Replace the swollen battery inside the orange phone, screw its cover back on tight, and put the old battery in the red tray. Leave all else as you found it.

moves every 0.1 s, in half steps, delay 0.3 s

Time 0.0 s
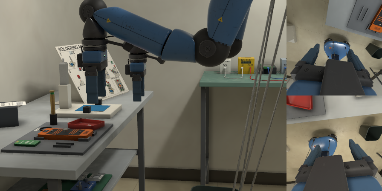C510 R495574663500600500510500599094e570524638 L468555557500600500510500599094e541519535

hold
B500500503
B500500510
B500500521
B500500531
B500500541
B500500549
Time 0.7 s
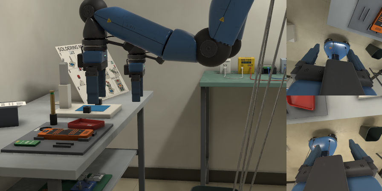C510 R492574660500600500507500600094e568524637 L469555553500600500507500600094e543519534

B500500557
B500500564
B500500569
B500500573
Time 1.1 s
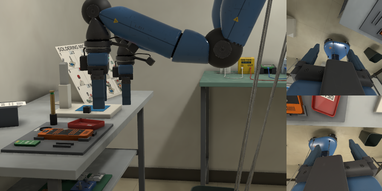C510 R483574646500600500495500600094e562524634 L473555537500600500495500600094e548519528

B500500576
B500500577
B500500577
B500500576
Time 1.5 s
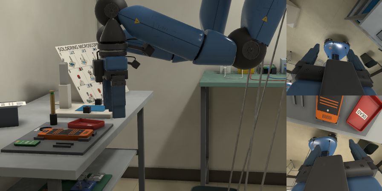C510 R470574619500600500473500596094e551524625 L485555510500600500473500596094e559519518

B500500573
B500500568
B500500563
B500500557
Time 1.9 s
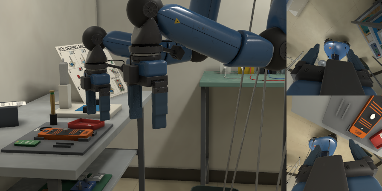C510 R464574587500600500451500587094e541524612 L504555485500600500451500587094e575519510

B500500549
B500500540
B500500530
B500500520
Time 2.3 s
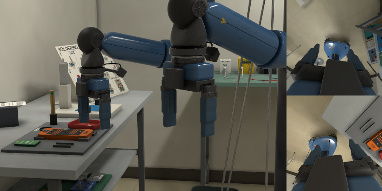C510 R465574561500600500435500576094e536524600 L523555468500600500435500576094e588519507

B500500510
hold
hold
hold
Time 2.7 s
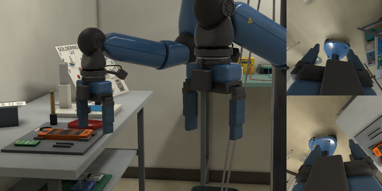C510 R467574550500600500429500571094e534524593 L533555462500600500429500571094e595519506

hold
hold
R500504500 L500506500
R500518500e500518500 L500518500e500518500
R500534500e500536500 L501534502e500536500
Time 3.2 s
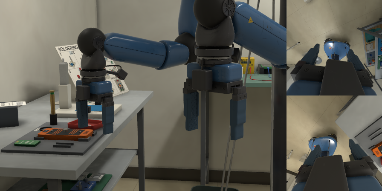C510 R467574550500600500429500571094e534524593 L533555462500600500429500570094e596519506

R500544500e500544500 L500542500e500544500
R500540500e500542500 L500540500e500542500
R500530500e500538500 L500532500e499536498
R500516500e500520500 L500516500e499520498
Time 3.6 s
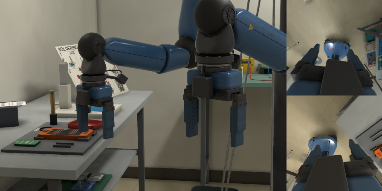C510 R467580550500600500429500571094e534530593 L533560462500600500429500570094e596525506

hold
R501498502
hold
hold
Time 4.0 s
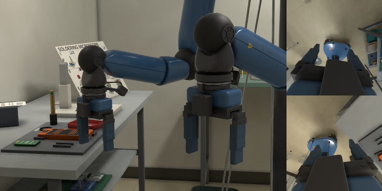C510 R467586550500600500429500571094e534536593 L533566462500600500429500570094e596530506

R491482517500524500495
R481464541500550500489
R469456571500560500500
R459456596500562500485 L501498502
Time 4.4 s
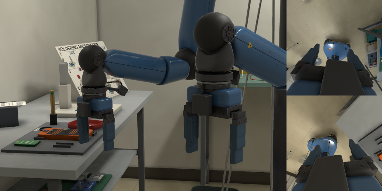C510 R467585550500600500429500571094e534535593 L533566462500600500429500570094e596530506

R454460609500558500500
R452464613502554499496
R450466614502552499500
R449470615501550502495
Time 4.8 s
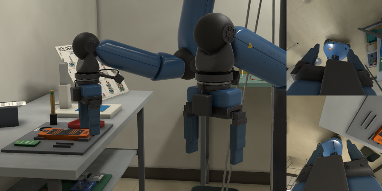C510 R460576565500600500465500594079e532535595 L533566462500600500429500570094e596530506

R449476615501548502500
R450480617502548499496
R450478617502548499500
R447476616503548500496
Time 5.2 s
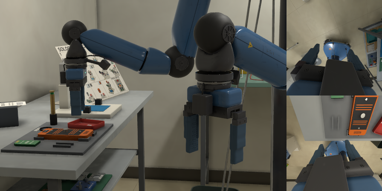C510 R448568593500600499509501600070e523533600 L533566462500600500429500570094e596530506

R449472615503548500500
R450468614500548500495
R449472615500550500500
R449478615503552500495
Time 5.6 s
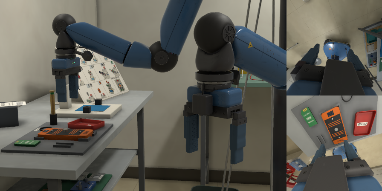C510 R438564616500600500541500591062e513530606 L533566462500600500429500570094e596530506

R450482617503558500500
R452486610501562502494
R460494588501564502500
R472502561501562502500
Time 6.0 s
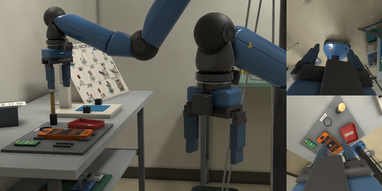C510 R426558641501600500573500569052e499521617 L533566462500600500429500570094e596530506

R485508530501538502500
R496510508
R499508498
hold
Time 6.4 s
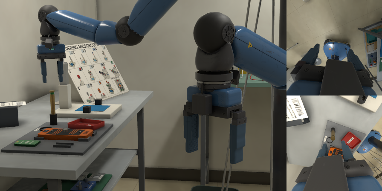C510 R417557661501600499596500527046e489510628 L533566463500600500429500570094e596530506

R502500499500500500500
hold
hold
hold
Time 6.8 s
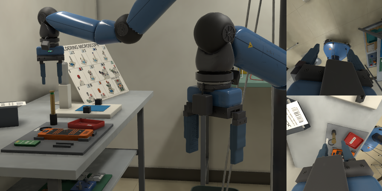C510 R417559662500600500598500522046e489510629 L533566462500600500429500570094e596530506

hold
R497518500500500500484
R497538500
R497552500
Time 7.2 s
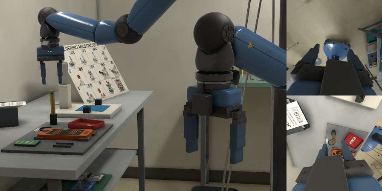C510 R417559662500600500598500521046e489510629 L533566462500600500429500570094e596530506

R498560501
R500566500
R502566499
R500554500
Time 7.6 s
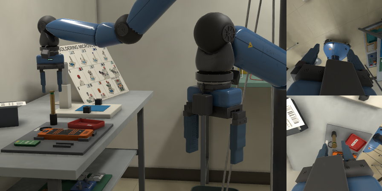C510 R416568662501600500598500521046e489510628 L533566462500600500429500570094e596530506

R500536500
R500518500
hold
hold
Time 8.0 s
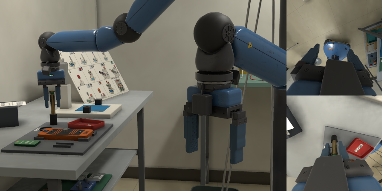C510 R416581662501600500598500521030e488509629 L533566462500600500429500570094e596530506

R501498502501500502470
hold
hold
hold
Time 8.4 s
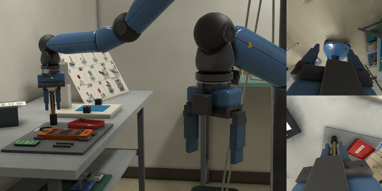C510 R416582662500600500598500521030e487509629 L533566462500600500429500570094e596530506

hold
hold
hold
hold
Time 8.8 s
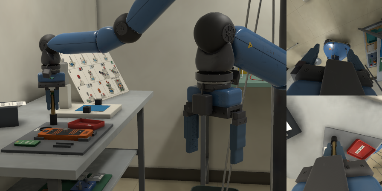C510 R416582662500600500598500521017e488509629 L533566462500600500429500570094e596530506

R502480499
R502458499
R500446500
R499444496
R504454473
R510468446
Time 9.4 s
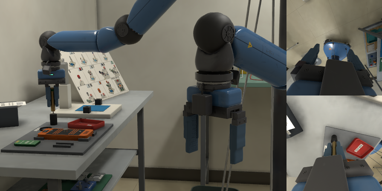C510 R417578662499600500598500521017e489511628 L533566462500600500429500570094e596530506

R515482416
R518490391
R519500380
R520508384499500498500
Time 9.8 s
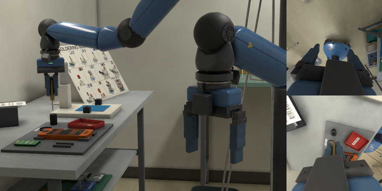C510 R418568656499600500598501521017e492514625 L533566463500600500429500570094e596530506

R516520405
R512528432
R505524465
R503516490
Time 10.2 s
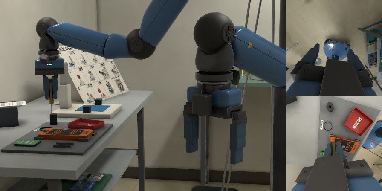C510 R422568631500600501598500522017e499522613 L533566462500600500429500570094e596530506

hold
hold
hold
hold
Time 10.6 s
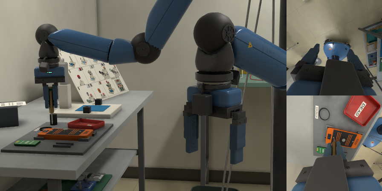C510 R424573621500600500598500521017e502524609 L533566462500600500429500570094e596530506

hold
R496514495
R494526492500498500500
R497524493
R500516497
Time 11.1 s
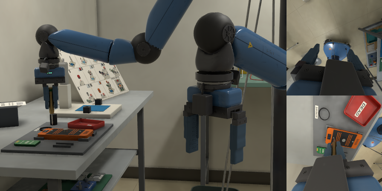C510 R424573621500600500598500521017e502524609 L533566462500600500429500570094e596530506

R500510500
hold
hold
hold
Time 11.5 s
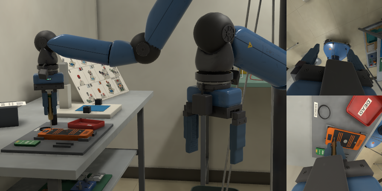C510 R423578620500600500597500522017e502524608 L533566462500600500429500570094e596530506

R500502500500454500500
R501502502500408500500
R501502502500394500500
R500502500500392500500
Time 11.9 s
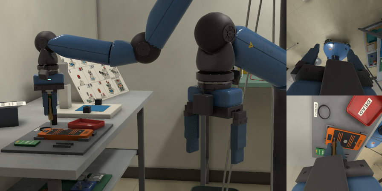C510 R423578620500600500597500522017e501524608 L533566462500600500429500570094e596530506

R500502500500392500500
R500502500500392500500
R500502503500392500500
R498502501500402500500
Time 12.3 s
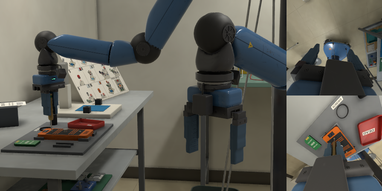C510 R423578620500600500556500583017e501524608 L533566462500600500429500570094e596530506

R500496500500448500500
R500490500501504502500
R500490500500558500500
R500496500500598500500
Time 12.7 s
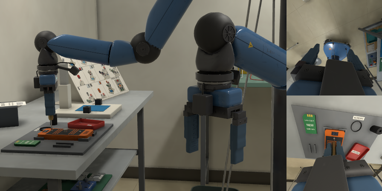C510 R423578620500600500481500598017e501524608 L533566462500600500429500570094e596530506

R501498502500614500500
R503498500500616500500
R500498500498616501500
R500500500500616500500
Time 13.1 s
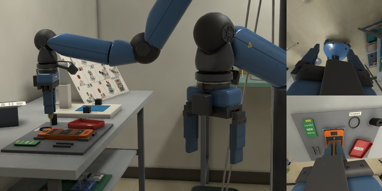C510 R423577620500600500517500599017e501524608 L533566462500600500429500570094e596530506

R500500500500616500500
R500498500500616500500
R502498499500616500500
R500498500500618500500
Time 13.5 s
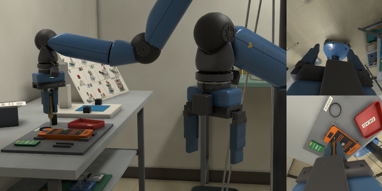C510 R423577620500600500587500549017e502524608 L533566462500600500429500570094e596530506

R500500500500618500500
R500500500500616500500
R501500502500616500500
R501500502500606500500
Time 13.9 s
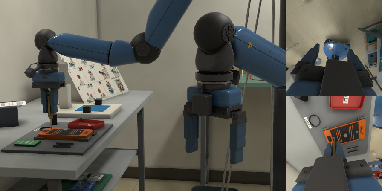C510 R423576620500600500592500462017e502524608 L533566462500600500429500570094e596530506

R500504500500556500500
R502510499500506500500
R500508500501490502500
R500502500
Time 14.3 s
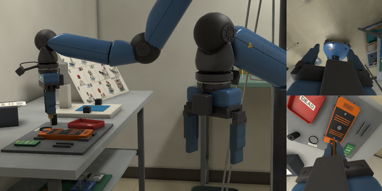C510 R423577620500600500531500405017e502524608 L533566462500600500429500570094e596530506

hold
hold
R500502500499450498500
R500502500500400500500
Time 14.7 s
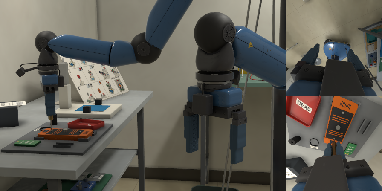C510 R423578620500600500530500404017e502524608 L533566462500600500429500570094e596530506

R500502500500384500500
R500502500500382500500
R500502500500382500500
R500502500500382500500
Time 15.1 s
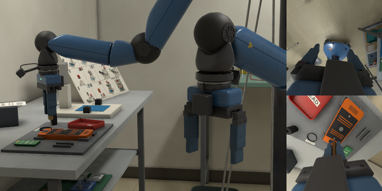C510 R423578620500600500562500422017e502524608 L533566462500600500429500570094e596530506

R500502500500382500500
R500502500500382500500
R500502500500382500500
R500502500500382500500
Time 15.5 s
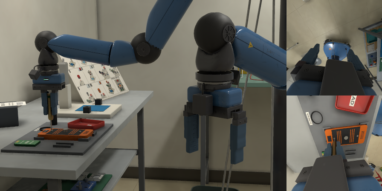C510 R423578620500600500600500500017e502524608 L533566462500600500429500570094e596530506

R500502500500382500500
R500502500500382500500
R500502500500382500500
R500502500500392500500
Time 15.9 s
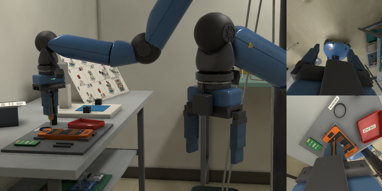C510 R423578620500600500563500578017e502524608 L533566462500600500429500570094e596530506

R500496500500442500500
R498490501500502500500
R498490501500558500500
R500494500500598500500
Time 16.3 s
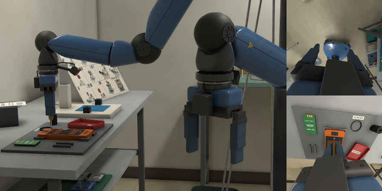C510 R423578620500600500481500598017e502524608 L533566462500600500429500570094e596530506

R502498499500614500500
R500500500500616500500
R500500500500616500500
R500498500500616500500
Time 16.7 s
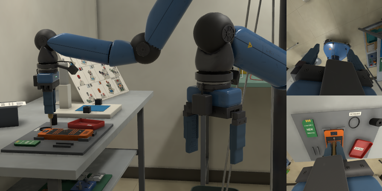C510 R423576620500600500517500599017e502524608 L533566462500600500429500570094e596530506

R500498500500616500500
R500498500498616501500
R501500502498618501500
R501500502500618500500
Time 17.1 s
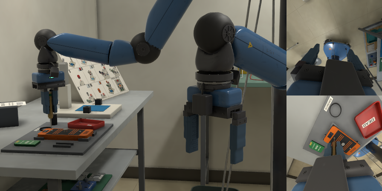C510 R423576620500600500587500549017e501524608 L533566462500600500429500570094e596530506

R500498500500616500500
R500498500500616500500
R502500499500618500500
R502500499500608500500
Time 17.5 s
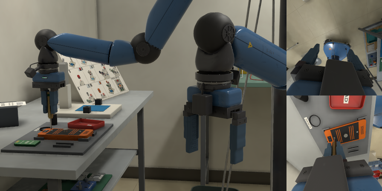C510 R423577620500600500592500462017e502524608 L533566462500600500429500570094e596530506

R500506500
R500510500500504500500
R500506500500490500500
hold
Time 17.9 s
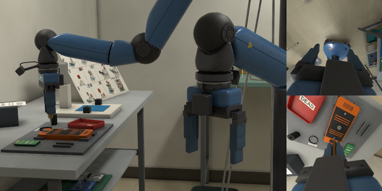C510 R423577620500600500531500405017e502524608 L533566462500600500429500570094e596530506

hold
R501500502500506500500
R501496502500510500500
R500500500500506500500
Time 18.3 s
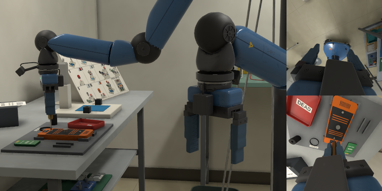C510 R423577620500600500529500404017e502524608 L533566462500600500429500570094e596530506

R500506500
hold
R500502500500500500500
R500502500
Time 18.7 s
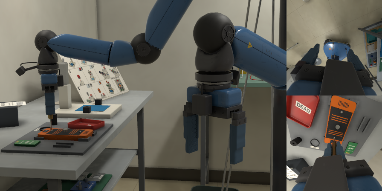C510 R423577620500600500525500403017e502524608 L533566462500600500429500570094e596530506

hold
R500502500500492500500
R500502500500456500500
R500502500500416500500
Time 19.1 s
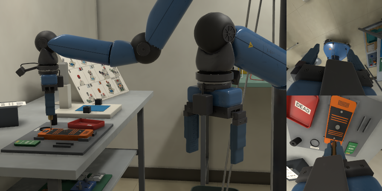C510 R423578620500600500525500403017e502524608 L533566462500600500429500570094e596530506

R500502500500398500500
R501502502500396500500
R501502502500396500500
R501502502500396500500
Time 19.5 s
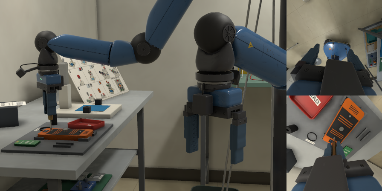C510 R423578620500600500563500422017e502524608 L533566462500600500429500570094e596530506

R501502502502394499500
R501502502502394499500
R500502500500394500500
R500502500500396500500
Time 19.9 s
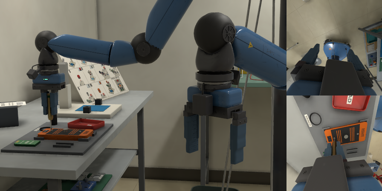C510 R423578620500600500600500490017e502524608 L533566462500600500429500570094e596530506

R498502501500396500500
R498502501500394500500
R498502501501394502500
R500502500501394502500
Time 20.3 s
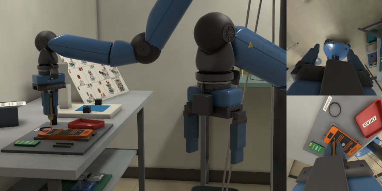C510 R423578620500600500577500564017e502524608 L533566462500600500429500570094e596530506

R498502501501394502500
R498502501500404500500
R498496501
R500490500500506500500
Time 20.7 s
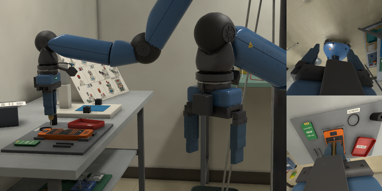C510 R423578620500600500507500600017e502524608 L533566462500600500429500570094e596530506

R500490500500560500500
R500496500500598500500
R502498499500612500500
R502498499500616500500
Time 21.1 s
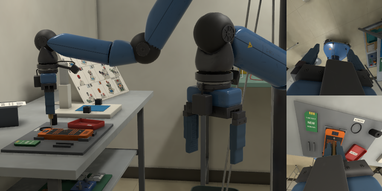C510 R423577620500600500487500599017e502524608 L533566462500600500429500570094e596530506

R500498500500618500500
R500500503500616500500
R501500502500616500500
R500498500500616500500
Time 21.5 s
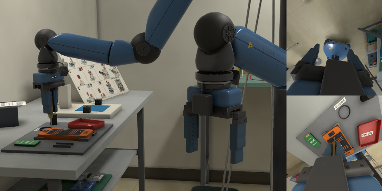C510 R423576620500600500567500575017e502524608 L533566462500600500429500570094e596530506

R500498500500616500500
R500498500500616500500
R502500499500618500500
R500500500500618500500
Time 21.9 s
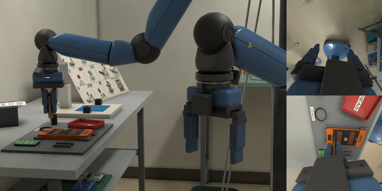C510 R423576620500600500600500495017e502524608 L533566462500600500429500570094e596530506

R500500500500616500500
R500500500500606500500
R500504500500556500500
R500510500500506500500
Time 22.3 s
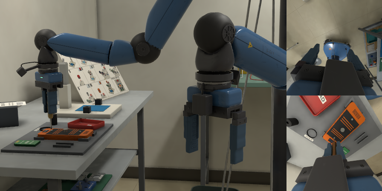C510 R423576620500600500558500418017e502524608 L533566462500600500429500570094e596530506

R500508500500490500500
hold
hold
hold
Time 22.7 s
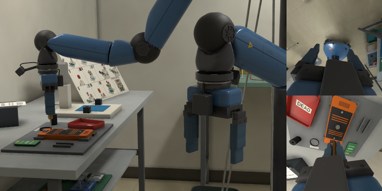C510 R423577620500600500528500404017e501524608 L533566462500600500429500570094e596530506

R501500502500506500500
R501496502500510500500
R500500500500506500500
R500506500
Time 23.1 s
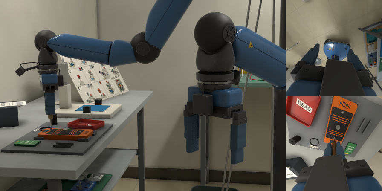C510 R423577620500600500529500404017e501524608 L533566462500600500429500570094e596530506

hold
hold
hold
hold
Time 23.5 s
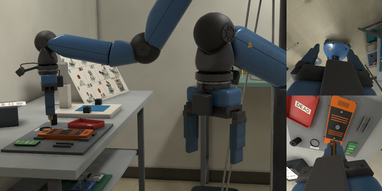C510 R423578620500600500525500403017e501524608 L533566462500600500429500570094e596530506

R500502500500456500500
R502502499500412500500
R502502499500398500500
R500502500500396500500
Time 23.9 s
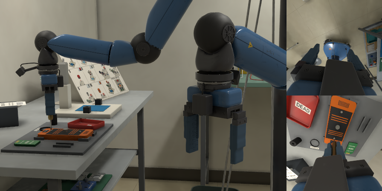C510 R423578620500600500529500404017e502524608 L533566462500600500429500570094e596530506

R501502502500394500500
R501502502500394500500
R500502500502396499500
R500502500502396499500
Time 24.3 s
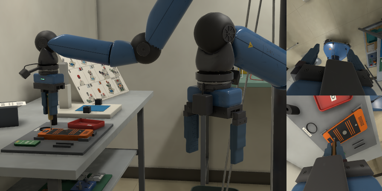C510 R423578620500600500588500452017e502524608 L533566462500600500429500570094e596530506

R501502502500394500500
R501502502500394500500
R501502502500396500500
R500502500500396500500
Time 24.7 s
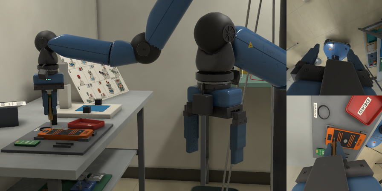C510 R423578620500600500595500530017e502524608 L533566462500600500429500570094e596530506

R500502500502396499500
R500502500502394499500
R501502502500394500500
R501502502500404500500
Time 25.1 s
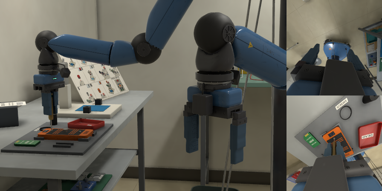C510 R423578620500600500545500589017e502524608 L533566462500600500429500570094e596530506

R500496500
R500490500502506499500
R498490501500560500500
R500494500500598500500
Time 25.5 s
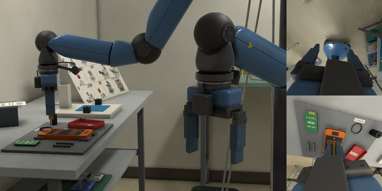C510 R423578620500600500476500597017e502524608 L533566462500600500429500570094e596530506

R501498502500612500500
R500498500500616500500
R500500500498616501500
R500500500500616500500
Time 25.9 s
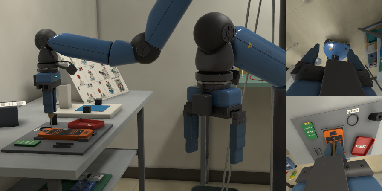C510 R423576620500600500527500596017e502524608 L533566462500600500429500570094e596530506

R501500502500616500500
R500498500500618500500
R502498499500618500500
R500498500500616500500
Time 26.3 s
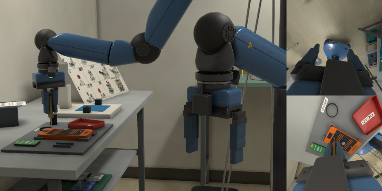C510 R423576620500600500592500539017e502524608 L533566462500600500429500570094e596530506

R500500500500616500500
R500500500500618500500
R500498500500616500500
R500500500500606500500
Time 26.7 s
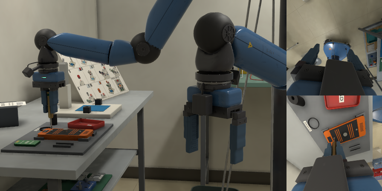C510 R423576620500600500588500452017e502524608 L533566462500600500429500570094e596530506

R501506502
R503510500500506500500
R502506499500492500500
R500502500
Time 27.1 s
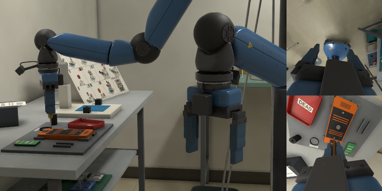C510 R423577620500600500527500404017e501524608 L533566462500600500429500570094e596530506

hold
hold
R500502500500450500500
R500502500500400500500
R500502500500384500500
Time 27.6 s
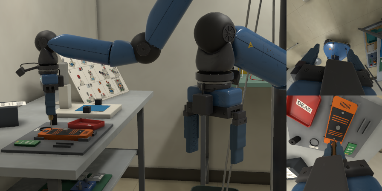C510 R423578620500600500529500404017e502524608 L533566462500600500429500570094e596530506

R500502500500382500500
R500502500500380500500
R500502500500380500500
R500502500500382500500
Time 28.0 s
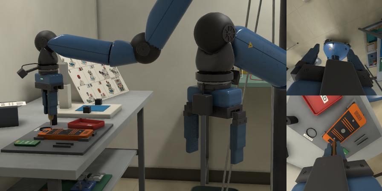C510 R423578620500600500578500437017e502524608 L533566462500600500429500570094e596530506

R500502500500382500500
R500502500500382500500
R500502500500382500500
R500502500500382500500
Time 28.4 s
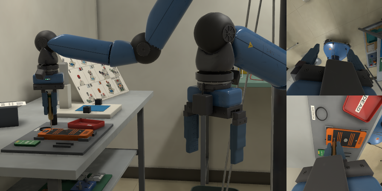C510 R423578620500600501598500522017e502524608 L533566462500600500429500570094e596530506

R501502502499382498500
R501502502500382500500
R503502500500392500500
R500496500502442499500
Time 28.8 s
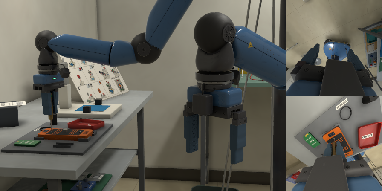C510 R423578620500600500544500590017e502524608 L533566462500600500429500570094e596530506

R500490500502502499500
R500490500500560500500
R500496500500600500500
R500498500500614500500
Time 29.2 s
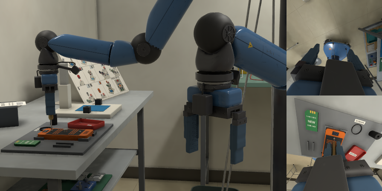C510 R423577620500600500475500597017e502524608 L533566462500600500429500570094e596530506

R500498500500614500500
R500498500500616500500
R500498500500616500500
R500500500500616500500
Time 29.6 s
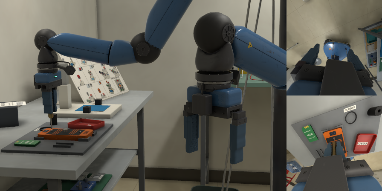C510 R423576620500600500538500592017e502524608 L533566462500600500429500570094e596530506

R501500502498618501500
R501498502500618500500
R502498499500616500500
R500498500500616500500
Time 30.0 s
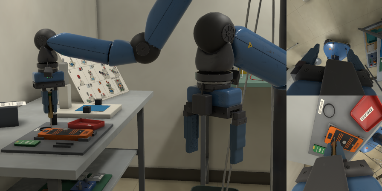C510 R423576620500600500596500528017e501524608 L533566462500600500429500570094e596530506

R500500500500616500500
R500500500500616500500
R502500499500606500500
R500504500500556500500
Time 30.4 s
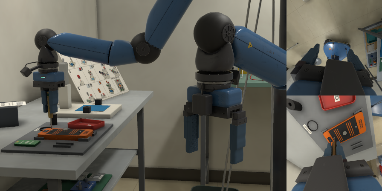C510 R423576620500600500582500442017e502524608 L533566462500600500429500570094e596530506

R500510500500506500500
R500508500500492500500
hold
R500502500500498500500
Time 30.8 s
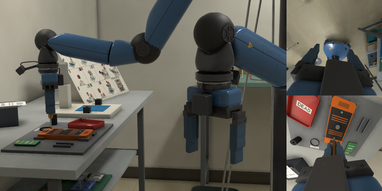C510 R423577620500600500526500403017e502524608 L533566462500600500429500570094e596530506

hold
R500502500500492500500
R500502500500450500500
R500502500500404500500
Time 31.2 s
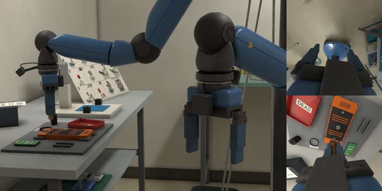C510 R423578620500600500529500404017e502524608 L533566462500600500429500570094e596530506

R500502500500386500500
R500502500500382500500
R501502502500382500500
R501502502500382500500
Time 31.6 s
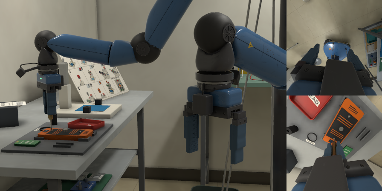C510 R423578620500600500562500422017e501524608 L533566462500600500429500570094e596530506

R501502502500382500500
R500502500500382500500
R500502500500382500500
R500502500500380500500
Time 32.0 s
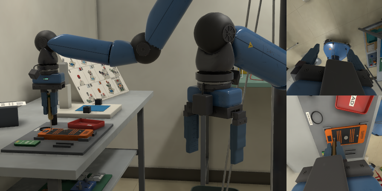C510 R423577620500600500599500511017e502524608 L533566462500600500429500570094e596530506

R501502502500380500500
R501502502500382500500
R500502500500382500500
R500502500500392500500
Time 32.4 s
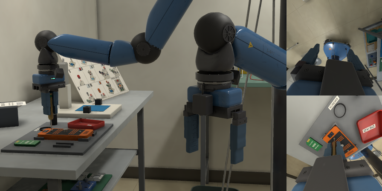C510 R423577620500600500563500578017e502524608 L533566462500600500429500570094e596530506

R500496500500442500500
R500490500500502500500
R498490501500558500500
R500496500500598500500
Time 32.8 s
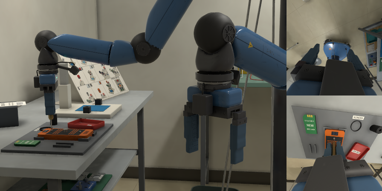C510 R423577620500600500481500598017e502524608 L533566462500600500429500570094e596530506

R501498502500614500500
R501498502500616500500
R500498500500616500500
R500500500500616500500
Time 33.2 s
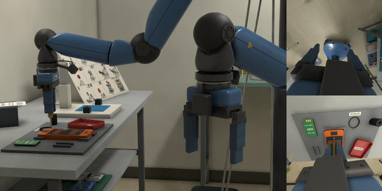C510 R423576620500600500528500596017e502524608 L533566462500600500429500570094e596530506

R500500500500616500500
R500498500500616500500
R502498499500616500500
R502500499500618500500
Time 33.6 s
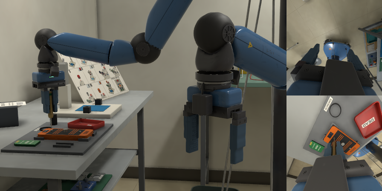C510 R423576620500600500587500549017e502524608 L533566462500600500429500570094e596530506

R500500500500618500500
R500498500500616500500
R501498502500616500500
R501500502500608500500
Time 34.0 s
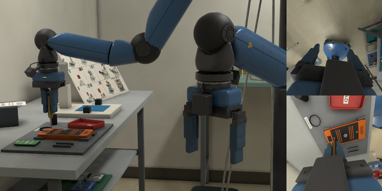C510 R423576620500600500593500462017e502524608 L533566462500600500429500570094e596530506

R500506500
R500510500500504500500
R500508500500490500500
hold
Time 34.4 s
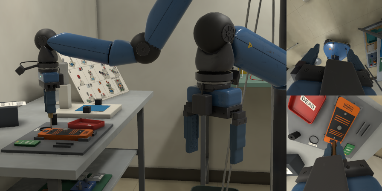C510 R423576620500600500531500405017e502524608 L533566462500600500429500570094e596530506

hold
hold
R500502500500450500500
R500502500500400500500
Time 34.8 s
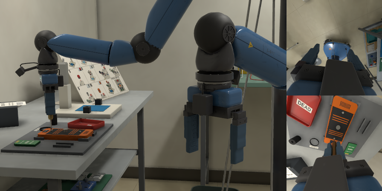C510 R423577620500600500530500404017e501524608 L533566462500600500429500570094e596530506

R500502500500384500500
R500502500500382500500
R500502500500382500500
R501502502500382500500
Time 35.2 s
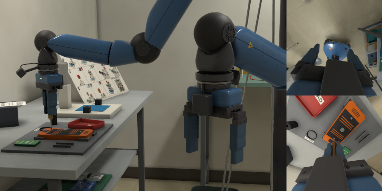C510 R423577620500600500570500429017e501524608 L533566462500600500429500570094e596530506

R501502502500382500500
R501502502500382500500
R500502500500382500500
R500502500500382500500
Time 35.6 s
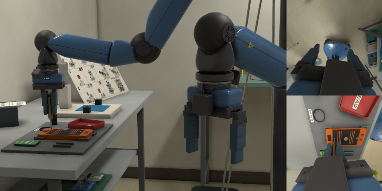C510 R423577620500600500599500511017e501524608 L533566462500600500429500570094e596530506

R500502500500380500500
R501502502500380500500
R501502502500382500500
R500502500500392500500
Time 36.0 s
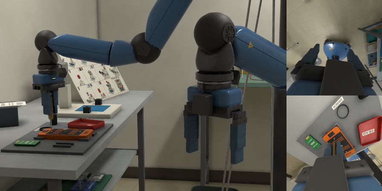C510 R423577620500600500554500584017e502524608 L533566462500600500429500570094e596530506

R500496500
R500490500500502500500
R498490501500558500500
R500496500500598500500
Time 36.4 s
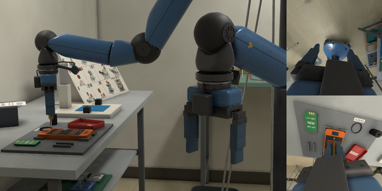C510 R423577620500600500476500597017e502524608 L533566462500600500429500570094e596530506

R500498500500614500500
R500498500500616500500
R501498502500616500500
R501500502500616500500
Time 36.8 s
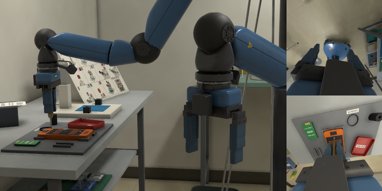C510 R423576620500600500528500596017e501524608 L533566462500600500429500570094e596530506

R500500500500616500500
R500498500500618500500
R502498499500618500500
R502500499500616500500
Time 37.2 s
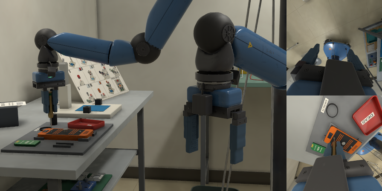C510 R423576620500600500592500539017e502524608 L533566462500600500429500570094e596530506

R500500500500616500500
R500498500500616500500
R500498500500616500500
R500500500500606500500
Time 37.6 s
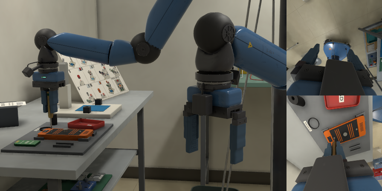C510 R423576620500600500588500452017e502524608 L533566462500600500429500570094e596530506

R501506502500556500500
R501510502500506500500
R500508500500492500500
R500502500
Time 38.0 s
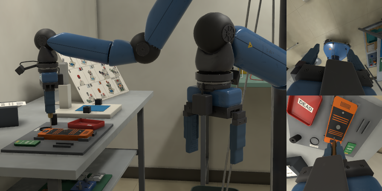C510 R423576620500600500527500404017e501524608 L533566462500600500429500570094e596530506

hold
hold
R500502500500450500500
R500502500500402500500
R500502500500388500500
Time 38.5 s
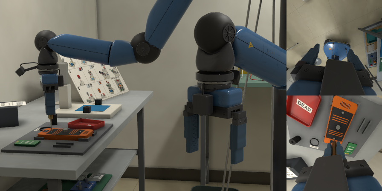C510 R423577620500600500529500404017e501524608 L533566462500600500429500570094e596530506

R500502500500386500500
R500502500500384500500
R500502500500386500500
R500502500500386500500
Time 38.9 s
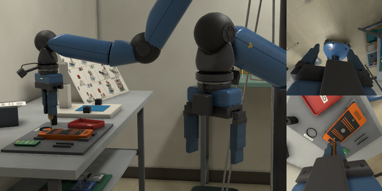C510 R423577620500600500577500436017e501524608 L533566462500600500429500570094e596530506

R500502500500384500500
R501502502500386500500
R501502502500386500500
R500502500500386500500
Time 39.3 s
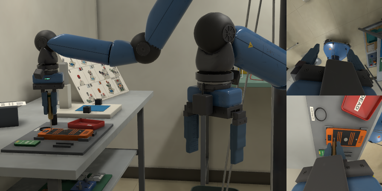C510 R423577620500600500596500528017e502524608 L533566462500600500429500570094e596530506

R500502500500386500500
R500502500500384500500
R498502501500384500500
R498502501500386500500
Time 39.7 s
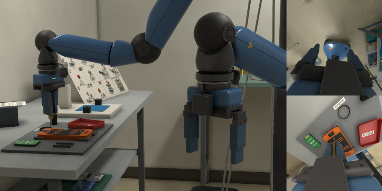C510 R423577620500600500550500586017e502524608 L533566462500600500429500570094e596530506

R500502500500386500500
R500502500501384502500
R500502500501384502500
R498502501500386500500
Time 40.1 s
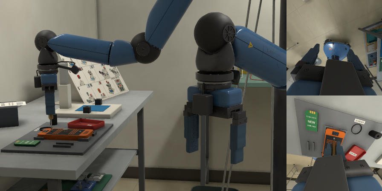C510 R423577620500600500466500594017e501524608 L533566462500600500429500570094e596530506

R498502501500386500500
R500502500500386500500
R500502500501386502500
R500502500500386500500
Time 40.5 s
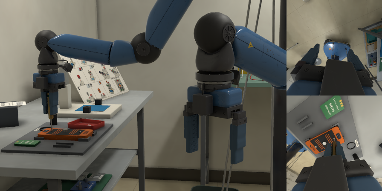C510 R423577620500600500406500535017e501524608 L533566462500600500429500570094e596530506

R500502500500394500500
R500502500500434500500
R500502500500478500500
hold
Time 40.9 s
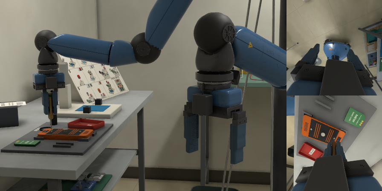C510 R423577620500600500413500450017e501524608 L533566462500600500429500570094e596530506

hold
R500490500
R501476502500508500500
R504472499500546500500
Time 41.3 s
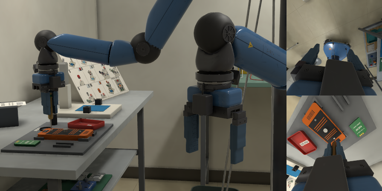C510 R423577620500600500431500427017e501524608 L533566462500600500429500570094e596530506

R509478498500586500500
R516482498500604500500
R523486497500608500500
R527490496500610500500
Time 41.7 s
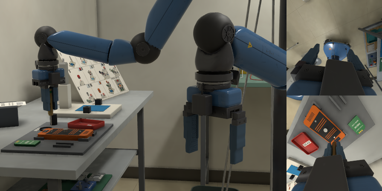C510 R423573620500600500421500439017e502524608 L533566462500600500429500570094e596530506

R527492496500610500500
R529492495499610498500
R532494495499610498500
R533496494500610500500
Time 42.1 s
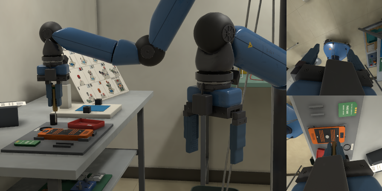C510 R428570619500600500401500516017e506526608 L533566462500600500429500570094e596530506

R533498494500610500500
R532500495500608500500
R532500495500610500500
R529500495500610500500
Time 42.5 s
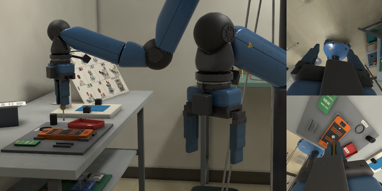C510 R434569618500600500447500585017e512529607 L533566462500600500429500570094e596530506

R527504496499610498500
R525506496500610500500
R523506497500608500500
R516506498500600500500
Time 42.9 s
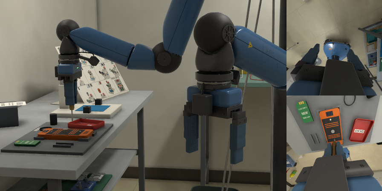C510 R441569617500600500528500596017e518532606 L533566462500600500429500570094e596530506

R510508500500586500500
R504510499500552500500
R500510500
R500506500
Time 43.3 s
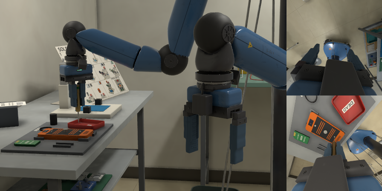C510 R446571616500600500589500546017e522533605 L533566462500600500429500570094e596530506

R500502500498500501500
hold
R502498499500500500500
hold
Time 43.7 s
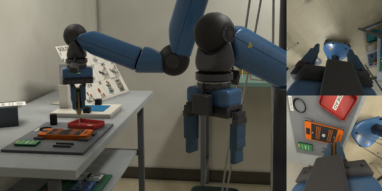C510 R447573616500600500597500524017e523533605 L533566462500600500429500570094e596530506

hold
hold
R502514499500502500500
R503526498500504500500
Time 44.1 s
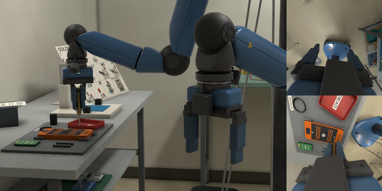C510 R447573616500600500597500524017e524533605 L533566462500600500429500570094e596530506

R500524497
R502516499
R500508500
hold
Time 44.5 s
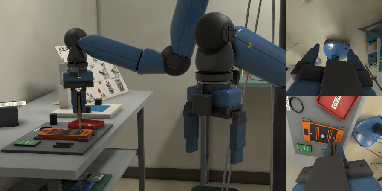C510 R447577616500600500597500522017e524534605 L533566462500600500429500570094e596530506

hold
R500502500500454500500
R500502500500408500500
R501502502500394500500
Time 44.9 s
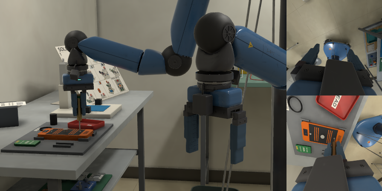C510 R447578616500600500597500522017e525534604 L533566462500600500429500570094e596530506

R501502502500392500500
R500502500502390499500
R500502500502390499500
R501502502500392500500
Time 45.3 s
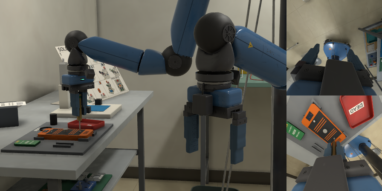C510 R447578616499600500564501577017e525534605 L533566462500600500429500570094e596530506

R501500502500400500500
R500496500
R500490500502504499500
R497490500500560500500
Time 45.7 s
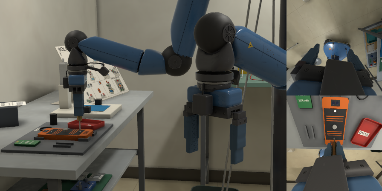C510 R447578616499600500488500599017e525534605 L533566462500600500429500570094e596530506

R500494500500600500500
R500498500500614500500
R500500500500616500500
R500500500500616500500
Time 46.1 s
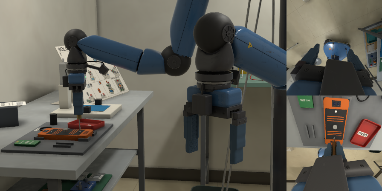C510 R447577616500600500505500600017e524534604 L533566462500600500429500570094e596530506

R500498500498616501500
R500498500498616501500
R501500502500616500500
R501500502500616500500
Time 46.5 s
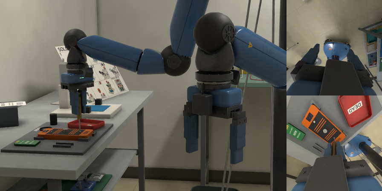C510 R447577616500600500581500559017e524534604 L533566462500600500429500570094e596530506

R500498500500616500500
R500498500500618500500
R500498500500618500500
R502500499500616500500
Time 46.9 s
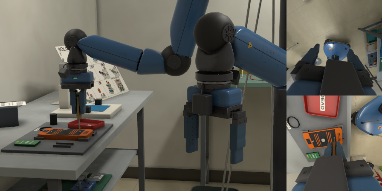C510 R447577616500600500597500474017e524534605 L533566462500600500429500570094e596530506

R502500499500606500500
R500506500500556500500
R500510500500504500500
R500508500
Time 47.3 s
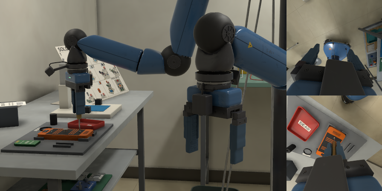C510 R447577616500600500541500409017e524534605 L533566462500600500429500570094e596530506

R500506500500496500500
hold
hold
R501500502500504500500
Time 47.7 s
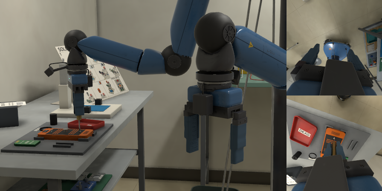C510 R447577616500600500530500405017e524534605 L533566462500600500429500570094e596530506

R501496502500510500500
R501500502
R500506500500502500500
hold
hold
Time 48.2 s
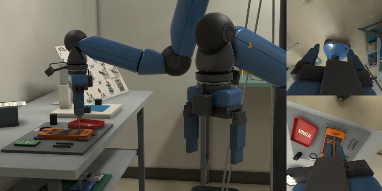C510 R447577616500600500526500403017e525534605 L533566462500600500429500570094e596530506

hold
R500502500500456500500
R500502500500412500500
R500502500500396500500
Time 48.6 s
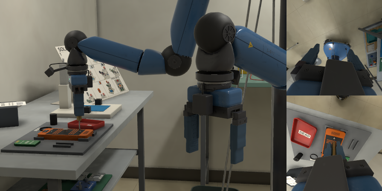C510 R447578616500600500525500403017e525534605 L533566462500600500429500570094e596530506

R500502500500394500500
R501502502500396500500
R501502502500396500500
R500502500500394500500
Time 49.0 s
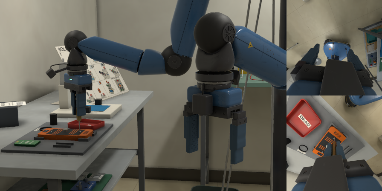C510 R447578616500600500571500429017e525534604 L533566462500600500429500570094e596530506

R500502500502394499500
R500502500502394499500
R501502502500396500500
R501502502500396500500
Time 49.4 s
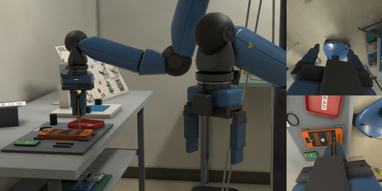C510 R447578616499600500600501501017e525534605 L533566462500600500429500570094e596530506

R500502500500394500500
R500502500502394499500
R500502500502396499500
R500502500500396500500
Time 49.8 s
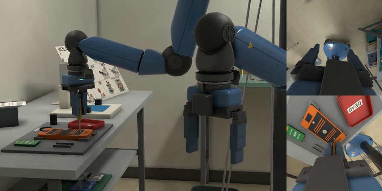C510 R447578616499600500561501579017e525534605 L533566462500600500429500570094e596530506

R500502500500404500500
R501496502
R500490503500504500500
R498490501500558500500
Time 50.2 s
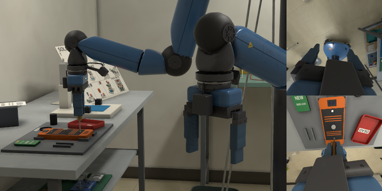C510 R447578616500600500496500600017e525534604 L533566462500600500429500570094e596530506

R500494500500598500500
R500498500500614500500
R500500500500616500500
R500500500500616500500
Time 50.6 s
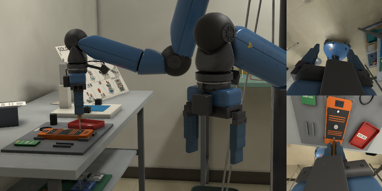C510 R447577616500600500494500600017e525534605 L533566462500600500429500570094e596530506

R500500500500616500500
R500498500500616500500
R500498500498618501500
R500498500498616501500
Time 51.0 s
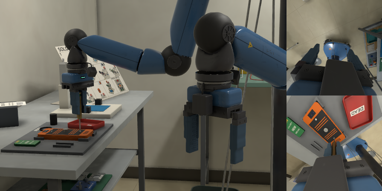C510 R447577616500600500574500568017e524534605 L533566462500600500429500570094e596530506

R503500500500616500500
R501500502500618500500
R500500500500616500500
R500498500500616500500
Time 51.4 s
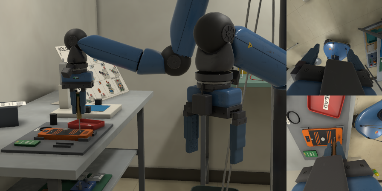C510 R447576616500600500599500485017e524534605 L533566462500600500429500570094e596530506

R500500500500606500500
R500506500500556500500
R500510500500506500500
R502506499500492500500
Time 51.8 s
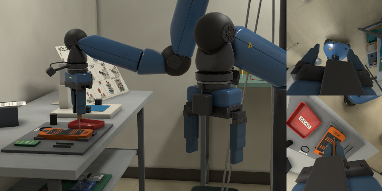C510 R447576616500600500550500413017e525534605 L533566462500600500429500570094e596530506

hold
hold
R500502500499450498500
R500502500500400500500
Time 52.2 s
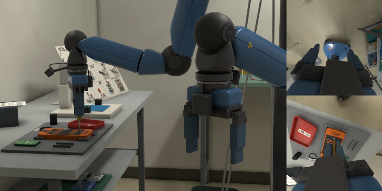C510 R447578616500600500530500405017e525534605 L533566462500600500429500570094e596530506

R501502502500384500500
R501502502500382500500
R500502500502382499500
R500502500502382499500
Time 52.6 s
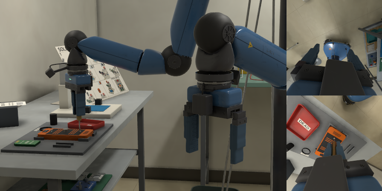C510 R447578616500600500563500422017e525534605 L533566462500600500429500570094e596530506

R501502502500382500500
R501502502500382500500
R501502502502382499500
R501502502502382499500
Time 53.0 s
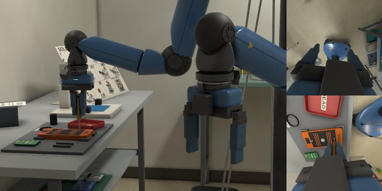C510 R447578616500600500600500501017e525534604 L533566462500600500429500570094e596530506

R501502502502382499500
R501502502500382500500
R501502502500382500500
R500502500502392499500
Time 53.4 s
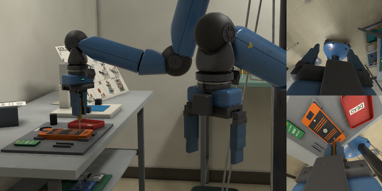C510 R447578616499600500562500579017e525534604 L533566462500600500429500570094e596530506

R498496501502442499500
R498490501500502500500
R498490501500558500500
R500496500500598500500
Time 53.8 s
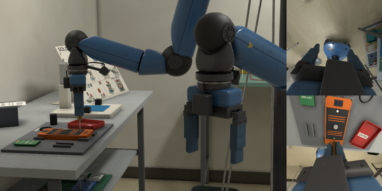C510 R447578616500600500480500598017e525534604 L533566462500600500429500570094e596530506

R502498499500614500500
R502498499500616500500
R500498500500616500500
R498500501500616500500
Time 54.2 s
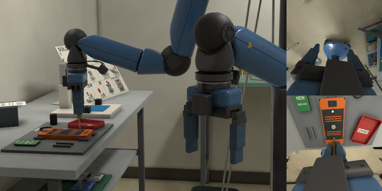C510 R447576616500600500515500599017e524534605 L533566462500600500429500570094e596530506

R501500502500616500500
R501500502500618500500
R500498500500618500500
R500498500500616500500
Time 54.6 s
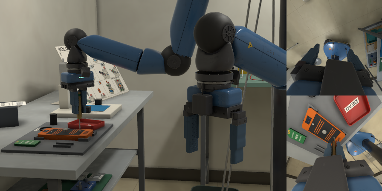C510 R447576616500600500587500550017e524534605 L533566462500600500429500570094e596530506

R500500500500616500500
R500500500500618500500
R500498500501616502500
R500500500501606502500
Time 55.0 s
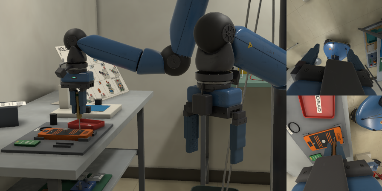C510 R447576616500600500593500463017e524534605 L533566462500600500429500570094e596530506

R502506499500556500500
R502510499500506500500
R500506500500492500500
R500502500
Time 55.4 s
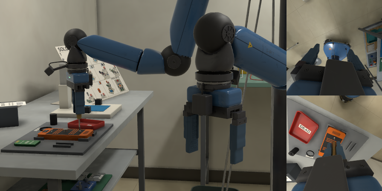C510 R447577616500600500528500404017e524534605 L533566462500600500429500570094e596530506

hold
hold
R500502500500448500500
R500502500500398500500
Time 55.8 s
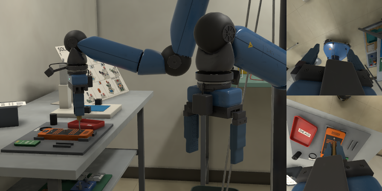C510 R447578616500600500530500405017e524534604 L533566462500600500429500570094e596530506

R501502502500384500500
R501502502500384500500
R500502500500382500500
R500502500500382500500
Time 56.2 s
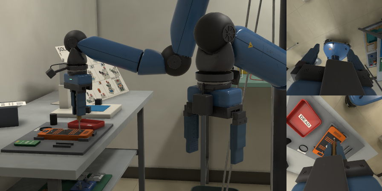C510 R447578616500600501571500430017e525534604 L533566462500600500429500570094e596530506

R500502500500382500500
R501502502500380500500
R501502502500382500500
R500502500502382499500
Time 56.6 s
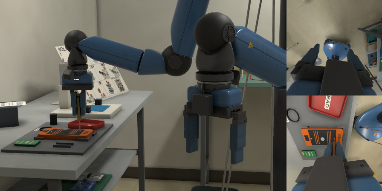C510 R447578616500600500599500512017e525534604 L533566462500600500429500570094e596530506

R500502500502382499500
R500502500500382500500
R500502503500382500500
R498502501500390500500
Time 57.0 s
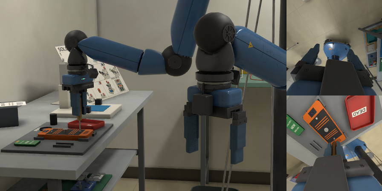C510 R447578616500600500553500585017e525534604 L533566462500600500429500570094e596530506

R498496501
R500490500500502500500
R501490502500558500500
R501496502500598500500
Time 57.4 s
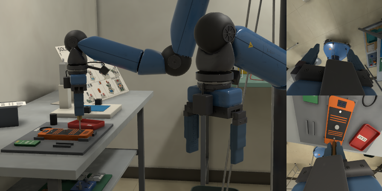C510 R447577616500600500475500597017e525534605 L533566462500600500429500570094e596530506

R500498500500614500500
R500498500500616500500
R500500500500616500500
R500500500500616500500
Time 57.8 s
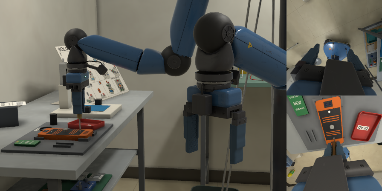C510 R447576616500600500537500593017e524534605 L533566462500600500429500570094e596530506

R500500500500616500500
R500498500500616500500
R500498500500618500500
R500498500500618500500
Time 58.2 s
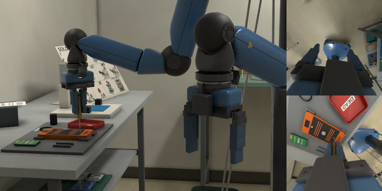C510 R447576616500600500592500540017e524534605 L533566462500600500429500570094e596530506

R501500502500616500500
R501500502500616500500
R502500499500616500500
R502500499500606500500
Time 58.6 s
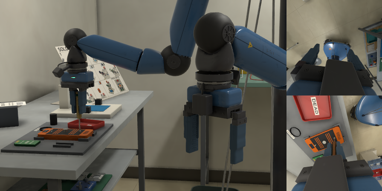C510 R447576616500600500588500453017e524534605 L533566462500600500429500570094e596530506

R500504500500556500500
R500510500500506500500
R500508500500492500500
hold
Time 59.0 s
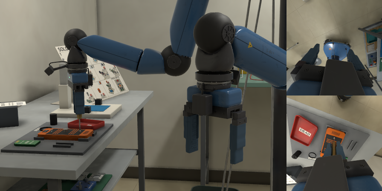C510 R447577616500600500528500404017e524534605 L533566462500600500429500570094e596530506

R500502500500498500500
hold
R500502500500492500500
R500502500500450500500
R501502502500404500500
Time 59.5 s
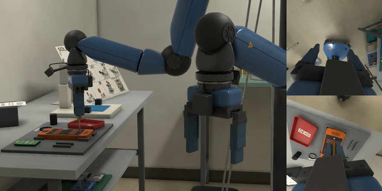C510 R447578616500600500530500405017e524534605 L533566462500600500429500570094e596530506

R501502502500386500500
R501502502500382500500
R500502500500382500500
R500502500500382500500
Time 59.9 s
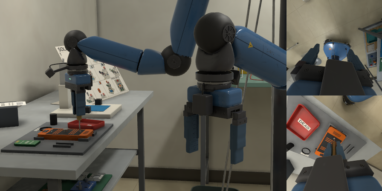C510 R447578616500600500563500422017e524534605 L533566462500600500429500570094e596530506

R501502502500382500500
R501502502500382500500
R501502502500382500500
R500502500502382499500
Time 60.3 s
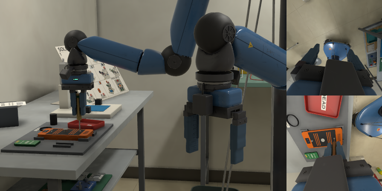C510 R447578616500600500600500501017e525534605 L533566462500600500429500570094e596530506

R500502500502382499500
R501502502500382500500
R501502502500382500500
R501502502500390500500
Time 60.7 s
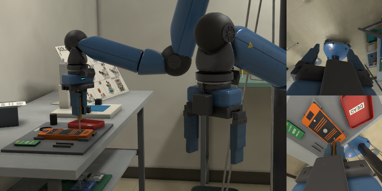C510 R447578616500600500562500579017e525534605 L533566462500600500429500570094e596530506

R501496502
R501490502500502500500
R498490501500558500500
R500496500500598500500
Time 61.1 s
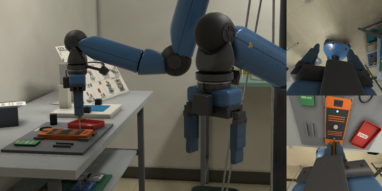C510 R447578616500600500480500598017e525534605 L533566462500600500429500570094e596530506

R500498500500614500500
R500498500500616500500
R500498500500616500500
R500500500500616500500
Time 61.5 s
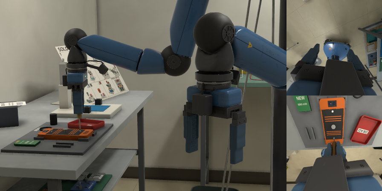C510 R447576616500600500526500596017e525534605 L533566462500600500429500570094e596530506

R500500500500618500500
R500500500500618500500
R500498500500616500500
R500498500500616500500
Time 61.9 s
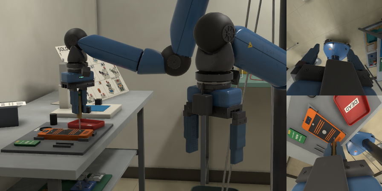C510 R447576616500600500587500550017e524534605 L533566462500600500429500570094e596530506

R500500500500618500500
R503500500500616500500
R503498500500616500500
R500500500500608500500
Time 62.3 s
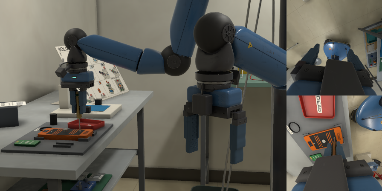C510 R447576616500600500593500463017e524534605 L533566462500600500429500570094e596530506

R500506500
R500510500500504500500
R500508500500490500500
hold
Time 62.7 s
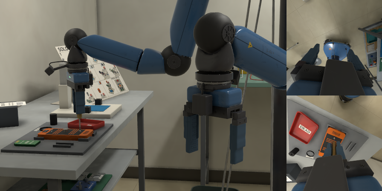C510 R447576616500600500532500405017e524534605 L533566462500600500429500570094e596530506

hold
R500502500500450500500
R500502500500400500500
R501502502500384500500
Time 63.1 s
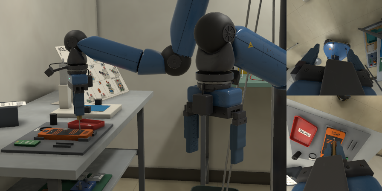C510 R447578616500600500531500405017e524534605 L533566462500600500429500570094e596530506

R501502502500382500500
R501502502500382500500
R500502500500382500500
R500502500500382500500
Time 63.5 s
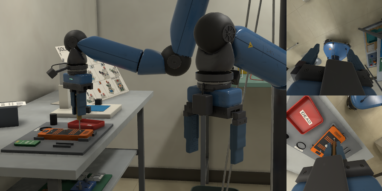C510 R447578616500600500578500438017e524534605 L533566462500600500429500570094e596530506

R501502502500380500500
R501502502500380500500
R500502500502382499500
R500502500502382499500
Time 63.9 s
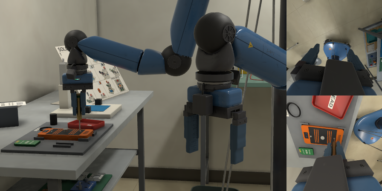C510 R447577616500600500597500523017e525534605 L533566462500600500429500570094e596530506

R501502502500382500500
R501502502500382500500
R501502502500392500500
R500496500500442500500
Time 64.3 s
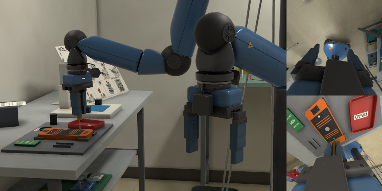C510 R447577616500600500543500590017e524534605 L533566462500600500429500570094e596530506

R500490500502502499500
R500490500502558499500
R500496500500598500500
R500498500500612500500
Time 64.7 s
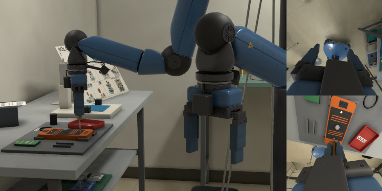C510 R447577616500600499475500597017e525534605 L533566462500600500429500570094e596530506

R500498500500616500500
R500500500500616500500
R500500500500616500500
R501498502500616500500
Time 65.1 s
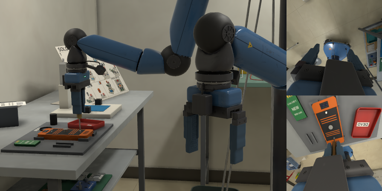C510 R447576616500600500537500593017e524534605 L533566462500600500429500570094e596530506

R501498502500616500500
R502500499500616500500
R502500499501618502500
R500500500501618502500
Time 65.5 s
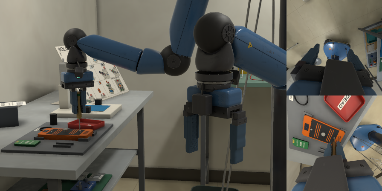C510 R447576616500600500596500529017e524534605 L533566462500600500429500570094e596530506

R500498500500616500500
R500498500500616500500
R500500500500606500500
R500506500500556500500
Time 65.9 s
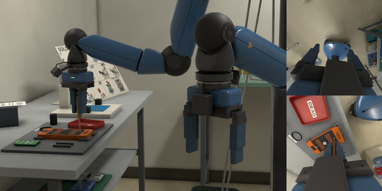C510 R447576616500600500582500443017e524534605 L533566462500600500429500570094e596530506

R500510500500506500500
R501508502500492500500
hold
R500502500500498500500
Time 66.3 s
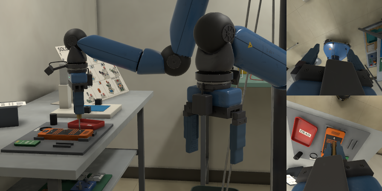C510 R447577616500600500527500404017e524534605 L533566462500600500429500570094e596530506

hold
R500502500500492500500
R500502500500450500500
R500502500500404500500
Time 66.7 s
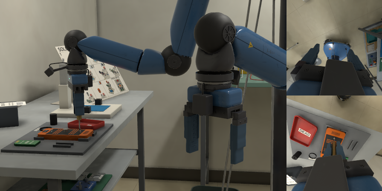C510 R447577616500600500531500405017e524534605 L533566462500600500429500570094e596530506

R501502502500386500500
R501502502500382500500
R501502502500382500500
R501502502500382500500
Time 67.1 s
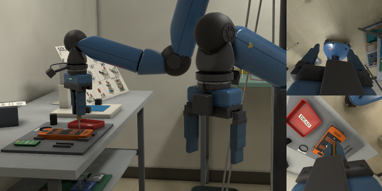C510 R447577616500600500571500430017e524534605 L533566462500600500429500570094e596530506

R501502502500382500500
R500502500502382499500
R500502500502382499500
R501502502500380500500
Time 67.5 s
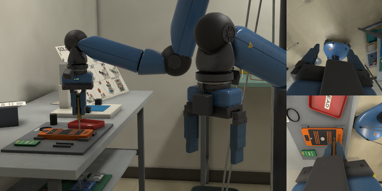C510 R447577616500600500599500512017e525534605 L533566462500600500429500570094e596530506

R501502502500382500500
R501502502500382500500
R498502501500382500500
R498502501500392500500
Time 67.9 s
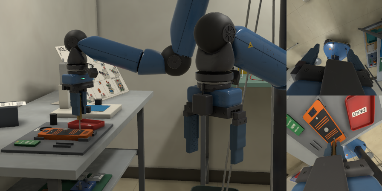C510 R447577616500600500552500585017e525534605 L533566462500600500429500570094e596530506

R500496500501442502500
R501490502501502502500
R501490502500558500500
R500496500500598500500
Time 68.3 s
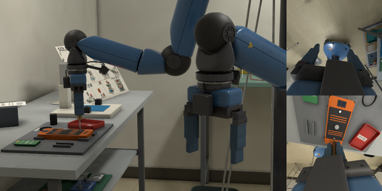C510 R447577616500600499476501597017e524534605 L533566462500600500429500570094e596530506

R500498500500612500500
R500498500500616500500
R500498500500616500500
R500500500500616500500
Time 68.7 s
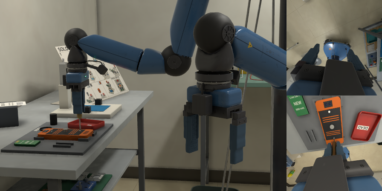C510 R447576616500600500527500596017e525534605 L533566462500600500429500570094e596530506

R500500500500616500500
R500500500500616500500
R500498500498616501500
R500498500498618501500
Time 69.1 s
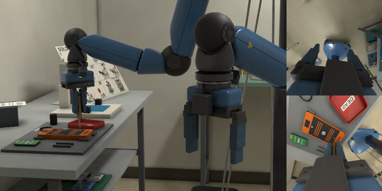C510 R447576616500600500592500540017e524534605 L533566462500600500429500570094e596530506

R501500502500618500500
R501500502500616500500
R500498500500616500500
R500500500500606500500
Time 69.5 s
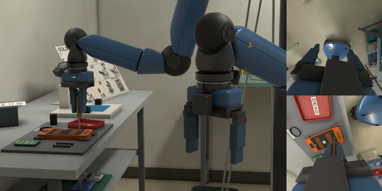C510 R447576616500600500588500453017e524534605 L533566462500600500429500570094e596530506

R500506500500556500500
R502510499500506500500
R502508499500492500500
hold
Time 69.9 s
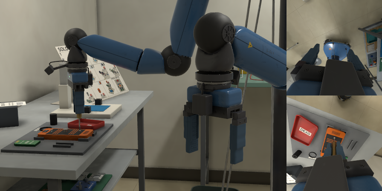C510 R447576616500600500528500404017e524534605 L533566462500600500429500570094e596530506

hold
R500506500499498498500
hold
hold
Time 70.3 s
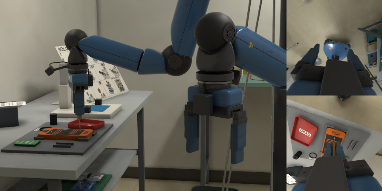C510 R447577616499600500530501405017e525534605 L533566462500600500429500570094e596530506

R502500499500504500500
R502496499500510500500
R500500500
R500506500500502500500
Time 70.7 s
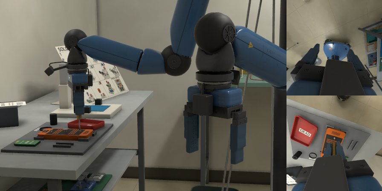C510 R447577616500600500530500405017e524534605 L533566462500600500429500570094e596530506

hold
hold
hold
R500502500
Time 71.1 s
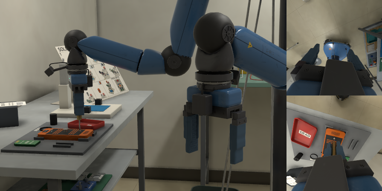C510 R447577616500600500526500403017e525534605 L533566462500600500429500570094e596530506

R500502500500492500500
R500502500500452500500
R500502500500408500500
R500502500500388500500
R500502500500386500500
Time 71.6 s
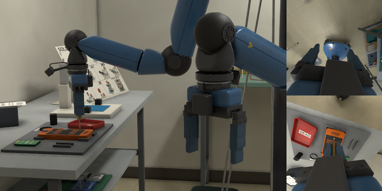C510 R447577616500600500528500404017e525534604 L533566462500600500429500570094e596530506

R500502500500386500500
R500502500500384500500
R500502500500384500500
R500502500499384498500
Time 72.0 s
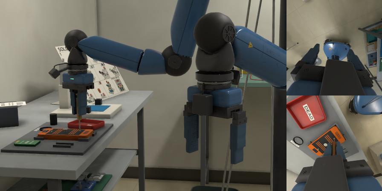C510 R447577616500600500587500451017e525534604 L533566462500600500429500570094e596530506

R500502500499384498500
R500502500500384500500
R500502500500384500500
R500502500500386500500
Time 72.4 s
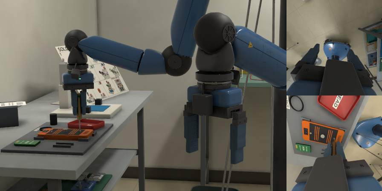C510 R447577616500600500593500536017e525534605 L533566462500600500429500570094e596530506

R500502500500386500500
R500502500500384500500
R500502500500384500500
R500502500500384500500
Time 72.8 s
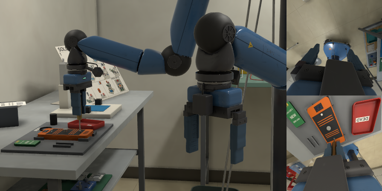C510 R447577616500600500533500595017e525534605 L533566462500600500429500570094e596530506

R500502500500384500500
R500502500500384500500
R500502500500384500500
R500502500500384500500
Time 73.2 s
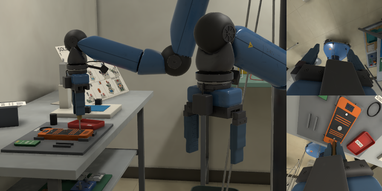C510 R447577616500600500448500585017e524534605 L533566462500600500429500570094e596530506

R500502500500386500500
R500502500500386500500
R500502500500384500500
R500502500500392500500
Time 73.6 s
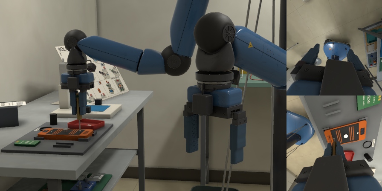C510 R447577616500600500401500514017e524534605 L533566462500600500429500570094e596530506

R501502502500434500500
R501502502500476500500
hold
hold
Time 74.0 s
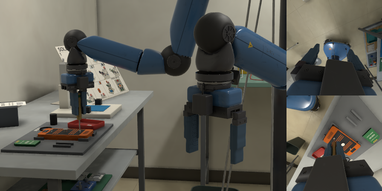C510 R447577616500600500424500435017e524534605 L533566462500600500429500570094e596530506

R500490500500500500500
R498474504500502500500
R483458527500514500500
R467450552500528500500
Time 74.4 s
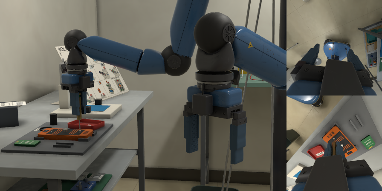C510 R447577616500600500431500427017e524534605 L533566462500600500429500570094e596530506

R450458576500532500500
R438474596500530500500
R433484602500530500500
R433490602501530502500
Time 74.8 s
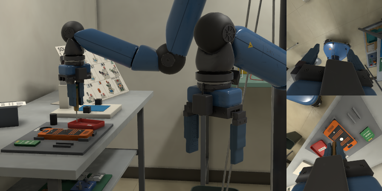C510 R443569622500600500424500435017e519532607 L533566462500600500429500570094e596530506

R434498604501530502500
R438506598501530502500
R450512578501530502500
R464518557501528502500
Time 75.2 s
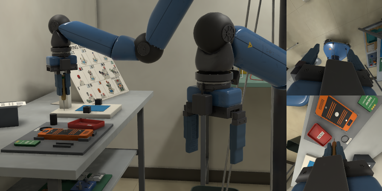C510 R429565643500600499411500455017e502523617 L533566462500600500429500570094e596530506

R480518529503516500500
R493512508
R500506497501500502500
hold
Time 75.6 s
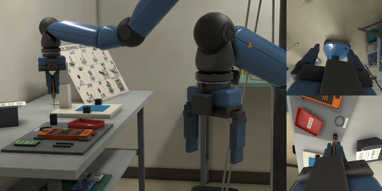C510 R417568661500600499403500476017e490511628 L533566462500600500429500570094e596530506

hold
hold
hold
R499508498
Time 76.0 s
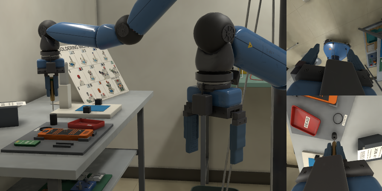C510 R417570662500600500402500478017e489511628 L533566462500600500429500570094e596530506

R500518497
R502536499
R500552500
R500548500
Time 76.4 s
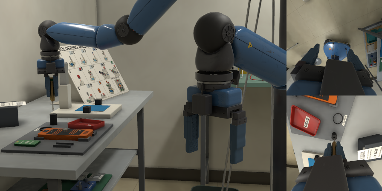C510 R416571662500600500402500478017e489511628 L533566462500600500429500570094e596530506

R500534500
R500518500
hold
hold
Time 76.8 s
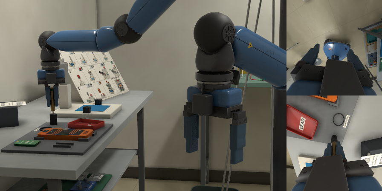C510 R416580662500600500402500478017e488510628 L533566462500600500429500570094e596530506

hold
R501500502500500500517
hold
hold
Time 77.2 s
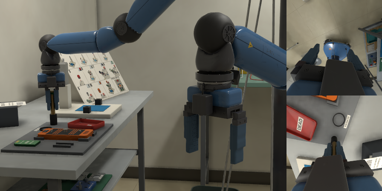C510 R416582662500600500402500478017e488509629 L533566462500600500429500570094e596530506

hold
hold
hold
R502494499
R502470499
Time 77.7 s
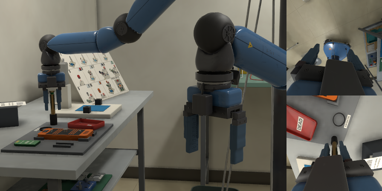C510 R416582662500600500402500478034e488509629 L533566462500600500429500570094e596530506

R499442498
R500420500
R502412499499506498500
R506440488499534498500
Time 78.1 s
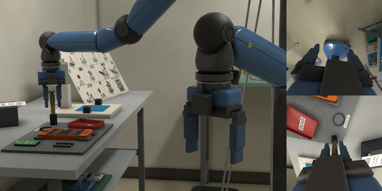C510 R417578662500600500402500478034e489510628 L533566462500600500429500570094e596530506

R512474470500564500500
R520500448500580500500
R528510432499586498500
R533518420499588498500
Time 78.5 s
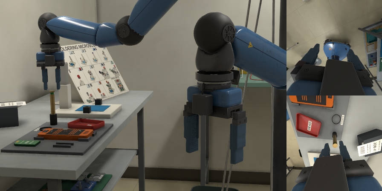C510 R417563660500600500400500496034e490511627 L533566462500600500429500570094e596530506

R535526413500588500500
R537532412500588500500
R537536414500590500500
R535542418497590500500
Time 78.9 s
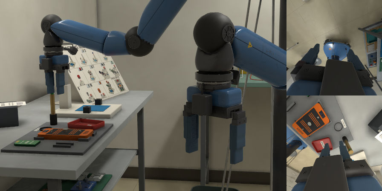C510 R424566644500600500419500558034e497520619 L533566462500600500429500570094e596530506

R531548427497588500500
R523552443500584500500
R516550462500574500500
R508538481497546500500
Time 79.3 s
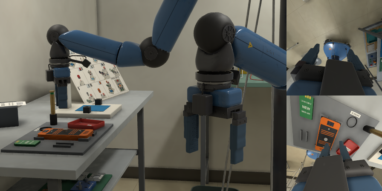C510 R432575625500600500474500597034e508527610 L533566462500600500429500570094e596530506

R502524496
R501510502500502500500
R501502502
hold
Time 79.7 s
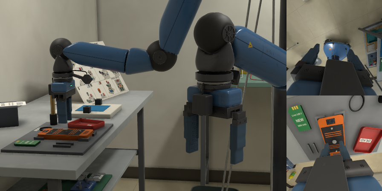C510 R435584618500600500518500598034e514530606 L533566462500600500429500570094e596530506

hold
hold
R500512500500500500492
R500526500
R500530500
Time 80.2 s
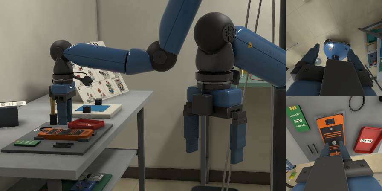C510 R435585618500600500518500598034e514530606 L533566462500600500429500570094e596530506

R500526500
R500514500
hold
hold
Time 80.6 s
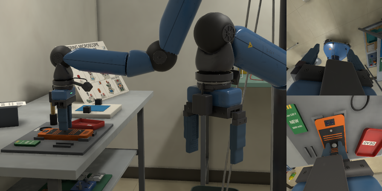C510 R435590618500600500518500598026e514530606 L533566462500600500429500570094e596530506

R503498500500500500474
hold
R500500500
hold
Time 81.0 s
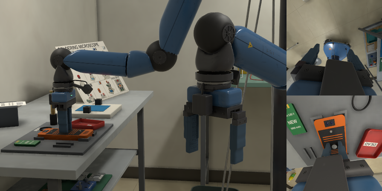C510 R435592618500600500518500598019e514530606 L533566462500600500429500570094e596530506

R500498500
R500490500
R500482500
hold
R500496500
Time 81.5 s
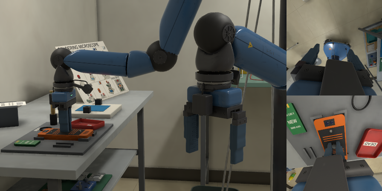C510 R435591618500600500518500598014e514530606 L533566462500600500429500570094e596530506

hold
hold
hold
R500494500
R502488496
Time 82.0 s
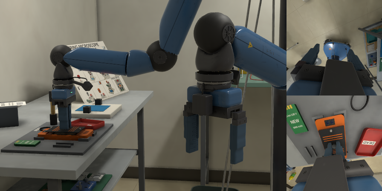C510 R435589618500600500518500598014e514530606 L533566462500600500429500570094e596530506

R500478474
R499470444
R498478414
R497492397
R497506410
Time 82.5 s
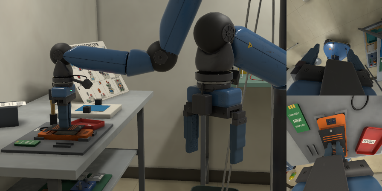C510 R435587616500600500518500598014e514530605 L533566462500600500429500570094e596530506

R497518436
R499532467
R499540493
R501532502
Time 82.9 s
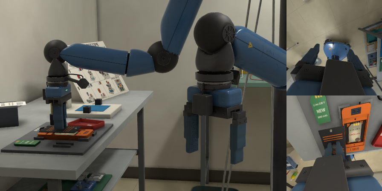C510 R435584596500600501518499598014e514530600 L533566462500600500429500570094e596530506

R501520502
hold
hold
R500500500
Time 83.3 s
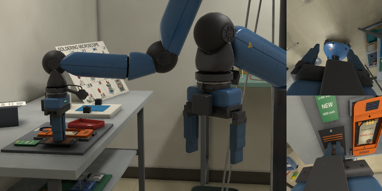C510 R434592592500600500518500598014e514530598 L533566462500600500429500570094e596530506

hold
R500500500500500500516
hold
hold
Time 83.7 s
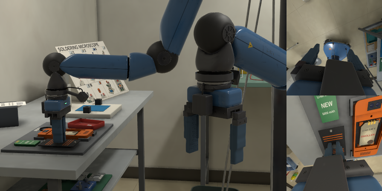C510 R435593592500600500518500598014e514530599 L533566462500600500429500570094e596530506

hold
hold
hold
R500496500
R500480500
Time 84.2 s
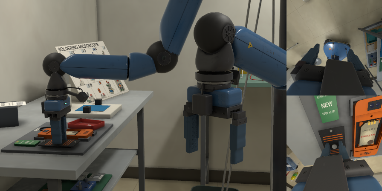C510 R434593592500600500518500598030e514530598 L533566462500600500429500570094e596530506

R499462506500500500507
R501452530
R502454557500500500514
R505468586
R504486602500500500505
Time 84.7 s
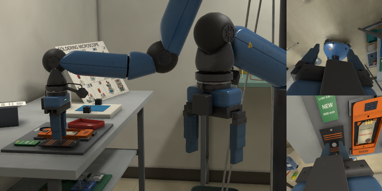C510 R434589592500600500518500598030e514530599 L533566462500600500429500570094e596530506

R502504588
R502516563
R501520533
R502518509
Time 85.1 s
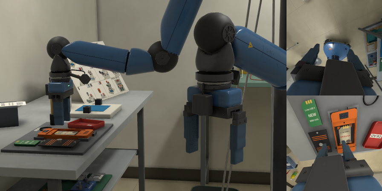C510 R435582609500600500518500598049e514531604 L533566462500600500429500570094e596530506

hold
R500502497
hold
hold
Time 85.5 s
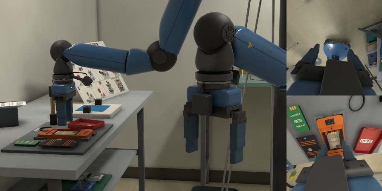C510 R435586618500600500518500598049e514530606 L533566462500600500429500570094e596530506

hold
R500516500
R499532498
R499530498
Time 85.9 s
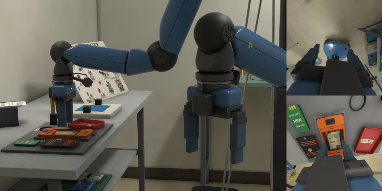C510 R435586618500600500518500598049e514530606 L533566462500600500429500570094e596530506

R499522498
R500518500
R501516502
hold
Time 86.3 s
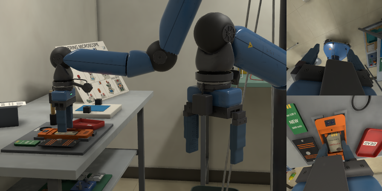C510 R435591618500600500518500598049e514530606 L533566462500600500429500570094e596530506

R501512502502500499496
hold
hold
hold
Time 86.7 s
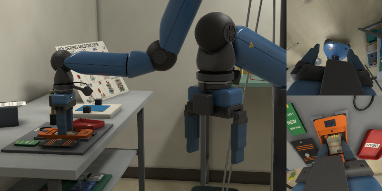C510 R435593618499600499518501598049e513530606 L533566462500600500429500570094e596530506

R500510500500500500496
hold
R501510502500500500496
hold
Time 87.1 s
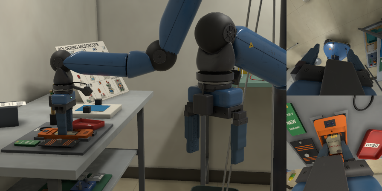C510 R435593618500600500518500598044e513530606 L533566462500600500429500570094e596530506

R502510499500500500496
hold
R502510499500500500496
hold
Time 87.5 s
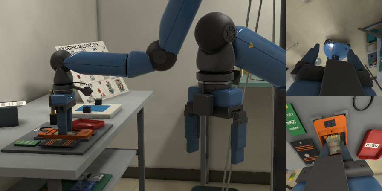C510 R435593618500600500518500598035e513530606 L533566462500600500429500570094e596530506

R501510502500500500496
hold
R503510500500500500496
hold
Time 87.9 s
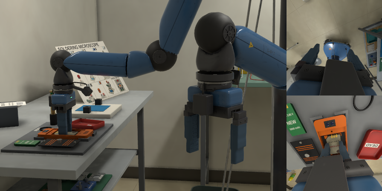C510 R435593618500600500518500598032e513530606 L533566462500600500429500570094e596530506

R502510499499500498496
hold
R503510500500500500496
hold
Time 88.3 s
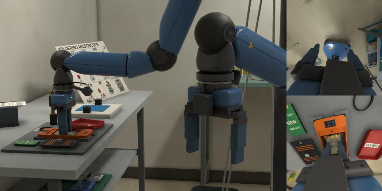C510 R434593618499600500518500598025e514530606 L533566462500600500429500570094e596530506

R502510499500500500496
hold
R503510500499500498496
hold
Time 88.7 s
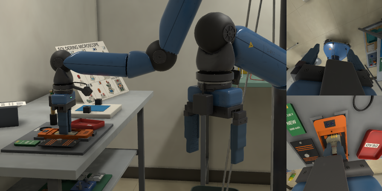C510 R434593618500600500518500598019e513530606 L533566462500600500429500570094e596530506

R503510500500500500497
hold
R502510499500500500497
hold
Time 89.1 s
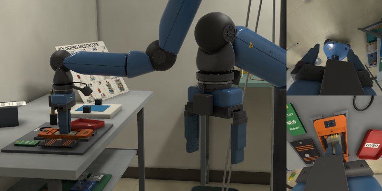C510 R434593618500600500518500598012e513530606 L533566462500600500429500570094e596530506

R502510499499500498497
hold
R503510500500500500500
hold
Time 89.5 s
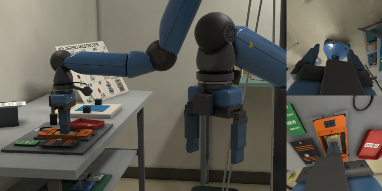C510 R434593618500600500518500598003e513530606 L533566462500600500429500570094e596530506

hold
R503496500
R503486500500500500540
R498486501500500500540
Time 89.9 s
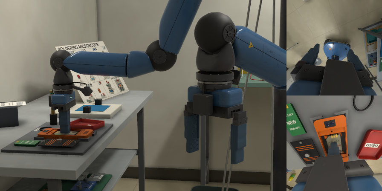C510 R434593618500600500518500598000e513530606 L533566462500600500429500570094e596530506

R501492502500500500540
R501496502500500500540
R502500499500500500540
R500500500500500500536
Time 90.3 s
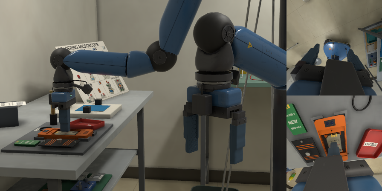C510 R435591618500600500518500598000e514530606 L533566462500600500429500570094e596530506

hold
hold
hold
hold
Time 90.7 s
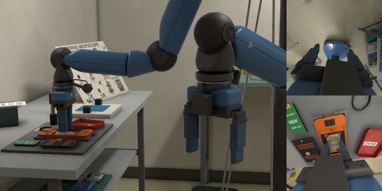C510 R435591618500600500518500598042e514530606 L533566462500600500429500570094e596530506

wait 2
R500502500
R500506500
R502514499
R502520499
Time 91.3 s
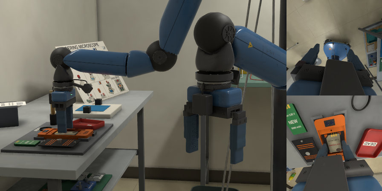C510 R435591618500600500518500598049e514530606 L533566462500600500429500570094e596530506

R500514500
R500504500
hold
hold
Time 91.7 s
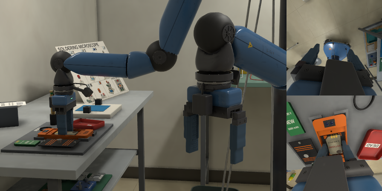C510 R435594618500600500518500598049e514530606 L533566462500600500429500570094e596530506

hold
R501498502500500500496
hold
R500500500
hold
R500500500500500500496
hold
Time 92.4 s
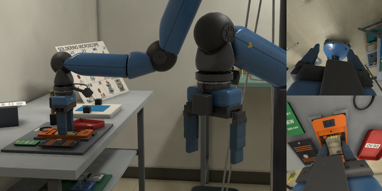C510 R435594618500600500518500598046e514530606 L533566462500600500429500570094e596530506

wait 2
R500484500
R502466506500502500500
R513456533500512500500
R530454566500520500500
R545468597500524500500
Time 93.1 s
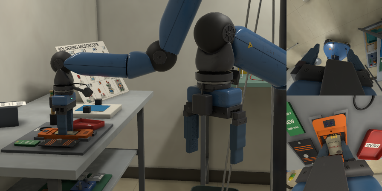C510 R435593618500600500518500598045e514530606 L533566462500600500429500570094e596530506

R550488614500526500500
R544506600500526500500
R533518573502522499500
R518520539502512499500
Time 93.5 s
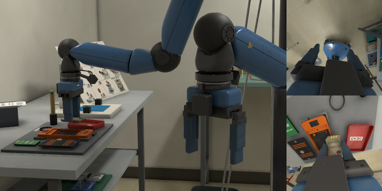C510 R441584631500600500531500595045e518531610 L533566462500600500429500570094e596530506

R504514512
R500508500
hold
hold
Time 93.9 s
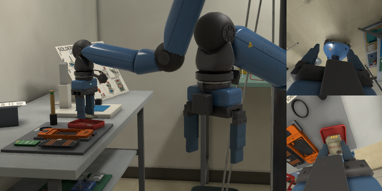C510 R448587648500600500545500589045e520532614 L533566463500600500429500570094e596530506

hold
hold
hold
R498506501
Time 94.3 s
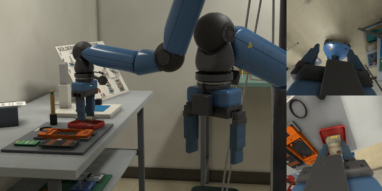C510 R448588648500600500545500589045e520532614 L533566462500600500429500570094e596530506

R500514503
R500526503
R501534502
R500522500
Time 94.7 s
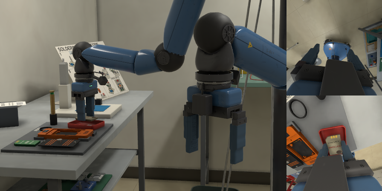C510 R448589648500600500545500589045e520532614 L533566462500600500429500570094e596530506

hold
hold
hold
hold
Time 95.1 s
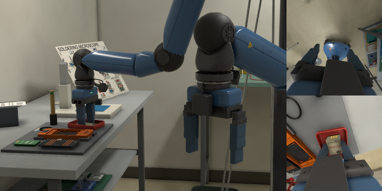C510 R448595649500600500545500589045e520532614 L533566462500600500429500570094e596530506

R500500500500500500510
R500500500500502500504
R500486500
R500464500
R491452489500496500500
R477454468500490500496
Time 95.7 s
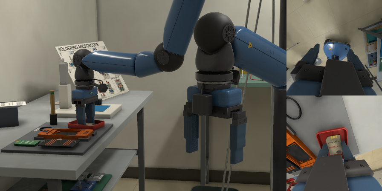C510 R448595649500600500546500589045e520532614 L533566462500600500429500570094e596530506

R456464445500486500500
R440474425500486500500
R430484413499486498500
R426488408500486500500
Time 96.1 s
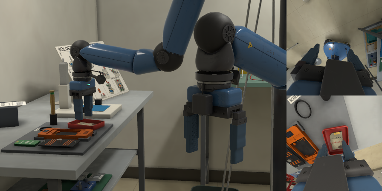C510 R445586645500600500543500590049e519531613 L533566462500600500429500570094e596530506

R426492408500488500500
R428496409498488501500
R428500409498488501500
R429506411498486501500
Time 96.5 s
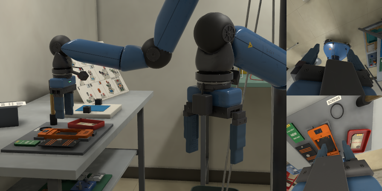C510 R431582627500600501532499595051e509528610 L533566462500600500429500570094e596530506

R438512422498486501503
R453518441500486500500
R471518464500490500500
R489516486
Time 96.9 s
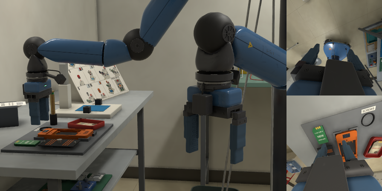C510 R415582606500600500523500597051e494520603 L533566462500600500429500570094e596530506

R499512498
R501506502
hold
hold
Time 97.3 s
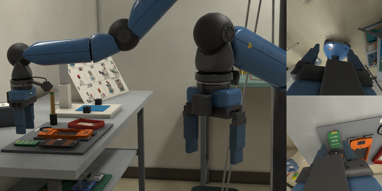C510 R408586597501600500516499599054e486513599 L533566462500600500429500570094e596530506

hold
hold
R501518502
R501538502
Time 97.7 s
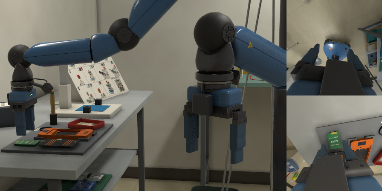C510 R408587597500600500516500599054e486513599 L533566462500600500429500570094e596530506

R500540503
R498534501
R500520500
hold
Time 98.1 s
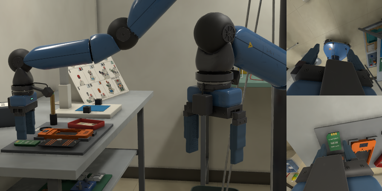C510 R408591597501600500516500599054e485512599 L533566462500600500429500570094e596530506

hold
R503498500498498501495
hold
R500500500500500500500
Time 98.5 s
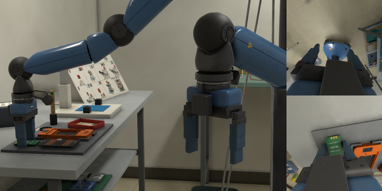C510 R407596597500600500516500599054e482510599 L533566462500600500429500570094e596530506

hold
R500500500500500500495
hold
R500498500500500500495
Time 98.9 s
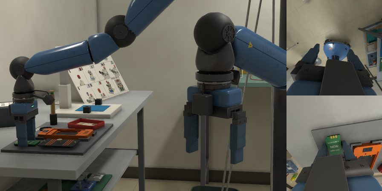C510 R408596597500600500515500599049e483510600 L533566462500600500429500570094e596530506

hold
R500498500500500500495
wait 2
R500476500
R502454503
R518456513500502500500
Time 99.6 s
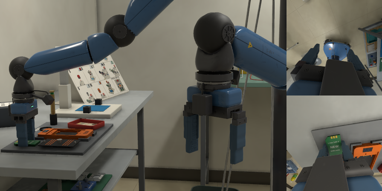C510 R408596597500600500515500599045e483510600 L533566462500600500429500570094e596530506

R540466527
R562476545
R577486558500502500500
R584498561
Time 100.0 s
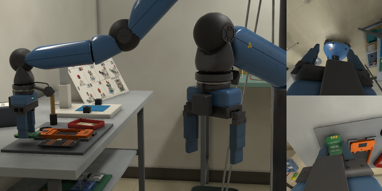C510 R409589599500600500516500599045e488515600 L533566462500600500429500570094e596530506

R580506559
R564514548502502499500
R545520533
R522520515
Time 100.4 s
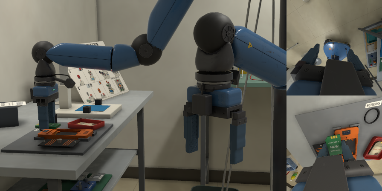C510 R425585610499600499517501599045e505526604 L533566462500600500429500570094e596530506

R507516505
hold
hold
hold
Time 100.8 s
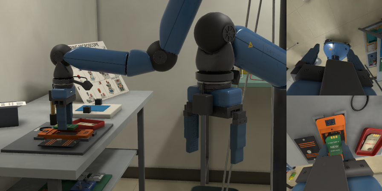C510 R435589618500600500518500598045e514530606 L533566462500600500429500570094e596530506

hold
hold
R500506500
R500512500
R500514500
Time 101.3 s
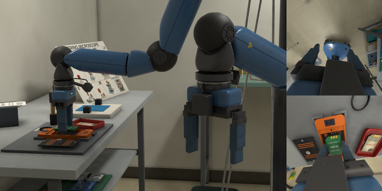C510 R435590618500600500518500598045e514530606 L533566462500600500429500570094e596530506

R500514500
R500512500
R500510500
hold
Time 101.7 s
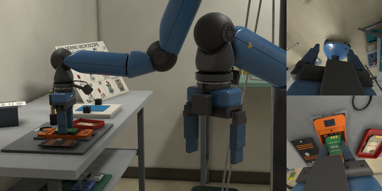C510 R435592618500600500518500598045e514530606 L533566462500600500429500570094e596530506

hold
hold
hold
hold
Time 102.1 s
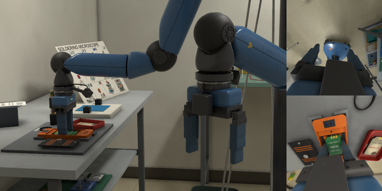C510 R435595618500600500518500598045e514530606 L533566462500600500429500570094e596530506

R503500500500500500510
R503500500500500500504
R500492500
R500476500
R499460493500482500495
R499454480500448500497
R500460464500426500496
R500470452500418500500
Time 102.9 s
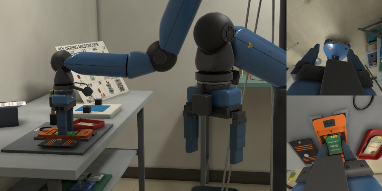C510 R435592618500600500518500598049e514530606 L533566462500600500429500570094e596530506

R498480443500416500497
R497488438500416500500
R498496440500418500496
R499500442500418500500
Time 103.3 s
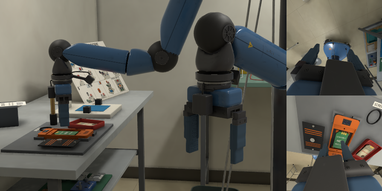C510 R435584611500600500468500595043e515531604 L533566462500600500429500570094e596530506

R498506450499420498500
R498512463499422498500
R500516477500442500500
R501516492498474501500
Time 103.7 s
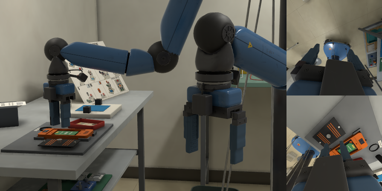C510 R435583597500600500418500557036e514531600 L533566462500600500429500570094e596530506

R502514499498494501497
R501506502
hold
hold
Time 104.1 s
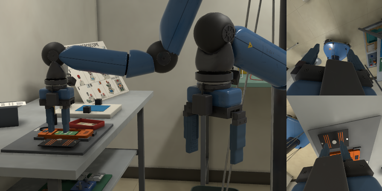C510 R434586591500600500402500518036e514530598 L533566462500600500429500570094e596530506

hold
hold
hold
hold
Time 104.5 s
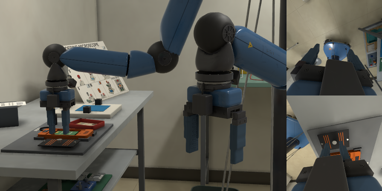C510 R435587592500600500402500518033e514531599 L533566462500600500429500570094e596530506

R500512500500500500493
R500526500
R500530500
R500526500
R500514500
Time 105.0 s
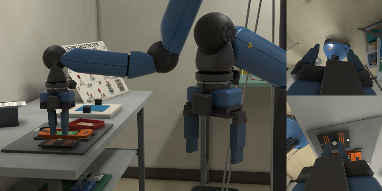C510 R435589592500600500402500518026e514530599 L533566462500600500429500570094e596530506

hold
hold
R500500500500500500474
hold
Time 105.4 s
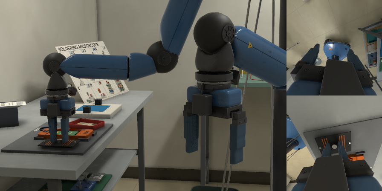C510 R434593592500600500402500518026e514530599 L533566462500600500429500570094e596530506

hold
hold
hold
hold
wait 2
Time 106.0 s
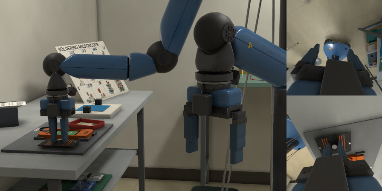C510 R434593592500600500402500518016e514530599 L533566462500600500429500570094e596530506

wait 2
R500482500
R501464504
R500462526
R501468553
R501480578
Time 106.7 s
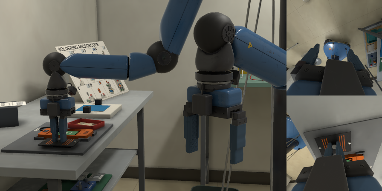C510 R434592592500600500402500518014e514530599 L533566462500600500429500570094e596530506

R502494596
R502508586
R500518561
R499526531
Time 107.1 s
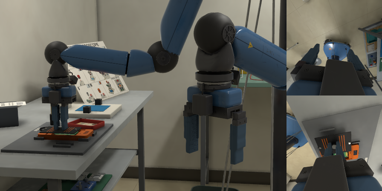C510 R435585602500600499402500518014e514531602 L533566462500600500429500570094e596530506

R501528507
R502518499
R502506499
hold
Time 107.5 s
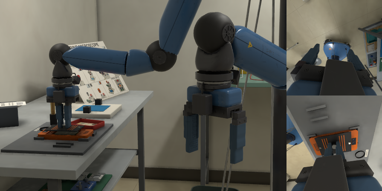C510 R434589616500600499402500518014e514530606 L533566463500600500429500570094e596530506

hold
hold
R501502502
R502502503
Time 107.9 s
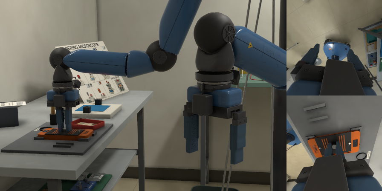C510 R435591616500600500402500518014e514530606 L533566462500600500429500570094e596530506

R503502507
R503502510
R502504509
R501506504
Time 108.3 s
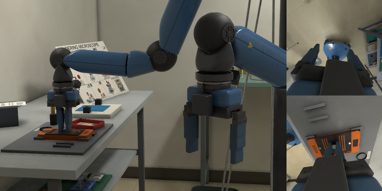C510 R435591616500600499402500518014e514530606 L533566462500600500429500570094e596530506

R500504500
hold
hold
hold
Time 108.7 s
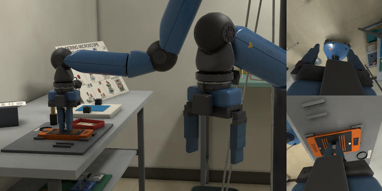C510 R435592618500600500402500518014e514530606 L533566462500600500429500570094e596530506

hold
R500502500500500500516
hold
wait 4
R500492500
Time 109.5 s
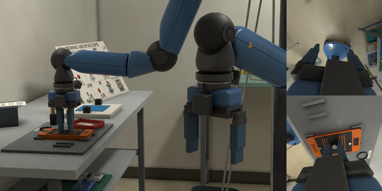C510 R435592618500600500402500518029e514530606 L533566462500600500429500570094e596530506

R500482500
R498456504500498500503
R494418512500492500500
R487396531500488500505
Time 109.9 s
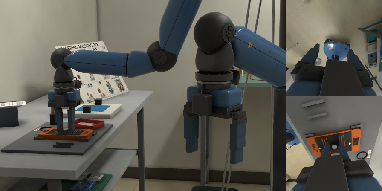C510 R435590618500600500402500518030e514530606 L533566462500600500429500570094e596530506

R478394556500484500500
R468406582502480499504
R457428601502480499500
R453450611499478498504
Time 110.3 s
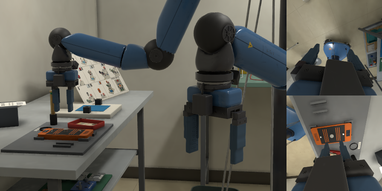C510 R433573623500600500401500511035e512529608 L533566462500600500429500570094e596530506

R451468618500476500500
R457490609501476502503
R466510586500476500500
R478518553500482500500
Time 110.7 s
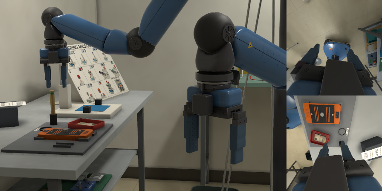C510 R423558646500600500400500494043e498520618 L533566462500600500429500570094e596530506

R491516520501492502500
R498512501
R500506497
hold
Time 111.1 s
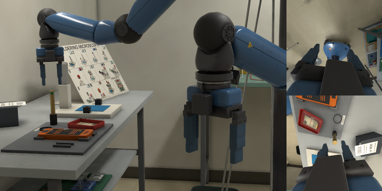C510 R417560662501600499402501479046e488510629 L533566463500600500429500570094e596530506

hold
hold
hold
hold
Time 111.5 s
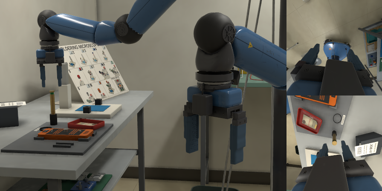C510 R417561662500600500402500479046e489510628 L533566462500600500429500570094e596530506

hold
R500508500500500500484
R500520503
R500538503
R498552501
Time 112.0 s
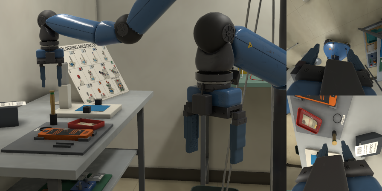C510 R416561662500600500402500479046e489510628 L533566462500600500429500570094e596530506

R500564500
R502568499
R502556499
R500540500
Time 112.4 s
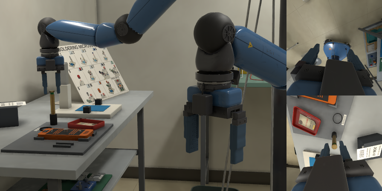C510 R416569662500600500402500479029e489510629 L533566462500600500429500570094e596530506

R500520500
hold
hold
R500498500500500500470
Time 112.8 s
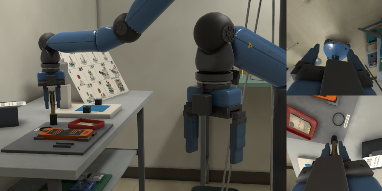C510 R416582662501600500402500479030e488509629 L533566462500600500429500570094e596530506

hold
hold
hold
hold
hold
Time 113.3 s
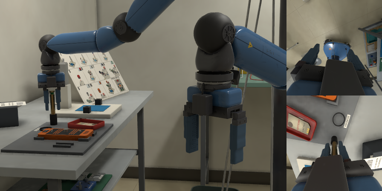C510 R416583662500600500402500479029e487509629 L533566462500600500429500570094e596530506

hold
hold
R500480500
R500458500
R500446500
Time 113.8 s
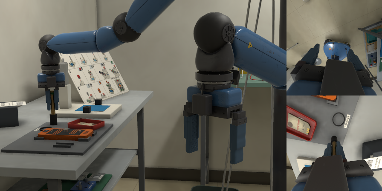C510 R416583662500600500402500479017e487509629 L533566462500600500429500570094e596530506

R505444496500498500500
R517456476500488500500
R531470452500478500500
R548482426500474500500
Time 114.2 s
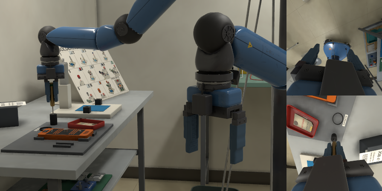C510 R416573662500600500402500479017e488510629 L533566462500600500429500570094e596530506

R562488404500472500500
R568494397499472498500
R570500395499472498500
R569506394499472498500
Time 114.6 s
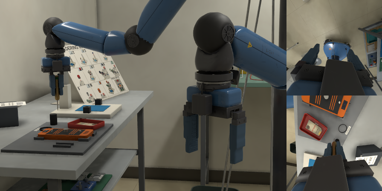C510 R425567649499600500407499463017e497519622 L533566463500600500429500570094e596530506

R565512399499472498500
R553520419499472498500
R539526440499474498500
R521522468
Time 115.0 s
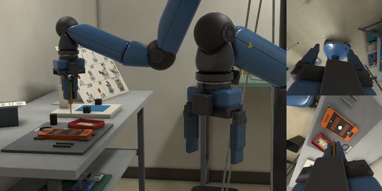C510 R440567626499600500417500444017e513530610 L533566462500600500429500570094e596530506

R505514491500496500500
R500506500
hold
R500500500
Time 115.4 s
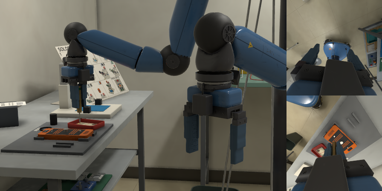C510 R447572616500600500426500433017e523533605 L533566462500600500429500570094e596530506

hold
hold
R500514500500494500500
R500526500500488500500
R500524500
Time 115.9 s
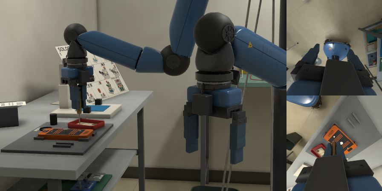C510 R447572616500600500426500433017e524534605 L533566462500600500429500570094e596530506

R500516500
R500508500
hold
hold
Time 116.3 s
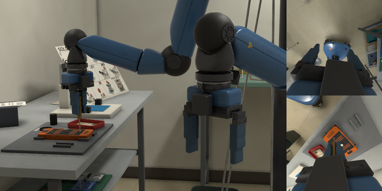C510 R447577616500600500430500429017e524534604 L533566462500600500429500570094e596530506

hold
R500502500500548500500
R500502500500598500500
R500502500500614500500
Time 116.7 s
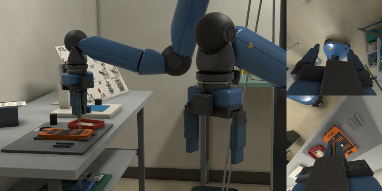C510 R447577616500600500430500429017e525534604 L533566462500600500429500570094e596530506

R500502500500616500500
R500502500498616501500
R500502500498616501500
R500502500499618498500
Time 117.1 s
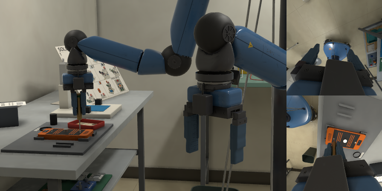C510 R447577616500600501400500490017e525534604 L533566462500600500429500570094e596530506

R500502500499616498500
R500502500500616500500
R500502500500616500500
R500502500500616500500
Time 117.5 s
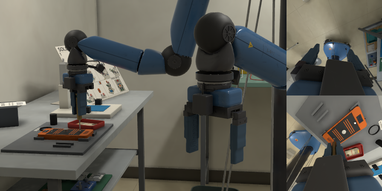C510 R447577616500600500430500571017e525534605 L533566462500600500429500570094e596530506

R500502500500616500500
R500502500500618500500
R500502500498618501500
R500502500498616501500
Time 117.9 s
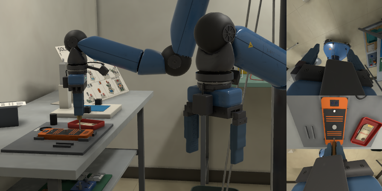C510 R447577616500600500510500600017e525534604 L533566462500600500429500570094e596530506

R500502500500616500500
R500502500500616500500
R500502500500616500500
R500502500500616500500
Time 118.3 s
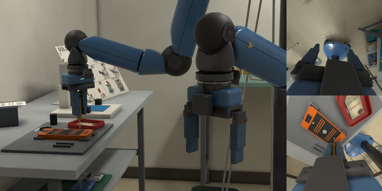C510 R447578616500600500584500555017e525534604 L533566462500600500429500570094e596530506

R500502500500616500500
R500502500498618501500
R500502500498618501500
R500502500500616500500
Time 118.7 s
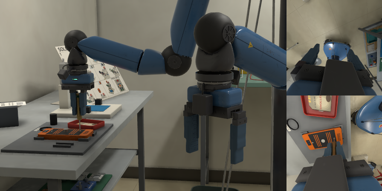C510 R447578616500600500596500471017e525534604 L533566462500600500429500570094e596530506

R500500500500606500500
R500494500500556500500
R500490500500498500500
R500490500500442500500
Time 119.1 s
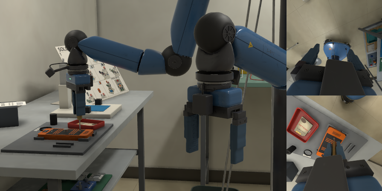C510 R447578616500600500539500408017e525534604 L533566462500600500429500570094e596530506

R500496500500402500500
R500498500500386500500
R501500502500384500500
R501500502500384500500
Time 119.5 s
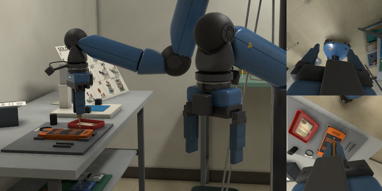C510 R447576616500600500553500415017e525534604 L533566462500600500429500570094e596530506

R500500500500384500500
R500498500500382500500
R500498500500382500500
R500498500500384500500
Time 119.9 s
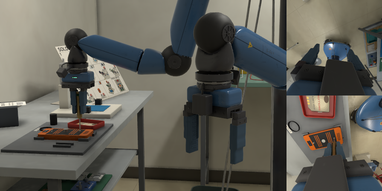C510 R447576616500600500599500487017e525534605 L533566462500600500429500570094e596530506

R500500500500384500500
R500500500500384500500
R500498500500384500500
R500498500500382500500
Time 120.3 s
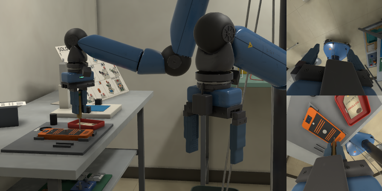C510 R447576616500600500572500570017e525534605 L533566462500600500429500570094e596530506

R501500502500392500500
R501506502
R500510500500496500500
R500508500500510500500
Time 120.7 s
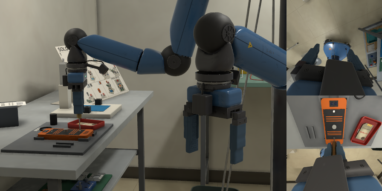C510 R447576616500600500491500600017e524534605 L533566462500600500429500570094e596530506

hold
hold
hold
R502500499500494500500
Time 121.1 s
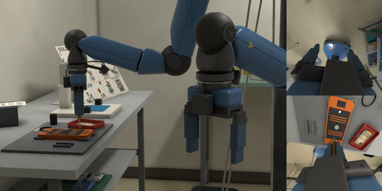C510 R447577616500600500480500598017e524534605 L533566462500600500429500570094e596530506

R502496499500490500500
R502500499500494500500
R500504500
R500504500
R500502500
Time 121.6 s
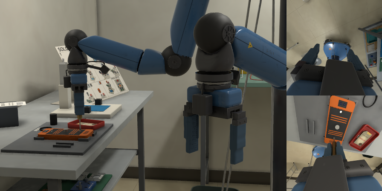C510 R447577616500600500476500597017e525534605 L533566462500600500429500570094e596530506

hold
hold
R500502500500544500500
R500502500500588500500
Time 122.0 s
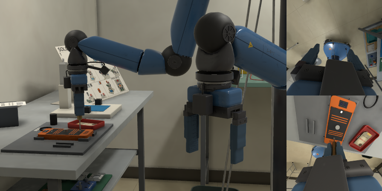C510 R447578616500600500476500597017e525534605 L533566462500600500429500570094e596530506

R500502500500602500500
R500502500500604500500
R500502500500606500500
R500502500500606500500
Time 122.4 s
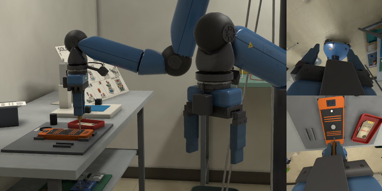C510 R447578616500600500518500598017e525534604 L533566462500600500429500570094e596530506

R501502502500604500500
R501502502500604500500
R501502502500606500500
R501502502500606500500
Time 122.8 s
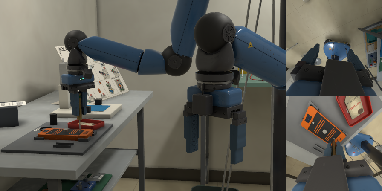C510 R447578616500600500583500556017e525534604 L533566462500600500429500570094e596530506

R501502502500606500500
R501502502500606500500
R500502500500606500500
R500502500500606500500
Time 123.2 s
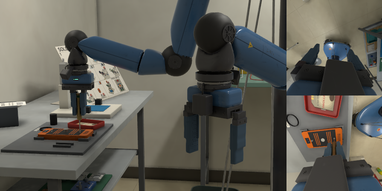C510 R447578616500600500598500480017e525534604 L533566462500600500429500570094e596530506

R500502500499604498500
R501500502499596498500
R503494500
R502490499500494500500
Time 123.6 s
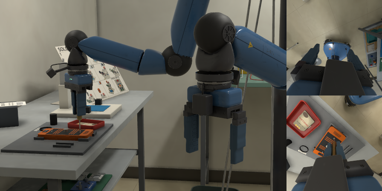C510 R447578616500600500553500415017e525534604 L533566462500600500429500570094e596530506

R500492500501440502500
R500496500500402500500
R500498500500386500500
R500498500500384500500
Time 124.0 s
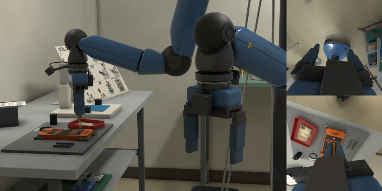C510 R447576616500600500543500410017e525534605 L533566462500600500429500570094e596530506

R500500500500384500500
R500500500500382500500
R500498500500382500500
R500498500500384500500
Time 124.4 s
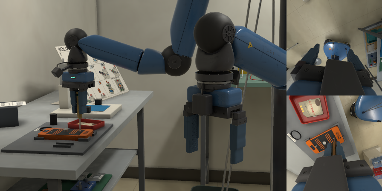C510 R447576616500600500597500476017e525534605 L533566462500600500429500570094e596530506

R500498500500384500500
R501500502500382500500
R501500502500384500500
R500500500500384500500
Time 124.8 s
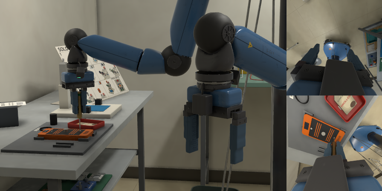C510 R447576616500600500585500552017e525534605 L533566462500600500429500570094e596530506

R500498500500384500500
R500500500500394500500
R500506500500442500500
R500510500500494500500
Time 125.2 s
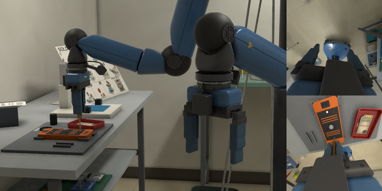C510 R447576616500600500513500599017e525534605 L533566462500600500429500570094e596530506

R502506499500510500500
R502502499
hold
hold
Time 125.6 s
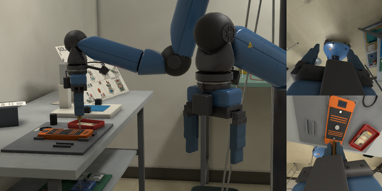C510 R447578616500600500480500598017e525534605 L533566462500600500429500570094e596530506

R501502502500550500500
R501502502500600500500
R500502500499616498500
R500502500499618498500
R502502499500618500500
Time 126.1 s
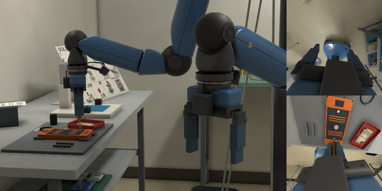C510 R447578616500600500496500600017e525534604 L533566462500600500429500570094e596530506

R502502499500618500500
R501502502500618500500
R501502502500618500500
R501502502500618500500
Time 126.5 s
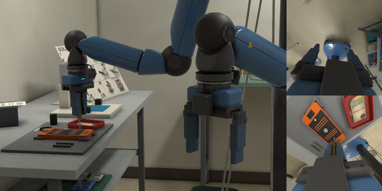C510 R447578616500600500575500566017e525534604 L533566462500600500429500570094e596530506

R500502500500618500500
R500502500500618500500
R501502502500618500500
R501502502500618500500
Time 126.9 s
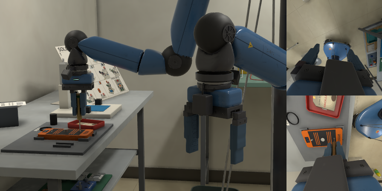C510 R447578616500600500598500483017e525534604 L533566462500600500429500570094e596530506

R500500500500608500500
R500496500500558500500
R500490500500498500500
R500490500500440500500
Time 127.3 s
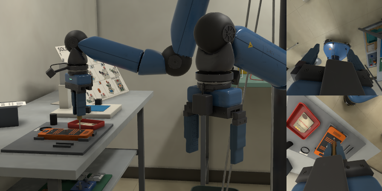C510 R447578616500600500548500412017e525534604 L533566462500600500429500570094e596530506

R500494500500402500500
R500498500500388500500
R500500500500384500500
R501500502500382500500
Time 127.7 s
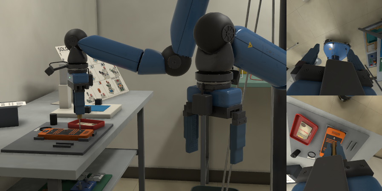C510 R447576616500600500544500410017e525534604 L533566462500600500429500570094e596530506

R501500502500382500500
R500500500500384500500
R502498499500384500500
R502498499500384500500
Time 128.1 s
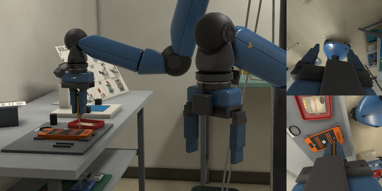C510 R447576616500600500597500477017e525534604 L533566462500600500429500570094e596530506

R500500500500382500500
R500500500500382500500
R500498500500384500500
R500498500500384500500
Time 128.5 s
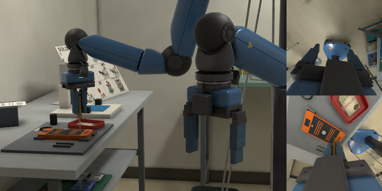C510 R447576616500600500572500570017e525534605 L533566462500600500429500570094e596530506

R500500500500392500500
R501506502
R501510502501496502500
R500508500501510502500
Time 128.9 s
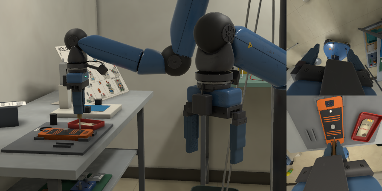C510 R447576616500600499501501600017e525534605 L533566462500600500429500570094e596530506

hold
R500502500
hold
R500502500499508498500
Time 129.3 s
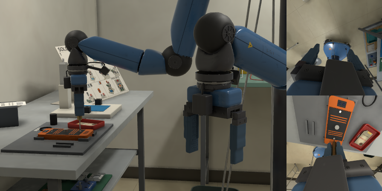C510 R447578616500600500480500598017e525534604 L533566462500600500429500570094e596530506

R500502500499550498500
R500502500500594500500
R500502500500614500500
R500502500500618500500
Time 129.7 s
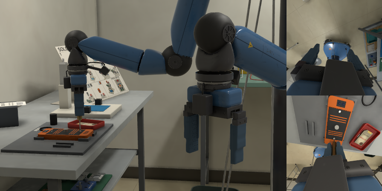C510 R447578616500600500483500598017e525534605 L533566462500600500429500570094e596530506

R500502500500618500500
R500502500500618500500
R500502500500618500500
R500502500500618500500
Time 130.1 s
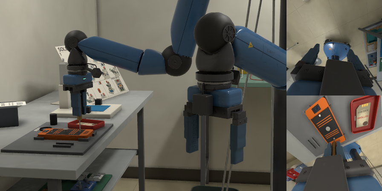C510 R447578616500600500558500581017e525534604 L533566462500600500429500570094e596530506

R501502502500618500500
R501502502500618500500
R501502502500618500500
R502502499500618500500
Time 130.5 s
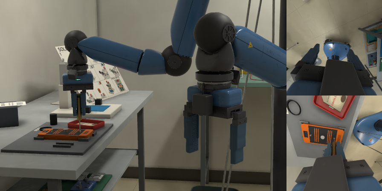C510 R447578616500600500600500505017e525534604 L533566462500600500429500570094e596530506

R502502499500618500500
R500500500500608500500
R501496502
R501490502500496500500
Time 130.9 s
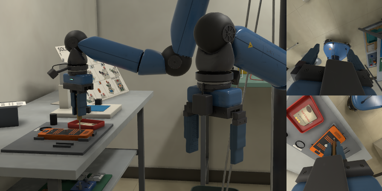C510 R447578616500600500566500425017e525534604 L533566462500600500429500570094e596530506

R500490500500440500500
R502496499500402500500
R502498499500386500500
R500498500500384500500
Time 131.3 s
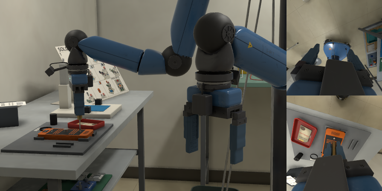C510 R447577616500600500529500404017e525534604 L533566462500600500429500570094e596530506

R498500501500384500500
R500500500500384500500
R500498500500384500500
R500498500500384500500
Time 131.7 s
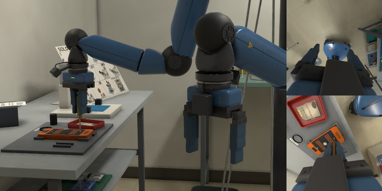C510 R447576616500600500590500456017e525534604 L533566462500600500429500570094e596530506

R501500502500382500500
R501500502500382500500
R502500499500384500500
R500498500500384500500
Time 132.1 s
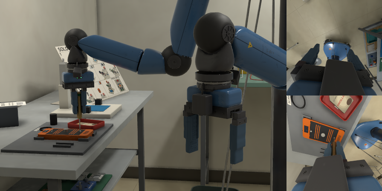C510 R447576616500600500591500542017e525534605 L533566462500600500429500570094e596530506

R500498500500384500500
R500500500500394500500
R500506500500442500500
R500510500501494502500
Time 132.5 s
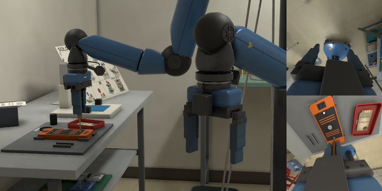C510 R447577616500600500524500597017e525534605 L533566462500600500429500570094e596530506

R500508500501510502500
hold
hold
hold
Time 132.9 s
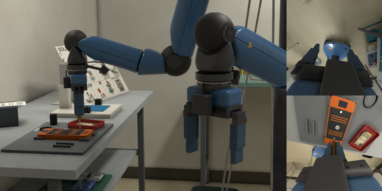C510 R447578616500600500480500598017e525534604 L533566462500600500429500570094e596530506

R500502500499550498500
R502502499499600498500
R503502500500616500500
R503502500500618500500
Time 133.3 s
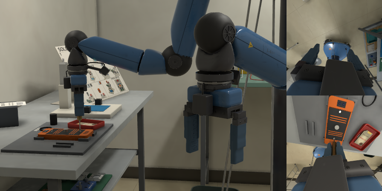C510 R447578616500600500480500598017e525534604 L533566462500600500429500570094e596530506

R500502500499618498500
R500502500499618498500
R502502499500618500500
R502502499500618500500
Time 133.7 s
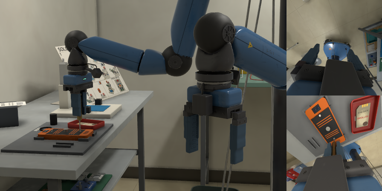C510 R447578616499600500558500581017e525534604 L533566462500600500429500570094e596530506

R501502502500618500500
R501502502500616500500
R500502500500616500500
R500502500500618500500
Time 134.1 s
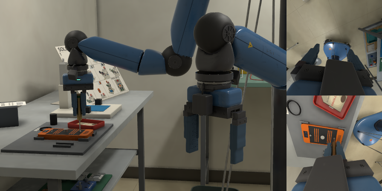C510 R447578616500600500600500504017e525534604 L533566462500600500429500570094e596530506

R500502500500618500500
R501500502500608500500
R503496500
R503490500500496500500
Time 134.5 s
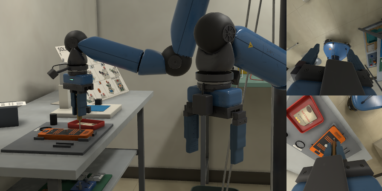C510 R447578616500600500566500425017e525534604 L533566462500600500429500570094e596530506

R500490500500440500500
R498494501500402500500
R500498500500386500500
R500500500500384500500
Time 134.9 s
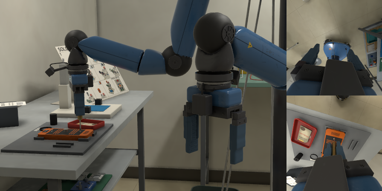C510 R447577616500600500529500404017e525534604 L533566462500600500429500570094e596530506

R500500500500384500500
R500500500500384500500
R500498500500384500500
R500498500500384500500
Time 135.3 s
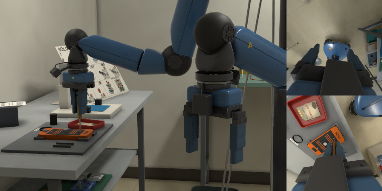C510 R447577616500600500590500456017e525534604 L533566462500600500429500570094e596530506

R500498500500384500500
R500500500500382500500
R500500500500382500500
R501500502500384500500
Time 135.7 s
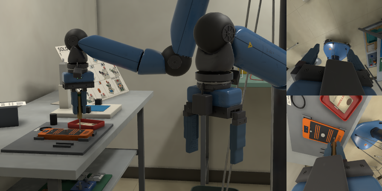C510 R447577616500600500591500542017e525534604 L533566462500600500429500570094e596530506

R501498502500384500500
R502500499500394500500
R500506500500444500500
R500510500502494499500
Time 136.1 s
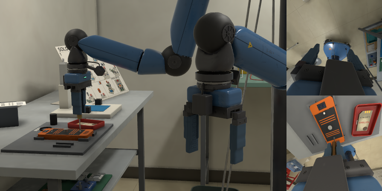C510 R447577616500600500523500597017e525534605 L533566462500600500429500570094e596530506

R500506500500508500500
hold
R500502500500502500500
hold
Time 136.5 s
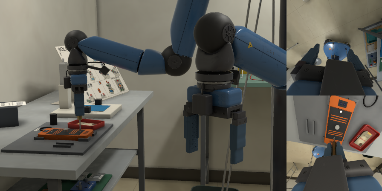C510 R447578616500600500479500598017e525534605 L533566462500600500429500570094e596530506

R500502500500508500500
R500502500500550500500
R500502500500594500500
R500502500500614500500
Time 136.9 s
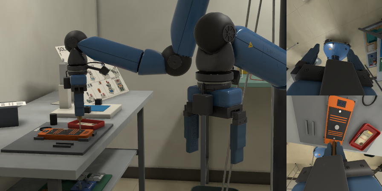C510 R447578616500600500481500598017e525534605 L533566462500600500429500570094e596530506

R500502500500618500500
R501502502500618500500
R501502502500618500500
R501502502500618500500
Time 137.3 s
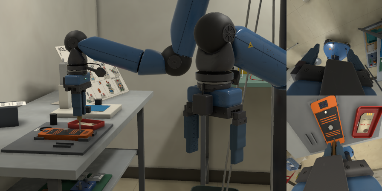C510 R447578616500600500549500587017e525534604 L533566462500600500429500570094e596530506

R501502502502618499500
R501502502502620499500
R501502502500620500500
R503502500500618500500
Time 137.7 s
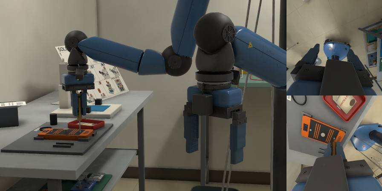C510 R447578616500600500596501528017e525534605 L533566462500600500429500570094e596530506

R503502500500616500500
R503502500499616498500
R501500502500608497500
R502496499
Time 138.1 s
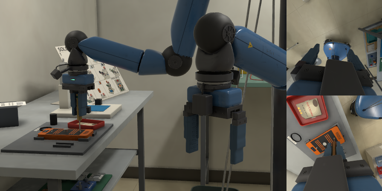C510 R447578616499600500581501441017e525534604 L533566462500600500429500570094e596530506

R500490500500496500500
R500490500500440500500
R500494500500402500500
R500498500500386500500
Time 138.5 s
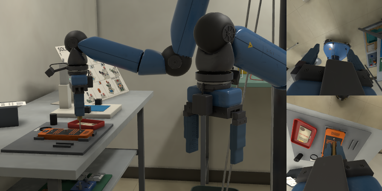C510 R447578616500600500524500403017e525534604 L533566462500600500429500570094e596530506

R500500500500384500500
R500500500500384500500
R500500500500384500500
R500498500500384500500
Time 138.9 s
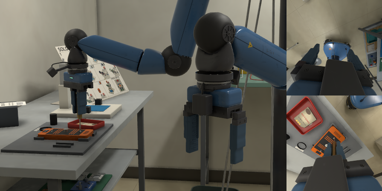C510 R447577616500600500578500437017e525534604 L533566462500600500429500570094e596530506

R501498502500384500500
R501500502499382498500
R500500500499382498500
R500498500500384500500
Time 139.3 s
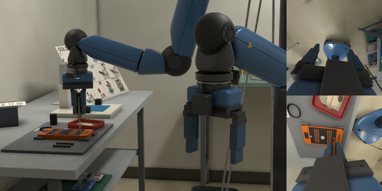C510 R447577616500600500598500521017e525534604 L533566462500600500429500570094e596530506

R500498500500384500500
R502500499500384500500
R502500499500392500500
R500506500
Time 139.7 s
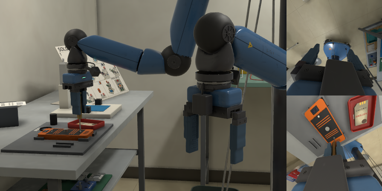C510 R447577616500600500545500590017e525534605 L533566462500600500429500570094e596530506

R500510500500496500500
R500506500500510500500
R500502500
hold
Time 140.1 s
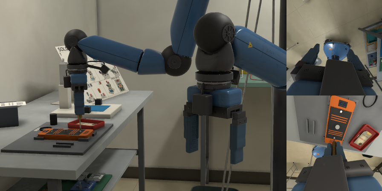C510 R447577616500600500476500597017e525534604 L533566462500600500429500570094e596530506

hold
R500502500498550501500
R500502500500600500500
R500502500500616500500
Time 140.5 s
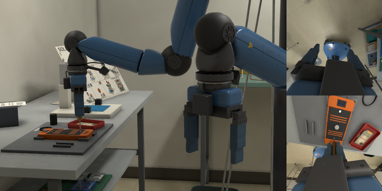C510 R447578616500600500481500598017e525534604 L533566462500600500429500570094e596530506

R500502500500618500500
R500502500500618500500
R501502502500618500500
R501502502500618500500
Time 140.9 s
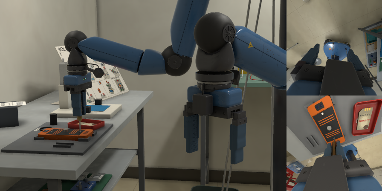C510 R447578616500600500549500587017e525534604 L533566462500600500429500570094e596530506

R501502502500618500500
R501502502500616500500
R501502502500616500500
R503502500500618500500
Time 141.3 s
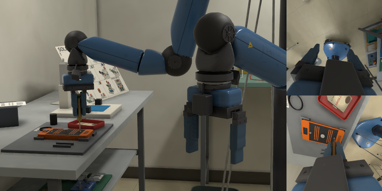C510 R447578616500600500599500516017e525534604 L533566462500600500429500570094e596530506

R503502500500618497500
R503502500500618497500
R502500499499608498500
R503496500500558500500
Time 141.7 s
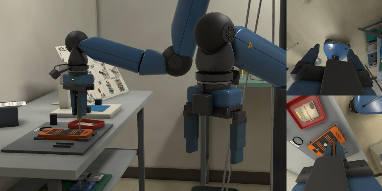C510 R447578616499600500574501433017e525534604 L533566462500600500429500570094e596530506

R501490502500496500500
R500490500500440500500
R500494500500402500500
R500498500500386500500
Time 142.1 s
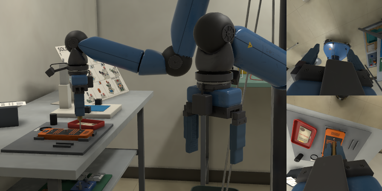C510 R447578616500600500525500403017e525534604 L533566462500600500429500570094e596530506

R500500500500384500500
R500500500500384500500
R500500500500384500500
R500498500500382500500
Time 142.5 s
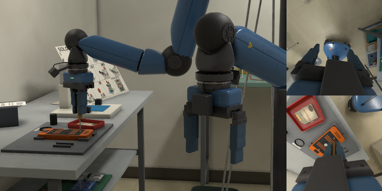C510 R447577616500600500584500446017e525534604 L533566462500600500429500570094e596530506

R500498500500382500500
R500498500500384500500
R500500500500384500500
R500500500500384500500
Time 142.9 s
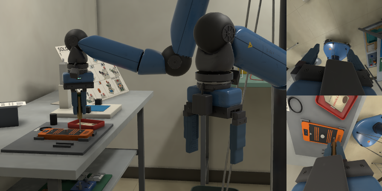C510 R447577616500600500595500532017e525534604 L533566462500600500429500570094e596530506

R500500500500384500500
R501498502500384500500
R501500502500394500500
R500506500500442500500
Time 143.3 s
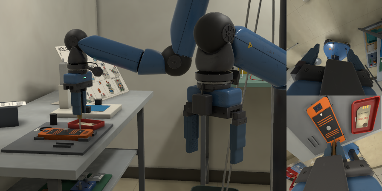C510 R447577616500600500534500594017e525534604 L533566462500600500429500570094e596530506

R500512500500494500500
R500510500500510500500
hold
hold
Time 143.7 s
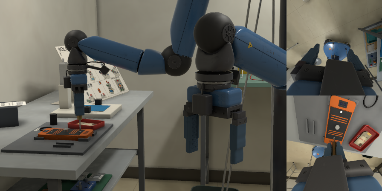C510 R447578616500600500477500597017e525534605 L533566462500600500429500570094e596530506

hold
R500504500500546500500
R502504499500592500500
R500504500500604500500
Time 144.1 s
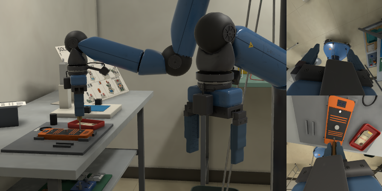C510 R447578616500600500480500598017e525534605 L533566462500600500429500570094e596530506

R500504500500606500500
R501504502500608500500
R501504502500608500500
R501504502499606498500
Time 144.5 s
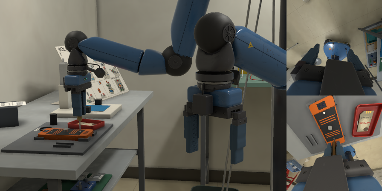C510 R447578616500600500542500591017e525534604 L533566462500600500429500570094e596530506

R500504500499606498500
R500504500500596500500
R503504500500586500500
R503504500500582500500
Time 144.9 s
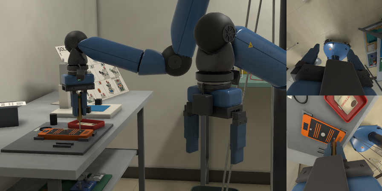C510 R447578616500600500595500532017e525534605 L533566462500600500429500570094e596530506

R501504502500580500500
R501504502500582497500
R500504500499576498500
R500504500500548500500
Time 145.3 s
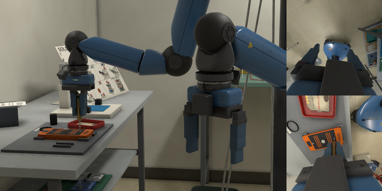C510 R447578616499600500595501470017e525534604 L533566462500600500429500570094e596530506

hold
hold
hold
R502504499500496500500
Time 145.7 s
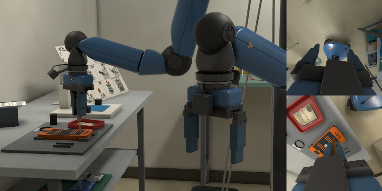C510 R447578616500600500574500433017e525534605 L533566462500600500429500570094e596530506

R503502500500488500500
R501490502
R500478500499490498500
R497472500500456500500
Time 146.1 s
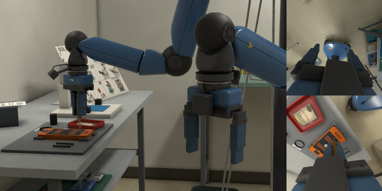C510 R447578616499600500576501435017e525534604 L533566462500600500429500570094e596530506

R494476502500420500500
R490480503500404500500
R484484502500398500500
R481488502500398500500
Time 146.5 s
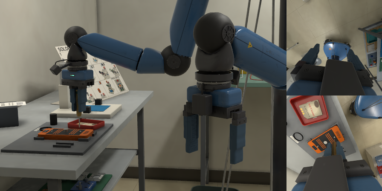C510 R447574616500600500590500457017e524534605 L533566462500600500429500570094e596530506

R480490503500398500500
R478490505500398500500
R477490506500398500500
R477494506500398500500
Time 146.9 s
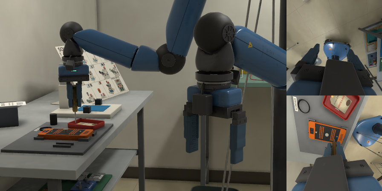C510 R443571616500600500595500532017e520533605 L533566462500600500429500570094e596530506

R474494506501398502500
R474496506501398502500
R474496506500396500500
R474498506500396500500
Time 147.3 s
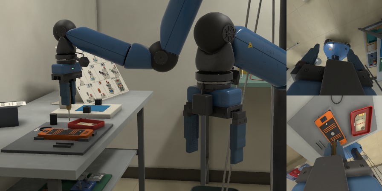C510 R438569618500600500544500590017e515531606 L533566462500600500429500570094e596530506

R474500506500398500500
R475500504500398500500
R477500506500398500500
R478500505501398502500
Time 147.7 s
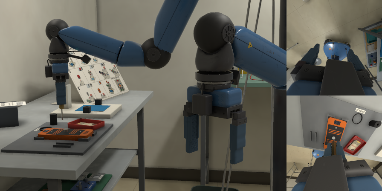C510 R432569619500600500466500594017e509528607 L533566462500600500429500570094e596530506

R481502505501398502500
R483504504500398500500
R484506502500398500500
R488506502498406501500
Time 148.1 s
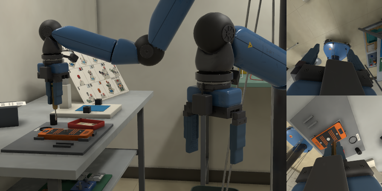C510 R426569620500600500410500543017e504526608 L533566462500600500429500570094e596530506

R494506502498420501500
R498508501500452500500
R500510500
hold
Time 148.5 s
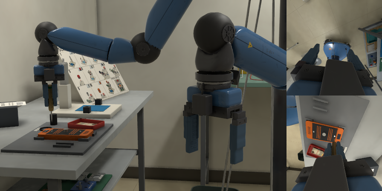C510 R423571620500600500404500471017e501524608 L533566462500600500429500570094e596530506

hold
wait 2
R500498500500498500500
hold
hold
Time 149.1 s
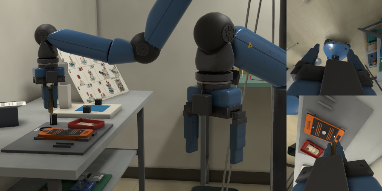C510 R423572620500600500409500458017e501524608 L533566462500600500429500570094e596530506

hold
R502514499
R502526499500498500500
R500526500
R500516500
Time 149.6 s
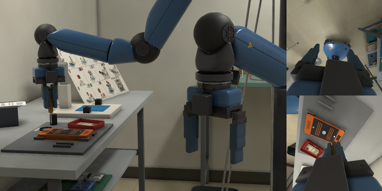C510 R423572620500600500410500457017e501524608 L533566462500600500429500570094e596530506

R500508500
hold
hold
hold
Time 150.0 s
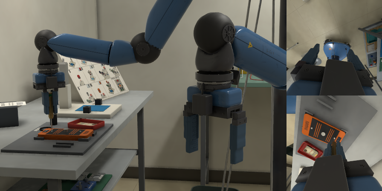C510 R423577620501600500410500457017e502524608 L533566462500600500429500570094e596530506

R500500500
R500496500
R499500498
R500504500
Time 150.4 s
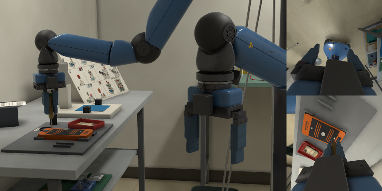C510 R423577620500600500410500457017e502524608 L533566462500600500429500570094e596530506

R500504500
hold
R500502500
hold
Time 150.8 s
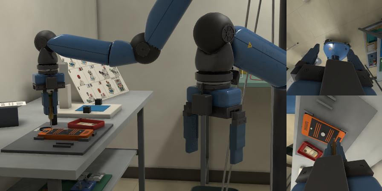C510 R423578620500600500410500457017e501524608 L533566462500600500429500570094e596530506

R500502500500508500500
R500502500500546500500
R500502500500586500500
R500502500500602500500
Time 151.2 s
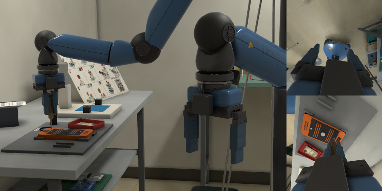C510 R423578620500600500410500457017e501524608 L533566462500600500429500570094e596530506

R500502500500606500500
R500502500500608500500
R500502500500608500500
R500502500500606500500
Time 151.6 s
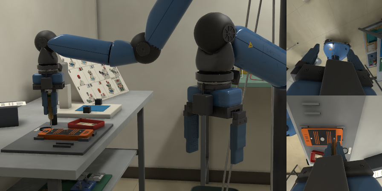C510 R423578620500600500400500509017e501524608 L533566462500600500429500570094e596530506

R500502500500606500500
R500502500500608500500
R500502500500608500500
R500502500500608500500
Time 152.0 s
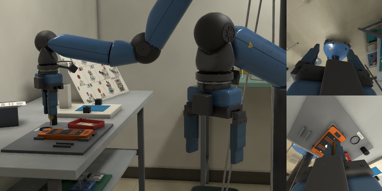C510 R423578620500600500438500579017e502524608 L533566462500600500429500570094e596530506

R500500500500598500500
R500496500
R501490502498494501500
R501490502498440501500
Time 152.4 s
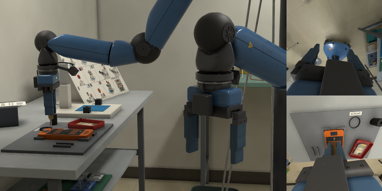C510 R423578620500600500516500599017e502524608 L533566462500600500429500570094e596530506

R502496499500402500500
R502498499500388500500
R500498500500384500500
R498498501501384502500
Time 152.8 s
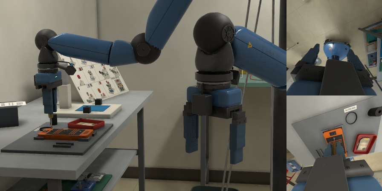C510 R423576620500600500517501598017e502524608 L533566462500600500429500570094e596530506

R500500500501384502500
R502500499500382500500
R500498500500382500500
R500498500500384500500
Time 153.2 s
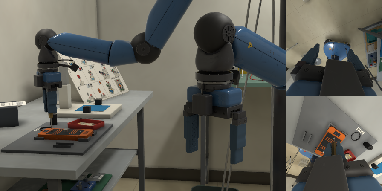C510 R423576620500600500435500576017e502524608 L533566462500600500429500570094e596530506

R501500502500384500500
R501500502500384500500
R500498500501384502500
R500498500501382502500
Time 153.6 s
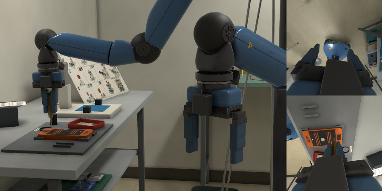C510 R423576620500600500400500497017e502524608 L533566462500600500429500570094e596530506

R500500500500392500500
R500506500
R500510500500496500500
R500508500500510500500
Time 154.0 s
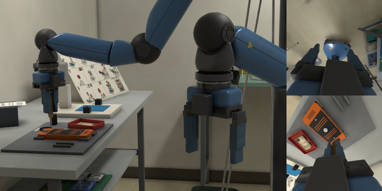C510 R423576620500600500441500419017e502524608 L533566462500600500429500570094e596530506

hold
hold
hold
R501502502500550500500
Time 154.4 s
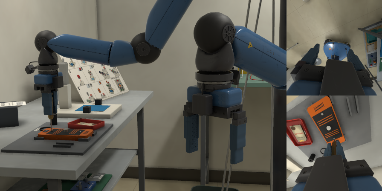C510 R423578620500600500459500409017e502524608 L533566462500600500429500570094e596530506

R501502502500600500500
R502502499500616500500
R502502499500618500500
R500502500500618500500
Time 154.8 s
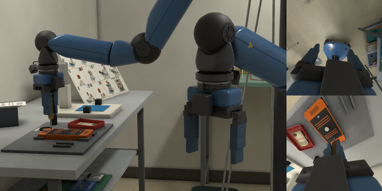C510 R423578620500600500428500430017e502524608 L533566462500600500429500570094e596530506

R500502500499618498500
R500502500500618500500
R500502500500618500500
R500502500500616500500
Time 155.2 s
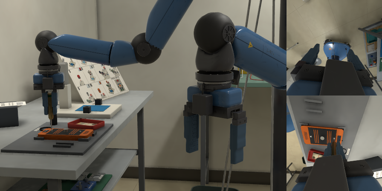C510 R423578620500600500400500502017e502524608 L533566462500600500429500570094e596530506

R500502500500616500500
R500502500500616500500
R500502500500618500500
R500502500500618500500
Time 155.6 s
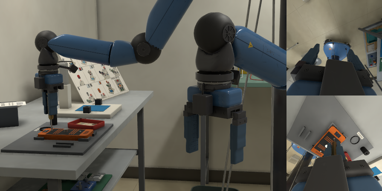C510 R423578620500600500439500579017e502524608 L533566462500600500429500570094e596530506

R500500500500606500500
R500496500498556501500
R500490500498498501500
R500490500500440500500
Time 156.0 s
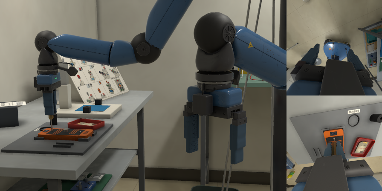C510 R423578620500600500523500597017e502524608 L533566462500600500429500570094e596530506

R500494500500400500500
R500498500500386500500
R501500502500384500500
R500500500500384500500
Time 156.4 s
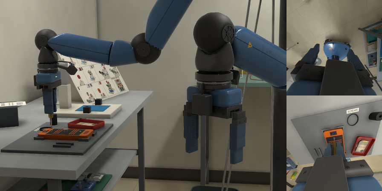C510 R423576620500600500507500600017e502524608 L533566462500600500429500570094e596530506

R500498500500384500500
R500498500501384502500
R500500500501384502500
R500500500500382500500
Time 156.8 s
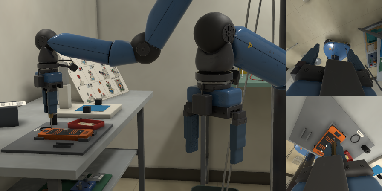C510 R423576620500600500427501568017e502524608 L533566462500600500429500570094e596530506

R500498500500382500500
R501498502500384500500
R501500502500384500500
R500500500500384500500
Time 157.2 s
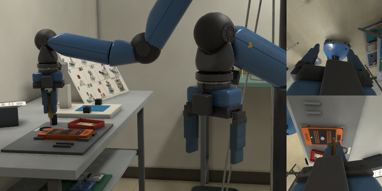C510 R423576620500600500401500485017e502524608 L533566462500600500429500570094e596530506

R502500499500394500500
R502504499500442500500
R500510500500494500500
R500508500500510500500
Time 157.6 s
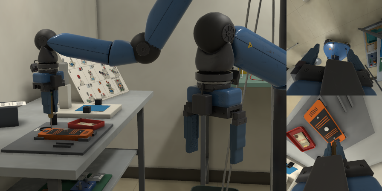C510 R423577620500600500448500414017e502524608 L533566462500600500429500570094e596530506

hold
hold
R500502500500550500500
R500502500500600500500
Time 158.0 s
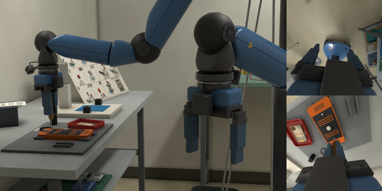C510 R423578620500600500458500409017e501524608 L533566462500600500429500570094e596530506

R500502500500616500500
R500502500500618500500
R501502502500620500500
R501502502500618500500
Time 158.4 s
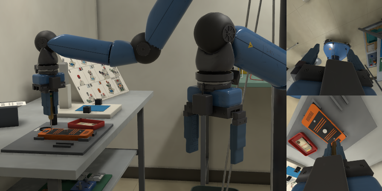C510 R423578620500600500421500439017e502524608 L533566462500600500429500570094e596530506

R500502500500618500500
R500502500500618500500
R500502500500618500500
R500502500500618500500
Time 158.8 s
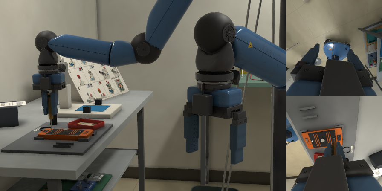C510 R423578620500600500403500523017e502524608 L533566462500600500429500570094e596530506

R500502500500618500500
R500502500499618498500
R500502500499618498500
R500500500500608500500
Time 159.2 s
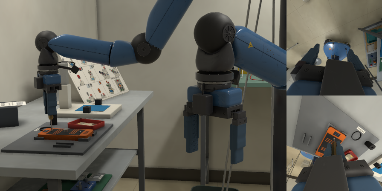C510 R423578620500600500458500591017e502524608 L533566462500600500429500570094e596530506

R500496500500556500500
R500490500500496500500
R500490500500440500500
R500496500500402500500
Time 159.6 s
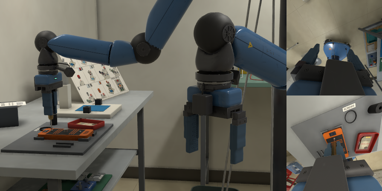C510 R423578620500600500537500593017e502524608 L533566462500600500429500570094e596530506

R500498500500386500500
R500498500500384500500
R500498500500384500500
R500500500500384500500
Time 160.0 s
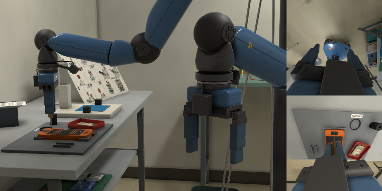C510 R423577620500600500485500599017e501524608 L533566462500600500429500570094e596530506

R500500500500384500500
R500498500500384500500
R501498502500382500500
R503500500500384500500
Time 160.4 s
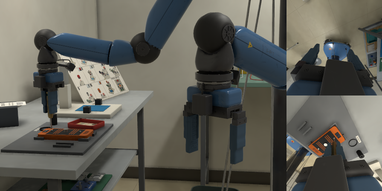C510 R423577620500600500414500550017e501524608 L533566462500600500429500570094e596530506

R502500499500384500500
R500498500498382501500
R500498500498384501500
R500500500500394500500
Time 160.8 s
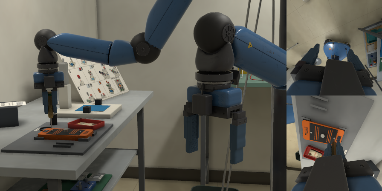C510 R423577620500600500407501464017e501524608 L533566462500600500429500570094e596530506

R500506500500444500500
R500510500500494500500
R501508502500510500500
hold
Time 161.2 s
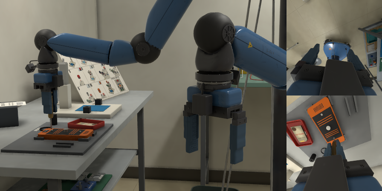C510 R423577620500600500461500408017e502524608 L533566462500600500429500570094e596530506

hold
R500506500
R500506500500500500500
R500500500500494500500
R501496502500490500500
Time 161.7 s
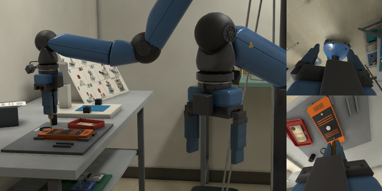C510 R423577620500600500458500409017e501524608 L533566462500600500429500570094e596530506

R501500502
R500506500
hold
R500502500
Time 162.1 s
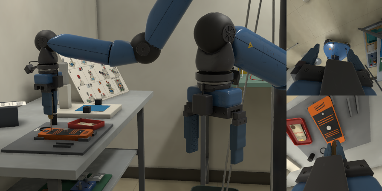C510 R423577620500600500462500407017e502524608 L533566462500600500429500570094e596530506

hold
hold
R500502500500544500500
R500502500500588500500
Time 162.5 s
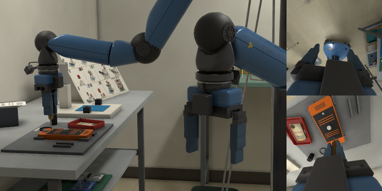C510 R423578620500600500463500407017e502524608 L533566462500600500429500570094e596530506

R500502500500602500500
R500502500500604500500
R500502500500606500500
R500502500500606500500
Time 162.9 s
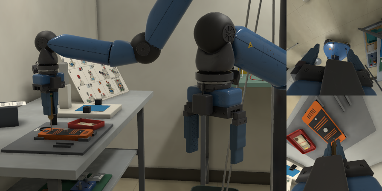C510 R423578620500600500428500431017e502524608 L533566462500600500429500570094e596530506

R500502500500604500500
R500502500500604500500
R500502500500606500500
R500502500500606500500
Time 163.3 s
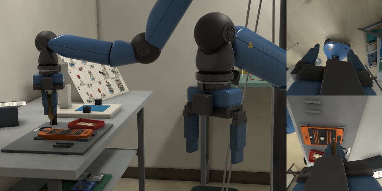C510 R423578620500600500400500503017e502524608 L533566462500600500429500570094e596530506

R500502500500606500500
R500502500500606500500
R500502500500604500500
R500502500500604500500
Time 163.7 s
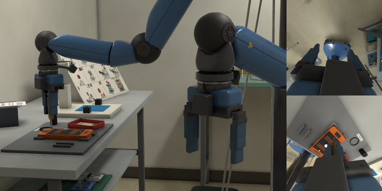C510 R423578620500600500433500574017e502524608 L533566462500600500429500570094e596530506

R500502500500606500500
R498500501500598500500
R498496501
R500490500500494500500
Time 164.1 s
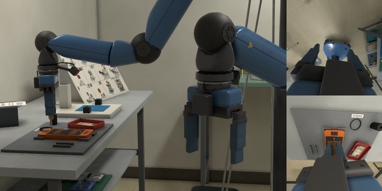C510 R423578620500600500506500600017e502524608 L533566462500600500429500570094e596530506

R500490500500440500500
R500496500500402500500
R500498500500386500500
R502498499500384500500
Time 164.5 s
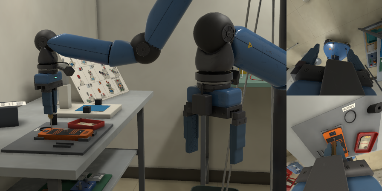C510 R423577620500600500526500596017e502524608 L533566462500600500429500570094e596530506

R500498500500384500500
R501500502500384500500
R501500502500384500500
R500500500500384500500
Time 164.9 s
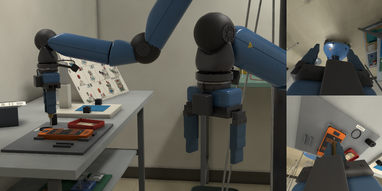C510 R423576620500600500444500583017e502524608 L533566462500600500429500570094e596530506

R500498500500384500500
R500498500500382500500
R500500500500382500500
R500500500500384500500
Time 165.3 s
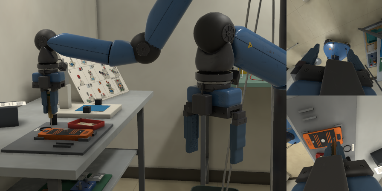C510 R423577620500600500400500508017e502524608 L533566462500600500429500570094e596530506

R502498499498384501500
R502500499498392501500
R501506502
R500510500500496500500
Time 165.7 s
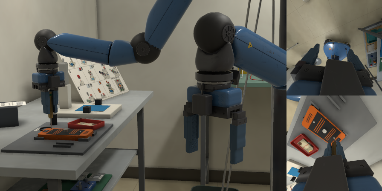C510 R423577620500600500432500427017e501524608 L533566462500600500429500570094e596530506

R500506500500510500500
R500502500
hold
hold
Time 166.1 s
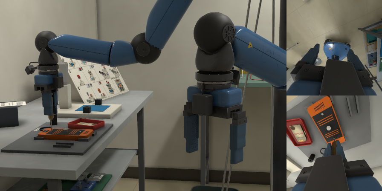C510 R423578620500600500459500409017e502524608 L533566462500600500429500570094e596530506

R500502500500550500500
R500502500500600500500
R500502500500616500500
R500502500500618500500
R500502500500618500500
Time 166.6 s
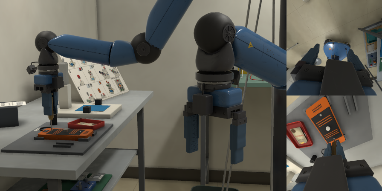C510 R423578620500600500445500417017e502524608 L533566462500600500429500570094e596530506

R500502500500618500500
R500502500500618500500
R500502500500618500500
R500502500499620498500
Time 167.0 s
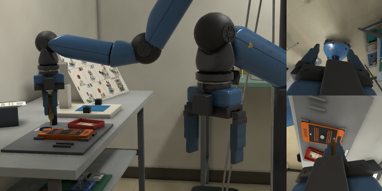C510 R423578620500600500400500501017e502524608 L533566462500600500429500570094e596530506

R500502500499620498500
R500502500500618500500
R500502500500616500500
R500502500500616500500
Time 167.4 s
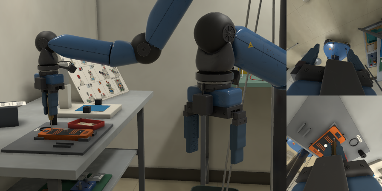C510 R423578620500600500431500572017e502524608 L533566462500600500429500570094e596530506

R500500500500608500500
R500496500500558500500
R500490500500496500500
R500490500500440500500
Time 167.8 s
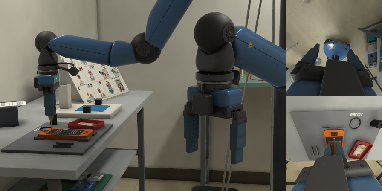C510 R423578620500600500513500599017e502524608 L533566462500600500429500570094e596530506

R500494500500402500500
R500498500500386500500
R500500500500384500500
R500500500500384500500
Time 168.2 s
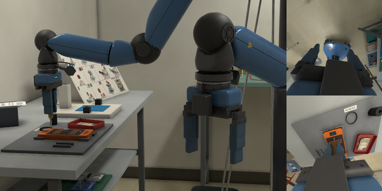C510 R423577620500600500518500598017e502524608 L533566462500600500429500570094e596530506

R500500500500384500500
R500498500500384500500
R500498500500382500500
R501498502500382500500
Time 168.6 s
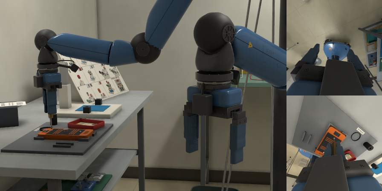C510 R423577620500600500435500576017e502524608 L533566462500600500429500570094e596530506

R501500502500384500500
R500500500500384500500
R500500500500384500500
R500498500498382501500
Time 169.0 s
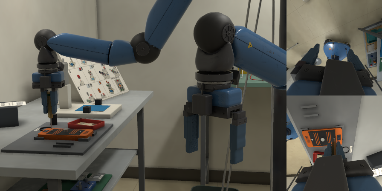C510 R423577620500600500400500496017e501524608 L533566462500600500429500570094e596530506

R500500500498392501500
R502506499
R502510499500496500500
R500506500500510500500
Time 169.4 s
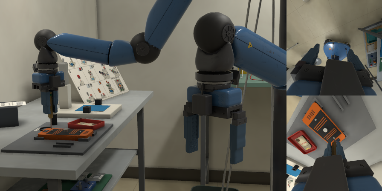C510 R423577620500600500440500420017e501524608 L533566462500600500429500570094e596530506

R500502500
hold
hold
R500502500500550500500
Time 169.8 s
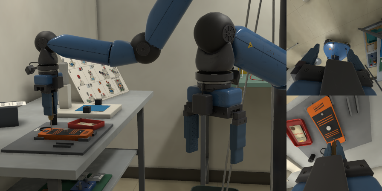C510 R423578620500600500458500409017e502524608 L533566462500600500429500570094e596530506

R500502500500600500500
R500502500500616500500
R500502500500618500500
R500502500500618500500
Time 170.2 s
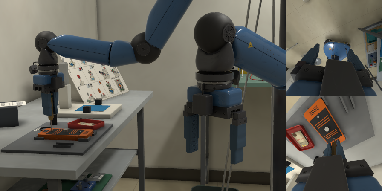C510 R423578620500600500436500423017e502524608 L533566462500600500429500570094e596530506

R500502500500618500500
R500502500500618500500
R500502500500618500500
R500502500500618500500
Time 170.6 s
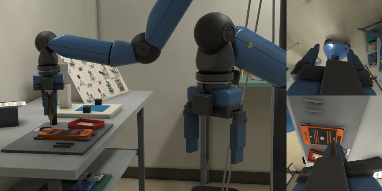C510 R423578620500600500400500502017e502524608 L533566462500600500429500570094e596530506

R500502500500618500500
R500502500500618500500
R500502500500618500500
R500502500500618500500
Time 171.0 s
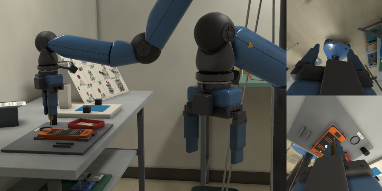C510 R423578620500600500439500579017e502524608 L533566462500600500429500570094e596530506

R500500500500608500500
R500496500500558500500
R500490500498498501500
R500490500498442501500
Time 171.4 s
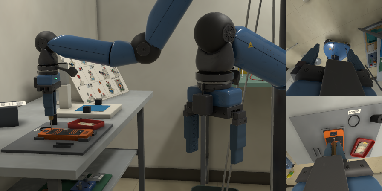C510 R423578620500600500523500597017e502524608 L533566462500600500429500570094e596530506

R501496502500402500500
R500498500502386499500
R500498500500384500500
R500498500500384500500
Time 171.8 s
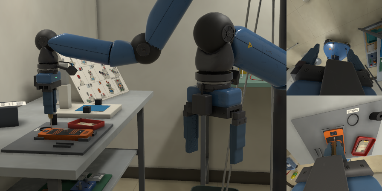C510 R423577620500600500508500600017e502524608 L533566462500600500429500570094e596530506

R500500500500384500500
R500500500500382500500
R500498500500382500500
R500498500501384502500
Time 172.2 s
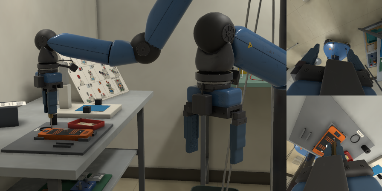C510 R423577620500600500427500569017e502524608 L533566462500600500429500570094e596530506

R500500500500384500500
R501500502500384500500
R501498502500384500500
R500498500500384500500
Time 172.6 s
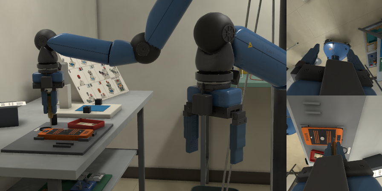C510 R423577620500600500401500486017e502524608 L533566462500600500429500570094e596530506

R500500500500392500500
R500506500
R502510499498496501500
R500508500
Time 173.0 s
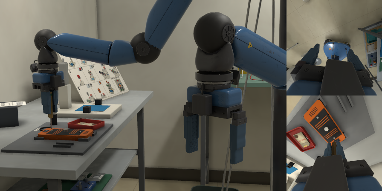C510 R423577620500600500448500414017e501524608 L533566462500600500429500570094e596530506

R500504500500504500500
R500502500
hold
R500502500500508500500
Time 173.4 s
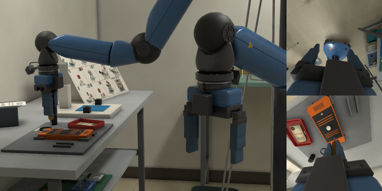C510 R423578620500600500459500409017e502524608 L533566462500600500429500570094e596530506

R500502500500550500500
R500502500500594500500
R500502500500614500500
R500502500500618500500
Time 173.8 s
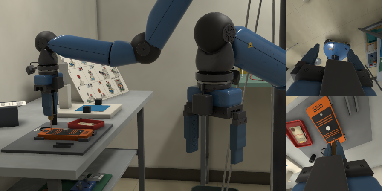C510 R423578620500600500451500413017e502524608 L533566462500600500429500570094e596530506

R500502500500618500500
R500502500500618500500
R500502500500620500500
R500502500500620500500
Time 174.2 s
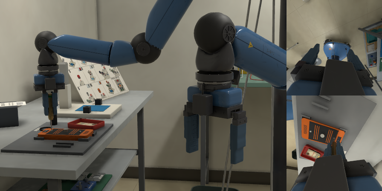C510 R423578620500600500402500479017e502524608 L533566462500600500429500570094e596530506

R500502500500618500500
R500502500498618501500
R500502500498618501500
R498502501500618500500
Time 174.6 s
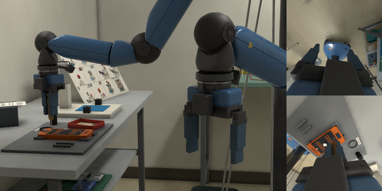C510 R423578620500600500423500564017e502524608 L533566462500600500429500570094e596530506

R498502501500618500500
R498500501500608500500
R498496501500558500500
R498490501500498500500
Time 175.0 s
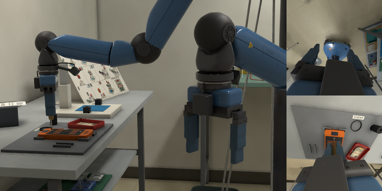C510 R423578620500600500502500600017e502524608 L533566462500600500429500570094e596530506

R500490500500442500500
R502494499500402500500
R502498499500386500500
R500500500500384500500
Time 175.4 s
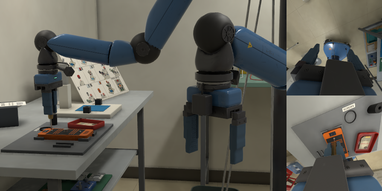C510 R423577620500600500527500596017e502524608 L533566462500600500429500570094e596530506

R500500500500384500500
R500500500500384500500
R500500500500382500500
R501498502500382500500
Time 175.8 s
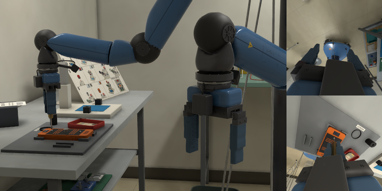C510 R423577620500600500435500576017e501524608 L533566462500600500429500570094e596530506

R501498502498384501500
R500498500498384501500
R500498500501384502500
R500500500501384502500
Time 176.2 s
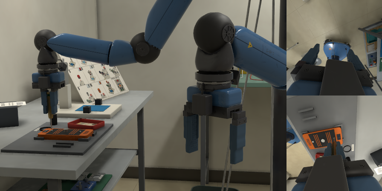C510 R423577620500600500400500508017e501524608 L533566462500600500429500570094e596530506

R502500499500382500500
R500500500500392500500
R500506500
R500512500500496500500
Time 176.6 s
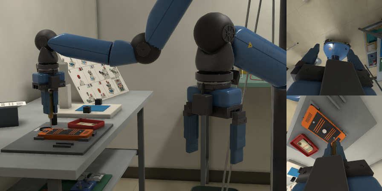C510 R423577620500600500432500427017e502524608 L533566462500600500429500570094e596530506

R502508499500510500500
R501504502
hold
hold
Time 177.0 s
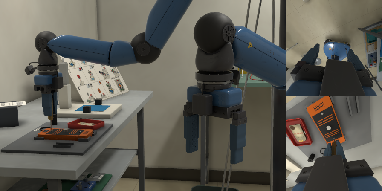C510 R423578620500600500459500409017e502524608 L533566462500600500429500570094e596530506

R500504500500546500500
R500504500500592500500
R500504500500606500500
R500504500499608498500
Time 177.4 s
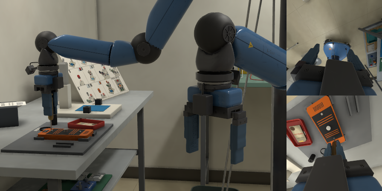C510 R423578620500600500454500411017e502524608 L533566462500600500429500570094e596530506

R500504500499608498500
R500504500500608500500
R500504500500608500500
R500504500500610500500
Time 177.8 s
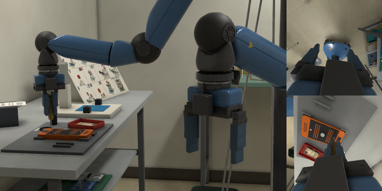C510 R423578620500600500404500471017e502524608 L533566462500600500429500570094e596530506

R500504500500610500500
R500504500500608500500
R500504500500608500500
R500504500500608500500
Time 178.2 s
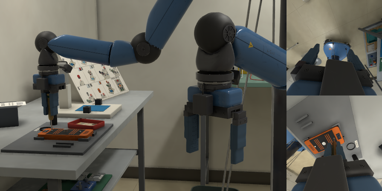C510 R423578620500600500414500551017e502524608 L533566462500600500429500570094e596530506

R500504500500608500500
R498504501500608500500
R498504501500610500500
R498504501500610500500
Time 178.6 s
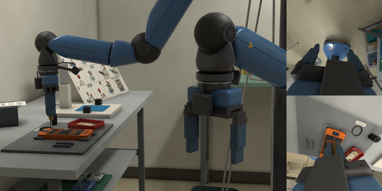C510 R423578620500600500478500598017e502524608 L533566462500600500429500570094e596530506

R500504500500608500500
R500504500501608502500
R500504500501608502500
R498504501500608500500
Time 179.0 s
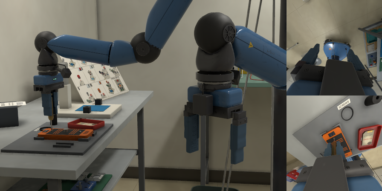C510 R423578620501600500557500582017e501524608 L533566462500600500429500570094e596530506

R498504501500610500500
R498504501500608500500
R501504502500596500500
R501504502501586502500
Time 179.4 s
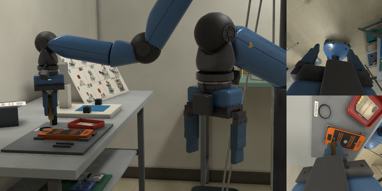C510 R423578620500600500599500515017e502524608 L533566462500600500429500570094e596530506

R501504502501582502500
R500504500500576500500
R498504501500558500500
R498504501500540500500
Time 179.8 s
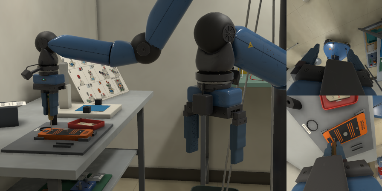C510 R423578620500600500585500448017e502524608 L533566462500600500429500570094e596530506

R498504501500532500500
R498504501500530500500
R500504500500528500500
R500504500501526502500
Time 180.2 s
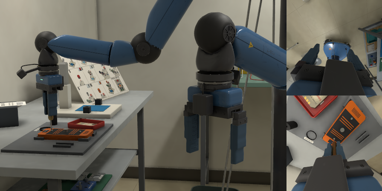C510 R423578620500600500560500420017e502524608 L533566462500600500429500570094e596530506

R500504500501518502500
hold
hold
R498504501500496500500
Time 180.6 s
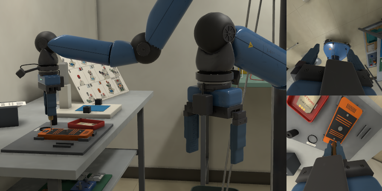C510 R423578620500600500545500411017e502524608 L533566462500600500429500570094e596530506

R498502501500488500500
R498490501
R499474506498494501500
R495452532500480500500
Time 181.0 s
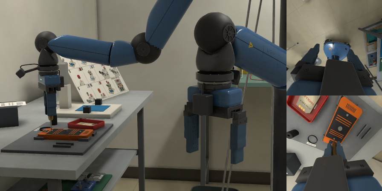C510 R423578620500600500547500412017e502524608 L533566462500600500429500570094e596530506

R492442563500466500500
R488452591500460500500
R485472612500458500500
R482488622500458500500
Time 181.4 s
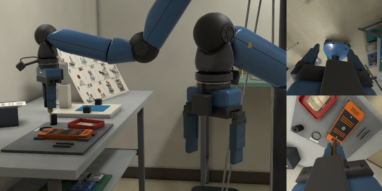C510 R422571625500600500558500418017e501524609 L533566462500600500429500570094e596530506

R484500618500458500500
R487512595501458502500
R490520567501462502500
R496518534503478500500
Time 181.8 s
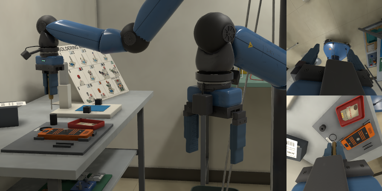C510 R418566650500600499581500441017e494517620 L533566462500600500429500570094e596530506

R500512510
hold
R500500497
hold
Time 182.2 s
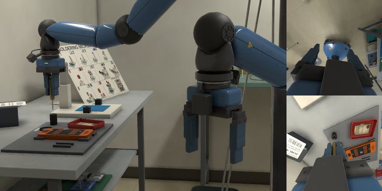C510 R416570662500600500592500460017e489510628 L533566463500600500429500570094e596530506

hold
hold
R500508500
R500518500500498500500
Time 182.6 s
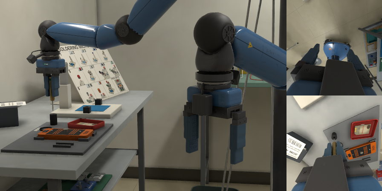C510 R416570662500600500591500460017e489511628 L533566462500600500429500570094e596530506

R500536500
R500552500
R500548500
R500532500
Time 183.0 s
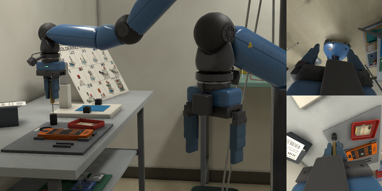C510 R416573662500600500592500460017e489510628 L533566462500600500429500570094e596530506

R502516499
hold
hold
hold
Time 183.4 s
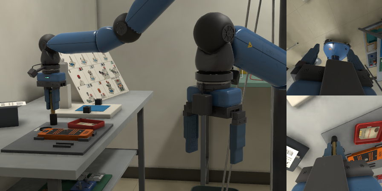C510 R416583662500600500592500460017e488509629 L533566462500600500429500570094e596530506

R501500502500500500519
hold
hold
hold
hold
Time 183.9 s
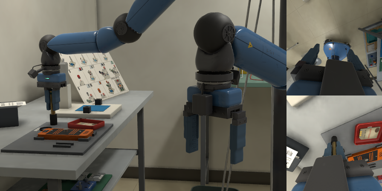C510 R416583662500600500592500460017e488509629 L533566462500600500429500570094e596530506

hold
R500494500
R500472500
R500446500
R500420500
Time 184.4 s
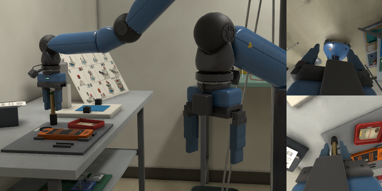C510 R417583662500600500592500460036e488509629 L533566462500600500429500570094e596530506

R503402498499500498524
R526410487
R547432478500500500540
R552468476500500500540
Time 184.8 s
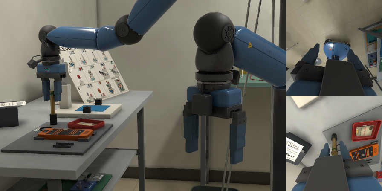C510 R416572662500600500592501460036e489511628 L533566462500600500429500570094e596530506

R545496479499500498527
R526506487
R507504497
hold
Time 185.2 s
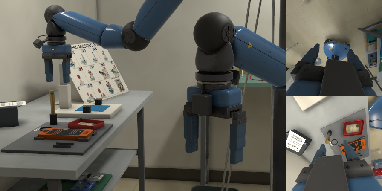C510 R424557658499600500592501460067e495517625 L533566462500600500429500570094e596530506

hold
hold
hold
hold
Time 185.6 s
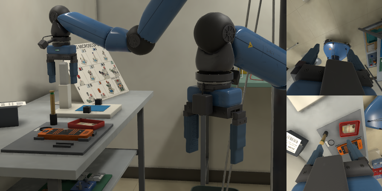C510 R428558657500600500592500460080e498519624 L533566462500600500429500570094e596530506

hold
hold
hold
hold
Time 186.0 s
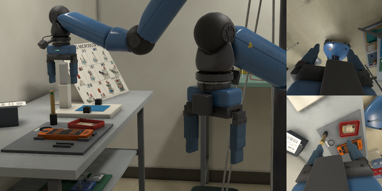C510 R428558657500600500592500460080e498519624 L533566462500600500429500570094e596530506

hold
hold
hold
hold
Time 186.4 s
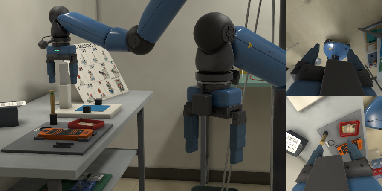C510 R428558657500600500592500460080e498519624 L533566462500600500429500570094e596530506

hold
hold
hold
hold
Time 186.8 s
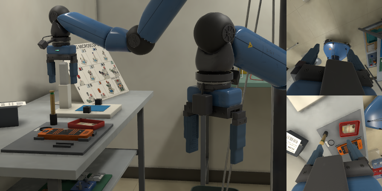C510 R428558657500600500592500460080e498519624 L533566462500600500429500570094e596530506

done
